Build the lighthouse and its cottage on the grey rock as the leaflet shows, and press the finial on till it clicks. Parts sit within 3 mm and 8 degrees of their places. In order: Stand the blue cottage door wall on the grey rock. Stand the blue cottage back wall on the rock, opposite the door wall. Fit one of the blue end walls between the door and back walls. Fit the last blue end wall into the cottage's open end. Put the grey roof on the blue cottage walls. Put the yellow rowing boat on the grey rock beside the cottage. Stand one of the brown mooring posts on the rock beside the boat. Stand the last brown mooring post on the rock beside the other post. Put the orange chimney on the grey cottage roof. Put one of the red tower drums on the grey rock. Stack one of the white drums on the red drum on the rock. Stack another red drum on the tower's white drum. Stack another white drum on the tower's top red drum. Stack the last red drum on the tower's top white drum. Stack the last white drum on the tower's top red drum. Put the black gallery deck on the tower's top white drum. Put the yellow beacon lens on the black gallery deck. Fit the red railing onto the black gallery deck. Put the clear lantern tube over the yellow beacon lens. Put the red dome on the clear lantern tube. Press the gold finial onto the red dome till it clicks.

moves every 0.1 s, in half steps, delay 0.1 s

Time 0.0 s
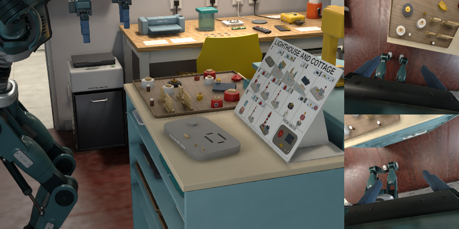C522 R425600667500600501522501402110e385561605 L450605744500600500523500403110e409564805

hold
B501499499
B502497497
B504493494
B507489490
B509486486
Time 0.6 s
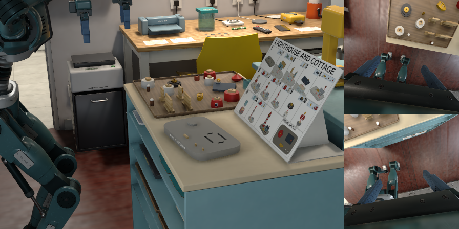C522 R425600666500600501521501402110e385561604 L451605742500600500522500402110e411564803

B511483484
B513480481
B514477478
B516475476
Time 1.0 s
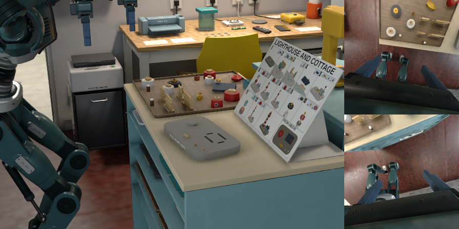C522 R428600655500600501516501401110e385561595 L458605730500600500517500401110e421564793

B517472473
B519469471
B520467469
B521466468
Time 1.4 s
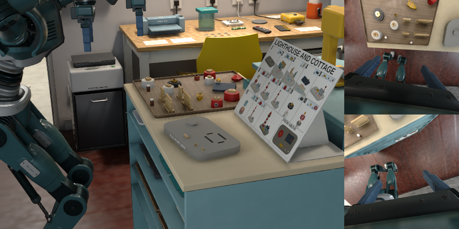C522 R432600638500600501508501400110e384561582 L468605710500600500509500400110e436564776

B522465466
B523463465
B523462464
B523461463
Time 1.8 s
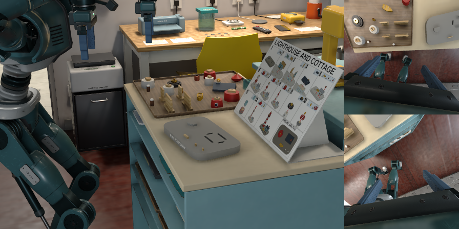C522 R435600615500600501498501400110e381561564 L478605683500600500499500400110e453564752

B524461463
B524461463
B523461464
B523462464
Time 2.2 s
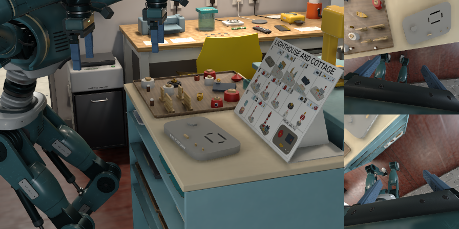C522 R435600590500600501486501401110e376561545 L486605652500600500487500401110e469564723

B523463465
B522464466
B521466468
B520468469
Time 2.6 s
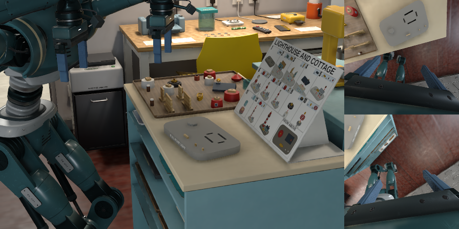C522 R433600566500600501476501403110e369561528 L490605622500600500476500403110e481564695

B519470471
B517472473
B516474476
B514477479
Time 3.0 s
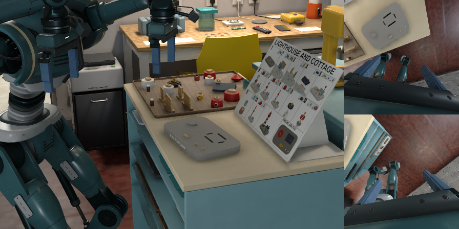C522 R429600546500600501467501406110e362561515 L491605597500600500468500405110e489564671

B512481481
B510484484
B509486487
B507490490
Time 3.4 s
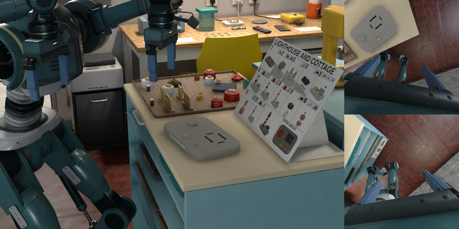C522 R425600534501600501461501408110e357561506 L490605581500600500462500407110e493564654

B504493493
hold
hold
hold
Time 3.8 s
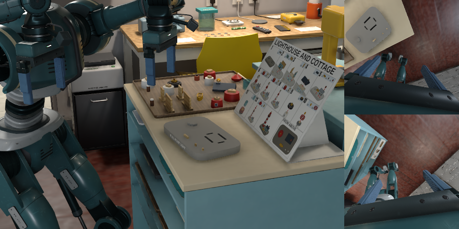C522 R424600529501600501459501409110e355561503 L490605575500600500460500408110e494564648

hold
hold
L500502504500498500460
L506510526499490498460
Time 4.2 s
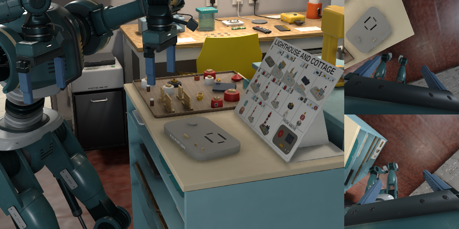C522 R424600529501600501459501409110e355561503 L490605575500600500460500408110e494564648

L511522550499478496460
L514532574498466494460
L518538592500456494460
L521542603499448492460
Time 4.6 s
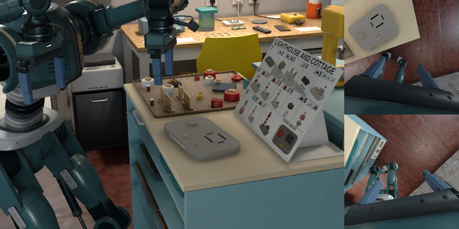C522 R424600529501600501459501409110e355561503 L492609585503600499475500403081e497566659

L520544608501442491460
L520544606501440491460
L520542606503440490468e494510590
L519542604505440492500e488508586
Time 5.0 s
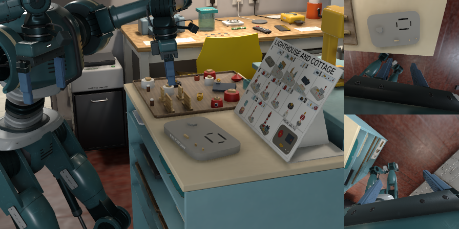C522 R424600529501600501459501409110e355561503 L496619609510599501518500402045e500569682

L518540600505440492500
L519540600505440492500
L518540600507440491500
L516540601508440493500
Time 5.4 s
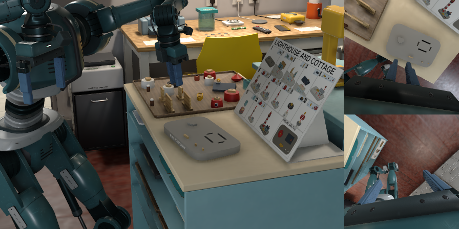C522 R424600529501600501459501409110e355561503 L500628631514598510560500420022e497573701

L516538601509440495500
L516540603511440496500
L515542604511440496500e464522563
L515542606509440496500e458522563
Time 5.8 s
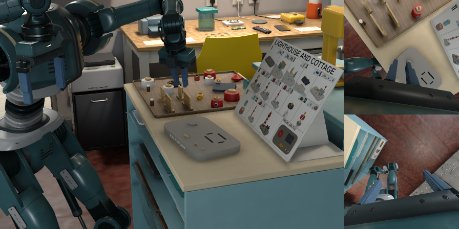C522 R424600529501600501459501409110e355561503 L503637654511597523590500456022e491579716

L515542606510442498500
L513542604510446498500
L512540596510450498500
L510536582509460501500
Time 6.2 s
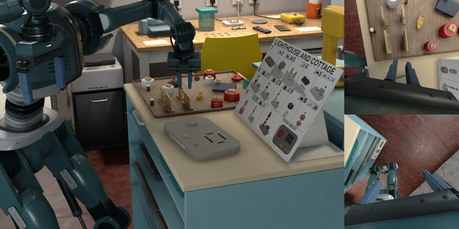C522 R424600529501600501459501409110e355561503 L506647678500595533600500499022e481585730

L509532567507468502500
L508530548504478500500
L507526534502488499500
L502516516
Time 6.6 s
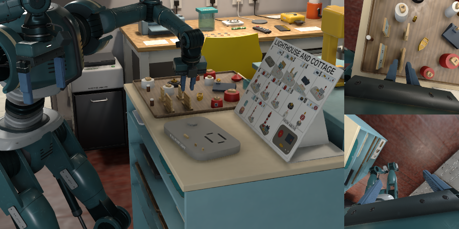C522 R424600529501600501459501409110e355561503 L508654693490593536597500525022e474588736

L500504504
hold
hold
L499512496
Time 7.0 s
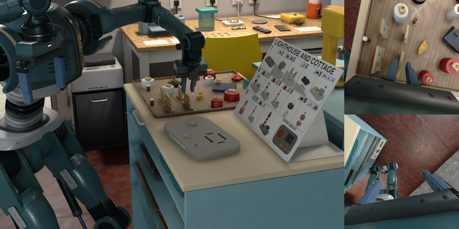C522 R424600529501600501459501409110e355561503 L508656696490593536596500526022e473589737

L498522494501498502500
L499526498
L500526500
L500518500
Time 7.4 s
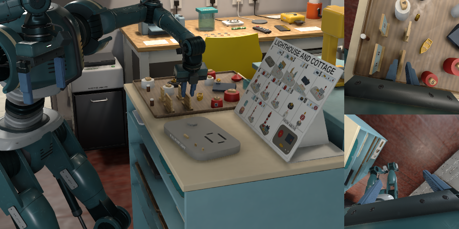C522 R424600529501600501459501409110e355561503 L508661695489592537596501527022e475590736

L500510500499500498478
L500506500
L500504500500500500500
hold
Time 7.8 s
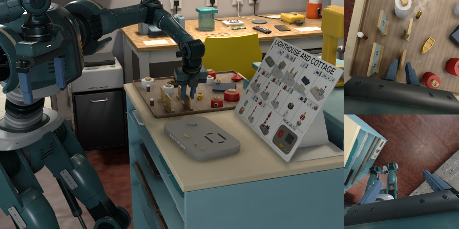C522 R424600529501600501459501409110e355561503 L508663695490593536596500527022e475590735

hold
hold
hold
hold
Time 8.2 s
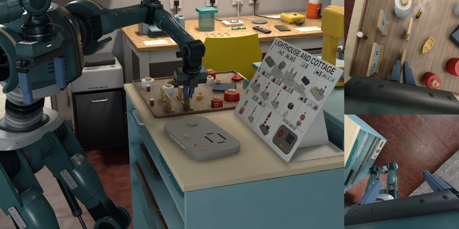C522 R424600529501600501459501409110e355561503 L508663695490593536596500527006e475590735

hold
L500492500
L501482497
L504470481500508500500
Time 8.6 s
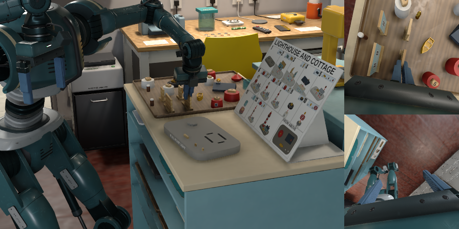C522 R424600529501600501459501409110e355561503 L508662695490593536596500527005e475590735

L508466465500520500500e519484482
L511474451500538500500e530480471
L514484443500554500500e533486468
L516492442500560500500
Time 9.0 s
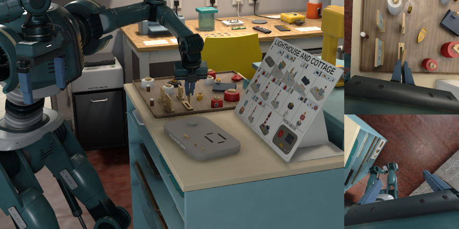C522 R424600529500600501459501409110e355561503 L510656686498593538600500506005e479587732

L514496443500560500500
L514498443500562500500
L515498445500562500500
L514498447500560500500
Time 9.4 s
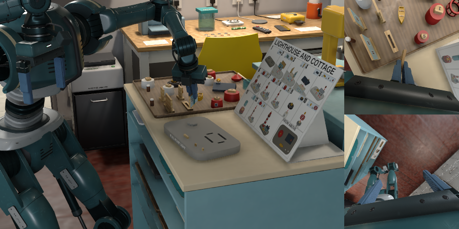C522 R424600529501600501459501409110e355561503 L514655674515592535591501459005e485586725

L514500447498560501500
L513500446498562501500e511490485
L511498446500562500500e511488485
L509498447500562500500e509490486
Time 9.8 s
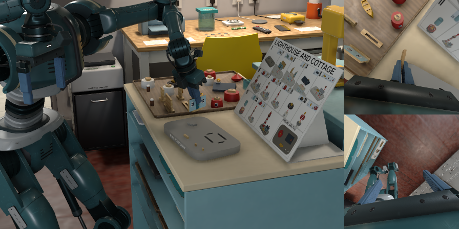C522 R424600529500600501459501409110e355561503 L517655662529593524563501422005e489584720

L509498447498560501500e506496489
L512498448498560501500e504498494
L509498447500562500500
L509498445500562500500
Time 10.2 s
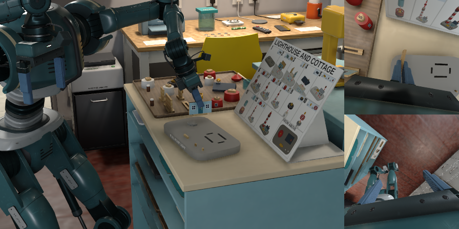C522 R424600529500600501459501409110e355561503 L519654650536593508520501402005e490583717

L509500445498562501500
L509498445498560501500
L507498446500562500500
L506498444500562500500e510494481
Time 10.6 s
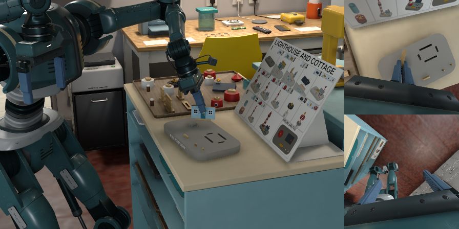C522 R424600529501600501459501409110e355561503 L521654638536593491473501404005e492583715

L505498442498562501500e510492481
L507498440497562499500e511494479
L507500440499560498500
L506502438500560500500
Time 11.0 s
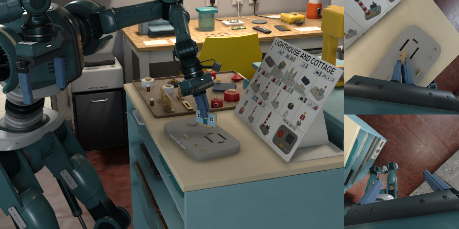C522 R424600529500600501459501409110e355561503 L523654625527593475432500427005e495582710

L504506438500558500500
L505514451500542500500
L503518464500522500500
L502512482
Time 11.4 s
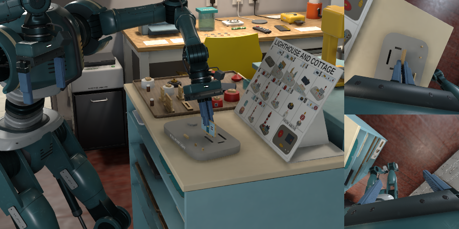C522 R424600529501600501459501409110e355561503 L524656613516593467411500455005e498583701

L500504496
hold
L500500500
hold
L500502500499502498500
L500504500
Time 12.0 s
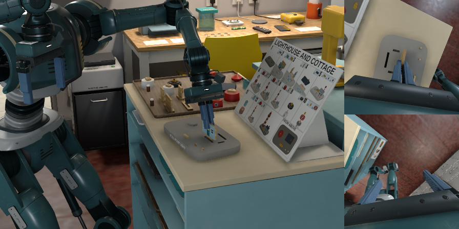C522 R424600529501600501459501409110e355561503 L524657611516593467410500457005e499584699

L498506501
L500506500
L500508500
L500508500
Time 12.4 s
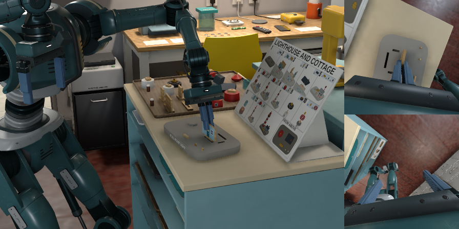C522 R424600529501600501459501409110e355561503 L524658611516593467410500457005e499585699

L499508498
L499508498
L500506500
L500504500
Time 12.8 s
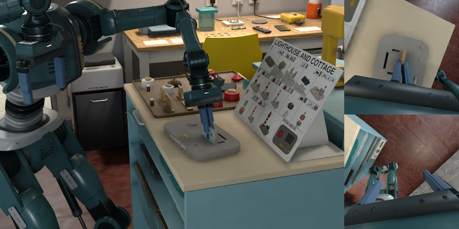C522 R424600529501600501459501409110e355561503 L524660611516593467410501457005e499585699

hold
hold
L500502500500500500513
L500500500
hold
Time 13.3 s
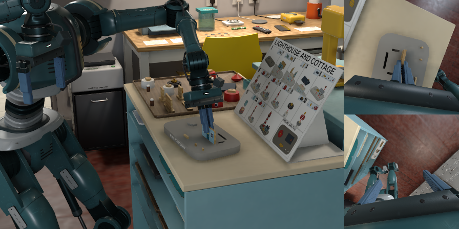C522 R424600529501600501459501409110e355561503 L524660611516593466410501457006e499586699

hold
hold
hold
hold
L498472505
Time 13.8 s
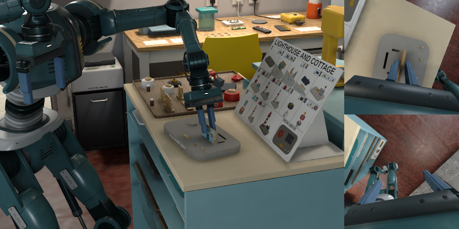C522 R424600529501600501459501409110e355561503 L524660611516593466410501457018e499586699

L494446513500498500500
L488442530501486502500
L483452550503472503500e480470542
L482470558506458504500e480474538
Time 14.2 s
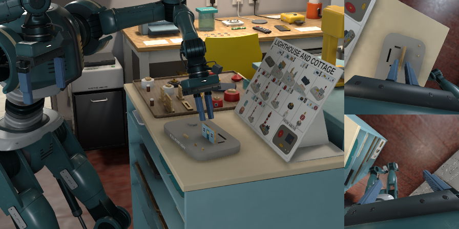C522 R424600529501600501459501409110e355561503 L522650616518593468413500451018e497582703

L481488561506446504504
L480500559507440506500
L481504557505440507500
L480506555505440507500
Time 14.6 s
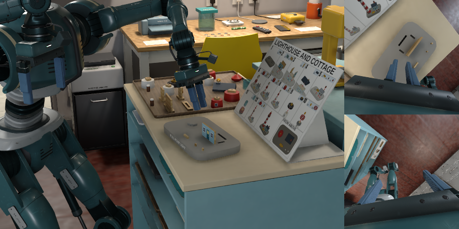C522 R424600529500600501459501409110e355561503 L517647629525595481440500420022e493578711

L480506555505440507500
L480508553504440509500e491498514
L482508552502438510500e489498517
L481506550501440508500
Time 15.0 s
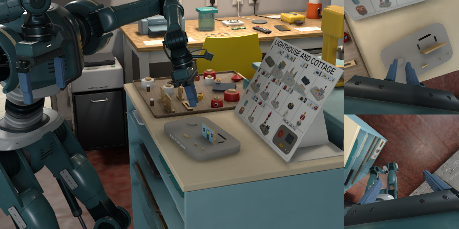C522 R424600529501600501459501409110e355561503 L513649641525597495482500402022e491579716

L480506548501440508500
L479506547501440508500
L479504547498440507500
L479504547497440508500
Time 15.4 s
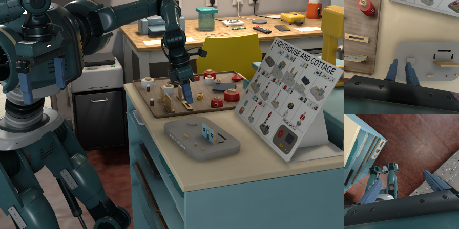C522 R424600529501600501459501409110e355561503 L509650652519598506528500404022e488580720

L479506547497440508500
L479506545497440508500
L479504545496440506500e469506536
L479504545495440504500
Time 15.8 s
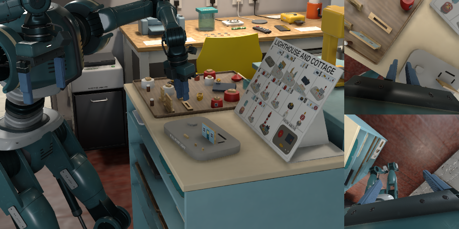C522 R424600529501600501459501409110e355561503 L504651662510599510569500427022e483583728

L479506545495440504500
L479506547493442505500
L479506547493442505500
L478506549494440502500
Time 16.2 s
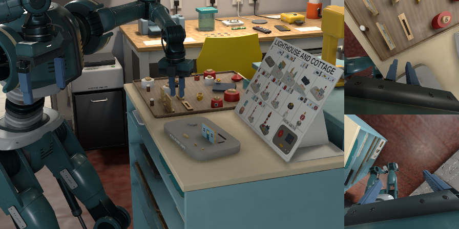C522 R424600529501600501459501409110e355561503 L499652672503600508594500465022e473586737

L477506552494440500500
L477508552492442501500
L479512551494444500500e424534532
L482516543496458500500e435530525
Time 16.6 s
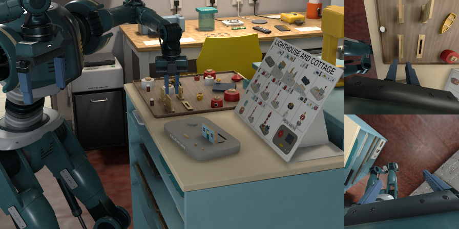C522 R424600529501600501459501409110e355561503 L494654684499600502599500511022e458592746

L486516531497476499500
L494510517500488500500
hold
L500500500500500500500
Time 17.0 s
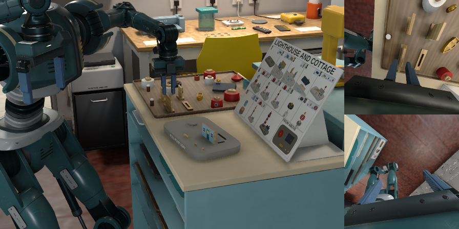C522 R424600529501600501459501409110e355561503 L491657690500600501596500528022e448596750

hold
L500502500
L501512502
L499524503500502500500
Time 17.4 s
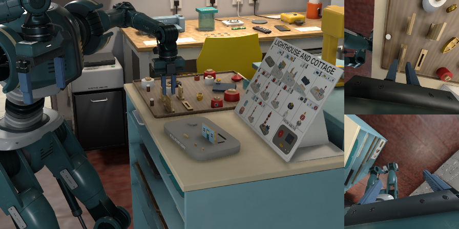C522 R424600529501600501459501409110e355561503 L491657690500600501596500527022e447596750

L498528501
L500526500
L502518499
L500512500500500500478
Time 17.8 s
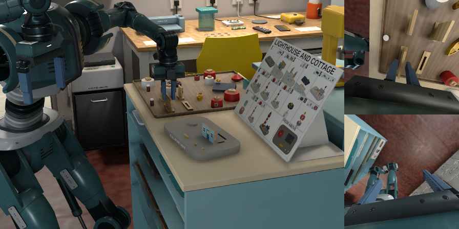C522 R424600529501600501459501409110e355561503 L491663690500600501596500527022e448596750

hold
L500502500
L500502500
hold
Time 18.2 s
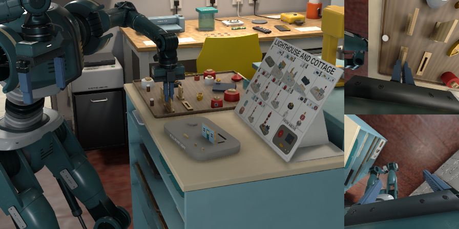C522 R424600529501600501459501409110e355561503 L491664690500600501596500527006e448596749

hold
L500492500
L501482497
L510472481
L522466462500498500500
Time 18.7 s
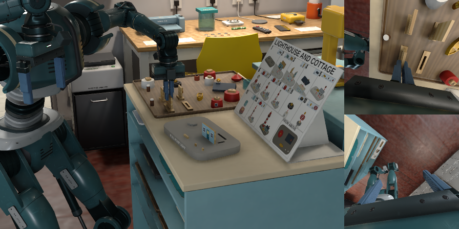C522 R424600529501600501459501409110e355561503 L492661689500600500596500527005e448596749

L537472436500496500500
L550482414500494500500
L557490398500494500500
L561494393500492500500e612454412
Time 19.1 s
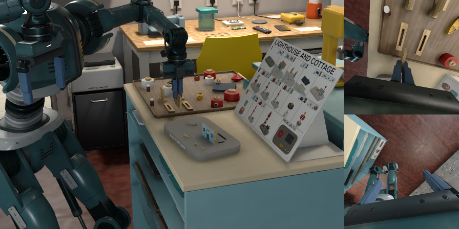C522 R424600529501600501459501409110e355561503 L501656674500600501595500530005e466590742

L562496390497492499500
L563494392497492499500
L562496390500492500500
L562496390499492498500
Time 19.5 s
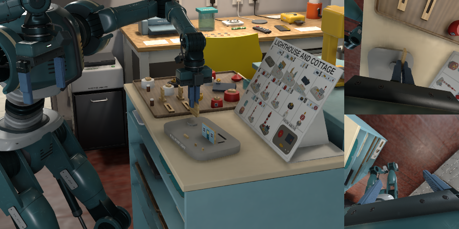C522 R424600529501600501459501409110e355561503 L515655649499600501593500536005e488582720

L561496397499492498500
L557498405497494499500e536498400
L549502417497494499500e525500411
L542504430499496498500
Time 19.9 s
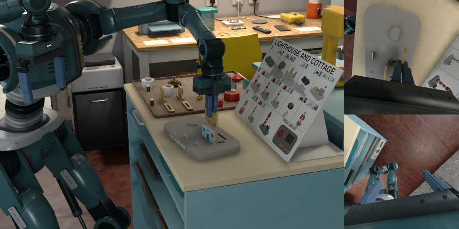C522 R424600529501600501459501409110e355561503 L528654627499600500591500541005e500580696

L532514451499498498500
L523518470
L512514487
L505504496
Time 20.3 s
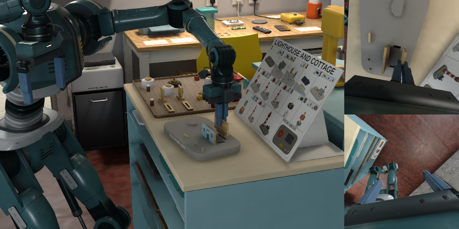C522 R424600529500600501459501409110e355561503 L533657617500600500591500543005e502582683

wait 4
L501500502
hold
L501500502
hold
hold
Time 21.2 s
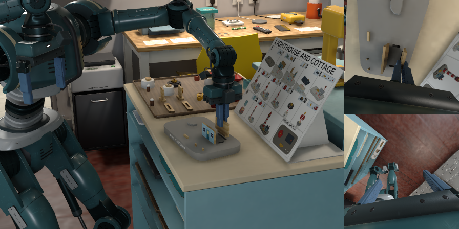C522 R424600529501600501459501409110e355561503 L534657617500600500591500542005e503583682

hold
L499504498
L499506498501500502500
L498508501
L498508501
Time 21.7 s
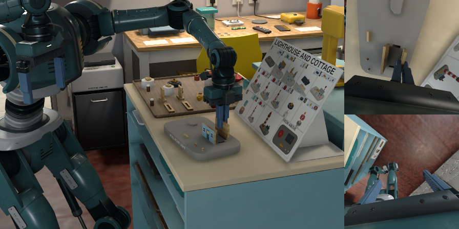C522 R424600529501600501459501409110e355561503 L534658617499600500591500542005e503583682

L500508500
L502508499
L501508502
L501506502
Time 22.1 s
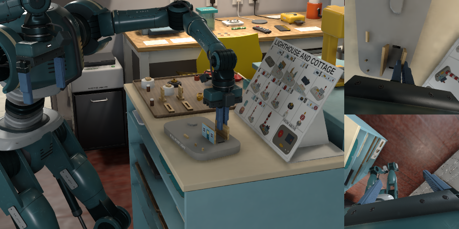C522 R424600529501600501459501409110e355561503 L534660617499600500591500542005e503584681

L501506502
L500506500
hold
L500504500
hold
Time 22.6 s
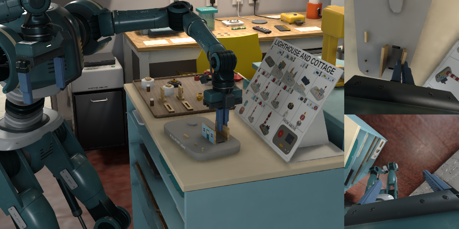C522 R424600529501600501459501409110e355561503 L534661617499600500591500542005e503585681

hold
L500502500500500500513
L500500500
hold
L500498500
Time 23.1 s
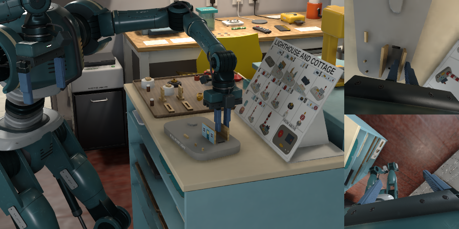C522 R424600529500600501459501409110e355561503 L534661617499600500591500542018e503585681

hold
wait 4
L500474504
L494450513
L483440534
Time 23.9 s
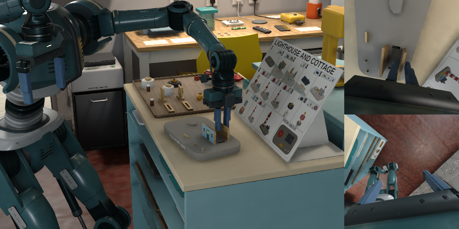C522 R424600529500600501459501409110e355561503 L534659617499600500591500542018e503584682

L470444557500502500504
L460464580500504500500
L451488596503504501500
L448504604501504502500e460498601
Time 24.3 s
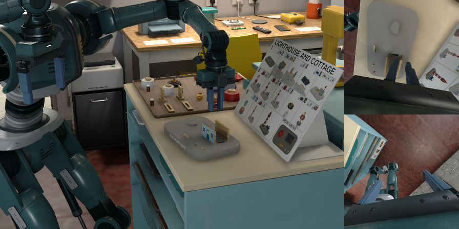C522 R424600529501600501459501409110e355561503 L528647629500600500591500541022e499578697

L448510604501506502500
L448510604500506500500
L446510605500506500500
L446510605501506502500
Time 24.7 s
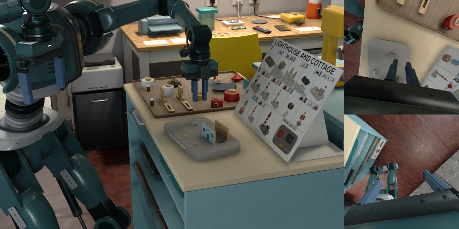C522 R424600529500600501459501409110e355561503 L516649652500600500593500538022e488579720

L448510604503506501500
L448510604503506501500
L448510604501506502500
L450510603500506500500
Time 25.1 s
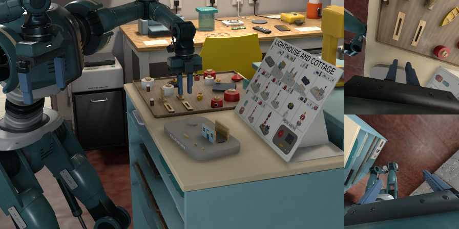C522 R424600529501600501459501409110e355561503 L504651675500600500594500534022e469588740

L449510601502506499500
L451510596503506501500e381554531
L457508588501506502500
L463510577
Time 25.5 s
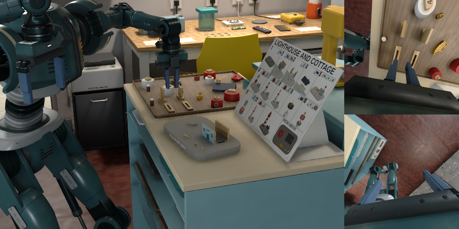C522 R424600529501600501459501409110e355561503 L493652697500600500596499529022e442599751

L469512564503502501500
L478514547
L485516534
L492510518
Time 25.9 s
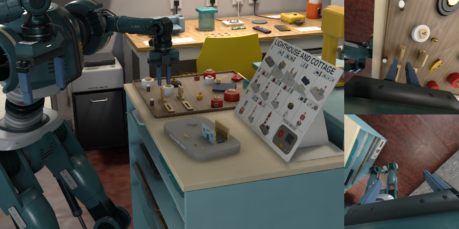C522 R424600529501600501459501409110e355561503 L486655710500600500596500527022e424604752

L498504505
hold
hold
hold
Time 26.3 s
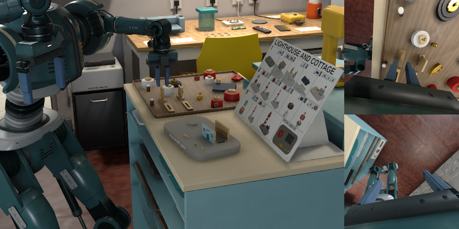C522 R424600529501600501459501409110e355561503 L485656713500600501596500527022e421604752

hold
hold
L499500498
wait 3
L499512503e496506500
L499526503e495510498
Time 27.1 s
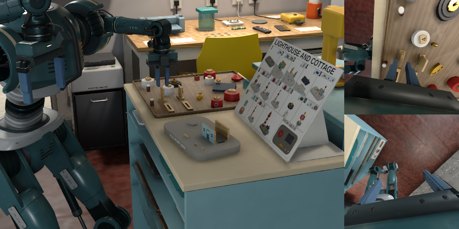C522 R424600529501600501459501409110e355561503 L485656713500600501596500527022e422604752

L500530500e497506499
L500528500e498498501
L500520500
L500512500498502501478
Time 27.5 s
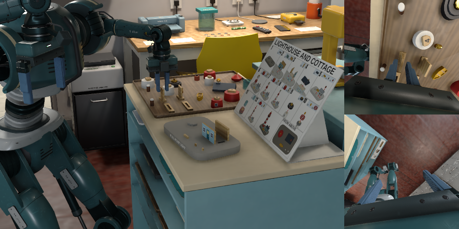C522 R424600529501600501459501409110e355561503 L485662713500600501596500527022e421605751

L500506500
hold
L500500500
hold
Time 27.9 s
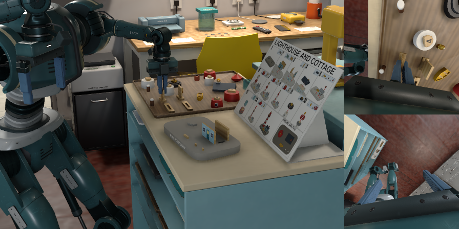C522 R424600529501600501459501409110e355561503 L485664713499600500596501527006e421605751

hold
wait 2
L500492500
L501482497500498500500
L506470483500494500500
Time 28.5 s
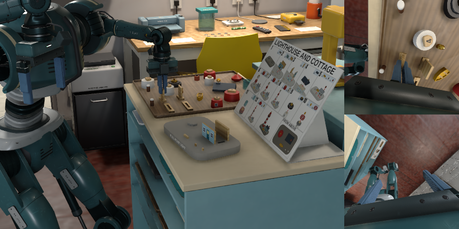C522 R424600529501600501459501409110e355561503 L485663713499600500596501527005e421605751

L516464464500490500500
L527468438500476500500
L537474417500458500500e603478494
L541480402500448500500e623464485
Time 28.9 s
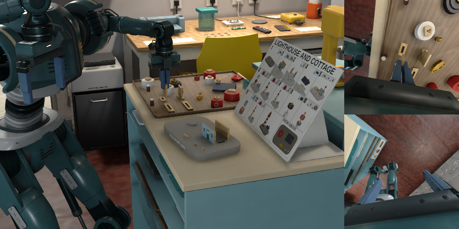C522 R424600529501600501459501409110e355561503 L488656705500600500593500537005e430603752

L544484397500442500500e630450471
L543488400500438500500
L541488402498438501500
L541490402498438501500
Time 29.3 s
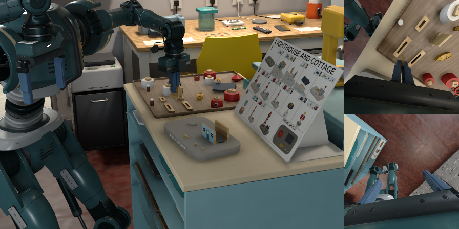C522 R424600529501600501459501409110e355561503 L498653683500600501569499572005e459592746

L542488404499438498500
L542488404499438498500
L542488404497438499500e574460415
L541488402498440501500e566460410
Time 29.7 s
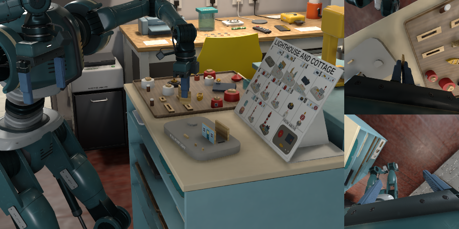C522 R424600529501600501459501409110e355561503 L507650661500600501529499596005e481582729

L543486402500440500500e558470407
L542488404499442498500
L539490408499448498500
L537494417499458498500
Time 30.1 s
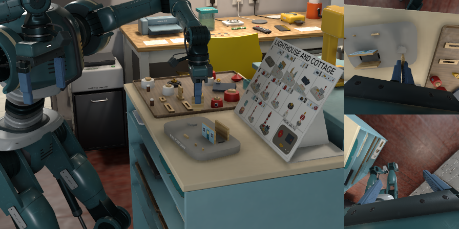C522 R424600529500600501459501409110e355561503 L517647640500600501484499599005e494575708

L531500430499466498500
L522508451498478501500
L516516468498490501500
L509512484
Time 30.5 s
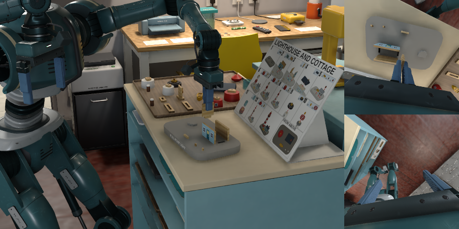C522 R424600529501600501459501409110e355561503 L524647624499600500459499591005e499574693

hold
hold
hold
L500500500501500497500
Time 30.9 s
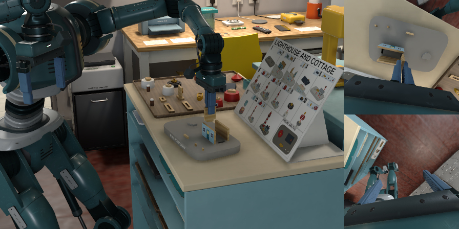C522 R424600529501600501459501409110e355561503 L525649622500600500457500591005e500575690

L499502498505500490500
L497504499508500482500
L497506499508500482500
L498508501505500490500
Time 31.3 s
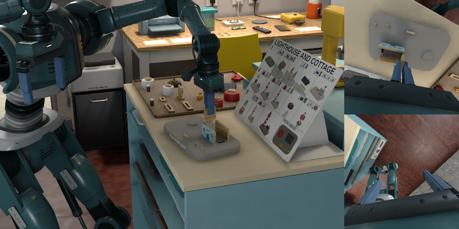C522 R424600529501600501459501409110e355561503 L525649622507600503457500590005e500574689

L498506501
L496504500
L497504499499500503500
L500506500497500508500
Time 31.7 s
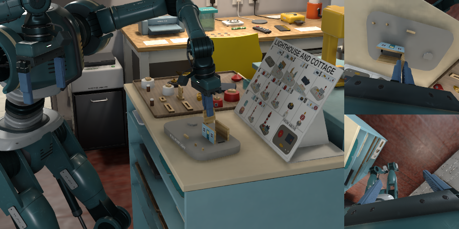C522 R424600529501600501459501409110e355561503 L524651622512599505457500590005e500573688

L503508501494500513500
L504510500494500513500
L504510500495500510500
L503510501496500506500
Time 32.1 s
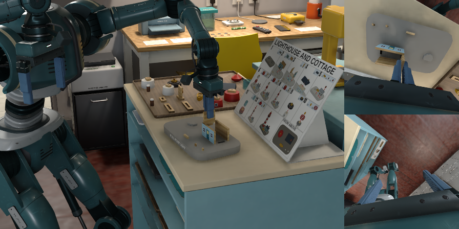C522 R424600529501600501459501409110e355561503 L524652622504600502457500591005e500576689

L500510500
L500510500
L500512500
L500512500
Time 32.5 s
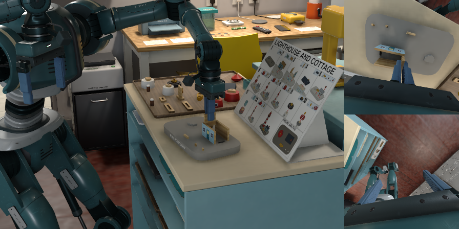C522 R424600529501600501459501409110e355561503 L525655622501600500457501591005e501578690

L500510500
L500510500e500496496
L500512500
L500508500
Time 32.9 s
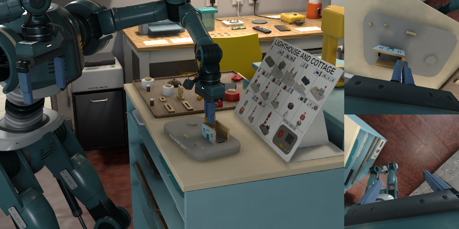C522 R424600529501600501459501409110e355561503 L525657622501600500457500591005e501578689

L500506500501500502500
L500502500
hold
hold
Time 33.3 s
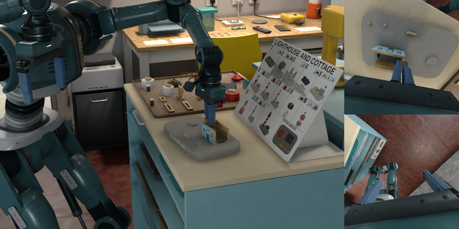C522 R424600529501600501459501409110e355561503 L525658622500600500457500591005e501579689

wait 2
L500502500500498500500
hold
L500504500
L502506499
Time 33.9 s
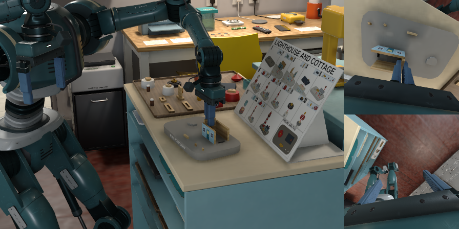C522 R424600529501600501459501409110e355561503 L525659622500600500457500590005e501579689

L500508500
L500508500
L501508502
L500506500
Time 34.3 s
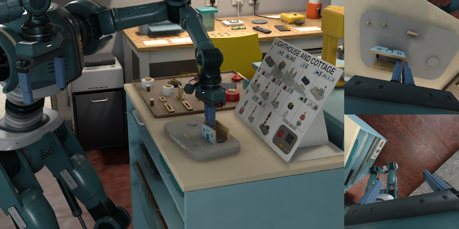C522 R424600529501600501459501409110e355561503 L525660622500600500457500590005e501579688

L500504500
hold
hold
L500500500500500500513
hold
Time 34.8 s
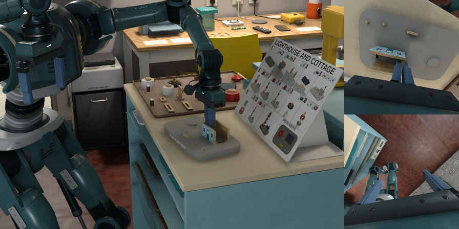C522 R424600529501600501459501409110e355561503 L525661622501600500457500590005e501580688

hold
L500498500
hold
hold
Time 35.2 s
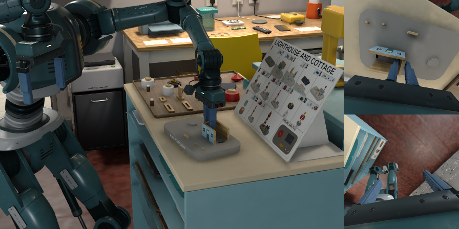C522 R424600529501600501459501409110e355561503 L525661622501600500457500590018e501580688

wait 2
L500474500
L500444504
L496422517500502500500
L491418538500506500504
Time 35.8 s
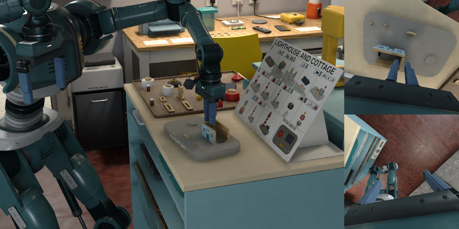C522 R424600529501600501459501409110e355561503 L525655623501600500457500590018e501577690

L484440569501524502500
L478470599501544502500
L474496611500556500500
L474512611500560500500
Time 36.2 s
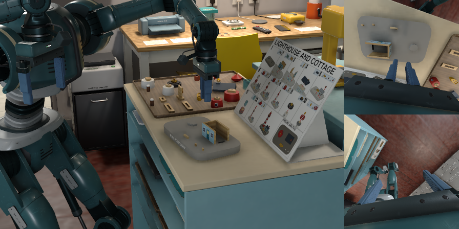C522 R424600529501600501459501409110e355561503 L521642637500600500474500597022e495573706

L475518606503560501500e447526589
L477518601503560501500e440524583
L476516597500562500500
L476516597500562500500
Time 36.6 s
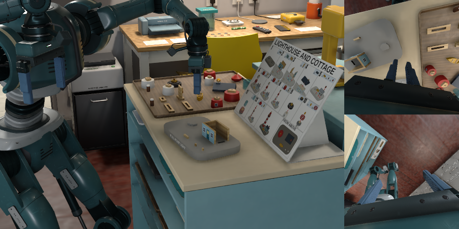C522 R424600529501600501459501409110e355561503 L516645661500600500519500598022e483579727

L478516599500560500500
L478516599503560501500
L476516599503562501500
L477518601502560499500
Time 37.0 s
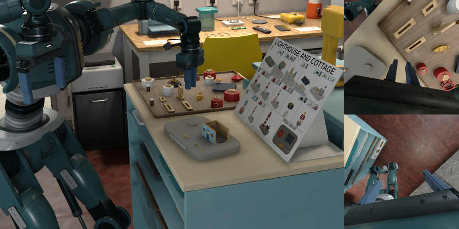C522 R424600529501600501459501409110e355561503 L510648682500600500561500579022e465589742

L476518599502558499500
L477516595501554502500e419544523
L481516584501544502500
L484518570502534499500
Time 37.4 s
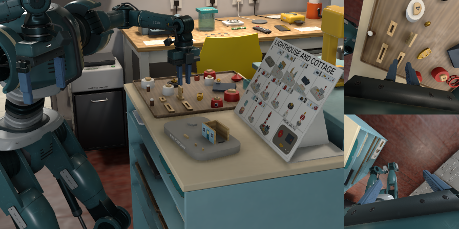C522 R424600529501600501459501409110e355561503 L505652704500600500589500545022e445599750

L489518554502524499500
L493518537500514500500
L496512519
hold
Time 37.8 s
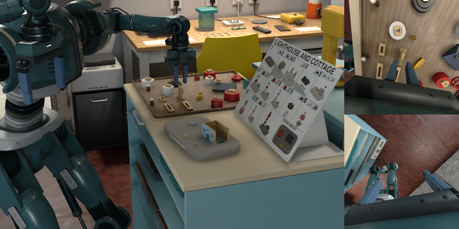C522 R424600529501600501459501409110e355561503 L502656717500600500596500527022e436603751

hold
hold
hold
L499512498
L499526498
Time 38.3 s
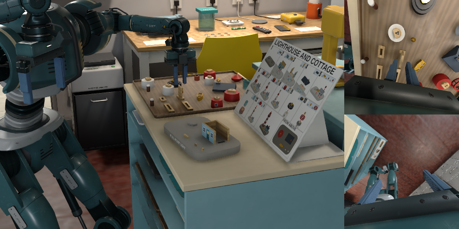C522 R424600529501600501459501409110e355561503 L502657717500600500596500527022e435603751

L500530500e502502499
L500528500e501508497
L500518500e501506497
L500510500500500500478e500500500
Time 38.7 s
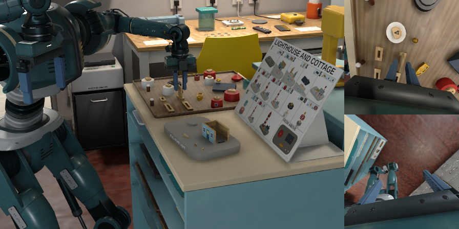C522 R424600529501600501459501409110e355561503 L501663717499600500596500527022e435603751

L500508500e503496501
Le500500500
hold
hold
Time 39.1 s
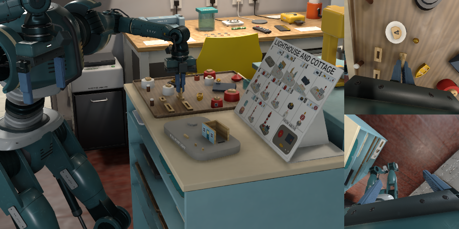C522 R424600529501600501459501409110e355561503 L502664717499600500596500527006e436603751

hold
hold
L500492500
L501482497
L505468485500502500500
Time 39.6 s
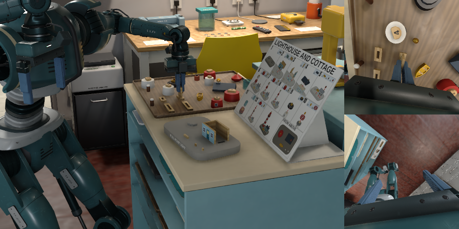C522 R424600529501600501459501409110e355561503 L502664717499600500596500527005e435603751

L509458467500508500500
L515460438500518500500
L523466416500526500500
L527470399500534500500
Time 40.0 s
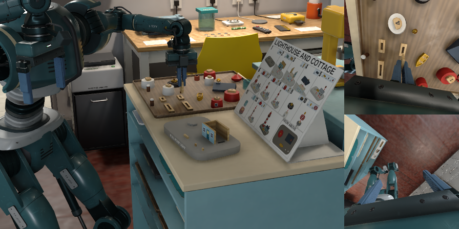C522 R424600529501600501459501409110e355561503 L504656710500600500598500521005e441600751

L528472390500540500500
L529474388500542500500
L529474388498544501500
L529476388498546501500
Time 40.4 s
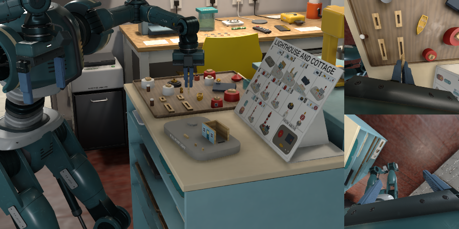C522 R424600529501600501459501409110e355561503 L510649686500600501600500491005e463590743

L529478388498546501500e586448424
L531484387498548501500
L533488386499548498500
L531496385499546498500
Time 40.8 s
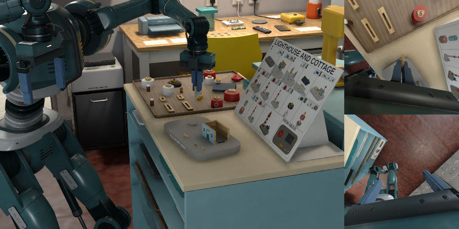C522 R424600529500600501459501409110e355561503 L517645661499600501590501457005e483578726

L531500385497546499500
L531502387497544499500
L532502389499542498500e540492392
L530504394499538498500e530498396
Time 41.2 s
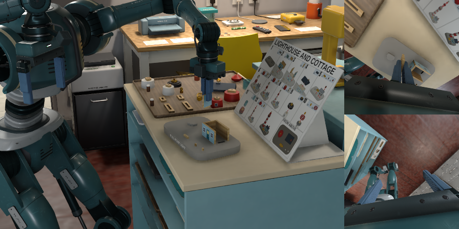C522 R424600529501600501459501409110e355561503 L524644636500600501570501428005e496575703

L528506401499534498500e522506401
L523508416498528501500
L521510432498522501500
L518518452499512498500
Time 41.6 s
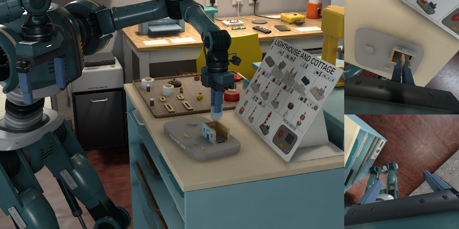C522 R424600529501600501459501409110e355561503 L530645613499600501548501412005e502576681

L511520468499506498500
L505512485
L503504497
hold
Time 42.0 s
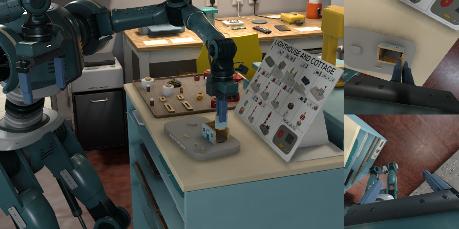C522 R424600529500600501459501409110e355561503 L532649606500600500542500409005e502579672

hold
L500500500501500497500
L498502501505500490500
L496504501508500482500
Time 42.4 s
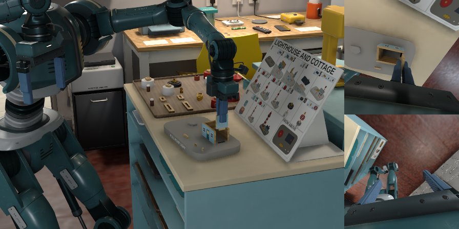C522 R424600529501600501459501409110e355561503 L532649606501600500542500409005e502579672

L498506501507500484500
L500508500503500492500
L497506499
L496504500
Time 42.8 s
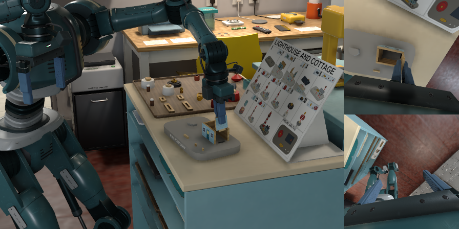C522 R424600529501600501459501409110e355561503 L532650606511599505542500409005e502577671

L497504499499500503500
L500508500497500508500
L503510501494500511500
L505510502494500511500
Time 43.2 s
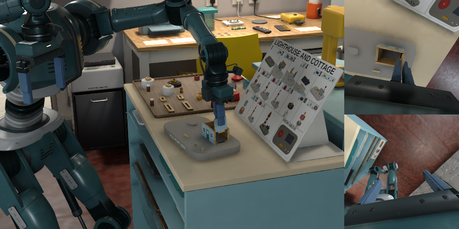C522 R424600529501600501459501409110e355561503 L531651605508600504542500409005e502578672

L503508503495500510500
L503508501497500508500
L500510500
L500512500
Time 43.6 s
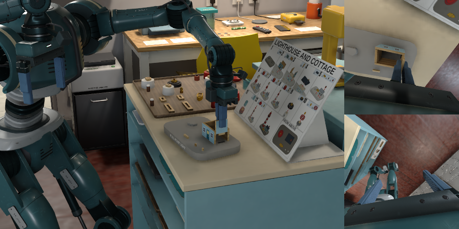C522 R424600529501600501459501409110e355561503 L532654606501600500542500409005e503581673

L500512500
L500512500
L500510500
L500510500
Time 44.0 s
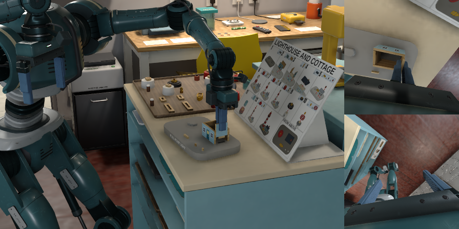C522 R424600529501600501459501409110e355561503 L532656606500600500542500409005e503582672

L500512500
L500510500
hold
hold
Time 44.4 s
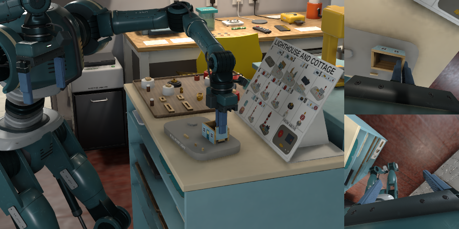C522 R424600529501600501459501409110e355561503 L532658606500600500542500409005e503584672

hold
L500500500
hold
L500502500
L500504500
L500506500
L500508500
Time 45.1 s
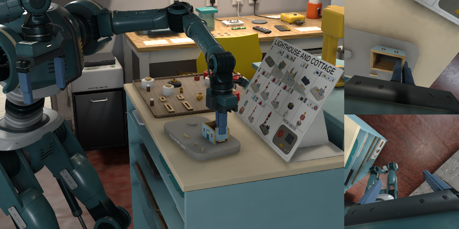C522 R424600529501600501459501409110e355561503 L532659606500600500542500409005e503584672

L500508500
L501508497
L501508497
L500506500
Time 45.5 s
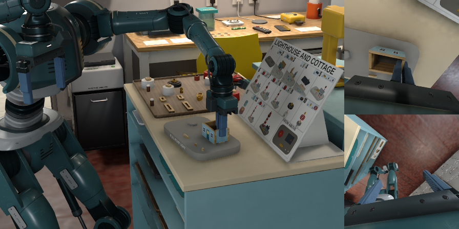C522 R424600529501600501459501409110e355561503 L532661606500600500542500409005e503585672

L500504500
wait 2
L500502500501500502513
L500500500
hold
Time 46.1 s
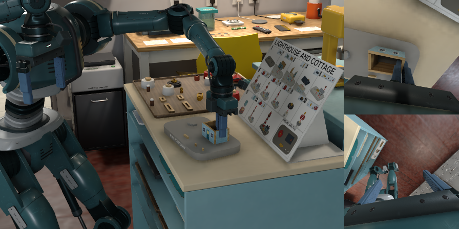C522 R424600529501600501459501409110e355561503 L532661606500600500542500409007e503585671

hold
hold
hold
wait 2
L500472500
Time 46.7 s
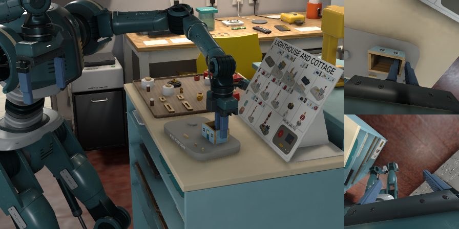C522 R424600529501600501459501409110e355561503 L532661606500600500542500409018e503585671

L501444504
L502422516e495454521
L503416535500498500540
L508436570500490500540
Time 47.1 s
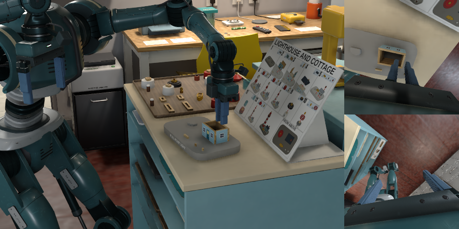C522 R424600529501600501459501409110e355561503 L533648608500600500543500409018e502579674

L511464601500482500540
L513490615500480500540
L511508618500478500540
L513514617503476501540
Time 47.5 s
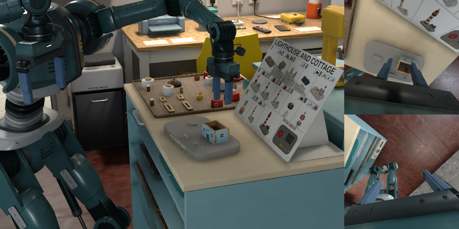C522 R424600529501600501459501409110e355561503 L535641631500600499554499416053e500575693

L513516617503476501540e468508583
L514516619500474500538e463508581
L514514619500474500500
L512514620501474502500
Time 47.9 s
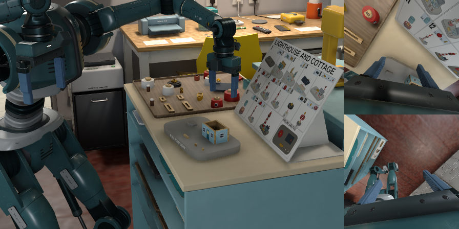C522 R424600529501600501459501409110e355561503 L538645657500600500569500428089e492577712

L513514617501474502500
L513514617502472499500
L514514619502472499500
L514514619500474500500
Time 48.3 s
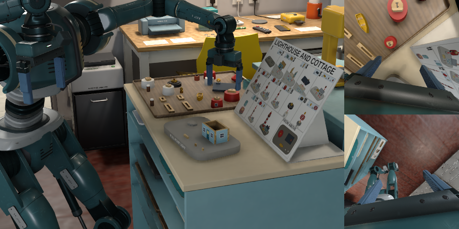C522 R424600529501600501459501409110e355561503 L540648683500600500583500444104e483582727

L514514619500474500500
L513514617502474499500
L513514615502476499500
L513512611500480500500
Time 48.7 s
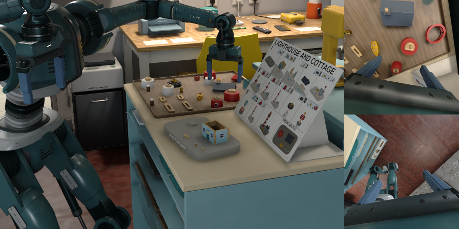C522 R424600529501600501459501409110e355561503 L543651710500600500592500462104e474586736

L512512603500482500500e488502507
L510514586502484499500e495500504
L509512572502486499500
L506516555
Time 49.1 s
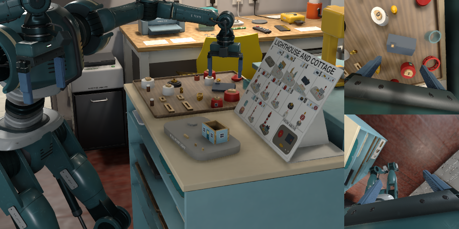C522 R424600529501600501459501409110e355561503 L545654731500600500597500474104e471587738

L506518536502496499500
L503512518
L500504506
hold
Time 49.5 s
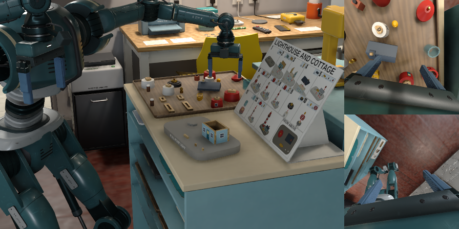C522 R424600529501600501459501409110e355561503 L546657738500600501597500477104e472588737

hold
L478500504500498500500
L455500511
L444498515498496501500
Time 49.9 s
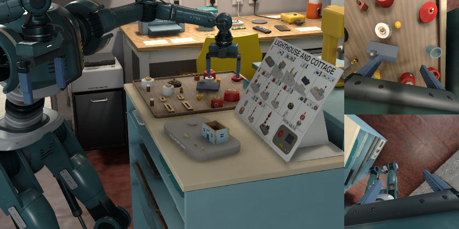C522 R424600529500600501459501409110e355561503 L542657739500600501598500478104e470589739

L446498515498496501500
L453500512500496500500
L463502510
L481500505
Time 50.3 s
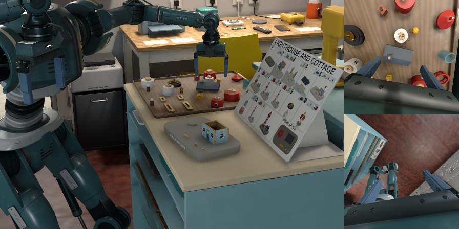C522 R424600529500600501459501409110e355561503 L531657742500600500598500481104e458592746

L494500500
hold
hold
L500516500
L498534501
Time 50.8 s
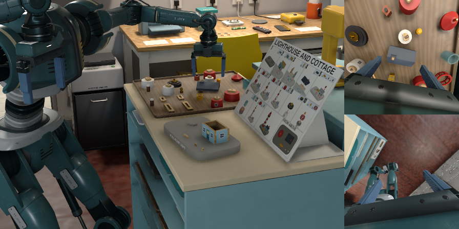C522 R424600529501600501459501409110e355561503 L530657742500600500598500481104e455593747

L498542501
L500540500
L500536500
L500528500
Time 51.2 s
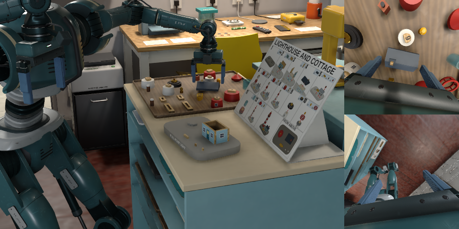C522 R424600529501600501459501409110e355561503 L529665742500600500598500481104e457593746

L500518500
L500508500500500500476
L499504498
L500504500
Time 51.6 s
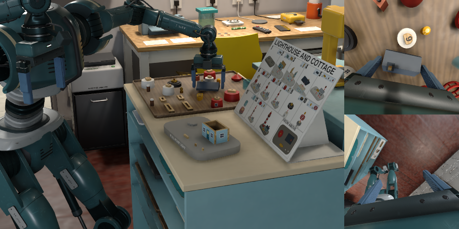C522 R424600529501600501459501409110e355561503 L529669742500600500598500481104e458593746

L500502500
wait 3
L500500500500500500504
hold
hold
L500482496
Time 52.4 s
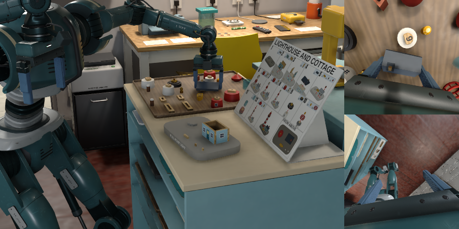C522 R424600529501600501459501409110e355561503 L529670742500600500598500481088e458593746

L499462487500498500500
L498448468500490500500
L500446444498480501500
L500454416500466500500
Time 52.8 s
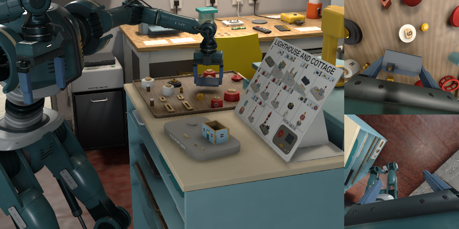C522 R424600529501600501459501409110e355561503 L529663739500600500599500484088e456593747

L498464396500454500500
L499472387500446500500
L498476385498442501500
L497478387498440501500
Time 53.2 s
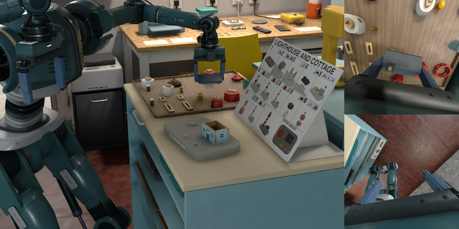C522 R424600529500600501459501409110e355561503 L529654717500600501599500517088e460591745

L496478390498440501500
L499478391498440501500e551476465
L500482395498440501500e554472457
L498486396500440500500e557476452
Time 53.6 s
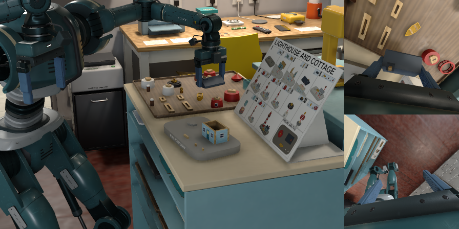C522 R424600529501600501459501409110e355561503 L529649693500600500581500559088e471588739

L498488396500440500500e553476449
L498494396500438500500
L498498396498438501500
L499500393498440501500
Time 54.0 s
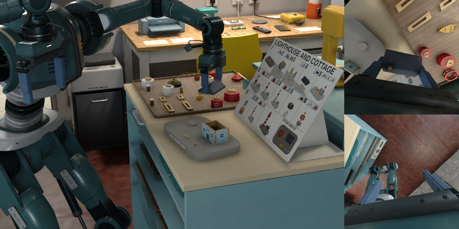C522 R424600529500600501459501409110e355561503 L529647669500600501546499589088e483582727

L499502391500440500500
L499504387500440500500
L498504385500442500500
L499504391500446500500
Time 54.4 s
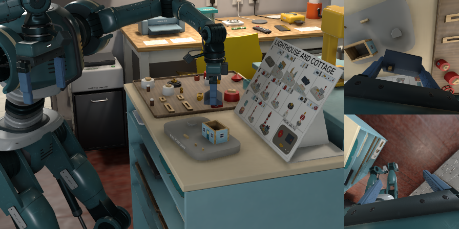C522 R424600529501600501459501409110e355561503 L529648645500600501502499600088e494579709

L498504400499452498500e526490413
L498506413497460499500
L500510429497470499500
L499518449500482500500
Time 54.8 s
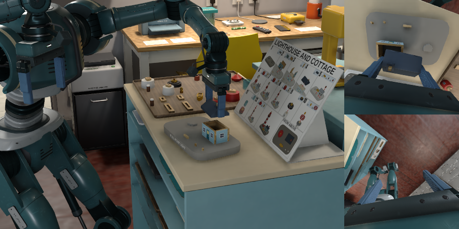C522 R424600529501600501459501409110e355561503 L529649622500600500466500594088e501578690

L500518466500492500500
L500512483
hold
hold
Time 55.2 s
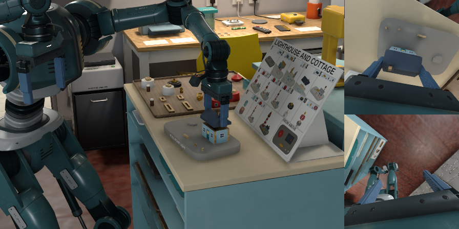C522 R424600529500600501459501409110e355561503 L529652614500600500458500591088e502580682

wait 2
L500500500
L500504500
L500508500
L500508500
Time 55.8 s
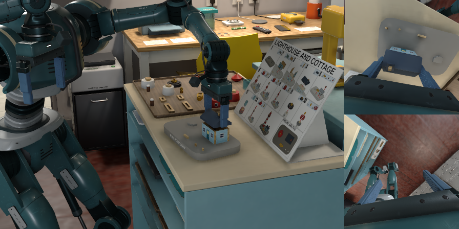C522 R424600529501600501459501409110e355561503 L529653614500600500458500591088e502580682

L500506500
L500508500
L500510500
L500510500
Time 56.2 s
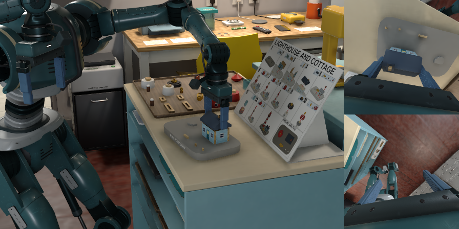C522 R424600529501600501459501409110e355561503 L529654614500600500458500591088e502581682

L500508500
hold
hold
L500502500500500500512
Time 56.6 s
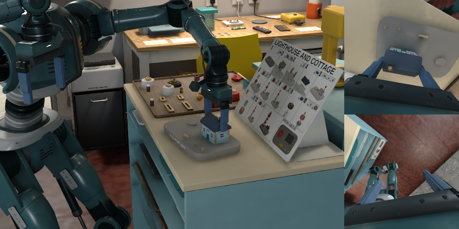C522 R424600529501600501459501409110e355561503 L529656614500600500458500591088e502582681

L500500500
hold
hold
hold
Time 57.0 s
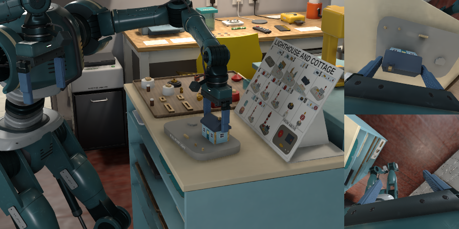C522 R424600529501600501459501409110e355561503 L529656614500600500458500591100e502582681

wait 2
L500472500
L501442502
L501416502
L500404506
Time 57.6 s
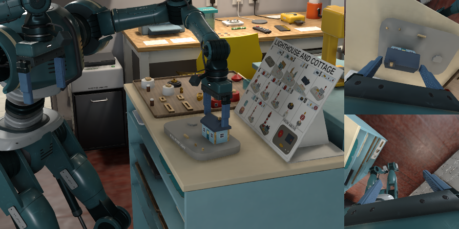C522 R424600529501600501459501409110e355561503 L529649614500600500458500591100e502579682

L497404531500510500500
L494418562500524500460
L494460588501542502460e478484581
L493502604501556502460
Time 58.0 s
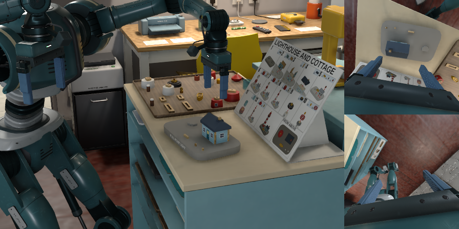C522 R424600529501600501459501409110e355561503 L528629621500600500466500594097e499571690

L493524604500560500460
L493528599500560500461
L494528595500560500500
L493528593502560499500
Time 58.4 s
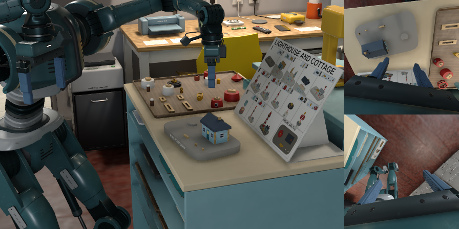C522 R424600529501600501459501409110e355561503 L527632644500600500510500600061e493574711

L492528591503562501500
L494528588501562502500
L495528586500562500500
L493526586500562500500
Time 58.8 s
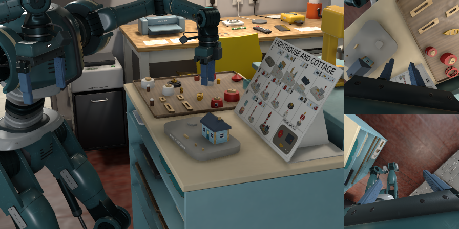C522 R424600529501600501459501409110e355561503 L525638664500600500554500584040e483581726

L494526588500560500500
L494528590500560500500
L493528593502562499500
L494528595502562499500
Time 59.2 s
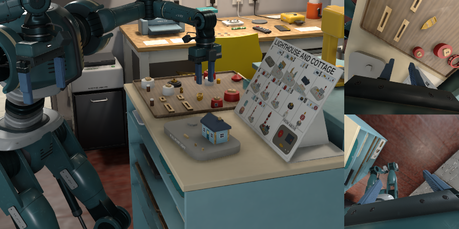C522 R424600529501600501459501409110e355561503 L523644684500600500586501551040e472587738

L494528595500560500500
L493528593500556500500
L494528584500548500500
L497526570502538499500
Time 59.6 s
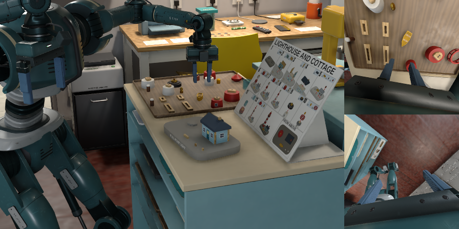C522 R424600529501600501459501409110e355561503 L521651705500600500600500508040e459592746

L496524551502526499500
L497524536500516500500e484510504
L499514520e492508501
Le498504501
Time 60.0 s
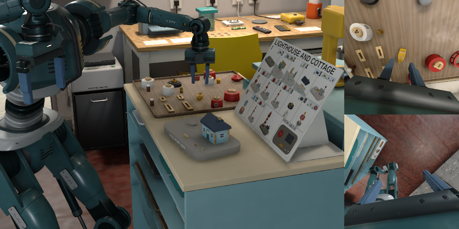C522 R424600529501600501459501409110e355561503 L520656717500600500599500487040e453594748

hold
hold
hold
hold
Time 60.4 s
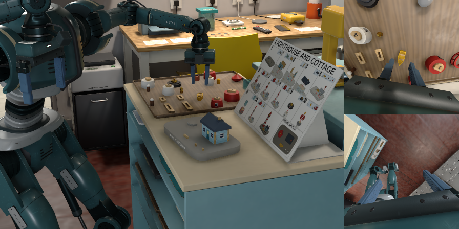C522 R424600529501600501459501409110e355561503 L520657718500600500599500486040e453594748

L499518498
L499536498
L500544500
L500544500
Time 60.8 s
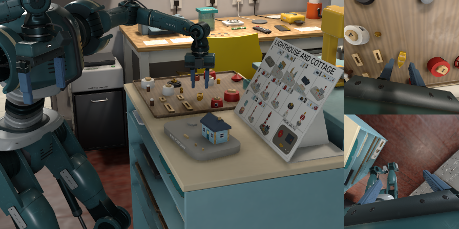C522 R424600529501600501459501409110e355561503 L520662718500600500599500486040e453594748

L500538500
L500532500
L500520500
L500510500500500500477
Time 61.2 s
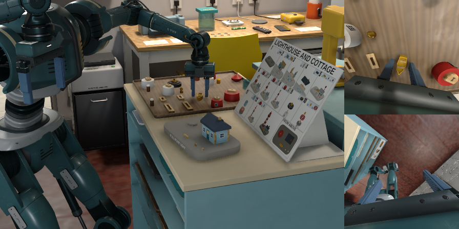C522 R424600529501600501459501409110e355561503 L520670718500600500599500486040e455593747

L500504500
hold
hold
L500500500
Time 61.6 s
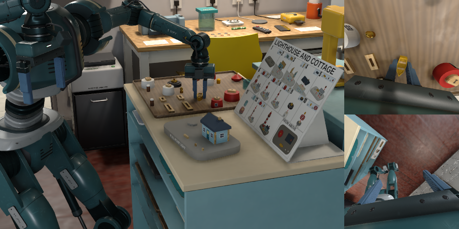C522 R424600529501600501459501409110e355561503 L520671718500600500599500486024e456593747

hold
hold
L500500500500500500504
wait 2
L496486489
L490472474
L480470450500494500500
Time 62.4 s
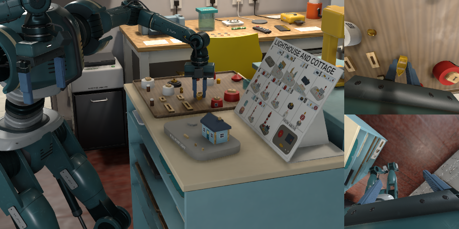C522 R424600529500600501459501409110e355561503 L520669716500600500599500486024e455593747

L472478427500488500500
L463486409501486502500
L458490396501482502500
L460492387500480500500
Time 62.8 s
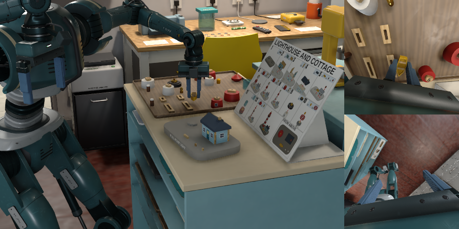C522 R424600529500600501459501409110e355561503 L513664699500600501600500495024e457593746

L466492385498478501500e564484465
Re500498500 L473492382498478501500e577476451
L482492381498478501500e585476437
L490490381498476501500e587476421
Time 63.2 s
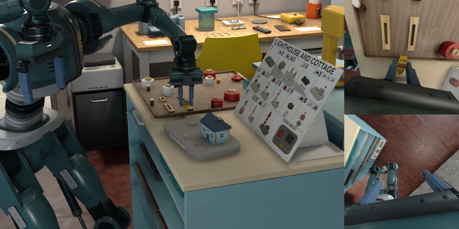C522 R424600529501600501459501409110e355561503 L506663673500600501599500512024e471589738

L494492380498476501500e585476409
L498492379500478500500e580480396
L500492380500478500500e568484394
L502492388497480499500
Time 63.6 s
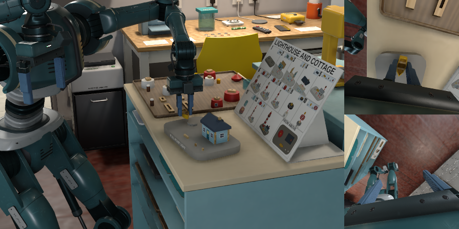C522 R424600529500600501459501409110e355561503 L506661646500600501596500529024e490584718

L499494397497482499500
L498498411500486500500
L499502425500490500500
L500510444498494501500
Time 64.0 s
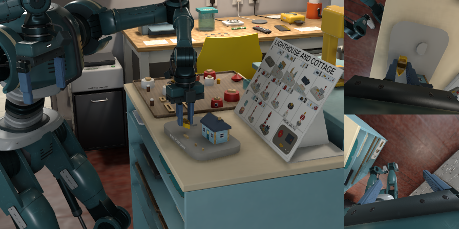C522 R424600529501600501459501409110e355561503 L506660624500600501591500540024e500583697

L501516463
L502512482499498498500
hold
L500500500
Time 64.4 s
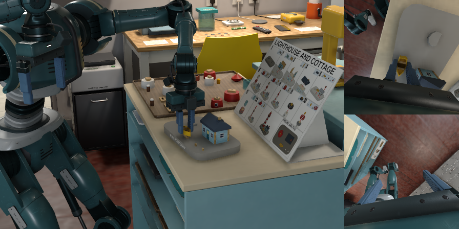C522 R424600529500600501459501409110e355561503 L506662617500600500590500543024e502584688

hold
hold
L500504500
L500506500
L500508500
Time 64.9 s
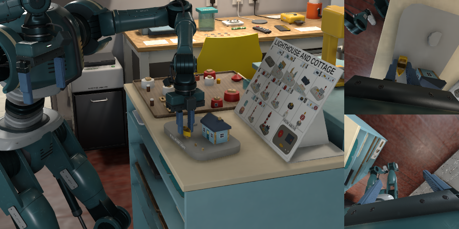C522 R424600529501600501459501409110e355561503 L506663617500600500590500543024e502585688

L500508500
L500510500
L500510500
L500510500
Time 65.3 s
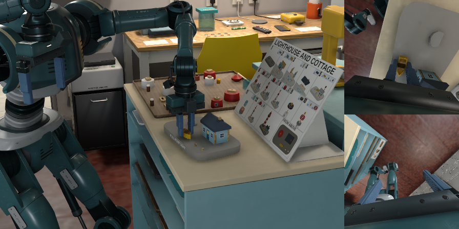C522 R424600529501600501459501409110e355561503 L506665617500600500590500543024e502586688

L500508500
L500506500
hold
hold
L500502500499500498512
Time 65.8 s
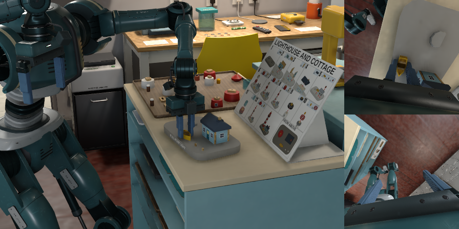C522 R424600529501600501459501409110e355561503 L506666617500600500590500543024e502586687

L500500500
L500500500500500500500
hold
hold
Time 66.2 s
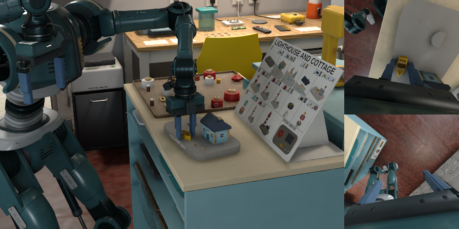C522 R424600529501600501459501409110e355561503 L506666617501600500590499543036e502586687

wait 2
L499476509
L497452525e492468529
L491452555
L485464583500500500494
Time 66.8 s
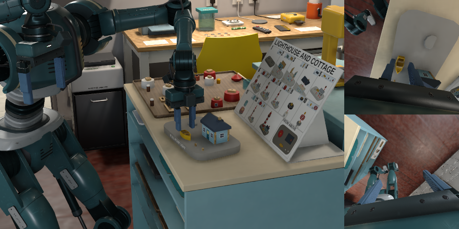C522 R424600529501600501459501409110e355561503 L505659621501600500590499543036e501583691

L482480603
L482492614501498502500
L481498617
L481500617
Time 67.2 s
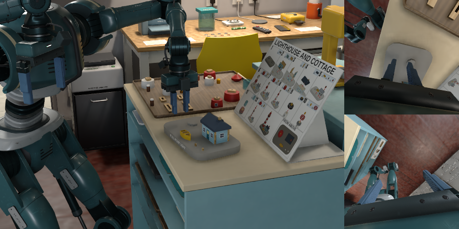C522 R424600529501600501459501409110e355561503 L501655644501600499590500544030e493582713

L481500617500498500500
L479500618
L475500617503498501500
L472498616503498501500
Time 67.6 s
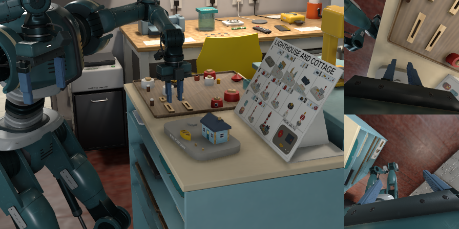C522 R424600529501600501459501409110e355561503 L496655670501600499589500545030e473588737

L469498613
L464500613502498499500e358550544
L458500613
L455500612501498502500
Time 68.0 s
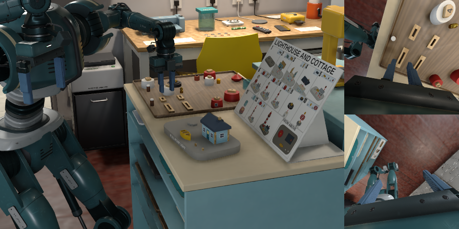C522 R424600529501600501459501409110e355561503 L488655695501600499589500546030e443598751

L455500612e368526498
L457500611503498501500e379522487
L460500606e398510482
L463500598
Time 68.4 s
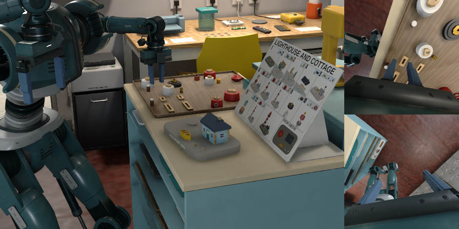C522 R424600529501600501459501409110e355561503 L478655719500600499588500547030e413605751

L468502583e437478486
L474504570502498499500e451470489
L480508553
L486512536
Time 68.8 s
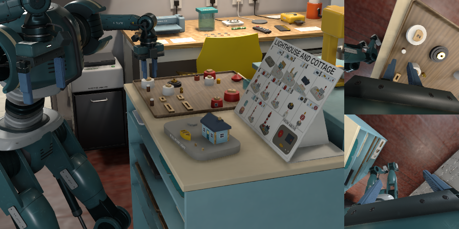C522 R424600529500600501459501409110e355561503 L471655736500600500588500548030e398601747

L493510520
hold
hold
hold
L500514500
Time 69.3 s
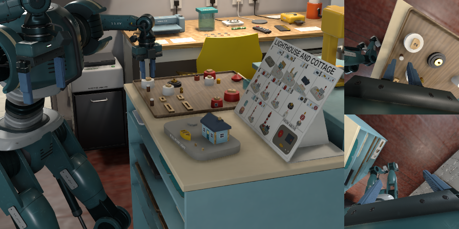C522 R424600529501600501459501409110e355561503 L470657740500600500588500548030e395601746

L498530501
L500538500
L500540500
L500534500e508490503
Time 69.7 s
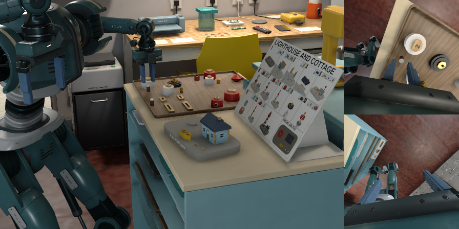C522 R424600529501600501459501409110e355561503 L469662740500600500588500548030e395601746

L500524500e508480505
L500516500e510482505
L500508500500500500479e508486503
L500504500
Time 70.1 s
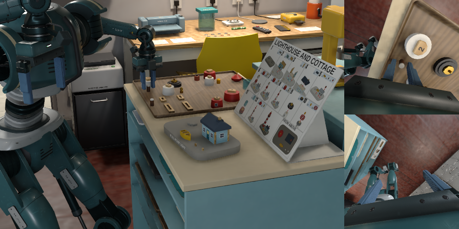C522 R424600529501600501459501409110e355561503 L469668740500600501588500548030e397598747

L500502500
hold
hold
hold
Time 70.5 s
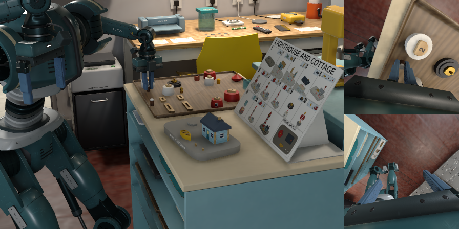C522 R424600529501600501459501409110e355561503 L469669740500600501588500548014e397597747

L500500500500500500495
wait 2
L502480493
L504460483
L510456460500498500500
L519460433498496501500e534500510
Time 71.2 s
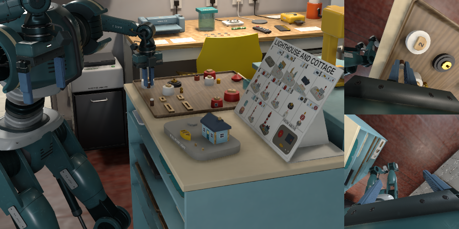C522 R424600529501600501459501409110e355561503 L470663737500600501588500548014e397596747

L528472407499492503500e557510519
L535486390501490502500e584510523
L535496381500490500500e605500522
L537498379498488501500e625500514
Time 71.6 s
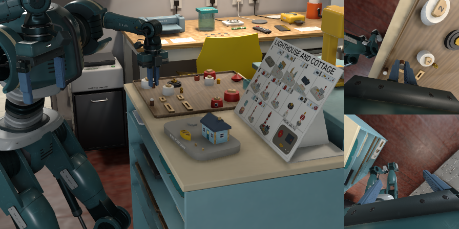C522 R424600529501600501459501409110e355561503 L477658716499600501585500553014e409597751

L537498379498488501500
L537498380499488498500
L535498381499486498500
L535498381498486501500
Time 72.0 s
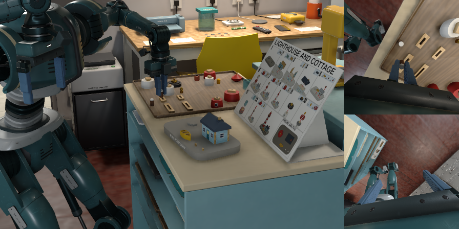C522 R424600529501600501459501409110e355561503 L486658689500600501579499561014e441595751

L537498379498486501500
L537498379498486501500
L537498380497486499500e620474400
L537498380499486498500
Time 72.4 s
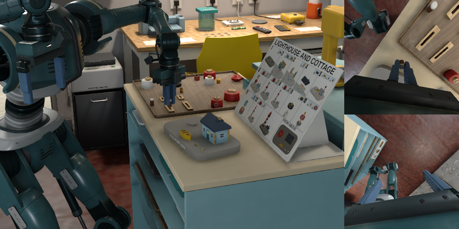C522 R424600529501600501459501409110e355561503 L494657662499600501573500569014e474590736

L539498380499486498500
L537498380498488501500
L537498380498488501500
L539498380497488499500e545492384
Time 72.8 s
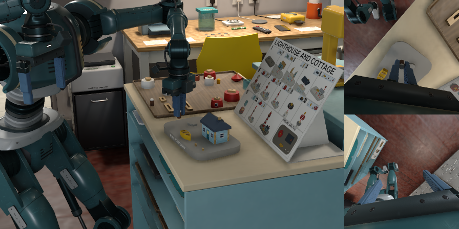C522 R424600529501600501459501409110e355561503 L502657636499600501566500575014e494586711

L537498385497488499500
L534498394499490498500
L530502407499492498500
L526506423497494499500
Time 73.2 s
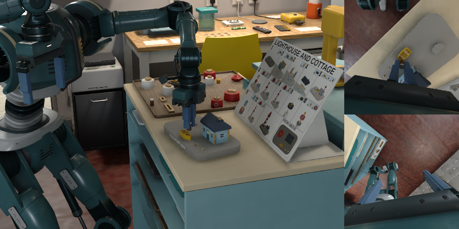C522 R424600529500600501459501409110e355561503 L509657611500600501559499581014e502585686

L521514445497496499500
L516520464
L509514484
L503504497500500500500
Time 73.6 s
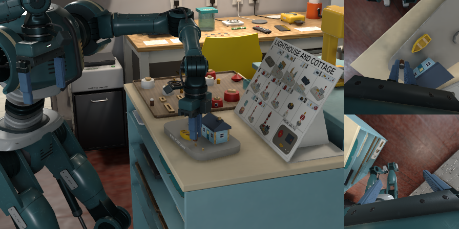C522 R424600529501600501459501409110e355561503 L513660600500600500557500582014e503588672

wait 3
L501502502
L500506500
L500508500
L500508500
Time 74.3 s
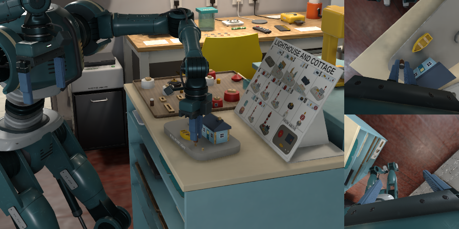C522 R424600529501600501459501409110e355561503 L513661600500600500557500582014e503589672

L500508500
L500510500
L500512500
L500510500
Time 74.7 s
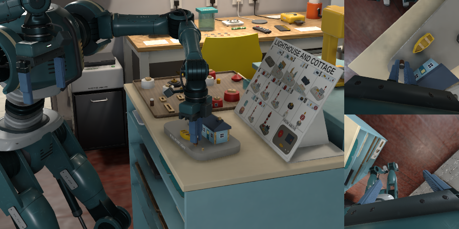C522 R424600529501600501459501409110e355561503 L513663600500600500557500582014e503590672

L502508499
hold
hold
L500502500500500500512
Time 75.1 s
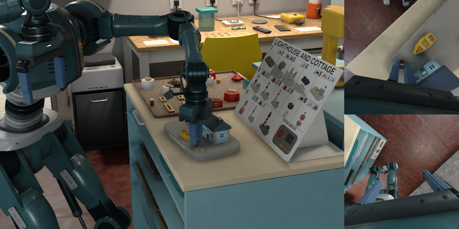C522 R424600529501600501459501409110e355561503 L513664600500600500557500582014e503591671

hold
L500500500
hold
hold
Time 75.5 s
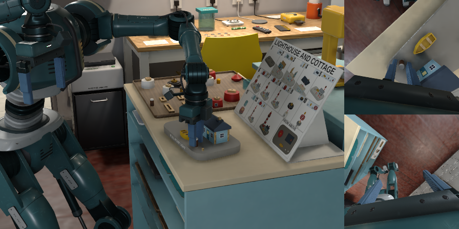C522 R424600529501600501459501409110e355561503 L513664600500600500557500582026e503591671

hold
L499474503
L494448511500498500500
L480438531500496500500
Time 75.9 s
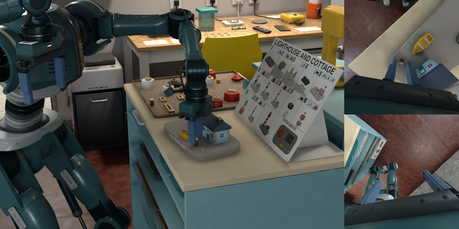C522 R424600529500600501459501409110e355561503 L513660600500600500557500582026e503590672

L463442553501492502500
L450464575503484503500
L439486592504478505500e488482584
L438500599503474507500
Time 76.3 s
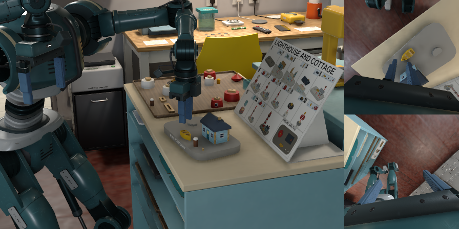C522 R424600529501600501459501409110e355561503 L504650613499600501549500587026e502583684

L441504602504472509500
L447508606505472509500
L454508608505472509500
L462506611504470509500
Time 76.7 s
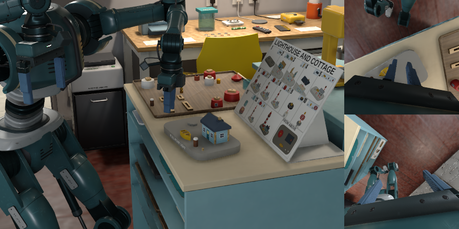C522 R424600529501600501459501409110e355561503 L492651636493600502530500595026e497583706

L469506615501470508500
L473508613501470508500
L476508615504470509500
L478506614504470509500
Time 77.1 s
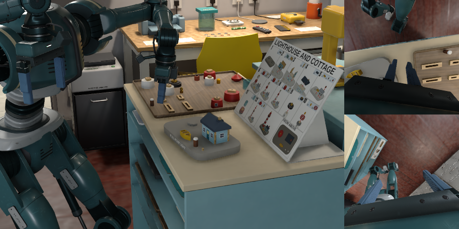C522 R424600529501600501459501409110e355561503 L485652661487599500508501600026e480587731

L477506612501472508500
L478506605500476506500
L481506595500480506500e384526543
L482508582502482506500
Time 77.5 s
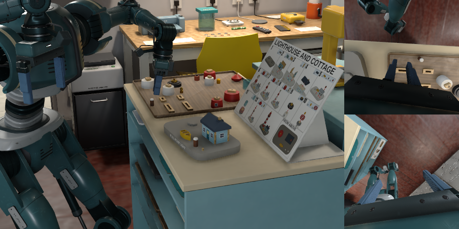C522 R424600529501600501459501409110e355561503 L480653685482598497488500599026e453593748

L486510568501486504500
L491514553501492502500
L495514536501494502500
L496510519
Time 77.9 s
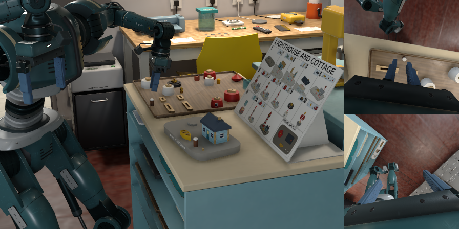C522 R424600529501600501459501409110e355561503 L477656698480598495479500598026e435596752

hold
L501500502
hold
L500502500
L500516500
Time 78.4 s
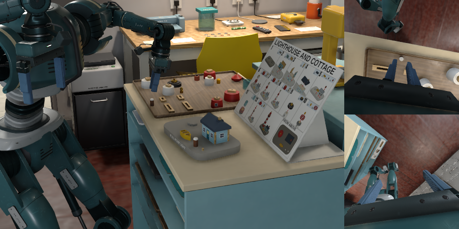C522 R424600529501600501459501409110e355561503 L477656700479598496478500597026e433596752

L503530501
L503536501
L500538500
L498534501e507504497
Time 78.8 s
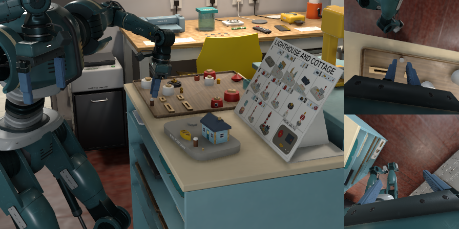C522 R424600529501600501459501409110e355561503 L477663700479598496478499597026e434596752

L500526500
L502514499
L500508500500500500483
hold
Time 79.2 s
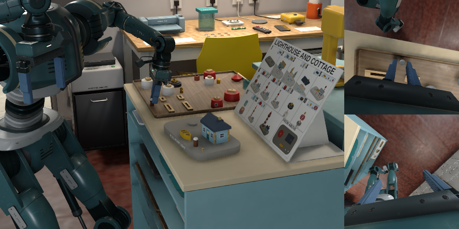C522 R424600529501600501459501409110e355561503 L477668700479598496478500597026e435596752

L500502500
L500502500
hold
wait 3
L503486490
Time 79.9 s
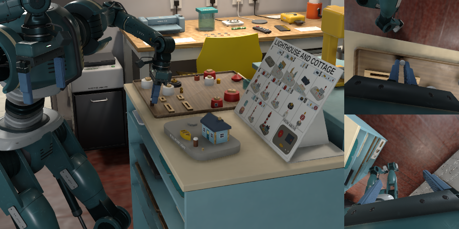C522 R424600529501600501459501409110e355561503 L477668700479598496478500597014e436596752

L508472477
L517468455
L524470435500502500500
L534476416
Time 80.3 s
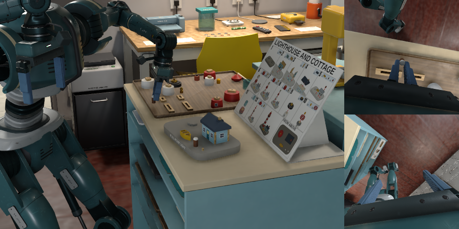C522 R424600529501600501459501409110e355561503 L479663693479598496478499598014e441595751

L539480401
L540480394
L542480393500502500500
L542482393e604468421
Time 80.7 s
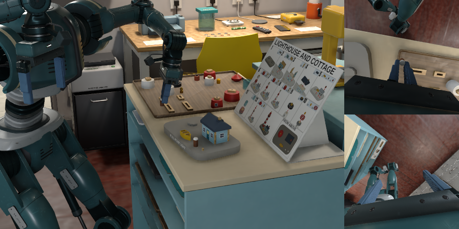C522 R424600529501600501459501409110e355561503 L488658671479598497479499598014e466591742

L542482392
L542482393
L542482393497502499500
L542482393
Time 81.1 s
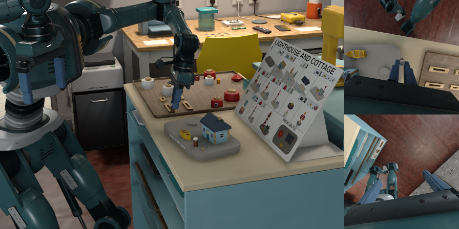C522 R424600529501600501459501409110e355561503 L498654647479598497480499598014e488585722

L542482392
L542480392500502500500e542484392
L542482393
L542482393
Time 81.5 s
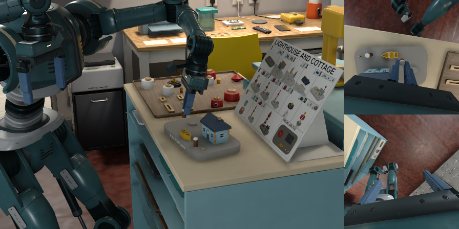C522 R424600529501600501459501409110e355561503 L507650623479598497481499598014e499582698

L543484395
L540498403499502498500
L536514415
L527534438
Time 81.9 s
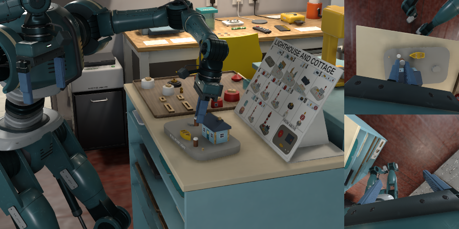C522 R424600529501600501459501409110e355561503 L516648600479598497482499598014e503582674

L519548460
L512550482
L506542493
L502524499499500498500
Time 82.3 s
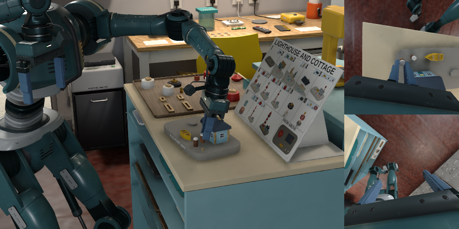C522 R424600529500600501459501409110e355561503 L519657592479598497482499598014e502588661

hold
hold
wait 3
L501500502
L501504502
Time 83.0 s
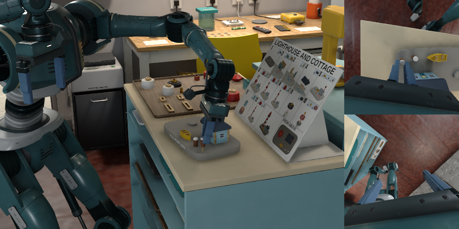C522 R424600529501600501459501409110e355561503 L519659592480598497482499598014e502590661

L500506500497500499500
L500506500
L502508499
L502510499
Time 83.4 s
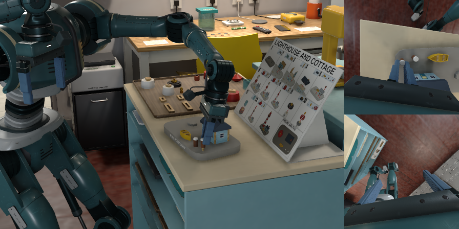C522 R424600529501600501459501409110e355561503 L519661592480598496482501598014e502590662

L500510500
L500512500
L500514500
L500508500
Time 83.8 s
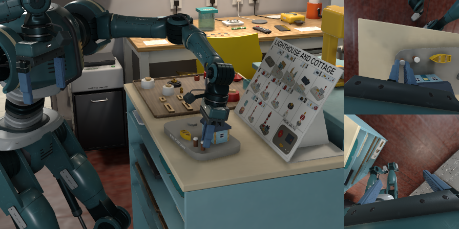C522 R424600529501600501459501409110e355561503 L519663592480598496482501598014e502591662

hold
hold
L500502500500500500513
hold
L500500500
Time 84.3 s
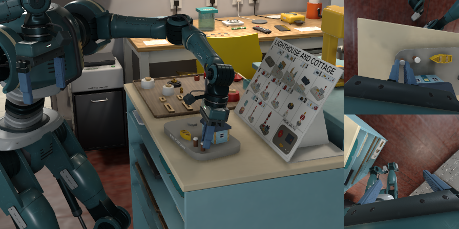C522 R424600529501600501459501409110e355561503 L519663592480598496482501598017e502592662

hold
hold
hold
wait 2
L501470502
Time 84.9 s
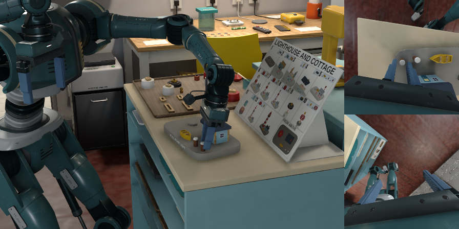C522 R424600529501600501459501409110e355561503 L519663592480598496482501598027e502592662

L500438504
L495416515502502499500
L485412534502508499506
L473434568500520500500
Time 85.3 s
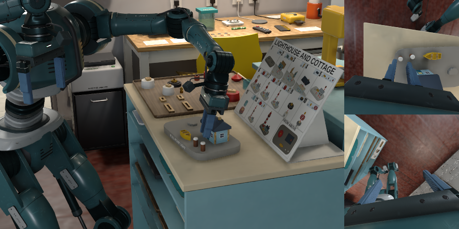C522 R424600529501600501459501409110e355561503 L519652594481598496483500599027e502585664

L464466602501534497500e498466600
L469492619501544497500
L478506625501546497500
L488512629501548497500
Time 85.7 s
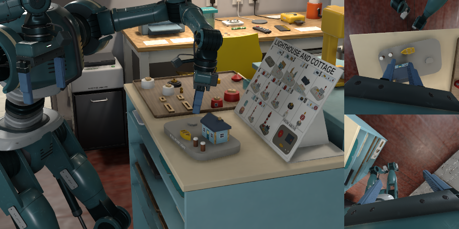C522 R424600529501600501459501409110e355561503 L513642614483598500506501600033e502578684

L499510629499550498500
L505510629499552498500
L509512627499554498500
L509512627499556496500
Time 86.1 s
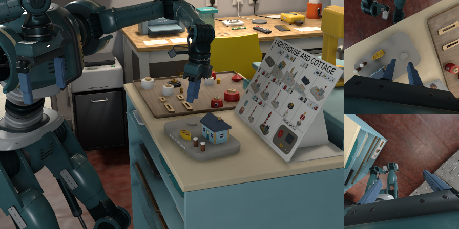C522 R424600529501600501459501409110e355561503 L512644642486599506542501591033e495581709

L509512627499556496500e436516594
L511510627499556496500e428516586
L511510627499556496500e423518577
L510510625497556499500e420526570
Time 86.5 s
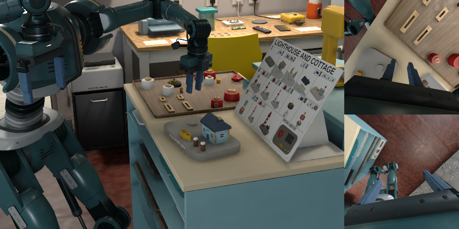C522 R424600529501600501459501409110e355561503 L513646670492599508576500565033e481584730

L509508623497558499500
L510510625497558497500
L510510625497556499500
L510510625497556499500
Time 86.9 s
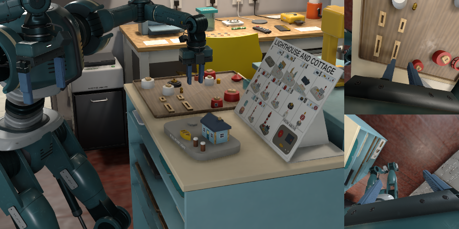C522 R424600529501600501459501409110e355561503 L515649698497600508596500527033e461591744

L509510623496556500500
L509508623496554500500
L509508623498554501500e461512511
L510510625498552501500e474512506
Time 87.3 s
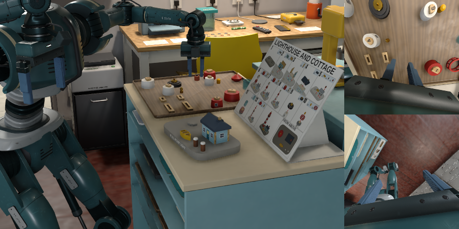C522 R424600529501600501459501409110e355561503 L517651726500600504599500486033e447595750

L509510623498550501500e488508502
L509508617498546501500e500500500
L508508609498540501500e510496498
L508508593498534501500e518496495
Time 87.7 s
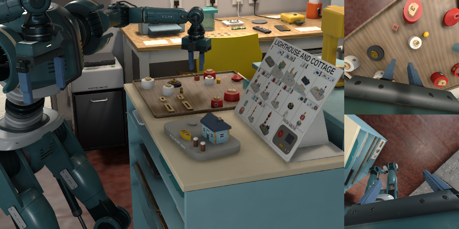C522 R424600529501600501459501409110e355561503 L518653753500600502587501451033e443596751

L507510579500528500500
L506514560500518500500
L505516541502512499500
L504510520
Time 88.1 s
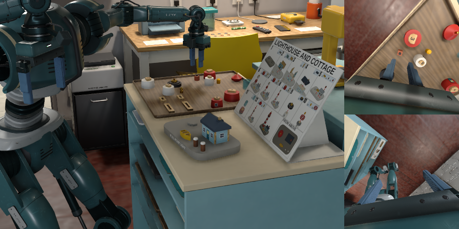C522 R424600529501600501459501409110e355561503 L519655771500600499575500434033e448595750

hold
hold
hold
L499518498
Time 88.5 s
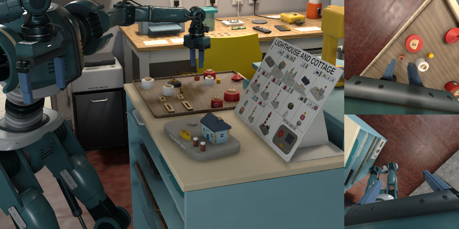C522 R424600529501600501459501409110e355561503 L519657774500600500573500432033e449595749

L499534496
L501542497
L500544500
L500538500498500501500
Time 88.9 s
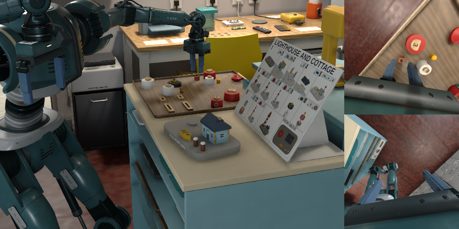C522 R424600529501600501459501409110e355561503 L519663773500600501573500432033e449595749

L500528500
L500518500
L500510500500500500477
L500504500
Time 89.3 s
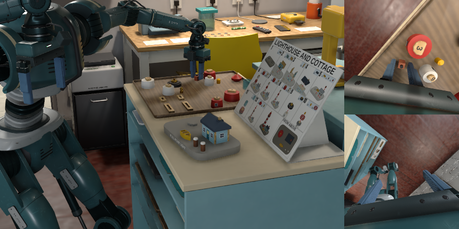C522 R424600529501600501459501409110e355561503 L519670773500600500573500432033e452594748

L500502500
hold
hold
L500482496
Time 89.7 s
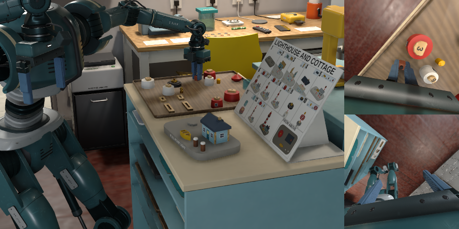C522 R424600529501600501459501409110e355561503 L519670773500600500573500432016e452594748

L501460487
L501448465500502500504
L505444440500504500500e479510506
L505452414500504500500
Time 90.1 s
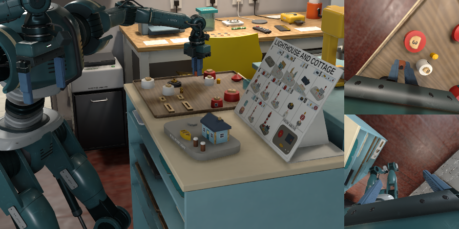C522 R424600529501600501459501409110e355561503 L519663769500600500573500432016e449594749

L506462395500506500500
L507468386501508502500
L509470381499508503500
L509472379498508501500
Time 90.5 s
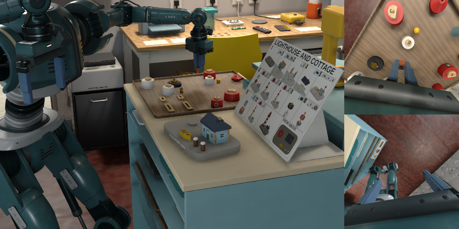C522 R424600529501600501459501409110e355561503 L521653748500600501570501428016e446595750

L507474379498508501500
L508472381498508501500
L508472381498510501500
L508474381498510501500
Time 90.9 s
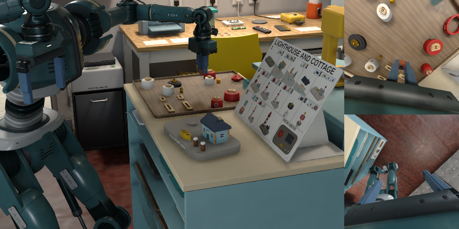C522 R424600529500600501459501409110e355561503 L523647721500600501565501424016e454592748

L508476381498510501500
L508478381498510501500
Re500500500 L507482379500508500500e568472454
L509488379500508500500e570468447
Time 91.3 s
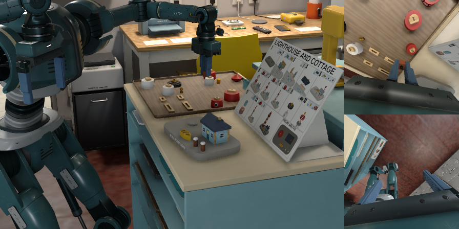C522 R424600529500600501459501409110e355561503 L525642695500600500559501419016e467589741

L509492379500510500500e570470438
L507500379498510501500e568474431
L509500379497508499500e565480423
L509500379497508499500e563484413
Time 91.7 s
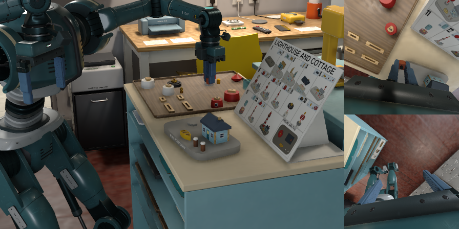C522 R424600529501600501459501409110e355561503 L527640668499600501554501416016e483582727

L509500379500510500500
L509500379500508500500
L509500381497508499500
L508500388497508499500
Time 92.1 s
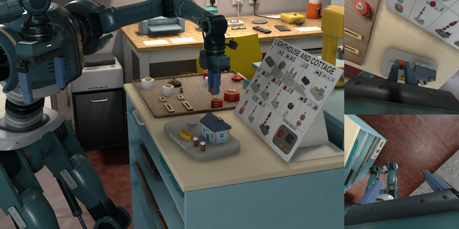C522 R424600529501600501459501409110e355561503 L529640640499600501548501412016e496579706

L506502395500506500500
L508504409499506498500
L505508425e509500430
L505514447e505502447
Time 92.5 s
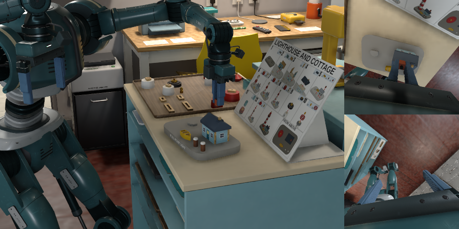C522 R424600529501600501459501409110e355561503 L531640617499600501543501410016e502579685

L503518464500502500500
L502514482
hold
hold
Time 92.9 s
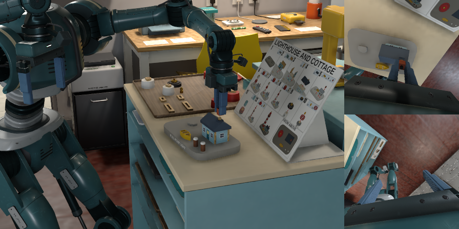C522 R424600529500600501459501409110e355561503 L532644608500600501542501409016e503580676

hold
hold
L498502501
L498504501
L498508501
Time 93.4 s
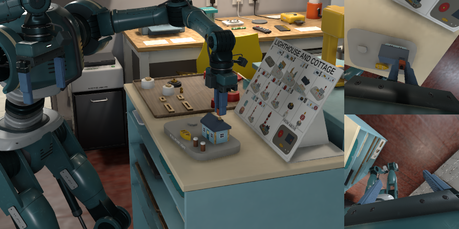C522 R424600529501600501459501409110e355561503 L532644608500600500542500409016e503580677

L498508501
L498508501
L500508500
L500510500
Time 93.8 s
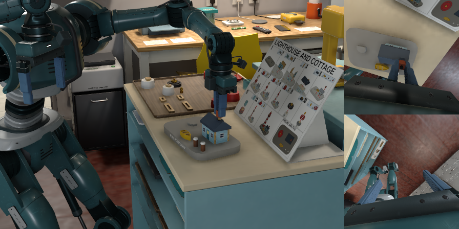C522 R424600529501600501459501409110e355561503 L531645608500600500542500409016e503581677

L499510498
L499510498
hold
hold
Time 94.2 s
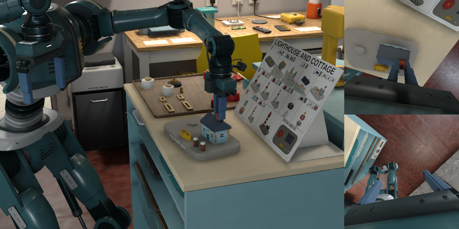C522 R424600529501600501459501409110e355561503 L531647608500600500542501409016e503582676

hold
L500502500500500500512
L500500500
hold
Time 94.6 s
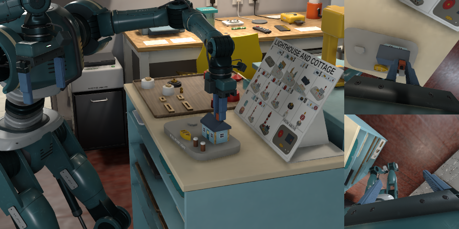C522 R424600529501600501459501409110e355561503 L531648608500600501542501409025e503582676

hold
hold
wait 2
L502474512
L505452530
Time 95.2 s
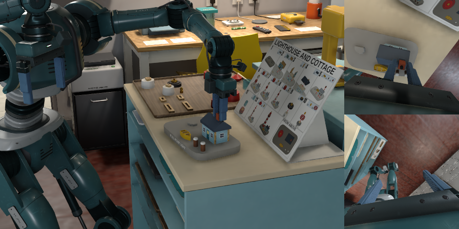C522 R424600529501600501459501409110e355561503 L531647609500600501542501409028e503582676

L511452560
L518466590500500500540
L524482611500500500540
L526496621500500500540e475496596
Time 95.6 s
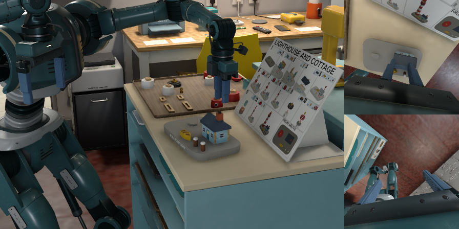C522 R424600529501600501459501409110e355561503 L534638624500600500542500409038e501578688

L524500624501500502533
L522502622
L524508622
L524514622
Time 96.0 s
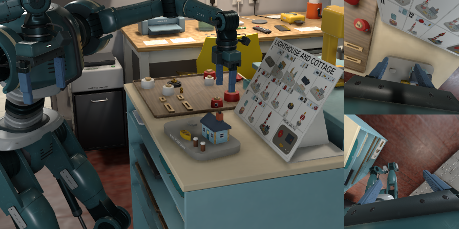C522 R424600529501600501459501409110e355561503 L539638652500600500542500409074e495579709

L524522622
L523530620
L524534617
L523536615
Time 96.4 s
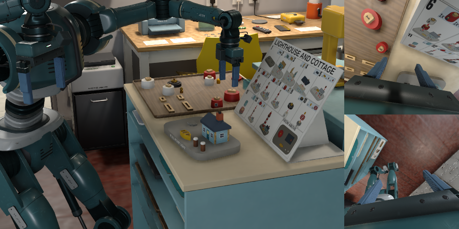C522 R424600529501600501459501409110e355561503 L544643679499600500542500409076e486584723

L522536612e475510529
L521536603e477508524
L517530588501498497500e483510517
L514530574e489508511
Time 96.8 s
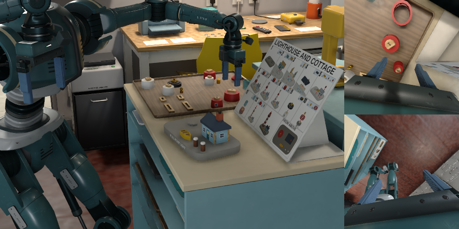C522 R424600529501600501459501409110e355561503 L549651703499600500542500409076e481587730

L512528553
L507524536500500500500
L503514518
hold
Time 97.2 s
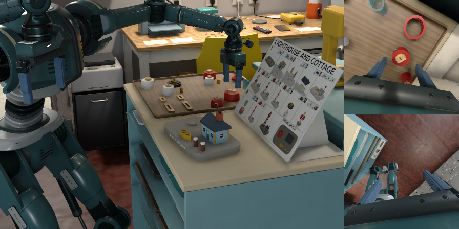C522 R424600529501600501459501409110e355561503 L550657713499600500543500410076e479589731

hold
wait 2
L500518500
L500536500
L500544500
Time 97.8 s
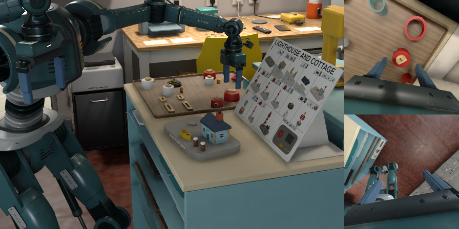C522 R424600529501600501459501409110e355561503 L551658713500600500543500410076e480589731

L500544500
L500538500
L500530500
L499520498
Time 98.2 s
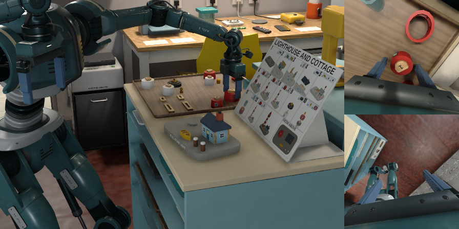C522 R424600529501600501459501409110e355561503 L551668713499600500543501410076e481592730

L500510500500500500477
L500504500
L500502500
hold
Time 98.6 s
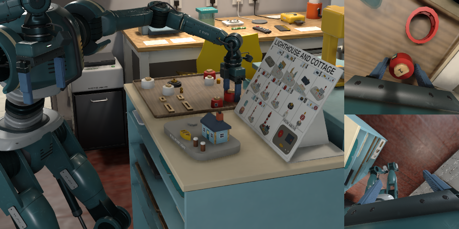C522 R424600529501600501459501409110e355561503 L550671713499600500543501410064e482592729

hold
hold
hold
L497482499
L496460495
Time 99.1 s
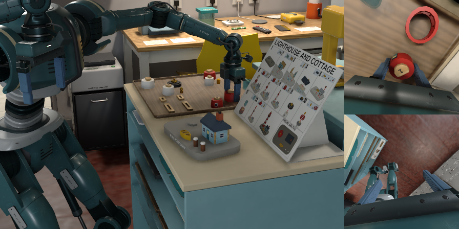C522 R424600529501600501459501409110e355561503 L550670713499600500543501410059e482592729

L490444480500494500500
L481440462500486500500
L472452449500468500500
L466470440500450500500
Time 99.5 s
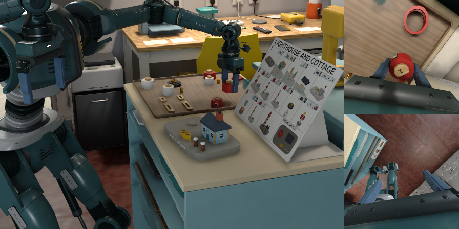C522 R424600529500600501459501409110e355561503 L547659707500600500550500414059e479590732

L465488438500442500500
L467498438498440501500e501492497
L469502441498440501500
L469500443498440501500
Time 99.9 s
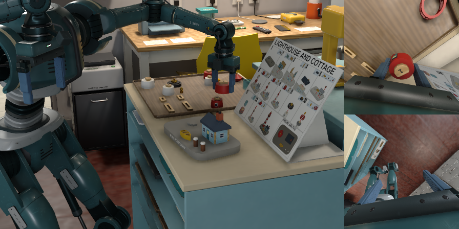C522 R424600529501600501459501409110e355561503 L540656694500600500582500443059e478588733

L468502446499440503500
L470502445501440502500
L471502447500440500500
L471502447500440500500
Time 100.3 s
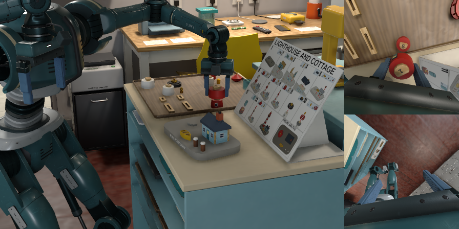C522 R424600529500600501459501409110e355561503 L533657681500600501599500486059e479588731

L472502449500440500500
L471502447500440500500e515492483
L471502447498440501500
L471500447498440501500
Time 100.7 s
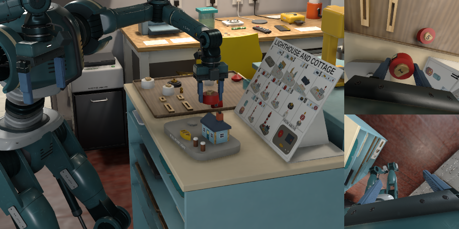C522 R424600529500600501459501409110e355561503 L527657670500600501595500531059e482587728

L470502445500440500500
L469502443500440500500
L467502442500440500500
L466504440500440500500e525494465
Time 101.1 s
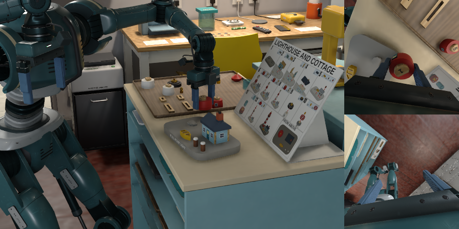C522 R424600529501600501459501409110e355561503 L520657657500600500571500570059e487587723

L466508440498444501500e526492458
L469510443498450501500e525496458
L476516456500466500500e520504469
L482520470500482500500
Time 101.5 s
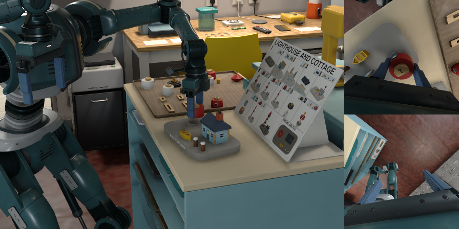C522 R424600529500600501459501409110e355561503 L514659644500600500539500592059e492586715

L492514486
hold
L500500500
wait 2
L500502500
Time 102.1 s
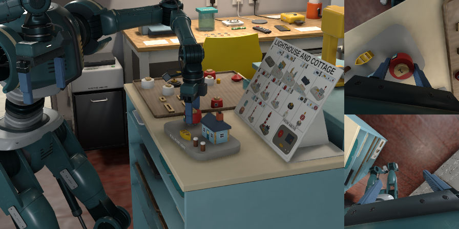C522 R424600529501600501459501409110e355561503 L512662641500600500534500594059e494587711

L500506500
L500508500
L501508502
L501508502
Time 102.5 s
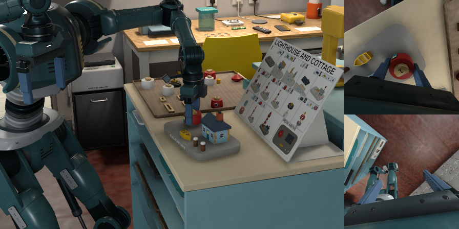C522 R424600529501600501459501409110e355561503 L512663642500600500534500594059e494587711

L500510500
L500510500
L500508500
L500506500
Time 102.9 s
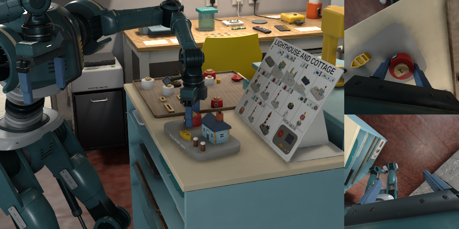C522 R424600529501600501459501409110e355561503 L512665642500600500534500594059e494588711

L500504500
hold
hold
L500502500499500498512
L500500500
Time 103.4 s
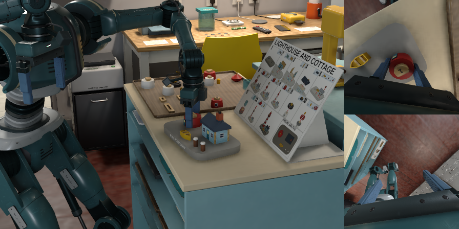C522 R424600529501600501459501409110e355561503 L512666642500600500534500594059e495589711

hold
hold
hold
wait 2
L500472500
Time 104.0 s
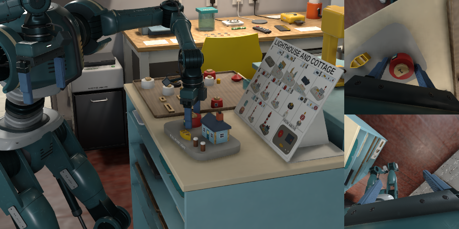C522 R424600529501600501459501409110e355561503 L512666642501600500534500594071e494589711

L499442503
L493422516
L488416535501500502500
L475434568501498504500
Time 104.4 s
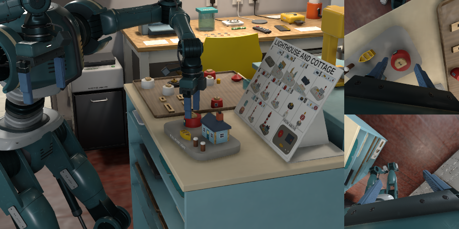C522 R424600529501600501459501409110e355561503 L511655643501600500534500594071e493585714

L464462595504496505500
L458488608502496506500
L456504614503496507500
L456512614503494507500
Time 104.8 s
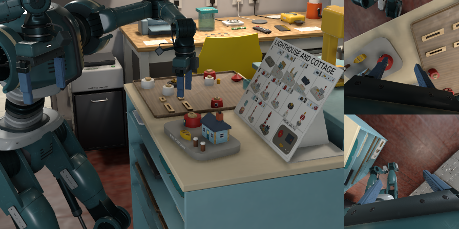C522 R424600529501600501459501409110e355561503 L504645662498600500532500595071e479585731

L456512614503494507500
L456512614503496507500
L457512615503496507500e381538546
L455512616503494507500e380538534
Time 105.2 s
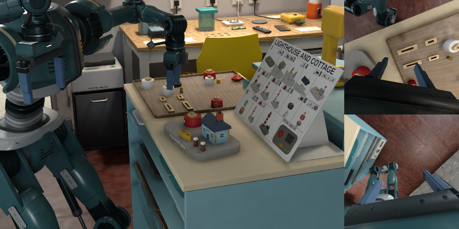C522 R424600529501600501459501409110e355561503 L494647687493600502528500596071e455592747

L456512614504494509500e385534523
L456512614505496509500e397520510
L456512614503496507500e401496504
L455512616503494507500e410468501
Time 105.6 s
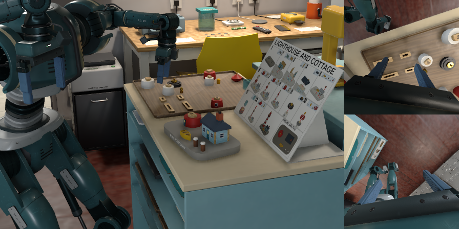C522 R424600529501600501459501409110e355561503 L484650712487599503525500597071e430599752

L456510614505494507500
L460510608504496505500
L466510599502496506500
L469512585e467500491
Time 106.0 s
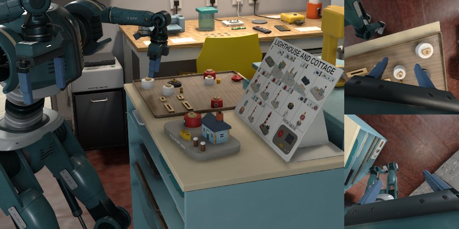C522 R424600529501600501459501409110e355561503 L474652736482598504521500598071e411594752

L473512568501498504500
L480516553
L487516537
L493510520
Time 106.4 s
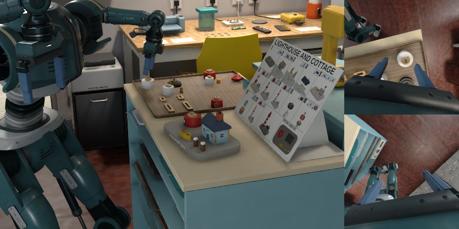C522 R424600529501600501459501409110e355561503 L468655752479598504519500598071e405594750

hold
hold
hold
L502518499501498502500
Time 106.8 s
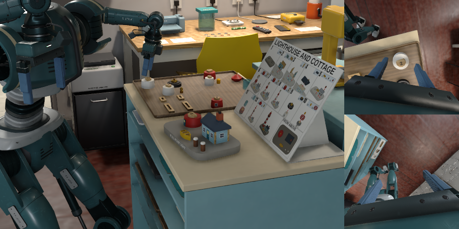C522 R424600529501600501459501409110e355561503 L467656755479598504519500598071e404594750

L501536497
L500544500e504516500
L500544500
L500538500
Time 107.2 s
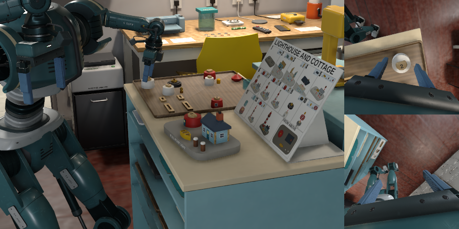C522 R424600529500600501459501409110e355561503 L467664755478598504518500598071e406595750

L500530500
L500518500
L500510500499500498477
hold
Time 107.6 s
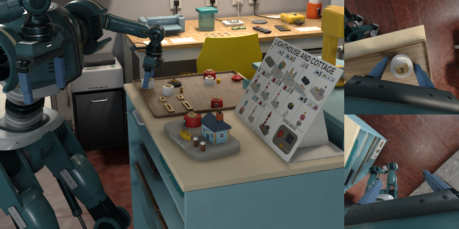C522 R424600529501600501459501409110e355561503 L467669755478598504518500598070e407596751

L500502500
hold
hold
L502480495
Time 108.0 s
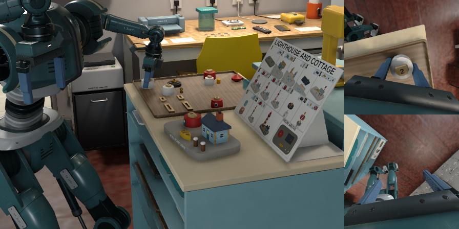C522 R424600529501600501459501409110e355561503 L467670755479598504518500598055e407596750

L505460485500502500500
L512450465501516502504e505492502
L521448445501532502500e515494505
L528456429500548500500e528496506
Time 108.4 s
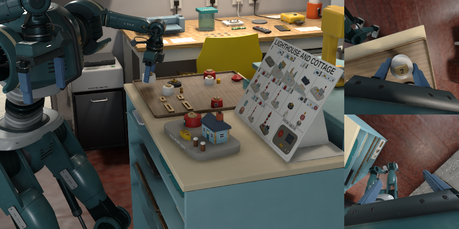C522 R424600529500600501459501409110e355561503 L470661749479598506527500596055e407595751

L530470422500558500500e542492507
L533478420498562501500e549494509
L532482421498564501500e554498507
L530484424500564500500e558496505
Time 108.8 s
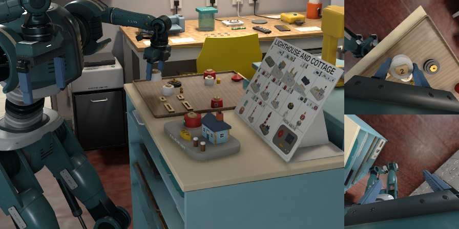C522 R424600529501600501459501409110e355561503 L477654732484598514566500575055e415593752

L529484426500562500500e560494505
L529484431498562501500e560498500
L529486431498562501500e565502496
L529488431499562498500
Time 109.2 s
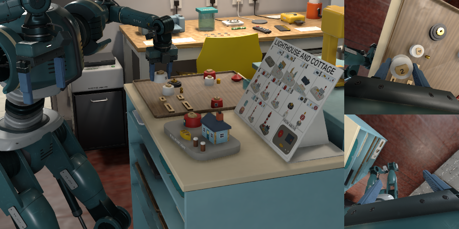C522 R424600529501600501459501409110e355561503 L483651716492598520594501535055e429593753

L529488431499562498500
L528490429498562501500
L528494429498562501500
L530496428500562500500
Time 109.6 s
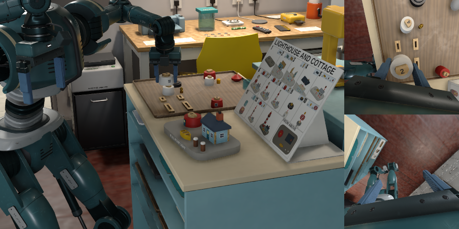C522 R424600529501600501459501409110e355561503 L490649700502598521599500488055e444592751

L530496428500562500500
L530500428500562500500
L529502426499562498500
L529502425497562499500
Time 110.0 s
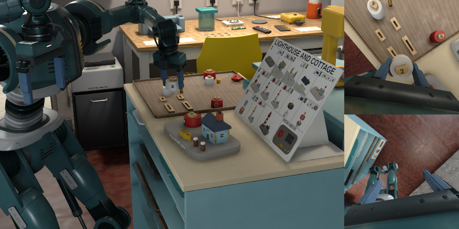C522 R424600529501600501459501409110e355561503 L497648684512598518582501443055e461591745

L529502425498562501500
Re500500500 L530502422500562500500e562492455
L531504419499562498500
L532504417499562498500
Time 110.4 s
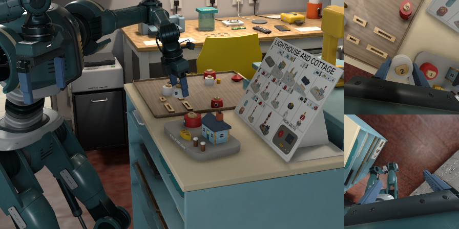C522 R424600529501600501459501409110e355561503 L504649667518598510546501411055e475590735

L531504413500562500500
L530508417500556500500
L525512426498548501500
L520516445498530501500
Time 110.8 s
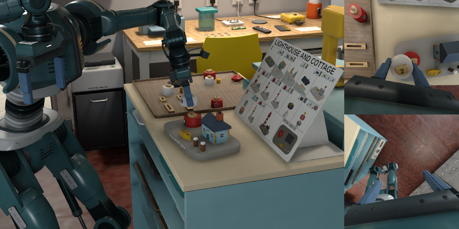C522 R424600529501600501459501409110e355561503 L511651648521598501503501400055e487590723

L514520464499514498500
L506514483499506498500
hold
hold
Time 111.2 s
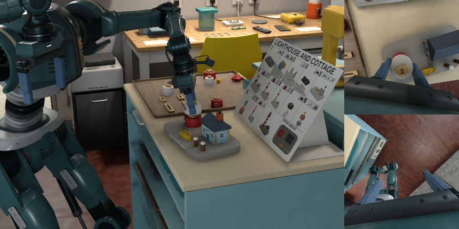C522 R424600529501600501459501409110e355561503 L513654641521598499492500400055e492592716

hold
L500500500
L500502500
L500504500
L501506502501500502500
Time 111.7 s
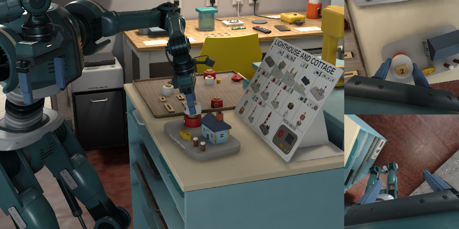C522 R424600529501600501459501409110e355561503 L513654641521598499492500400055e492592716

L501506502
L500508500
L499510498
L500510500
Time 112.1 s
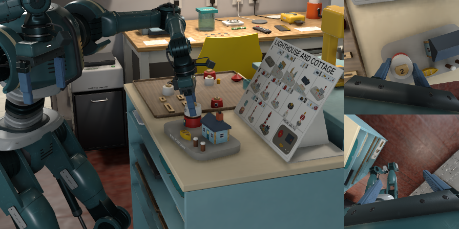C522 R424600529501600501459501409110e355561503 L513656642520598499492500400055e492592716

L500510500
L500508500
L500504500
hold
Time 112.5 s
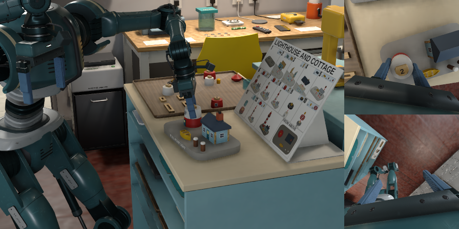C522 R424600529501600501459501409110e355561503 L513658642520598499492501400055e492593715

hold
L500502500500500500512
L500500500
hold
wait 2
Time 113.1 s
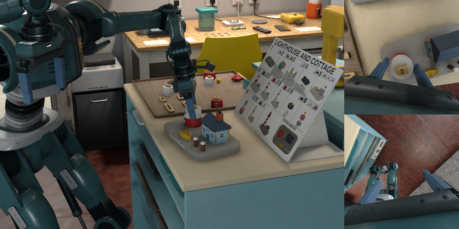C522 R424600529501600501459501409110e355561503 L513658642520598499492501400067e492593715

hold
hold
L500474500e500484504
L500444504e494472507
L501424514
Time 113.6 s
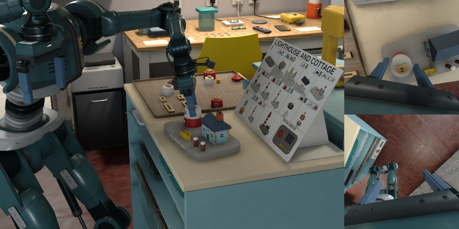C522 R424600529500600501459501409110e355561503 L513653642521598499492501400067e492592716

L505416530500498500500
L511428562501488502500
L514448591501478504500
L516474608500470504500
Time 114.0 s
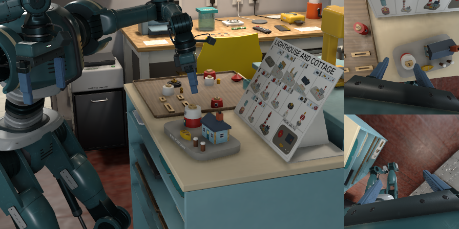C522 R424600529501600501459501409110e355561503 L515637652520598500498501400067e487586723

L519492615500468504500
L520500617500466504500
L518500618500466504500
L518500618500464506500
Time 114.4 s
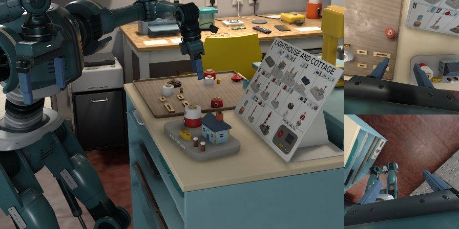C522 R424600529501600501459501409110e355561503 L518635677516599503523500403067e472588737

L517502616500462506500
L519506615500462504500
L519508615498462505500
L518512613498462505500
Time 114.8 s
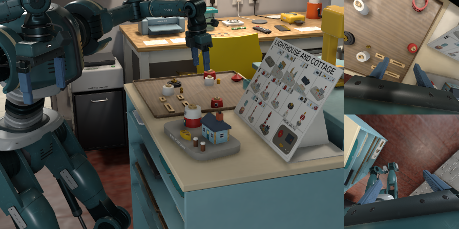C522 R424600529501600501459501409110e355561503 L522636703510599506550500413067e459590745

L516518614497462503500
Re502500499 L518524613497462503500e476510509
L517530611497462503500
L519530609499464503500
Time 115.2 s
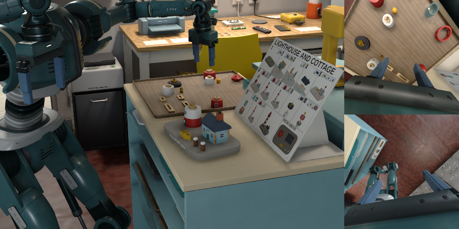C522 R424600529501600501459501409110e355561503 L525640729505600505573500431067e452592748

L517532611499464503500
L519532611497464503500
L519532609496466501500
L518530600498470501500
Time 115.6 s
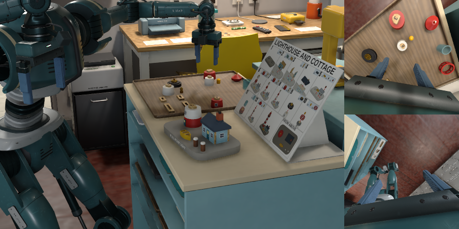C522 R424600529501600501459501409110e355561503 L529647753501600503589501454067e453591748

L517528592498474501500
L518526579498478501500
L515526565498484501500
L512524547500490500500
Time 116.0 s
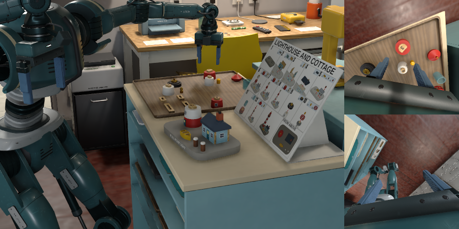C522 R424600529501600501459501409110e355561503 L532653773499600500596501472067e462591744

L508522531502494499500
L506514515
hold
hold
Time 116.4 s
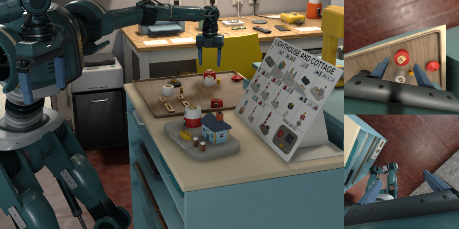C522 R424600529501600501459501409110e355561503 L533657779499600500597501476067e470593739

hold
L501518502
L501536502
L500544500
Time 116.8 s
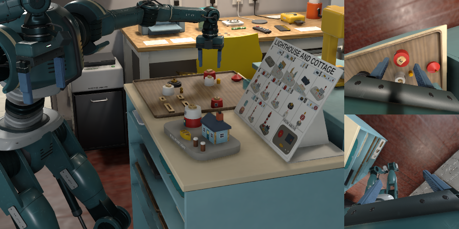C522 R424600529501600501459501409110e355561503 L533660779500600500597501476067e471593738

L500544500
L498538501
L499530498
L500518500
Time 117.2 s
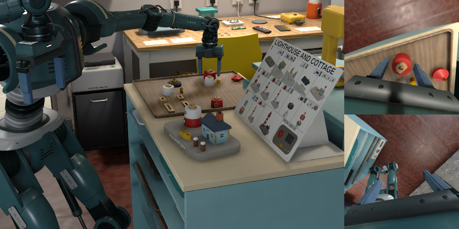C522 R424600529501600501459501409110e355561503 L533668779500600501597501476067e473597736

L500508500500500500477
L500504500
L502504499
hold
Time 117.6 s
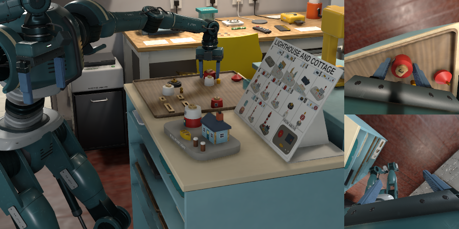C522 R424600529501600501459501409110e355561503 L533670779499600501597501476054e474598735

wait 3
L500500500500500500504
hold
hold
L499480498
L499456492
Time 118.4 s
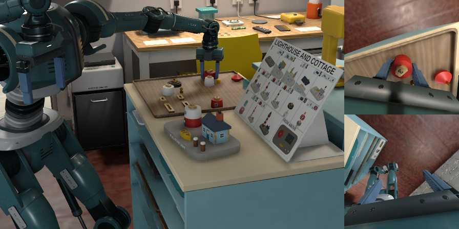C522 R424600529501600501459501409110e355561503 L533670779500600501597501475051e475598735

L495440476500498500500
L492434458500496500500
L488444432500488500500
L485462407498480501500
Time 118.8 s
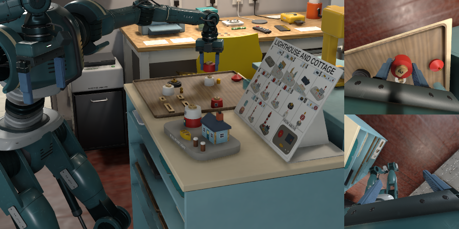C522 R424600529500600501459501409110e355561503 L532659774500600501597501477051e465592742

L483476391498474501500e453502523
Re500504500 L482484381498470501500e463508516
L479490375498468501500
L479492375498468501500
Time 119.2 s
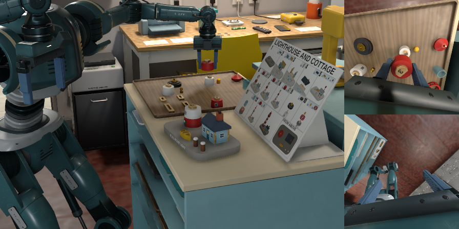C522 R424600529500600501459501409110e355561503 L529652751500600501600500496051e454592748

L478492376498466501500
L479492375496466501500
L479492375496464501500
L479492375499464503500
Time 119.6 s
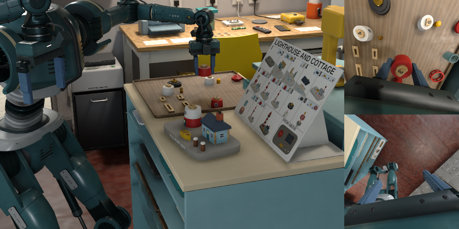C522 R424600529500600501459501409110e355561503 L525650724501600501598499521051e453592748

L479492375499464503500
L480492377498464501500
L480490377498464501500e557490469
Re500496500 L480490377498464501500e564484460
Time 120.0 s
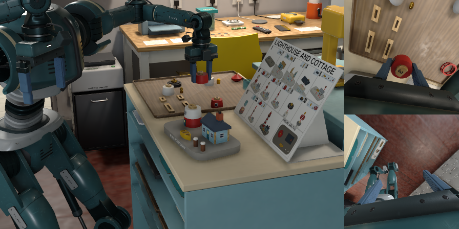C522 R424600529500600501459501409110e355561503 L521648697500600501588499547051e462591744

L481490379498466501500e567480451
L481488379500468500500e572486442
L480490383500470500500e570490436
L481494391498472501500e562486433
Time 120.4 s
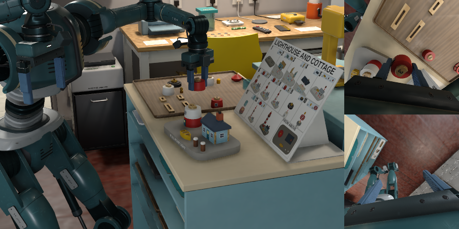C522 R424600529501600501459501409110e355561503 L516645670500600501573499568051e478588733

L485496405498476501500e553488437
L486498420498480501500e543494440
L489508438498488501500
L493516455500494500500
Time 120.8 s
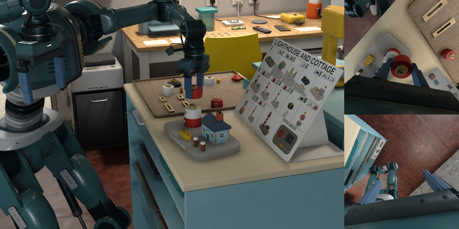C522 R424600529501600501459501409110e355561503 L513645648500600501559500580051e490585719

L497512475
L499506492
hold
hold
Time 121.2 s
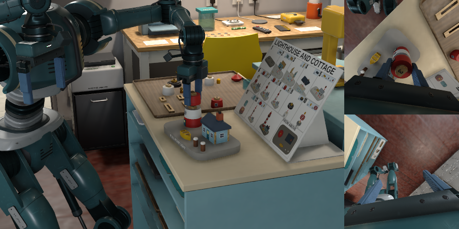C522 R424600529500600501459501409110e355561503 L512647642500600501557499582051e493586713

hold
L500502500
L500506500
L500508500
L500506500
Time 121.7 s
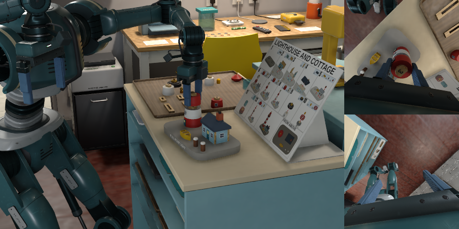C522 R424600529501600501459501409110e355561503 L512648642500600501557500582051e493586713

L498506501
L498510501
L500512500
L500510500
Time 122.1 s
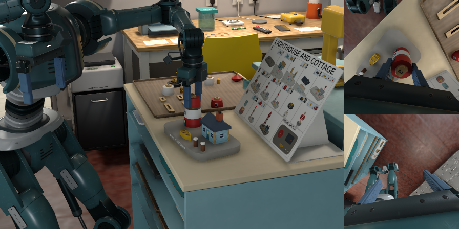C522 R424600529501600501459501409110e355561503 L512649642500600500557500582051e493587713

L500508500
hold
hold
L500502500500500500513
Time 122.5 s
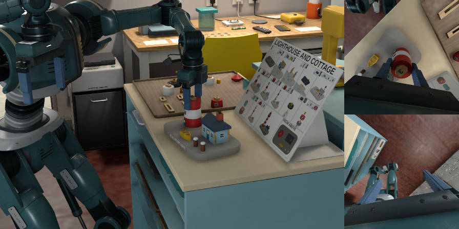C522 R424600529501600501459501409110e355561503 L512651642500600501557500582051e493587713

L500500500
hold
hold
hold
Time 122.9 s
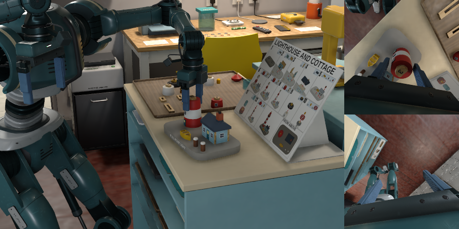C522 R424600529501600501459501409110e355561503 L512651642500600501557499582064e493587713

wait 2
L500474500
L498446501
L493424505
L484416515500502500500
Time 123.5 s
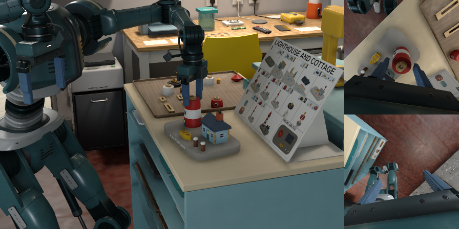C522 R424600529501600501459501409110e355561503 L512645642500600500557500582064e493585714

L461438537500518500500
L442472561502534499500
L445504586500544500500
L457524600501548502500
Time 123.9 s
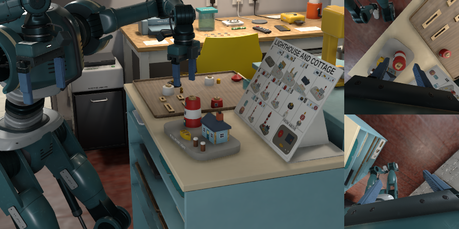C522 R424600529500600501459501409110e355561503 L504632649501600500567499574064e487582722

L471532608501552502500
L483532610501554502500
L487532610501556502500
L487532610500558500500
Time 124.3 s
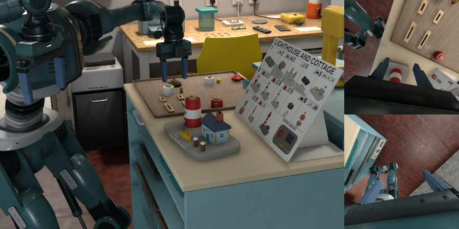C522 R424600529501600501459501409110e355561503 L497638673500600500590500543064e467589741

L487532610502558499500e387524542
L489530609502556499500e394524530
L491530609500556500500e400520519
L489530609501554502500e410516511
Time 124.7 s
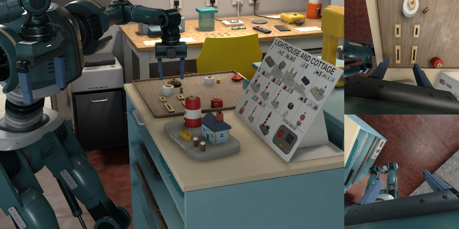C522 R424600529501600501459501409110e355561503 L494645697500600500600500501064e442594751

L490528602502548499500
L491526594502542499500
L492524580502534499500
L494524567502528499500
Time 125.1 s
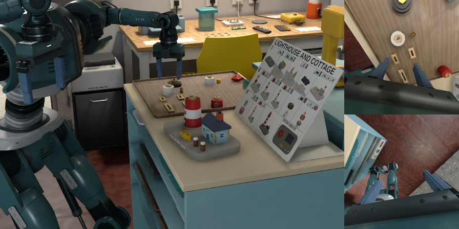C522 R424600529501600501459501409110e355561503 L491651720499600500594500465064e424596753

L495524549500518500500e476504499
L495522532500510500500e489504498
L499512515e497502499
Le502500499
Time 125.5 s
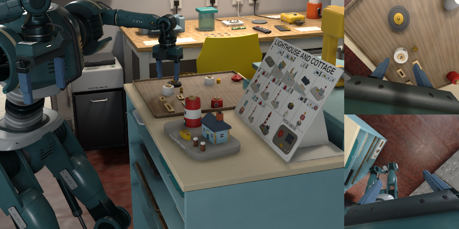C522 R424600529500600501459501409110e355561503 L490657731500600500587500451064e418597752

L500500500
hold
L500504500
L500516500
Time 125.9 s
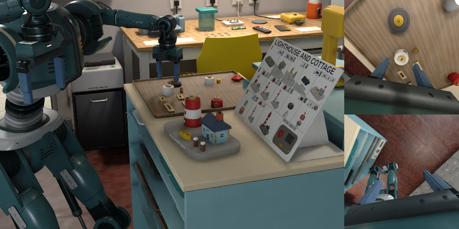C522 R424600529501600501459501409110e355561503 L490657732500600500587500451064e418597752

L498532501
L500542500
L500544500e506506500
L500538500e506508500
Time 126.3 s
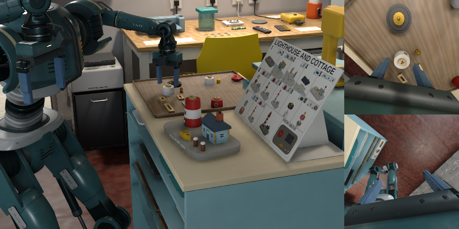C522 R424600529501600501459501409110e355561503 L490663732500600500587500451064e419596753

L502530499e504504500
L500518500
L500508500500500500476
L498506501
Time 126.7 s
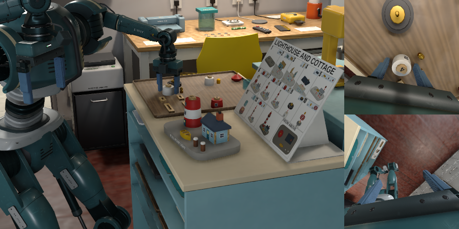C522 R424600529501600501459501409110e355561503 L490670732500600500587500451064e420597753

hold
hold
hold
hold
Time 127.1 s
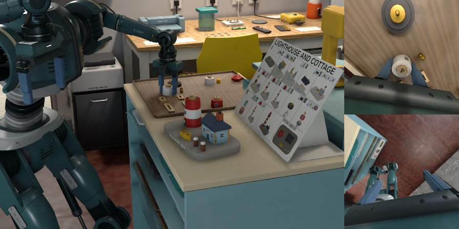C522 R424600529501600501459501409110e355561503 L489671732500600500587501451047e420597753

hold
L502482493500498500504
L506464483500492500500
L510452464500474500500
L512448448500456500500e526502501
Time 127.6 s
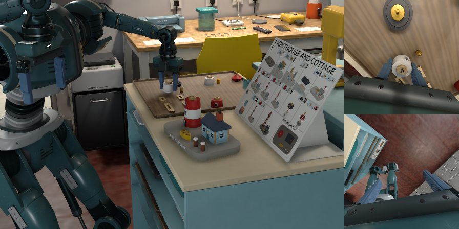C522 R424600529501600501459501409110e355561503 L490665729500600500590500456047e420597753

L515450438500444500500e532508500
L514454437500440500500e542506499
L515458438500440500500e549494498
L513462439498440501500e552496495
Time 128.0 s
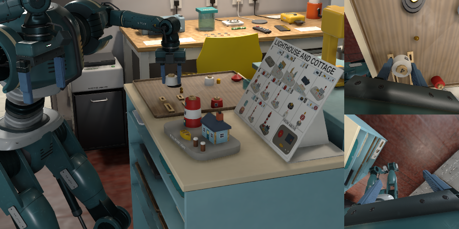C522 R424600529501600501459501409110e355561503 L494655716500600501600500497047e427597753

L515462440498440501500e554496494
L514464443500438500500e554492494
L512466444500438500500e556492489
L512466444500440500500
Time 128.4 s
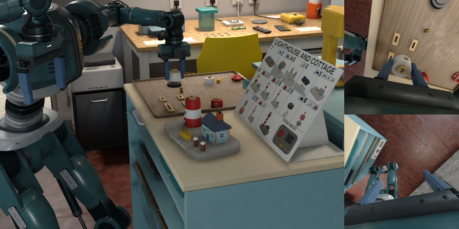C522 R424600529500600501459501409110e355561503 L497646703500600501591500542047e439596752

L514468443500440500500
L514474441500438500500
L514478441498438501500
L515480440497440499500
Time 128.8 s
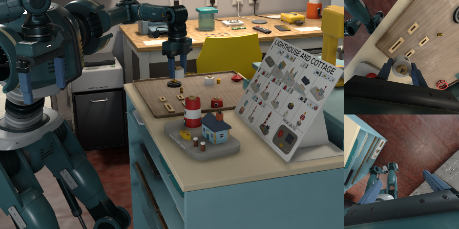C522 R424600529501600501459501409110e355561503 L500640690500600501562499578047e452593748

L515484438500440500500
L516488436500438500500
L515492434500438500500
L515494434500438500500
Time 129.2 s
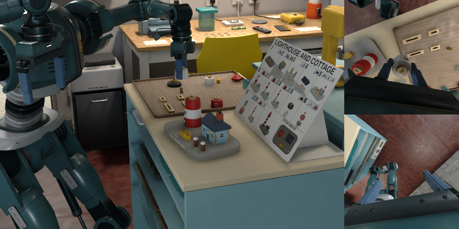C522 R424600529501600501459501409110e355561503 L504637676500600501520499598047e466588742

L516496431499438498500
L517500429499440498500e556480450
L519500426498440501500e554474445
L518500424498440501500e552480441
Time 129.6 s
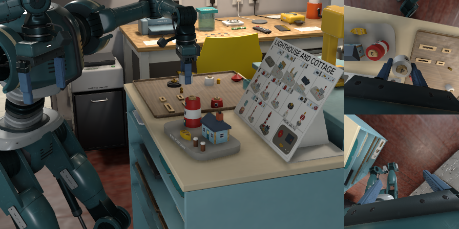C522 R424600529500600501459501409110e355561503 L507636660500600501474499597047e479585731

L517504427500444500500e549486438
L514510432500452500500
L512516448499468498500
L508518465499484498500
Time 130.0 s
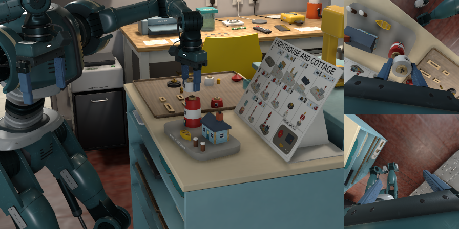C522 R424600529500600501459501409110e355561503 L511638645500600501439499579047e490581718

L504512483
hold
hold
hold
L501502502
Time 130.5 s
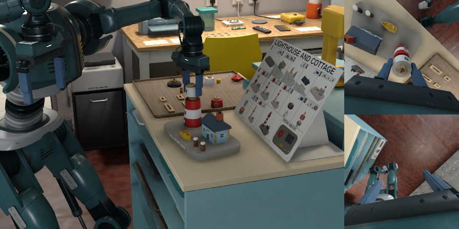C522 R424600529501600501459501409110e355561503 L512640642500600500436500577047e493581714

L501504502500498500500
L500504500
L500504500
L500508500
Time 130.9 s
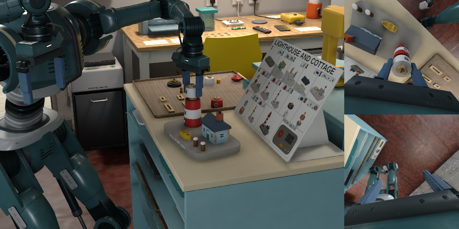C522 R424600529501600501459501409110e355561503 L512640642500600500435500576047e492582714

L500510500
L500510500
L500510500
L500508500
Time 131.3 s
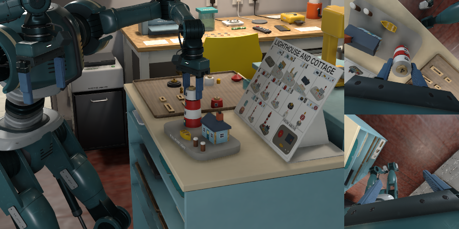C522 R424600529501600501459501409110e355561503 L512643642500600500435500576047e493582714

L500506500
hold
hold
L500502500500500500513
hold
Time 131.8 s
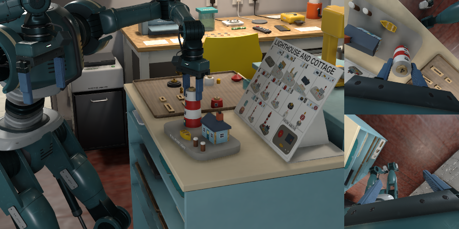C522 R424600529501600501459501409110e355561503 L512643642500600501435500576047e493583714

L500500500
hold
hold
hold
hold
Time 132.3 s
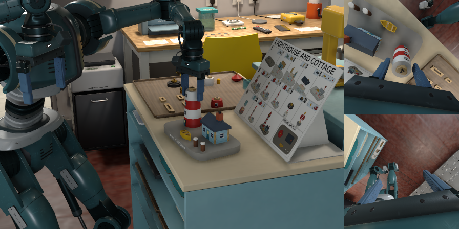C522 R424600529501600501459501409110e355561503 L512643642500600501435500576060e493583714

hold
L500474500
L503446503
L512426515
L523426532500496500500
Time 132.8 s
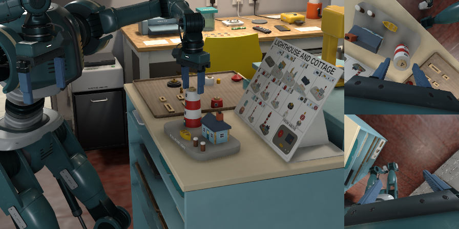C522 R424600529501600501459501409110e355561503 L513635642501600500435500576060e492581714

L543464556500480500500
L558510578501462502500
L561542590501450502500e472518543
L556554590500444500500
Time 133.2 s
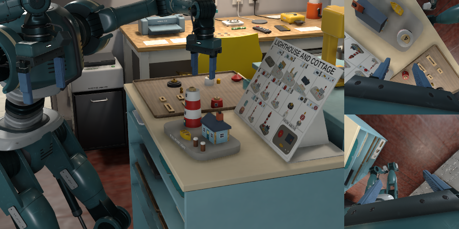C522 R424600529501600501459501409110e355561503 L523631656499600500421499562060e488580720

L548558591500442500500
L538560592500442500500
L526558589502446499500
L518554581501452497500
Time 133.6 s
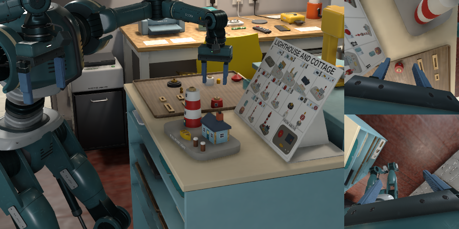C522 R424600529501600501459501409110e355561503 L532644677499600500402499522060e481585729

L512548570499462498500
L508542559500472500500
L508536542500480500500
L506530528500490500500
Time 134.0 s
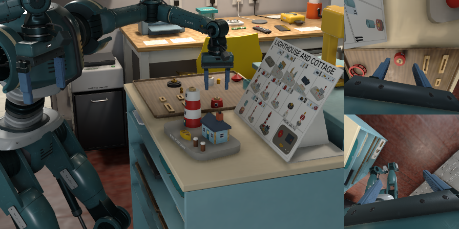C522 R424600529501600501459501409110e355561503 L535654692499600500400499495060e475589735

L503516514502496499500
L500504504
hold
hold
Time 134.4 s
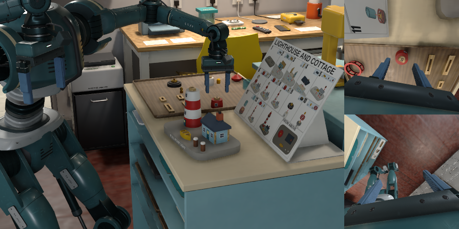C522 R424600529501600501459501409110e355561503 L535657694500600501400500492060e474590736

L499516498
L499534498
L500544500498500501500
L500544500
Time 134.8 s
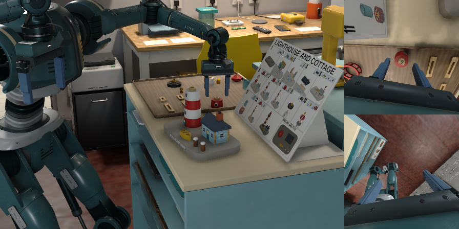C522 R424600529501600501459501409110e355561503 L535662694500600501400500492060e475590735

L500538500
L500530500
L500520500
L500510500500500500476
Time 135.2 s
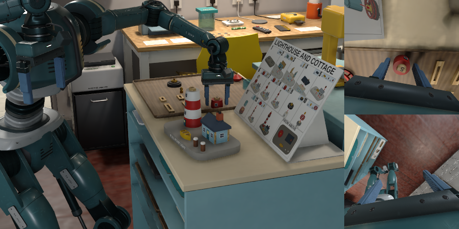C522 R424600529501600501459501409110e355561503 L535670694499600500400499492060e476592734

L500504500
L500502500
hold
hold
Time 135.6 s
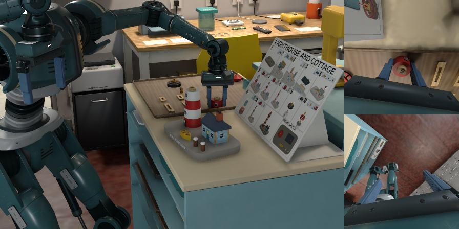C522 R424600529501600501459501409110e355561503 L535671694499600500400499492044e476592734

L498482494
L496460489500504500500
Re498500501 L491440476499514498504e495482504
L483428462500526500500
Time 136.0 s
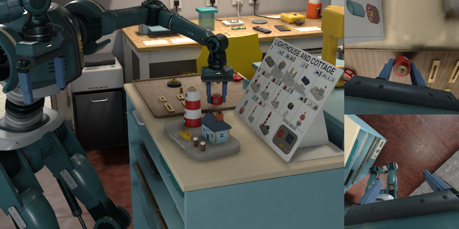C522 R424600529500600501459501409110e355561503 L534665692500600500400500494043e476592735

L476414449500536500500
L472408438500542500500
L469406432502548499500
L468410429503550501500
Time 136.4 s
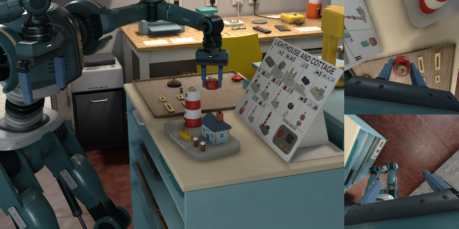C522 R424600529501600501459501409110e355561503 L529646680500600500403500523043e476588734

L464422418501550502500
L458438409500550500500e535466458
L457462407500546500500
L458482409498540501500
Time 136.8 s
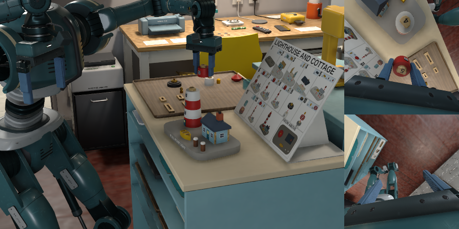C522 R424600529500600501459501409110e355561503 L521630661501600501418500558043e483582727

L464498418499532503500
L469506432501524502500
L479516450500516500500
L486520469
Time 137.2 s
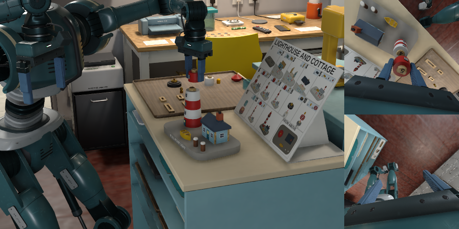C522 R424600529500600501459501409110e355561503 L513629645500600501434499575043e490578716

L492514486498502501500
hold
hold
L500500500
hold
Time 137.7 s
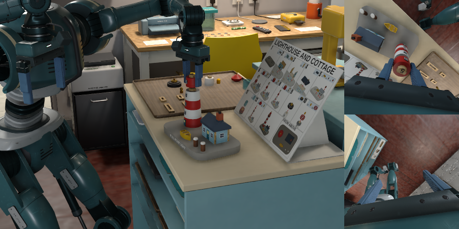C522 R424600529501600501459501409110e355561503 L512632642500600500435500576043e492579714

L499502498
L501506497
L502508499
L500506500
L498508501
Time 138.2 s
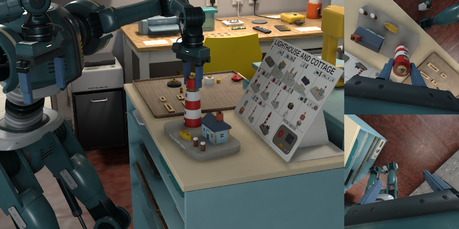C522 R424600529501600501459501409110e355561503 L512633641500600500435500576043e492579713

L500510500
L500512500
L500510500
L500506500
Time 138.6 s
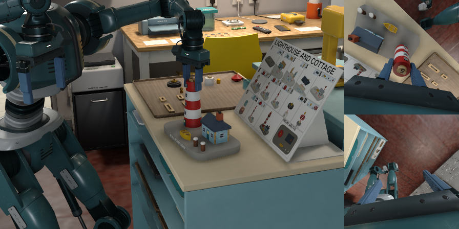C522 R424600529501600501459501409110e355561503 L512635641500600500435500576043e492580713

hold
hold
L500502500500500500513
L500500500
hold
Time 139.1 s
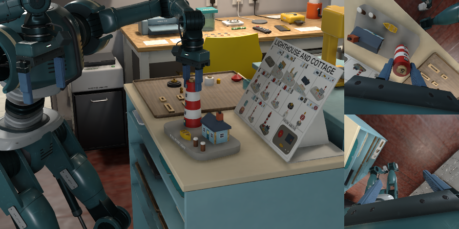C522 R424600529501600501459501409110e355561503 L512636641500600500435499576047e493580713

hold
hold
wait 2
L500472500
L501442504
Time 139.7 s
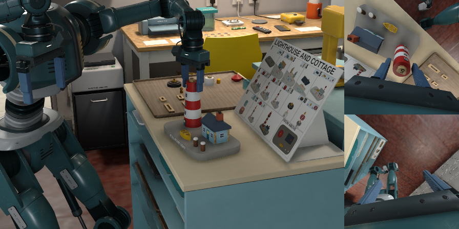C522 R424600529501600501459501409110e355561503 L512636641500600500435500576056e492580713

L507422519
L514420542e480474525
L526452573
L535492602
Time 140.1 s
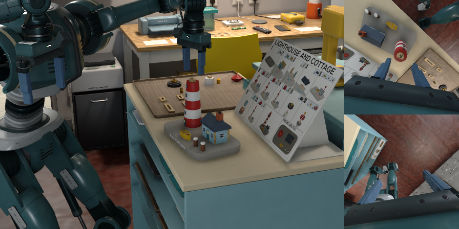C522 R424600529501600501459501409110e355561503 L513620646500600500435500576056e490575716

L540522613500502500500
L537534612
L533540614502502499500
L531540612502504499500
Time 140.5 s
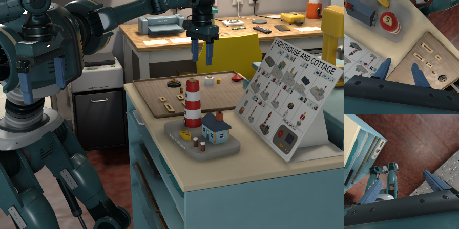C522 R424600529501600501459501409110e355561503 L521623670500600500436500577056e480581730

L525540615
L519540615500502500500
L514542615500502500500
L513542615
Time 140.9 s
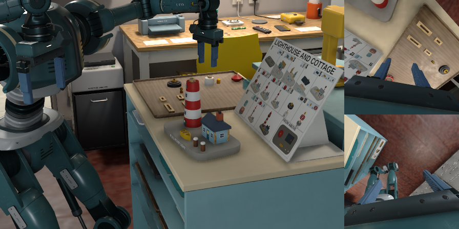C522 R424600529501600501459501409110e355561503 L527632695499600500438500578056e468587740

L511542616502504499500
L509542617
L511542616
L510540614499502498500e478510509
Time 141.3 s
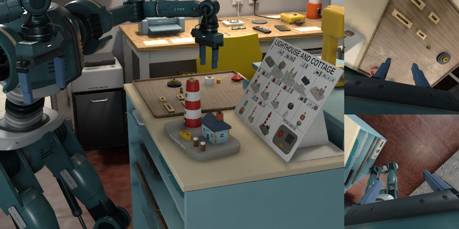C522 R424600529501600501459501409110e355561503 L529641721499600500439499580056e459590746

L510540608e486508503
L509538600502502499500e497504499
L508534587502502499500e505500496
L506530571e509500496
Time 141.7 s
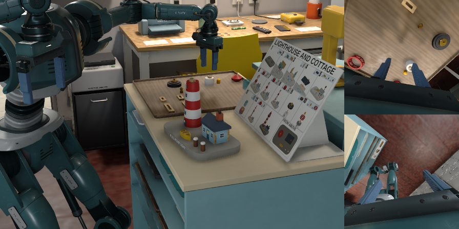C522 R424600529501600501459501409110e355561503 L530650746499600500440500580056e456592747

L505528552502502499500
L505526535
L504516516
L501504504
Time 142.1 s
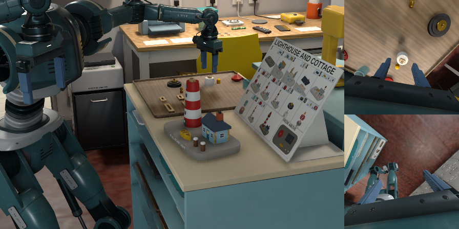C522 R424600529501600501459501409110e355561503 L531656758499600500442499581056e458592746

hold
hold
L500516500
L500534500
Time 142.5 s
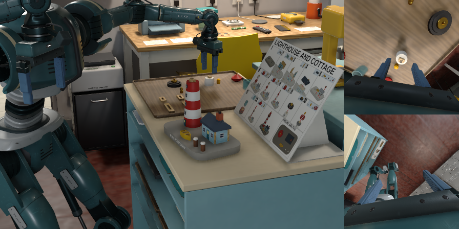C522 R424600529501600501459501409110e355561503 L531657758500600500441499581056e458592746

L500544500
L500546500
L500538500
L500528500
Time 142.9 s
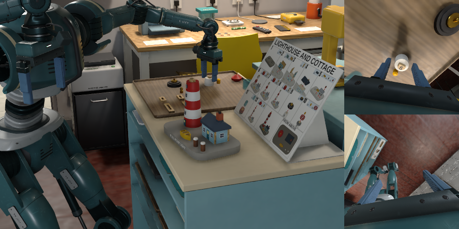C522 R424600529501600501459501409110e355561503 L531667759499600501441499581056e460592745

L500518500
L500510500498500501476
L500506500
hold
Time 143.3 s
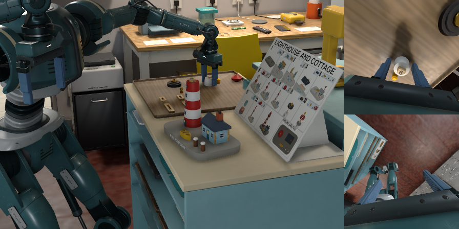C522 R424600529501600501459501409110e355561503 L531670759499600500441500581051e462593744

hold
L500500500
hold
hold
L500500500500500500504
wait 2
L499484492
L496466480502506499500
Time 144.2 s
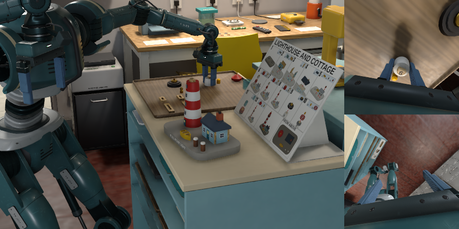C522 R424600529501600501459501409110e355561503 L531671759499600500441500581040e462593744

L492456458501524497500
L489454438500540500500
L486456426498552501500
L486462420498558501500
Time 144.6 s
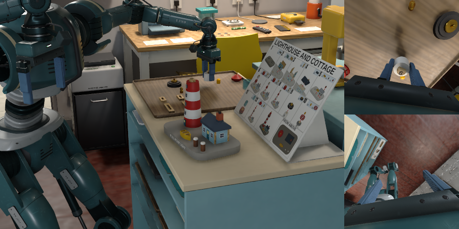C522 R424600529501600501459501409110e355561503 L530662750500600501456499590040e457592747

L487466421500560500500
L487468423500560500500
L486468426499560503500
L487470428499560503500
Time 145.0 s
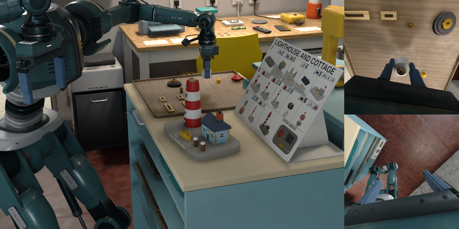C522 R424600529500600501459501409110e355561503 L527654732500600501500499600040e454592748

L489470427500558500500
L488472430500558500500
L488472432498560501500
L488472432498560501500
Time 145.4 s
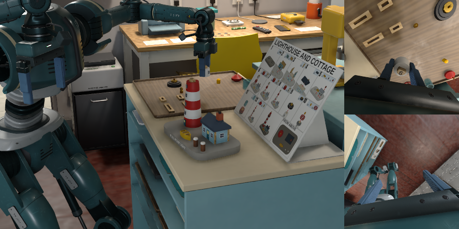C522 R424600529500600501459501409110e355561503 L524647716500600501544499590040e456591747

L488470432500558500500
L489472433500558500500
L489472433500558500500
L487472434500558500500
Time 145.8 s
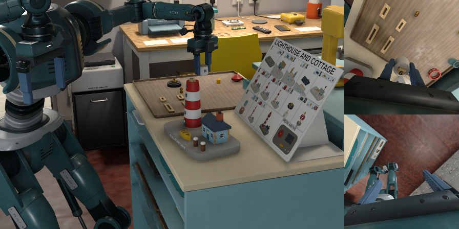C522 R424600529500600501459501409110e355561503 L522641701500600500580500560040e461590744

L487472432500560500500
L488472432500560500500e534488476
L488470432500558500500e537484473
L488470430500558500500e540486470
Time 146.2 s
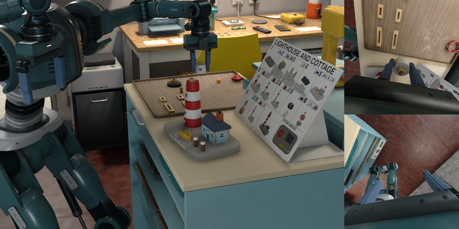C522 R424600529501600501459501409110e355561503 L520634686501600501598499518040e469589740

L487470428501560502500e541482467
L487470428501560502500e543480462
L486468426498558501500
L487468421498558501500
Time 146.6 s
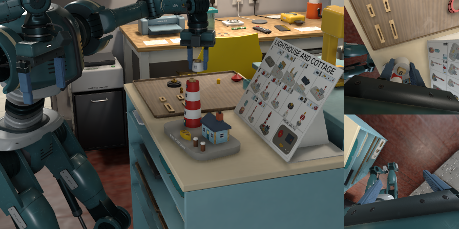C522 R424600529500600501459501409110e355561503 L517628670500600501596500473040e478585732

L487468417500558500500
L485472418500554500500
L486484424500544500500
L487500434500530500500
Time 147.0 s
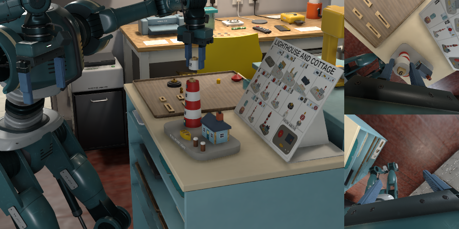C522 R424600529500600501459501409110e355561503 L514621652500600501575500434040e488581720

L493518455498516501500
L498528477
L499520492
hold
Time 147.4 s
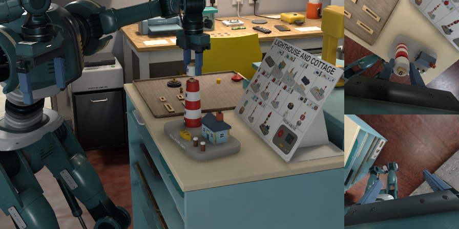C522 R424600529500600501459501409110e355561503 L512624642500600500564500424040e493581713

hold
hold
hold
L498504501501500497500
L498508501
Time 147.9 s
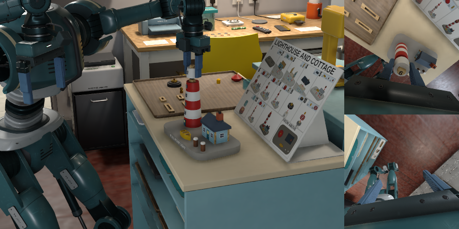C522 R424600529501600501459501409110e355561503 L512624641500600500565500424040e493581713

L500508500
L500508500
L500508500
L500510500
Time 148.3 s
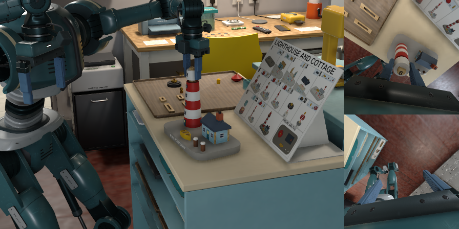C522 R424600529501600501459501409110e355561503 L512626641501600501565500424040e493582713

L500510500
L501510502
L501508502
L500504500
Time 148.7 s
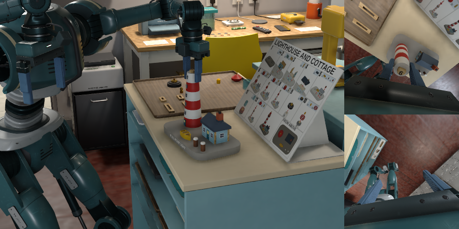C522 R424600529501600501459501409110e355561503 L512628642501600500565500424040e493583713

hold
hold
L500502500500500500513
hold
L500500500
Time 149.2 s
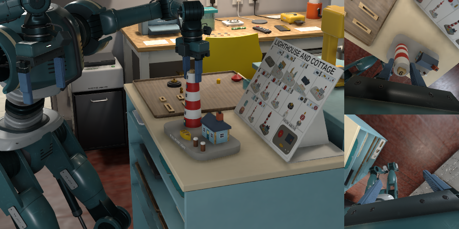C522 R424600529501600501459501409110e355561503 L512628642501600501565500424047e493583713

hold
hold
hold
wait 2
L500474500e499480496
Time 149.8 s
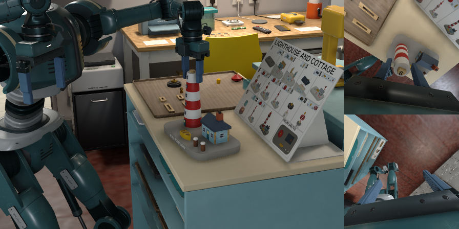C522 R424600529501600501459501409110e355561503 L512628642501600501565500424053e493583713

L498444501e499474496
L492422507e497472497
L484418519500498500500e491474505
L465448548500484500500e474488538
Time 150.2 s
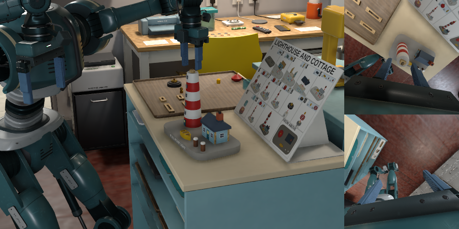C522 R424600529501600501459501409110e355561503 L511615643501600500565500424053e492578713

L448492576501470502523e456510569
L451524596501462502500e439526586
L465540604500458500500
L480546604500454500500
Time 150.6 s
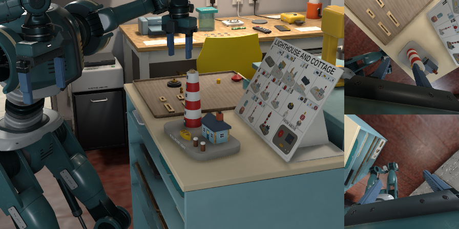C522 R424600529501600501459501409110e355561503 L501614660501600501580500441065e483579726

L488546608501454502500
L493544608501454502500
L495544609500452500500
L497544608500450500500
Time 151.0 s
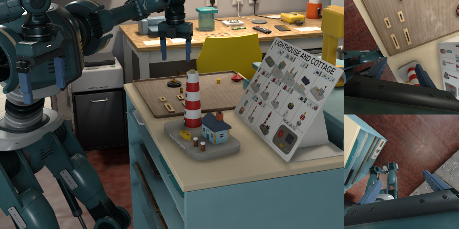C522 R424600529501600501459501409110e355561503 L498624684500600500596500473076e463588743

L496544607501450502500e405530532
L496544607501450502500e411528524
L497544608502452499500e418522515
L497544608502452499500e423516511
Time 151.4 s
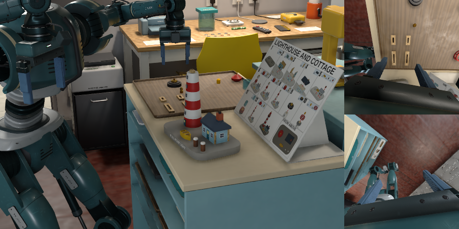C522 R424600529501600501459501409110e355561503 L497634708500600500599500511076e442595751

L497544608500452500500e434512506
L497544608500454500500e445510502
L496542607502456499500e457506500
L498540600502460499500e470504499
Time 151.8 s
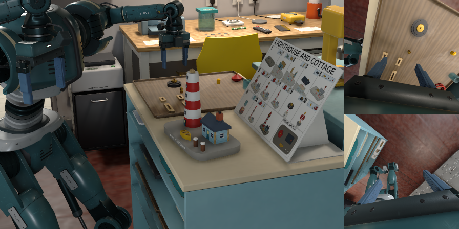C522 R424600529501600501459501409110e355561503 L496644732499600500589501546076e426598753

L497538591502466499500e476506499
L498534578501472497500e482504498
L499532563499478498500e491502499
L499530548500484500500e496504500
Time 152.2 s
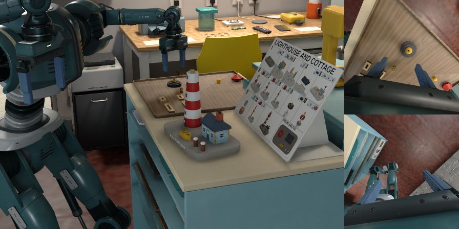C522 R424600529501600501459501409110e355561503 L495652751500600500575500567076e421599752

L500524532502492499500
L501514514
hold
L500500500500500500500
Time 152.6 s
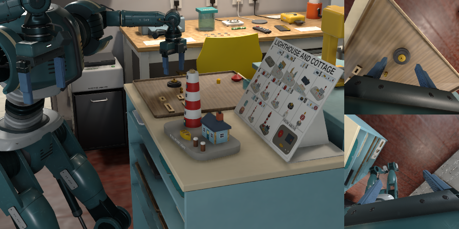C522 R424600529501600501459501409110e355561503 L495657757500600500571500571076e420600752

hold
L500502500
L500516500
L500534500
L500544500
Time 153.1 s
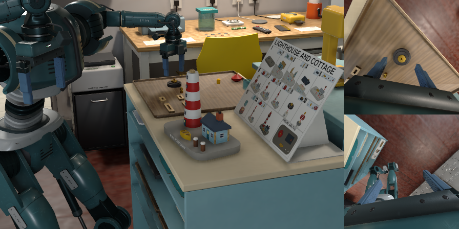C522 R424600529501600501459501409110e355561503 L495659757500600500571500571076e420600752

L500544500e508510499
L500538500
L502530499
L500520500
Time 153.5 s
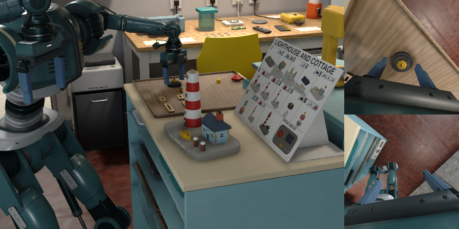C522 R424600529501600501459501409110e355561503 L495669757500600500571500571076e421601752

L500510500500500500477
L500504500
L500502500
hold
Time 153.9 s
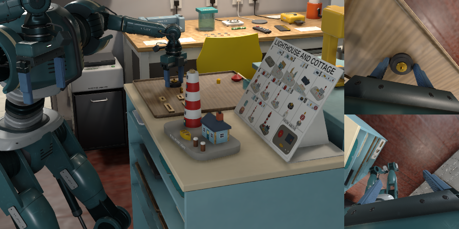C522 R424600529501600501459501409110e355561503 L495671757500600500571500571062e422601752

hold
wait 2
L501484491500498500504
L502464478500496500500
L507452457500488500500
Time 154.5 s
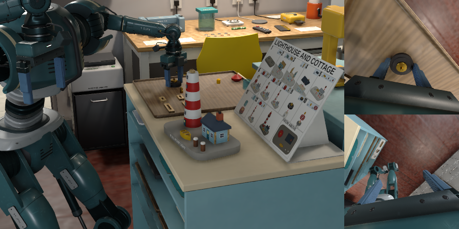C522 R424600529500600501459501409110e355561503 L495669757500600500570500571059e422601752

L509450434501478502500e509498501
L511448412501470502500e515504501
L514446398498464501500e526502501
L516446393498460501500e541494501
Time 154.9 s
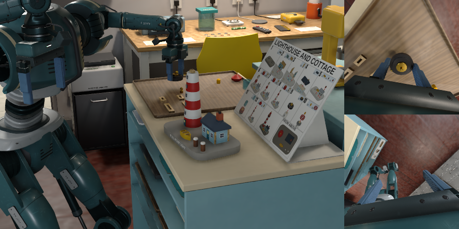C522 R424600529500600501459501409110e355561503 L497658743500600501559499581059e423600752

L516446391498456501500e553494499
L513446390500454500500
L515446389500454500500
L516446391498452501500
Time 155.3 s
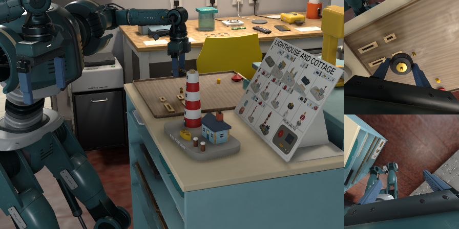C522 R424600529500600501459501409110e355561503 L501646719500600501530499595059e434598752

L516446391498452501500
L514448392498452501500
L514448392500452500500
L516446391500452500500
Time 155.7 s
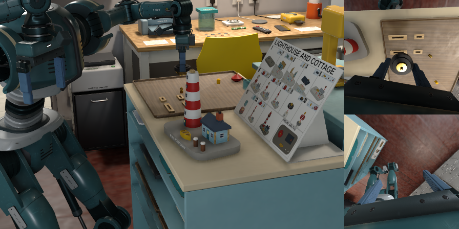C522 R424600529501600501459501409110e355561503 L504634694500600501494499600059e454592748

L516446391498454501500
L516446391498456501500e586452434
L514446392499458498500
L514450398499460498500
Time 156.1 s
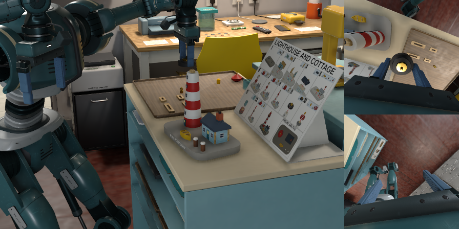C522 R424600529500600501459501409110e355561503 L508622670500600501460499592059e475583735

L514458404498466501500
L512474414498476501500
L509492428500484500500
L507514452499490498500
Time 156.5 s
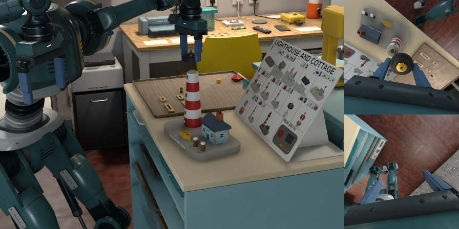C522 R424600529500600501459501409110e355561503 L511613648500600501439499579059e489574718

L506528476
L501522491
hold
hold
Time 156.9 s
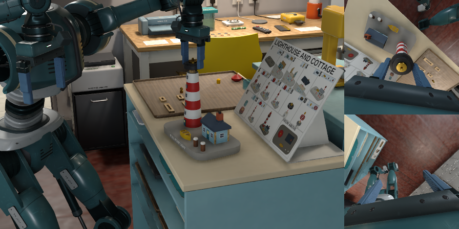C522 R424600529500600501459501409110e355561503 L512617641501600500435500576059e492574712

hold
L501502502
L500504500
L500506500
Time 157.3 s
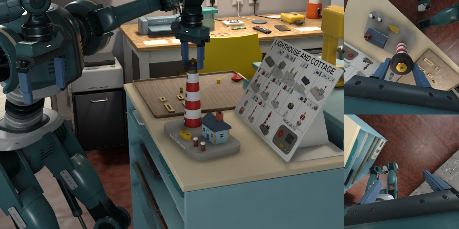C522 R424600529501600501459501409110e355561503 L512617641501600500435500576059e492574712

L500508500502502499500
L500508500
L500508500
hold
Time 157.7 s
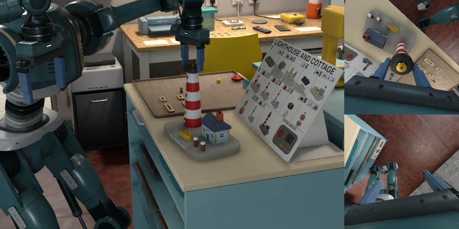C522 R424600529501600501459501409110e355561503 L512619641501600501436500577059e492575712

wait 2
L500498500
L500492500501506502500e498492501
L500492500501542502500e498494501
L500496500500582500500e500500500
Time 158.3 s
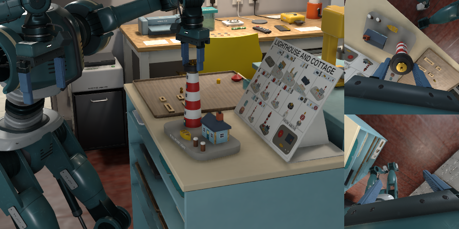C522 R424600529500600501459501409110e355561503 L512618641500600501441499581059e492574712

L500498500500600500500
L500500500500602500500
L500500500500602500500
L500498500500602500500
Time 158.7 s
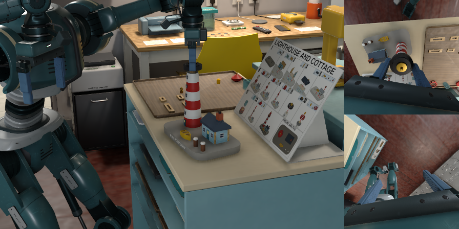C522 R424600529501600501459501409110e355561503 L512618641501600501512499599059e492575712

L500500500500602500500e500506504
L500502500500594500500
L500504500500558500500
L500506500500520500500
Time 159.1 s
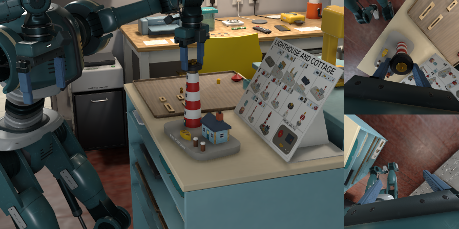C522 R424600529501600501459501409110e355561503 L512618641501600500574499567059e492577712

L500506500
L500508500
hold
hold
hold
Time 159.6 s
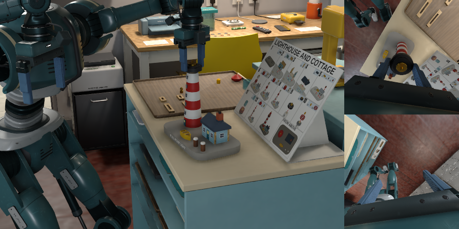C522 R424600529501600501459501409110e355561503 L512619641501600500576499565059e493577712

L500498500
L500492500500508500500
L500492500500544500500
L500496500500582500500
L500500500500598500500e500500500
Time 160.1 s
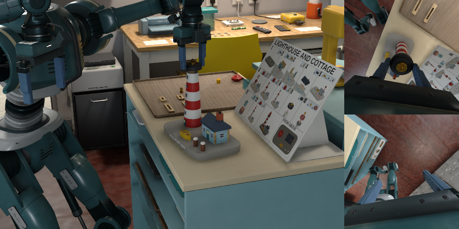C522 R424600529501600501459501409110e355561503 L512618641501600500589499545059e493578712

L500500500500602500500
L500500500500602500500
L500500500501602502500
L500500500501602502500
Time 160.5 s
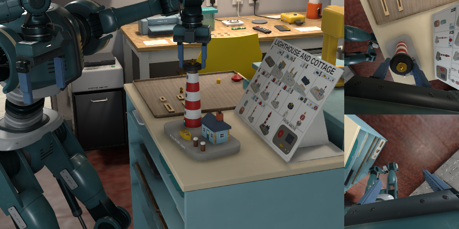C522 R424600529501600501459501409110e355561503 L512618641500600499595500469059e493579712

L500500500500596500500e500502500
L500502500500558500500
L500504500500520500500
L500508500
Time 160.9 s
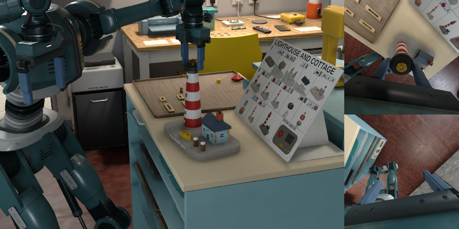C522 R424600529500600501459501409110e355561503 L512618641499600500565500424059e493580712

L500510500
hold
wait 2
L500498500
L500492500500508500500
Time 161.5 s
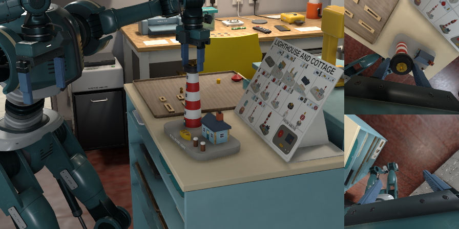C522 R424600529501600501459501409110e355561503 L512619641499600500564500423059e493580712

L500492500500544500500
L500496500500582500500
L500500500500598500500
L500500500500600500500e501498497
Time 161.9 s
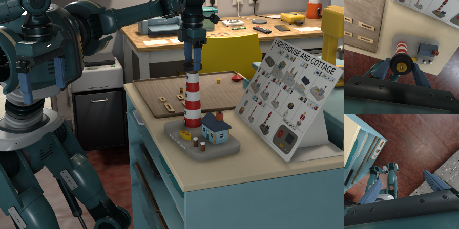C522 R424600529501600501459501409110e355561503 L512617641499600500527500404059e493581712

L500500500500602500500
L500498500500602500500
L500500500500602500500
L500500500500596500500
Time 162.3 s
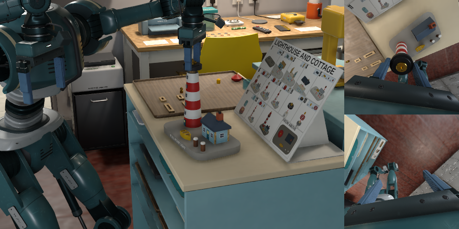C522 R424600529501600501459501409110e355561503 L512617641499600500452500412059e494581711

L500504500500560500500
L500506500
L500508500
L500508500500500500500
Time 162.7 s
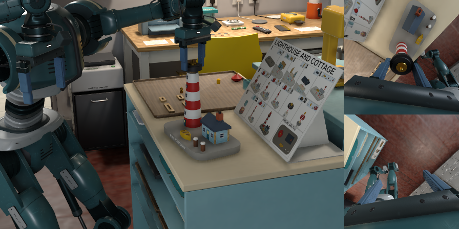C522 R424600529501600501459501409110e355561503 L512618641499600501424500435059e494583711

hold
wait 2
L500502500
L500506500
L500508500
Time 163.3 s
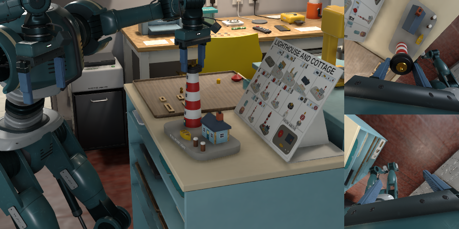C522 R424600529501600501459501409110e355561503 L512619641499600501424500436059e494583711

L500508500
L500506500
hold
hold
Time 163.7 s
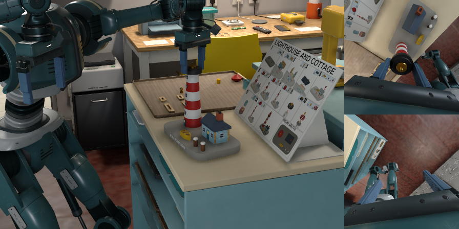C522 R424600529501600501459501409110e355561503 L512621641499600501424500436059e494584711

L500500500500500500512
hold
L500498500
hold
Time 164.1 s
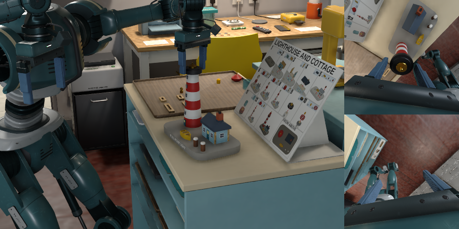C522 R424600529501600501459501409110e355561503 L512621641499600501424500436071e494584711

hold
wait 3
L500472500
L499442503
L494418513e492454501
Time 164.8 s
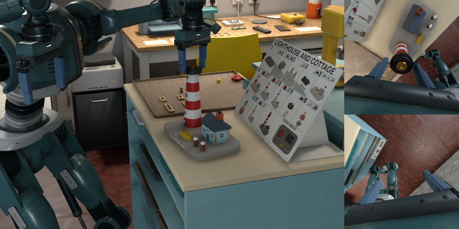C522 R424600529500600501459501409110e355561503 L512618641499600500424500435071e494583711

L490416530500494500461e481444516
L487460565500478500500
L486514596500464500500
L500544610500456500500
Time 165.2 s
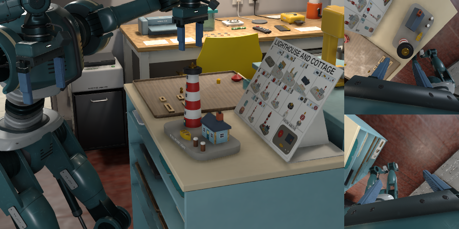C522 R424600529501600501459501409110e355561503 L510604649500600500429500430059e490575716

L516550612500452500500
L527550609501450502500
L533550607501448502500
L538550608502446499500
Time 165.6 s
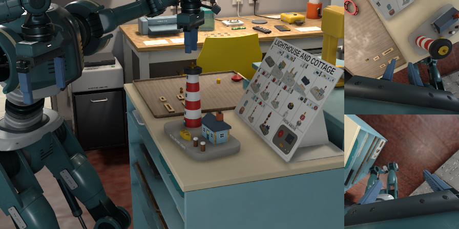C522 R424600529501600501459501409110e355561503 L512614674499600500458499409032e476584734

L538550608502444499500
L538548608500444500500
L536548608502444499500
L535548607502444499500
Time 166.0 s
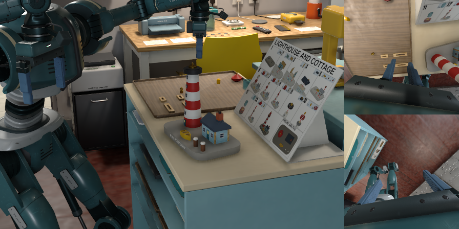C522 R424600529501600501459501409110e355561503 L520625698499600499500499400032e464589743

L537548606499444498500
L539550607501444497500
L538550608502444499500
L538548608500446500500
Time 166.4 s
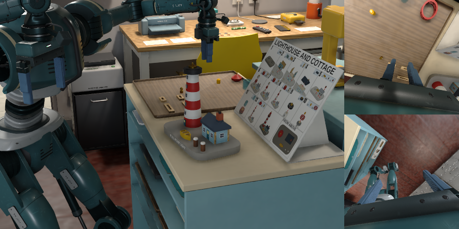C522 R424600529501600501459501409110e355561503 L528636722499600500542500409032e458590746

L539548605500448500500
L536548600502454499500
L534544592501460497500
L531538580501466497500
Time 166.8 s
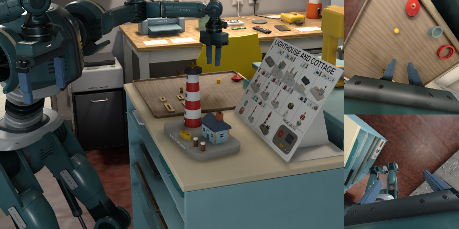C522 R424600529501600501459501409110e355561503 L535647746499600500574501432032e461591744

L525536565502472499500
Re500500500 L520534546502482499500e536500477
L515528528501492497500
L511512513501496497500
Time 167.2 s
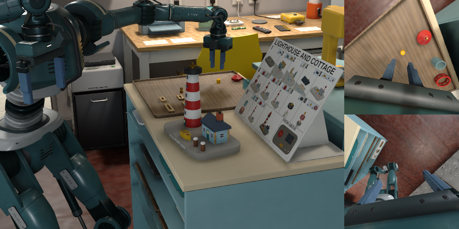C522 R424600529501600501459501409110e355561503 L540655761499600500586501450032e469592740

L503506503
hold
hold
L499516498
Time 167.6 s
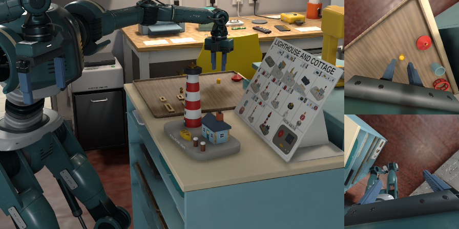C522 R424600529501600501459501409110e355561503 L541657763500600500587501451032e471592738

L501534497
L501544497
L500544500
L498538501
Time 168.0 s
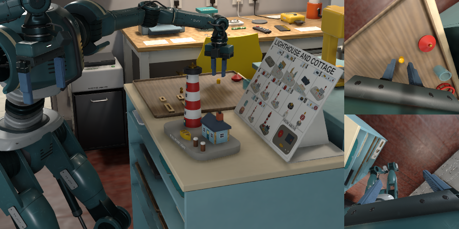C522 R424600529500600501459501409110e355561503 L541664762500600501587501451032e472593737

L500530500
L502518499
L500510500500500500477
hold
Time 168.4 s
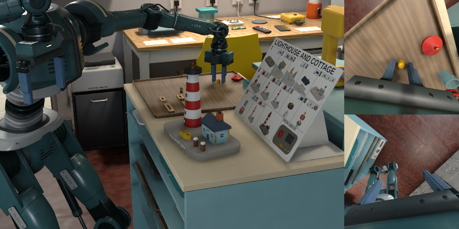C522 R424600529501600501459501409110e355561503 L541670763500600501587500451032e474595736

L500502500
L500502500
hold
hold
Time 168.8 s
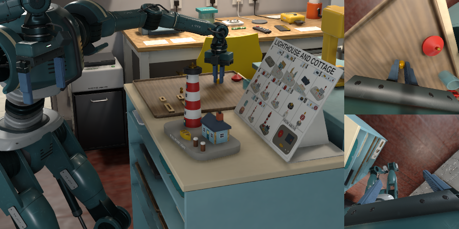C522 R424600529501600501459501409110e355561503 L541670762500600501587500451016e474596736

hold
L500502500500502500504
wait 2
L499484492
L495466481
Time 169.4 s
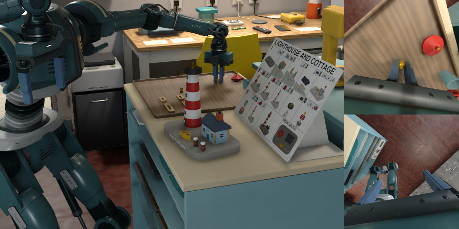C522 R424600529501600501459501409110e355561503 L541670762500600501587500450016e474596736

L489452459500504500500
L485448439498508501500
L482446419498512501500
L476446404500514500500
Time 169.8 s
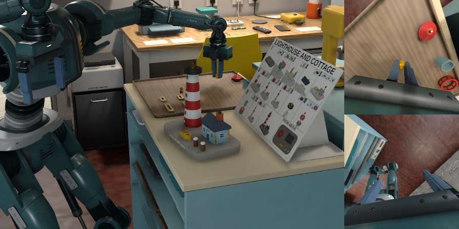C522 R424600529501600501459501409110e355561503 L539661754500600501585500448016e467592741

L473446397500514500500
L473446397499516503500
L475446396499516503500
L474446394498516501500
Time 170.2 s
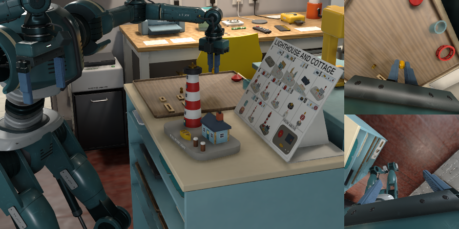C522 R424600529500600501459501409110e355561503 L534649732500600501579500438016e460591745

L474446394498518501500
L474446394499518503500
L474446394499518503500
L474446394498518501500
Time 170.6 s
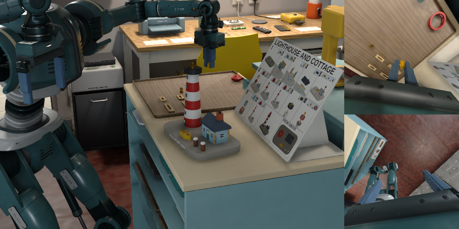C522 R424600529500600501459501409110e355561503 L528637709500600501570500429016e463590744

L474448394498518501500e540484471
L474448394499518503500e548478464
L473446397501518502500
L473446397500518500500
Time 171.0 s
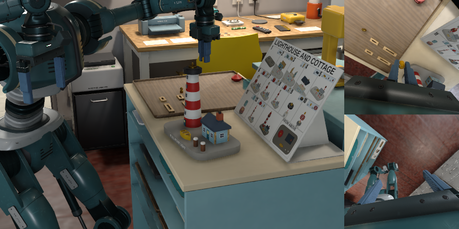C522 R424600529501600501459501409110e355561503 L523625685500600500560500420016e472587738

L475446396498516501500
L475448398498516501500
L475452402500514500500
L476460411500512500500e541464435
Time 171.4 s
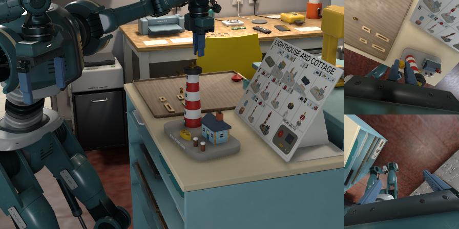C522 R424600529500600501459501409110e355561503 L517613662500600500549500413016e484581725

L480474420500508500500
L483492434498506501500
L489514455
L495528476
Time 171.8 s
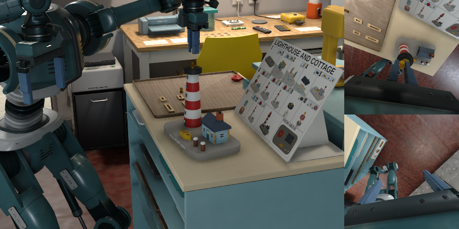C522 R424600529500600501459501409110e355561503 L512607644500600501543500410016e492575712

L499520492
hold
L500500500
hold
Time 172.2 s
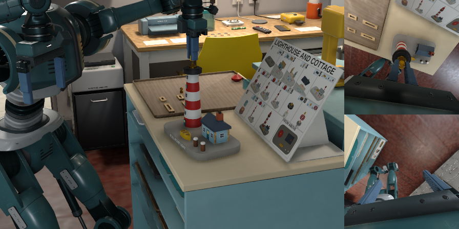C522 R424600529501600501459501409110e355561503 L512611641500600500542500409016e493577711

hold
L500504500
L498508501502500499500
L498510501
L500508500
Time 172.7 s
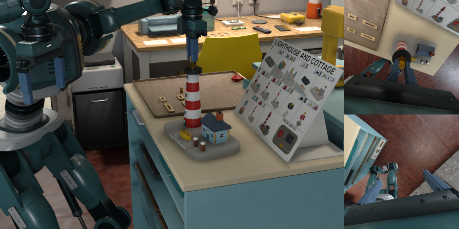C522 R424600529501600501459501409110e355561503 L512612641500600501542500409016e493577711

L500510500
L500510500
L500510500
L500510500
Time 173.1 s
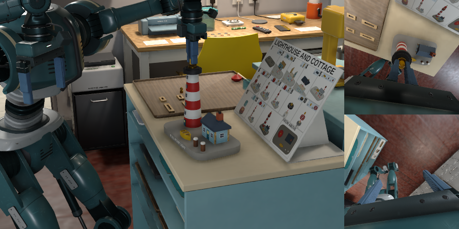C522 R424600529501600501459501409110e355561503 L512614641500600501542500409016e493578711

L500510500
hold
hold
L501504502500500500512
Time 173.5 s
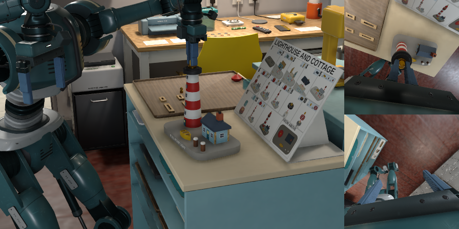C522 R424600529501600501459501409110e355561503 L512615641501600501542500409016e493578711

L501502502
L500500500
hold
hold
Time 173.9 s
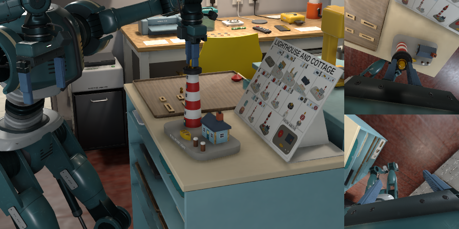C522 R424600529501600501459501409110e355561503 L512615641500600501542500409028e493579711

hold
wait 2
L512484515
L528470534499500498540
L545474555501500497540
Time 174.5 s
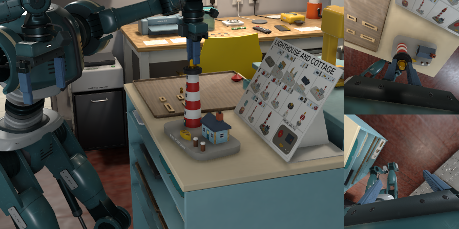C522 R424600529501600501459501409110e355561503 L514613644501600501542500409029e493578712

L558486572503502497540
L569494585502502495533e475502540
L574500591502502493500
L575502593503502492500
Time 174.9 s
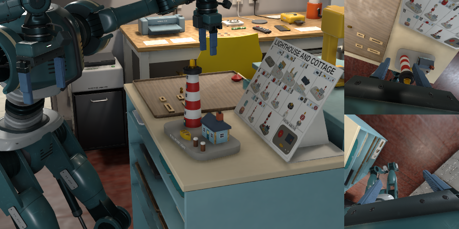C522 R424600529501600501459501409110e355561503 L527610660504600501541500409065e489579719

L577510593504502494500
L576522591503502492500
L573532588503502492500
L569544585503502492500
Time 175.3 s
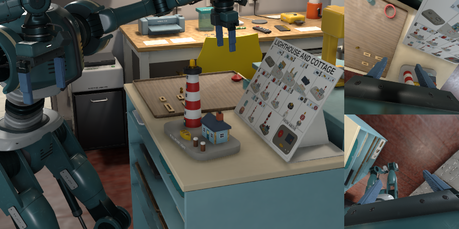C522 R424600529501600501459501409110e355561503 L543613681508600503540500408075e485581725

L568556581505502492500
L565564580505502492500
L565566578503502492500
L565568578503502492500
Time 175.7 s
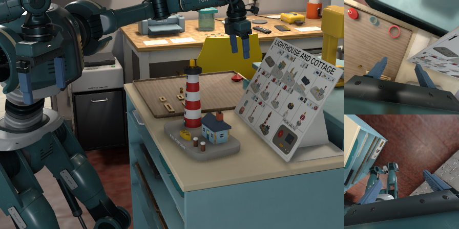C522 R424600529501600501459501409110e355561503 L558626699513599506538501408075e484585727

L562570572503502492500
L554572563502500493500e515514483
L546574551502500493500e516516481
L533572535e514520482
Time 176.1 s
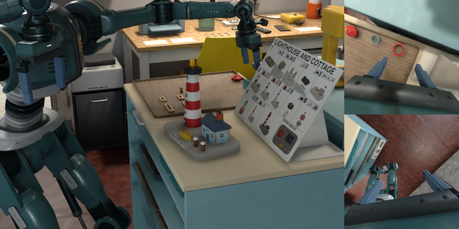C522 R424600529501600501459501409110e355561503 L570641715517598507538500407075e486589724

L521568520
L512556508
L504544505
L502524499
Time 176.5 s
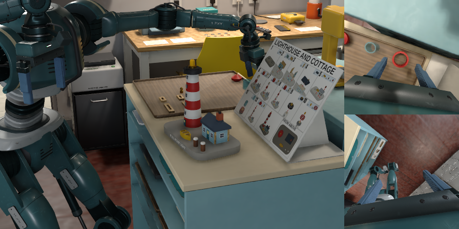C522 R424600529501600501459501409110e355561503 L574655720519598508538500407075e489593720

hold
L500500500
hold
hold
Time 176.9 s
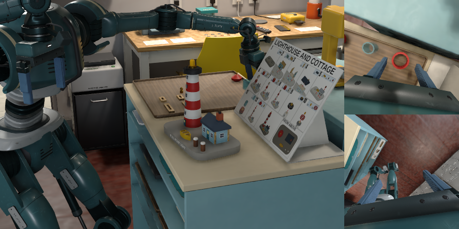C522 R424600529501600501459501409110e355561503 L574656720519598508538500407075e489594720

hold
L499518498
L497536499
L500544500500502500500
L501544502
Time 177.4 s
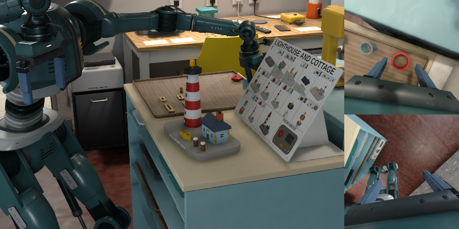C522 R424600529501600501459501409110e355561503 L574660719519598508537500407075e489596720

L500538500
L499530498
L500520500
L500510500500500500476
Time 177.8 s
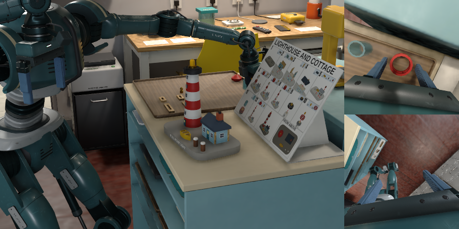C522 R424600529501600501459501409110e355561503 L573669719519598508537501407075e490599718

L500504500
L500502500
hold
hold
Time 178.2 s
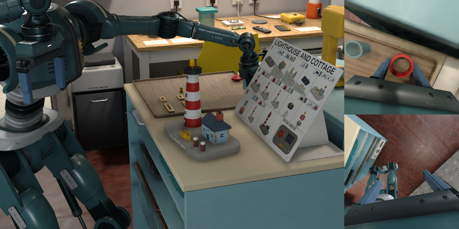C522 R424600529501600501459501409110e355561503 L574670720519598508537500407059e490600717

L497482499
L497460497
L489440494499498498504
L476428483500498500500
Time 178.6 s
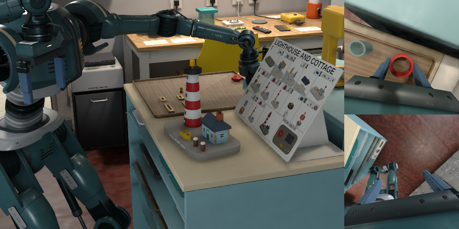C522 R424600529501600501459501409110e355561503 L573666719519598508537501407059e489598719

L455428466500494500500
L435436448500490500500
L424444437501488502500
L423450429499486503500
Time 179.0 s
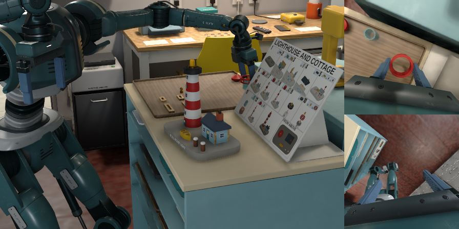C522 R424600529500600501459501409110e355561503 L564651712520598509541500409059e482592729

L430448424499486503500
L435444420499486503500
L440440418498484501500
L441440415498484501500e515480483
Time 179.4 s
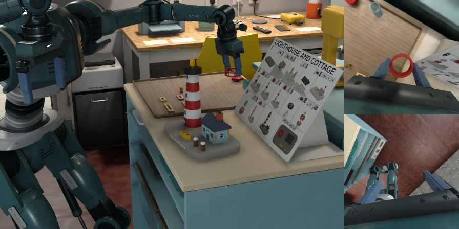C522 R424600529500600501459501409110e355561503 L548639696518598511550500414059e478590733

L443440415501484502500
L444438417501484502500
L444440417499484503500
L444440417499484503500
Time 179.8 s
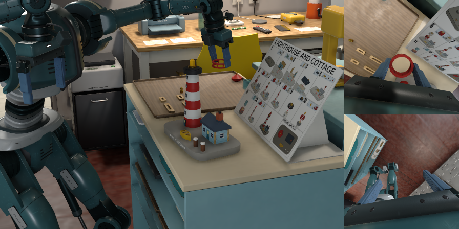C522 R424600529500600501459501409110e355561503 L536625677517598513561500420059e482586728

L443438415501486502500
L444440417500488500500e529450448
L446446422500488500500e517428450
L451452429498488501500e509424451
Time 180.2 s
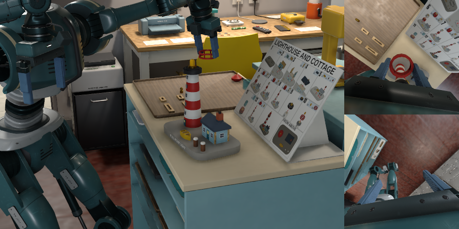C522 R424600529500600501459501409110e355561503 L524612659516598515569500428059e489578718

L456468438499492503500e504434455
L465488447501496502500e499446464
L475510464500498500500e497466475
L486524482e500488489
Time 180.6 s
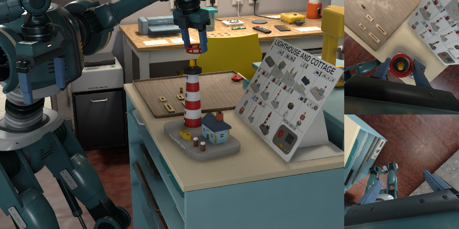C522 R424600529500600501459501409110e355561503 L514605644514598516573500432059e490563708

L495518493498500501500
L499508498
hold
hold
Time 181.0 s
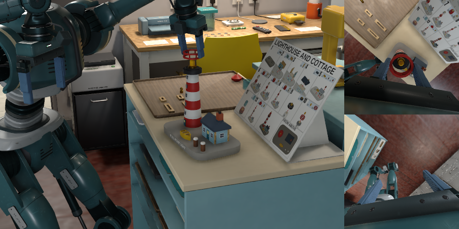C522 R424600529501600501459501409110e355561503 L512608642514598516574500432059e491562707

hold
L500502500
L500506500
L500508500
L500506500
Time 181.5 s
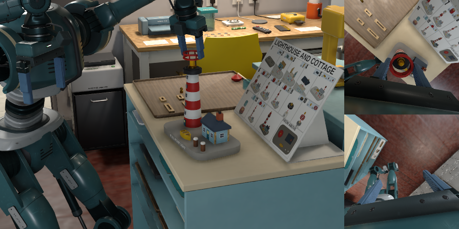C522 R424600529501600501459501409110e355561503 L512609642514598516574500432059e491562707

L500508500
L500510500
L500512500
L500510500
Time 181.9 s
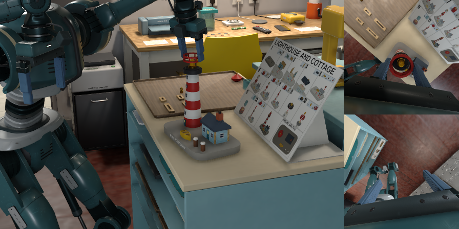C522 R424600529501600501459501409110e355561503 L512611642514598515574500432059e491563707

L500510500
L500512500
L500512500
L500510500
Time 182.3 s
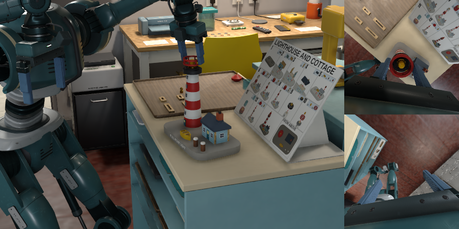C522 R424600529501600501459501409110e355561503 L512613642514598516574500432059e491564707

L500510500
L500512500
L500512500
L500510500
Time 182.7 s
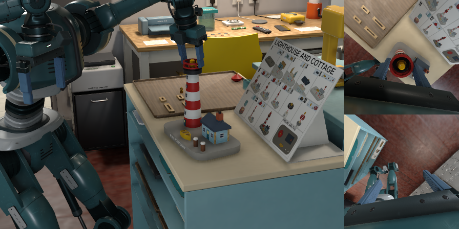C522 R424600529501600501459501409110e355561503 L512616642514598515574500432059e492565707

L500508500
L500508500
hold
hold
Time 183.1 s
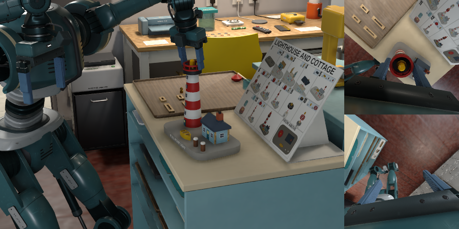C522 R424600529501600501459501409110e355561503 L512617642514598516574500432059e492566707

L500500500500500500512
hold
hold
hold
hold
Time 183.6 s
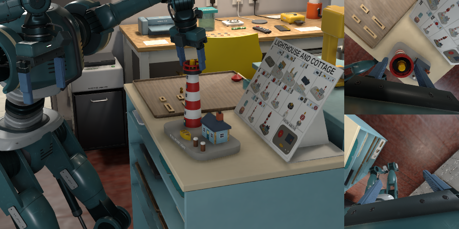C522 R424600529501600501459501409110e355561503 L512617642514598516574500432071e492566707

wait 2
L504472505
L513448512
L535448534
L557466557502502499479e483500533
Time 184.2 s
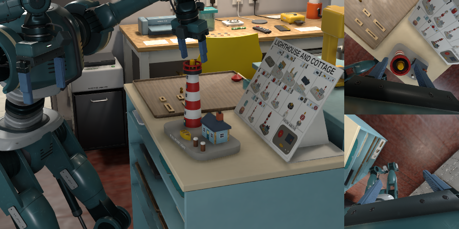C522 R424600529501600501459501409110e355561503 L514610644515598515574500432071e491564708

L571498573502504499500e483514539
L581522580503504497500e484528543
L582536584505504496500e487530537
L580540585505506496500
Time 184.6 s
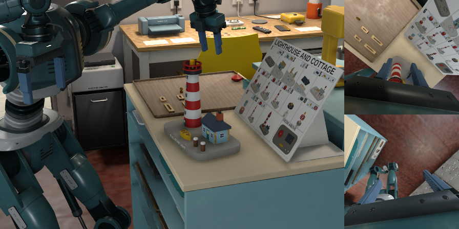C522 R424600529501600501459501409110e355561503 L530611661516597517572500430050e487567716

L576542586504506494500
L574546591504506494500
L568546594504506494500
L563548596504506494500
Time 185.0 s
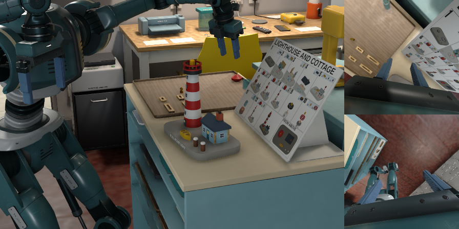C522 R424600529501600501459501409110e355561503 L547620681519596519569500427050e485574723

L559550597504506494500
L557550598504504494500e488518518
L554550599504504494500e494512511
L549550599504506494500
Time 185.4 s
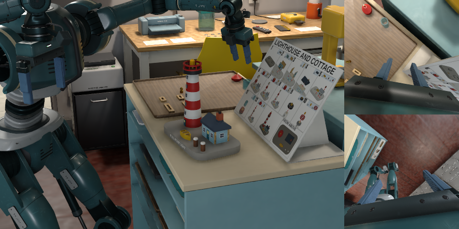C522 R424600529501600501459501409110e355561503 L559631703523595521566500425050e482580728

L542554602505506496500
L533556603502506495500
L524554600502506495500
L515550593502504495500
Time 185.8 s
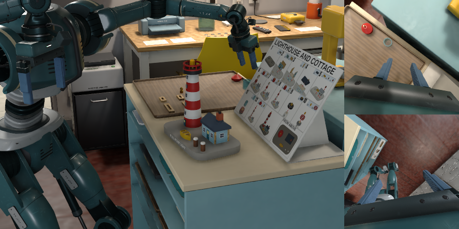C522 R424600529501600501459501409110e355561503 L567643725526594522563500422050e480584730

L511544577502502495500
L508540564503502497500
L505536545
L503530531
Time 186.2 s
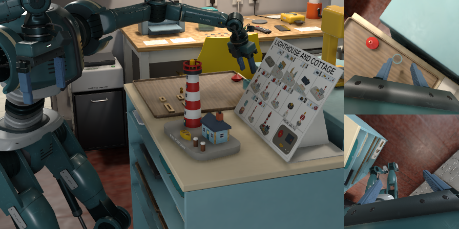C522 R424600529501600501459501409110e355561503 L569653742529593523561501421050e479588731

L501518514
hold
L500500500
hold
L500502500
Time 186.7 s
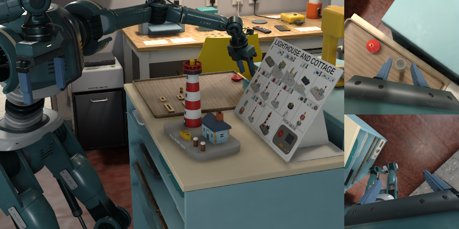C522 R424600529501600501459501409110e355561503 L569656745529593523561501421050e480589731

L499512498
L500524500
L500532500
L500534500
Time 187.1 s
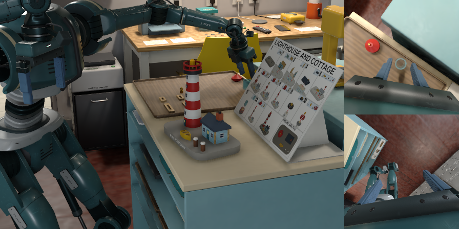C522 R424600529501600501459501409110e355561503 L569659745529593523561501421050e481590730

L500528500
L500520500
L500512500
L500508500500500500477
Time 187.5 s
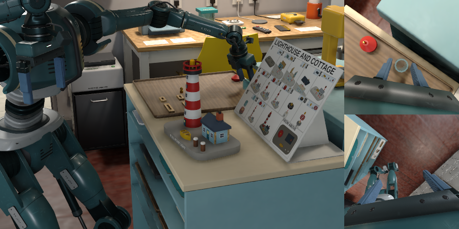C522 R424600529501600501459501409110e355561503 L569665745529593523561501421050e482592729

L500504500
L500502500
L500502500
hold
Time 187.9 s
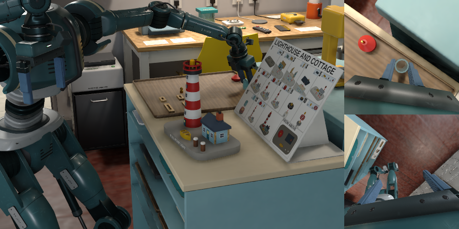C522 R424600529501600501459501409110e355561503 L569666745529593523561501421034e482592729

hold
L495484491
L488464481
L478448461500502500500
L467442442500504500500
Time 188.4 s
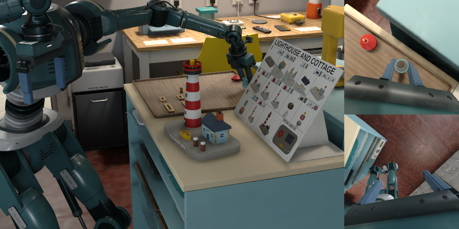C522 R424600529500600501459501409110e355561503 L568662743529593523561501421034e480591731

L458440424500506500500
L450438410500506500500
L446438405500506500500
L445438403499506503500
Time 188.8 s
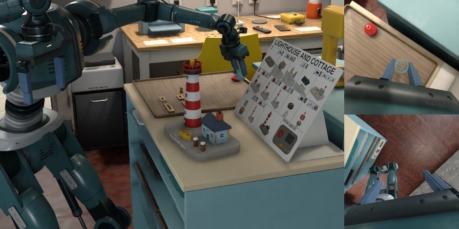C522 R424600529500600501459501409110e355561503 L559649727531592522558500418034e472588738

L445438401499506503500e494484500
L445438403501506502500
L445438403500506500500
L445440401499506503500
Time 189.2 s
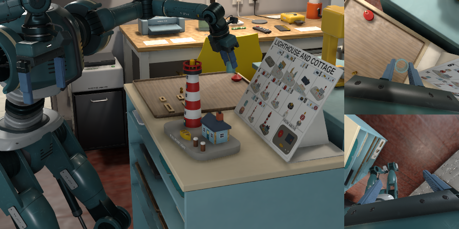C522 R424600529500600501459501409110e355561503 L548635705532592521554500416034e470586739

L446440401499508503500
L446440401501508502500
L445440401501506502500e535458463
L445440401499506503500e536454456
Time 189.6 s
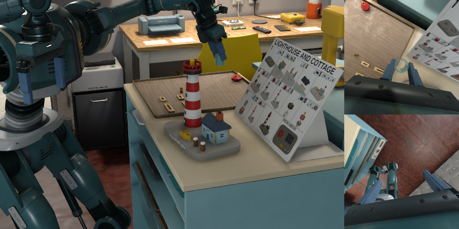C522 R424600529500600501459501409110e355561503 L536621684533592519549500413034e475581734

L445438401498508501500e535448448
L445440403
L447444407501506502500
L451450412501506502500
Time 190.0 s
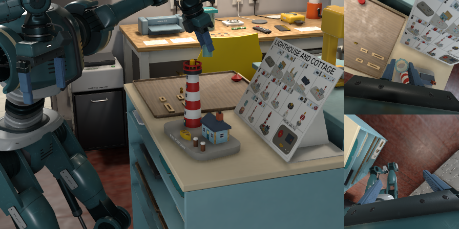C522 R424600529500600501459501409110e355561503 L524608662534592517546500411034e483570723

L457464422
L464484435498502501500e511458446
L476510456e502466467
L487526477e501486485
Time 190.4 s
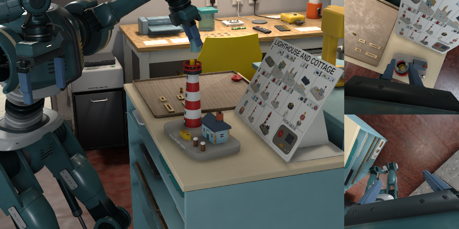C522 R424600529500600501459501409110e355561503 L514600645534593517543500410034e488560709

L495520491
hold
hold
L500500500
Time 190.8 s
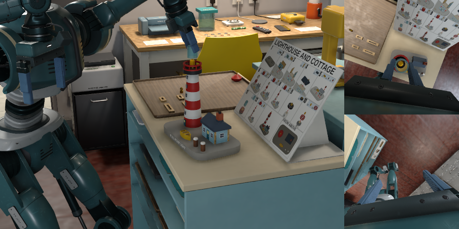C522 R424600529500600501459501409110e355561503 L513603642534593516543500410034e488558707

L500502500
L500504500
L500506500
L500508500
L500508500
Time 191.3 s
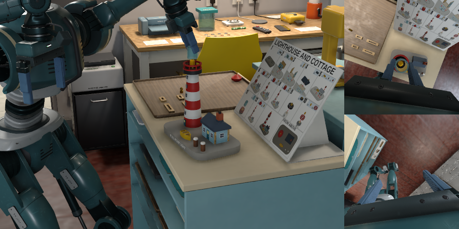C522 R424600529501600501459501409110e355561503 L513604642534593516543500410034e489559707

L500508500
L500510500
L500512500
L500512500
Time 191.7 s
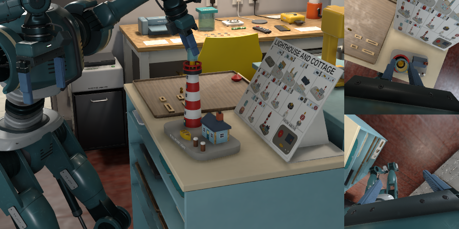C522 R424600529501600501459501409110e355561503 L513606642534593516543500410034e489559707

L500512500
L500510500
L500510500
L500512500
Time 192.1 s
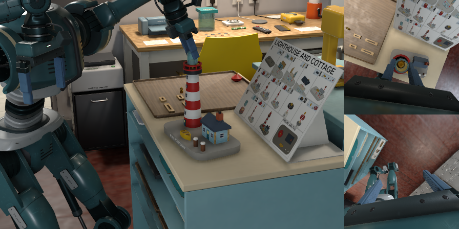C522 R424600529501600501459501409110e355561503 L513609642534593516543500410034e489560707

L500512500
L500510500
L500508500
L500508500
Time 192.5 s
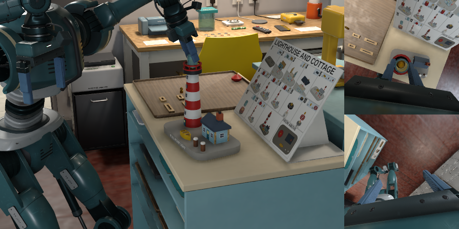C522 R424600529501600501459501409110e355561503 L513611642534593516543500410034e490561708

hold
hold
L500502500501500502513
hold
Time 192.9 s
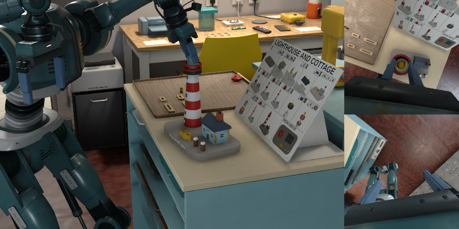C522 R424600529501600501459501409110e355561503 L513612642534593516543500410034e490562708

hold
L500498500
hold
hold
hold
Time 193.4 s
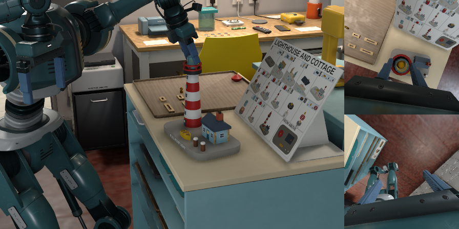C522 R424600529501600501459501409110e355561503 L513612642533593516543501410047e490562707

hold
L502472506
L506448515
L517454545
L530474578500498500508
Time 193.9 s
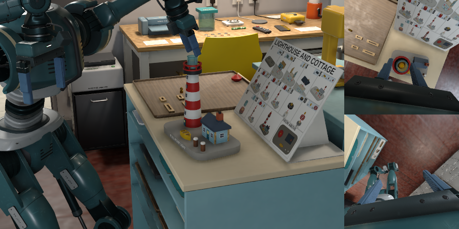C522 R424600529501600501459501409110e355561503 L514605644534593516542500409047e489560709

L538506597500494500500e465536576
L541532604500494500500e461550577
L541546604502494499500e458556574
L541548606502492499500
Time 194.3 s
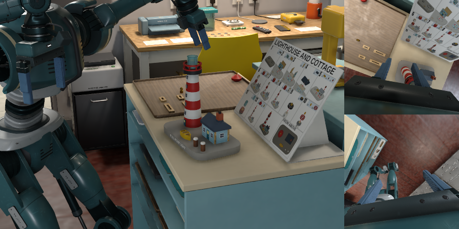C522 R424600529501600501459501409110e355561503 L522608666533593517546500411055e481568724

L541546606499492498500
L541548606500492500500
L541548606502492499500
L541546604502492499500
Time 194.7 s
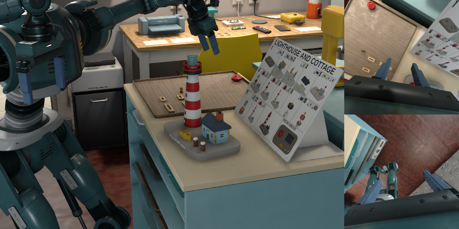C522 R424600529501600501459501409110e355561503 L531619690531593519551500414055e471581737

L541546604500492500500
L541546606499492498500
L541546606501492497500
L541546606502492499500
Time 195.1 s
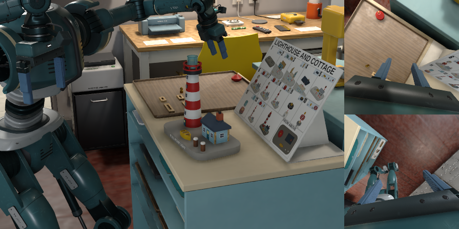C522 R424600529501600501459501409110e355561503 L539629714531593521556500417055e463589744

L543546606502492499500
L543546606500492500500
L542546604499492498500
L542546604501492497500
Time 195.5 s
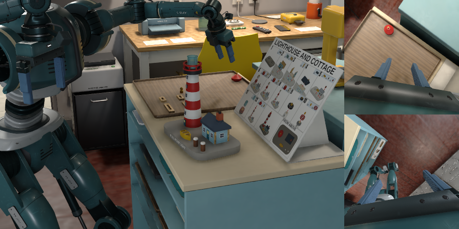C522 R424600529501600501459501409110e355561503 L548640738528593523561501421055e460591745

L540544598501494497500
L537542591500494500500
Re500500500 L534536577e540486476
L530532561501496497500
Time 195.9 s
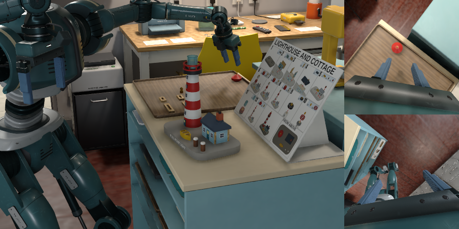C522 R424600529501600501459501409110e355561503 L556650759527593524565501424055e465590742

L524526544
L515526528
L510516513
hold
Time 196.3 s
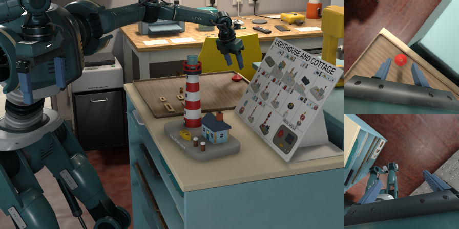C522 R424600529501600501459501409110e355561503 L559656769528593525566501425055e473589737

hold
hold
L501518497
L499536498
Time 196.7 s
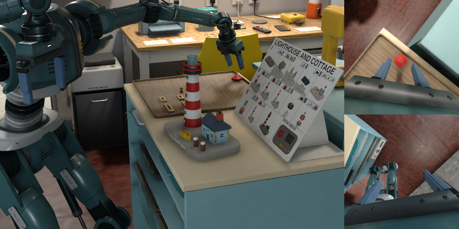C522 R424600529501600501459501409110e355561503 L560656769528593525566501425055e473589736

L500544500
L500544500
L499538498
L499528498
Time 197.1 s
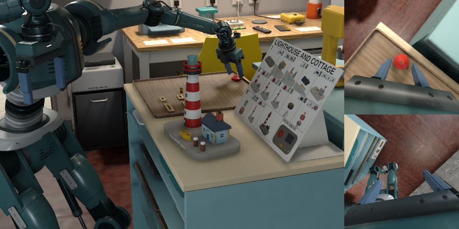C522 R424600529501600501459501409110e355561503 L560666769528593526566501425055e476592735

L500518500
L500510500498500501482
L500504500
L500502500
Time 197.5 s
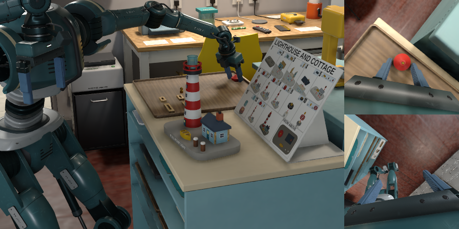C522 R424600529501600501459501409110e355561503 L560669769528593525566500425047e477593734

hold
hold
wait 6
L497486493
L493466481
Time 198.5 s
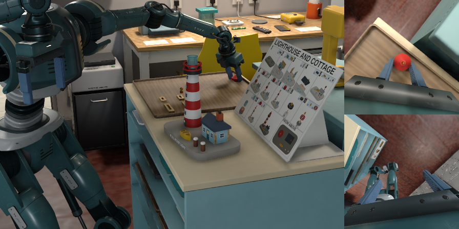C522 R424600529501600501459501409110e355561503 L560669768528593525566501425043e477593733

L485452461
L477448440500498500500
L470448422
L465446409500498500500
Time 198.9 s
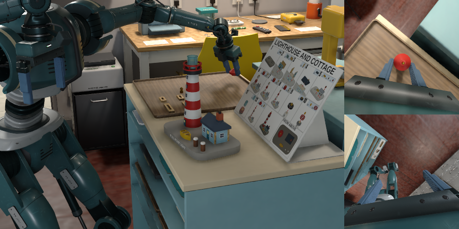C522 R424600529500600501459501409110e355561503 L556659758528593525566501425043e469590740

L462446401500498500500
L461446399498498501500
L460448397498496501500
L460448397
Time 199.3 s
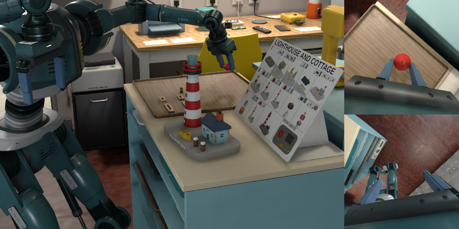C522 R424600529500600501459501409110e355561503 L547647736528592526568500426043e461591744

L460448397499498503500
L460448397499498503500
L460448397501496502500
L460448397
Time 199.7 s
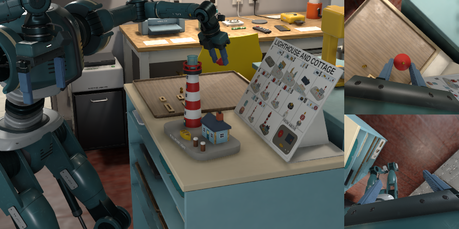C522 R424600529500600501459501409110e355561503 L539635714528592527569500428043e463590744

L460448397499498503500
L460448397499498503500e546466465
L460448397499498503500e550456457
L460448397499496503500e551452450
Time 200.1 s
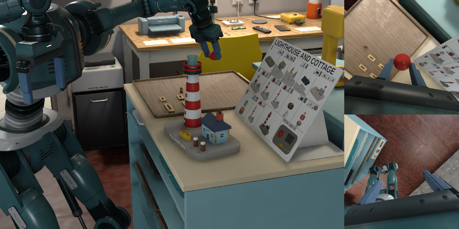C522 R424600529500600501459501409110e355561503 L531623692527592527571500430043e471585738

L460450397e551452444
L460448397e550450436
L460448397501498502500e543434428
L461448399e528414423
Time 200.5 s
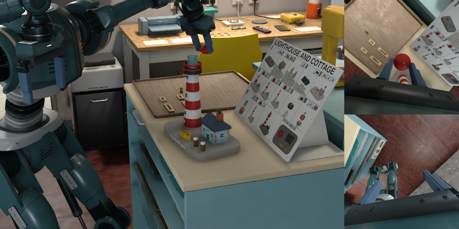C522 R424600529501600501459501409110e355561503 L522611669526593527572500431043e482574726

L463452405498498501500e509406424
L464460413498498501500e501418426
L471476425500498500500e506446433
L475494437
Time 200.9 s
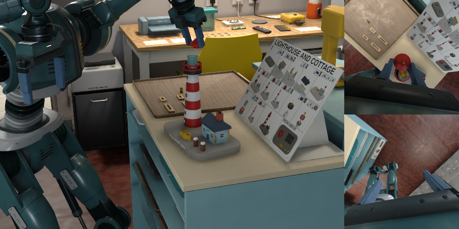C522 R424600529500600501459501409110e355561503 L514601649526592528573500432043e486555709

L483514457
L491526478498500501500
L496520491
L499508498
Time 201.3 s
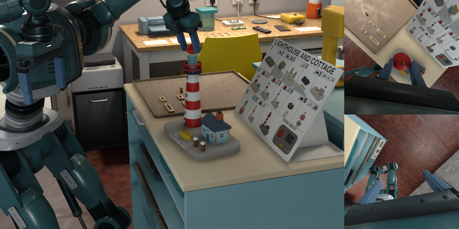C522 R424600529500600501459501409110e355561503 L511604640525593528574500433043e488552700

hold
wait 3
L502498499
hold
hold
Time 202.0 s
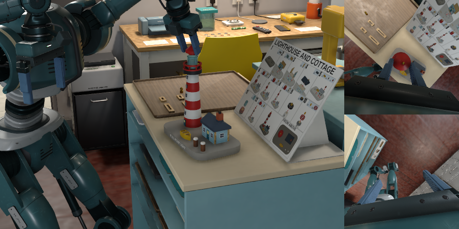C522 R424600529501600501459501409110e355561503 L511605640525593528574500432043e488552699

hold
L500502500
L498504501
L498508501499498498500
L500508500
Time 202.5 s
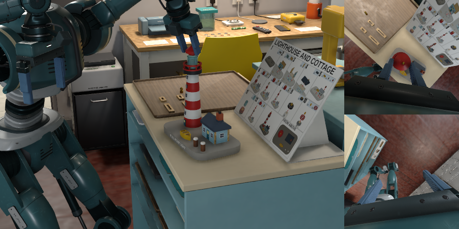C522 R424600529501600501459501409110e355561503 L511605640526593528574500433043e489552699

L500508500
L500510500
L500510500
L500510500
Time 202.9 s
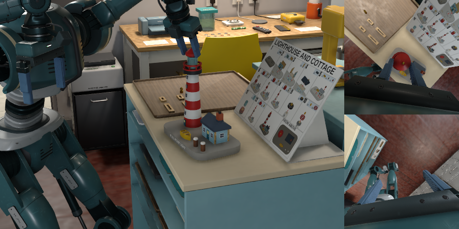C522 R424600529501600501459501409110e355561503 L511607640526593528574499433043e489553700

L500508500
hold
L500504500
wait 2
L500502500499500503513
L500500500
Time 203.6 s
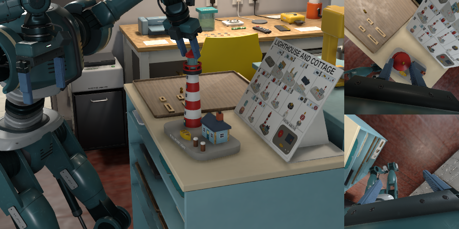C522 R424600529501600501459501409110e355561503 L511608640526592528574499433043e489553699

hold
hold
hold
hold
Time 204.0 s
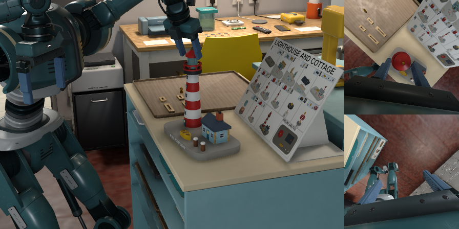C522 R424600529501600501459501409110e355561503 L511608640525593527574500433056e489553700

hold
L500474500
L500444500e484474498
L500420500e468452495
L498410507e457442500
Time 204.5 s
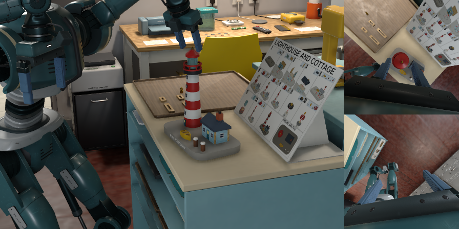C522 R424600529500600501459501409110e355561503 L511600640525593527574500433056e488551700

L497416531e455456522
L497440559498502501473e466488550
L495494581495502504500e478526577
L494546590494502507500e486554591
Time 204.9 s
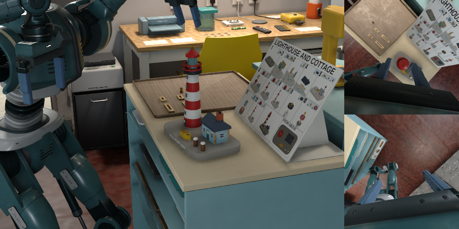C522 R424600529501600501459501409110e355561503 L510585649525593525574499432051e479543705

L494572590494502507500
L494576588494502507500
L494574588493502509500
L492574589493502509500
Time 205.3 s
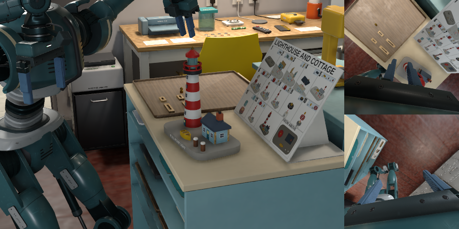C522 R424600529501600501459501409110e355561503 L509600669520596520572499431029e475558726

L492574589493502509500
L493574586493502509500
L493574586493502509500
L494574588493502509500
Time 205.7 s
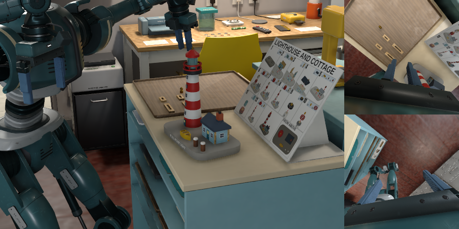C522 R424600529501600501459501409110e355561503 L507617689513598513571500430029e465582742

L494574588493502509500e425588529
L494574588492502507500e419554523
L494574588492502507500e416524522
L494572588492502507500e425508516
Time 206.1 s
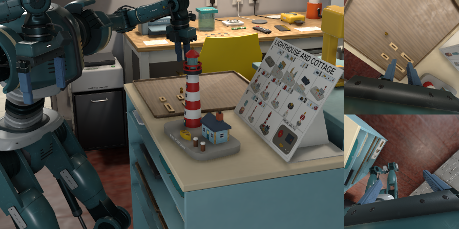C522 R424600529501600501459501409110e355561503 L505634709507600507570500429029e448601749

L494568584494502507500
L495562575496500506500
L494556562496500506500
L496548551
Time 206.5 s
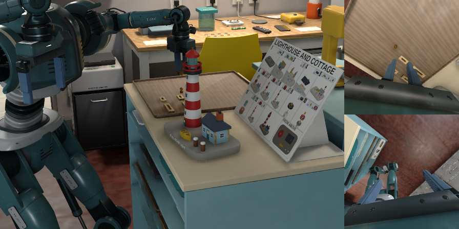C522 R424600529501600501459501409110e355561503 L503649727501600502570500428029e434604752

L497540537499502503500e485510499
L499532524
L500518511
hold
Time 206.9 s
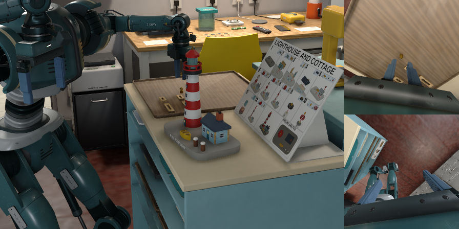C522 R424600529501600501459501409110e355561503 L503657734499600500569501427029e431605752

hold
hold
L500516500
L500534500
L500542500
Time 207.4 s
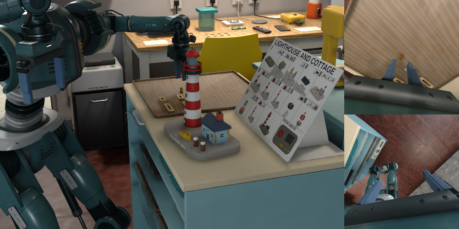C522 R424600529501600501459501409110e355561503 L502658734499600501569501427029e430605752

L500544500e500504500
L500538500e497510499
L502530499499500498500e502502499
L500518500e500498500
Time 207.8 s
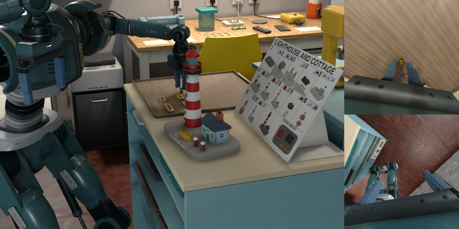C522 R424600529500600501459501409110e355561503 L502668734499600501569501427029e430606751

L500510500500500500471e500502500
hold
L500502500
L500502500
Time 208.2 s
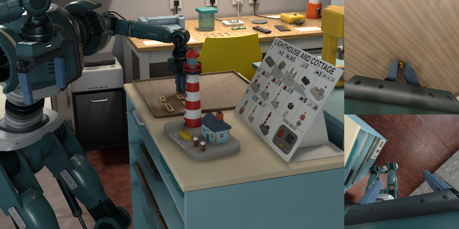C522 R424600529500600501459501409110e355561503 L503670734500600501569501427017e431606751

hold
hold
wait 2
L500482500
L500460500
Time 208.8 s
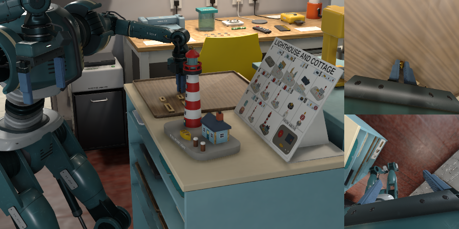C522 R424600529501600501459501409110e355561503 L503670734500600501569500427013e431606751

L500436494
L499420487e502502499
L502408471e514502499
L505406451e534484500
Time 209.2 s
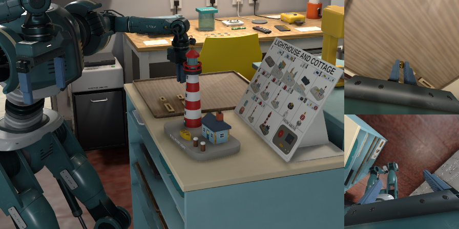C522 R424600529501600501459501409110e355561503 L503657733500600501569500427013e430605752

L507412429e545468500
L506422412
L509432402498502501500
L510438399
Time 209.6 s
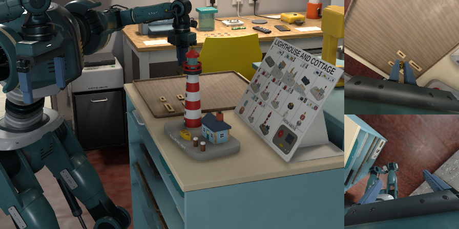C522 R424600529501600501459501409110e355560503 L504638718500600501569500427013e439600751

L510438399500502500500
L508436400500502500500
L508436400
L510438399498502501500
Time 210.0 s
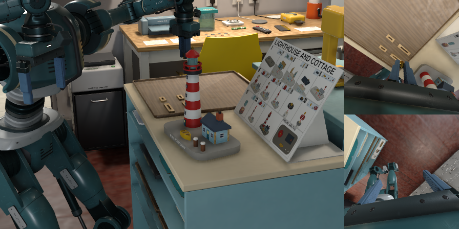C522 R424600529500600501459501409110e355561503 L506623696500600501568500426013e457591747

L508438400
L508438400500502500500
L510438399e566436432
L510438399498502501500
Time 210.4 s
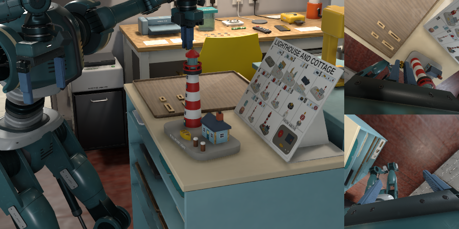C522 R424600529501600501459501409110e355561503 L509609673500600501567501426013e475580735

L509440406
L507450414
L506468422499502498500
L506486433
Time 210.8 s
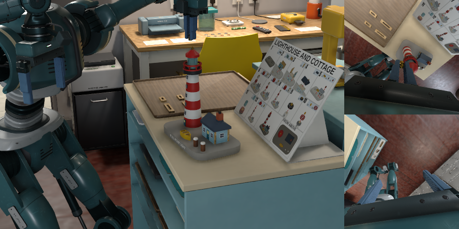C522 R424600529500600501459501409110e355561503 L511596652500600500566501425013e486567718

L504508455
L502524478e506498487
L501520491
hold
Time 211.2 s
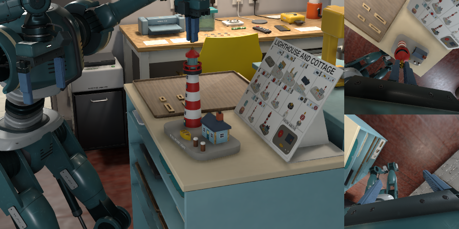C522 R424600529500600501459501409110e355561503 L512597642500600501565500424013e490564710

hold
hold
L501502502
L501506502
L501508502
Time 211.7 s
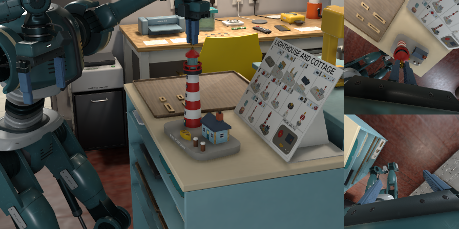C522 R424600529501600501459501409110e355561503 L512598641500600500565500424013e490564710

L500508500
L500508500
L500508500
L500510500
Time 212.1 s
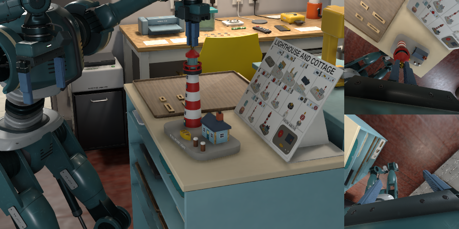C522 R424600529501600501459501409110e355561503 L512600642500600500565500424013e490565710

L500512500
L500510500
L500506500
hold
hold
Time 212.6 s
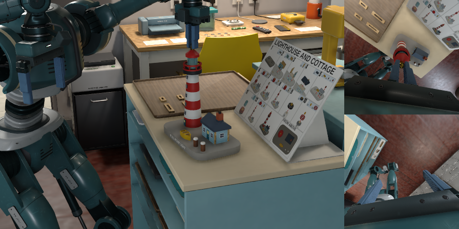C522 R424600529501600501459501409110e355561503 L512602642501600500565500424013e490566711

L500510500
L500516500
L500522500
L503524501
L503520501
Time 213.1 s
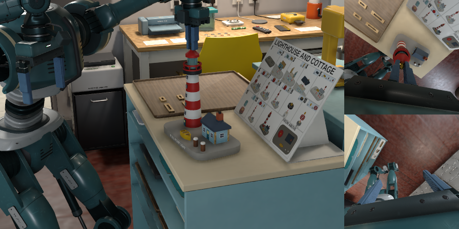C522 R424600529501600501459501409110e355561503 L512603641501600500565499424013e490566711

L501516502
L501512502
L503508501
L503506501
L500504500
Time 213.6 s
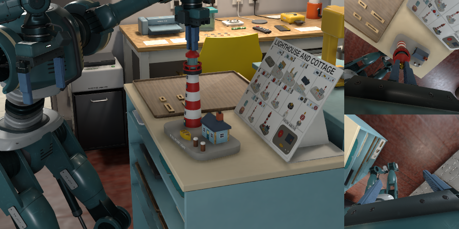C522 R424600529501600501459501409110e355561503 L512603641501600500565499424013e490566711

L500502500
hold
hold
L500500500500500500513
hold
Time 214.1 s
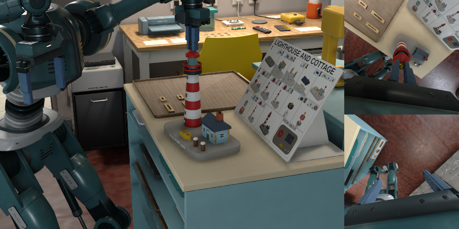C522 R424600529501600501459501409110e355561503 L512603641500600500565500424013e490566711

hold
hold
hold
hold
L501482502
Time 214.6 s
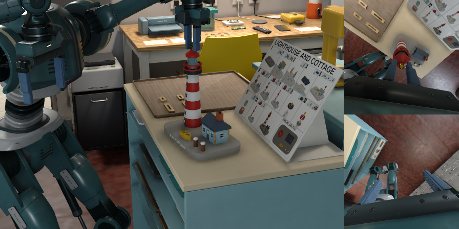C522 R424600529501600501459501409110e355561503 L512603641500600500565500424026e490566711

L499462503
L486448503
L470444512500500500535
L447462523e480482521
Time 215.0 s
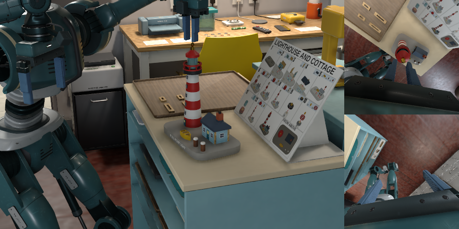C522 R424600529500600501459501409110e355561503 L510594642500600500565500424026e490564710

L428484530e475492535
L428496530e477500535
L437500525
L452500519
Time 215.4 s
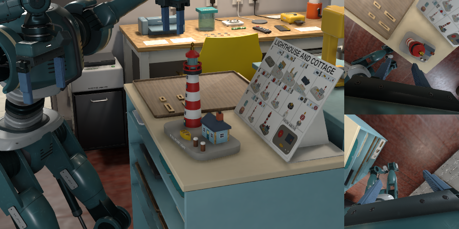C522 R424600529501600501459501409110e355561503 L495591648501600500565499424060e485562717

L463500516
L479502508
hold
hold
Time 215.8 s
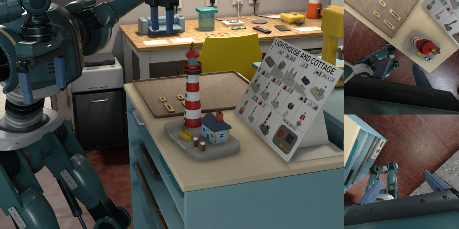C522 R424600529501600501459501409110e355561503 L489591651501600500565499424061e482563720

L500500500
hold
hold
hold
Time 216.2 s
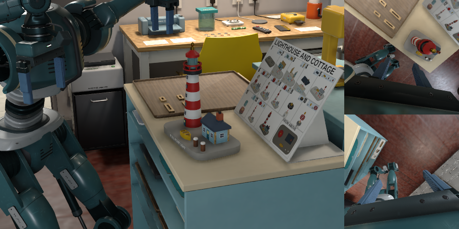C522 R424600529501600501459501409110e355561503 L489591651500600500565500424061e482563720

hold
hold
hold
hold
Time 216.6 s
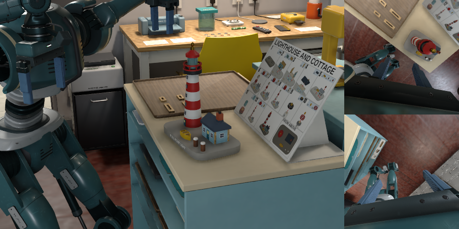C522 R424600529501600501459501409110e355561503 L489591651500600500565500424061e482563720

done
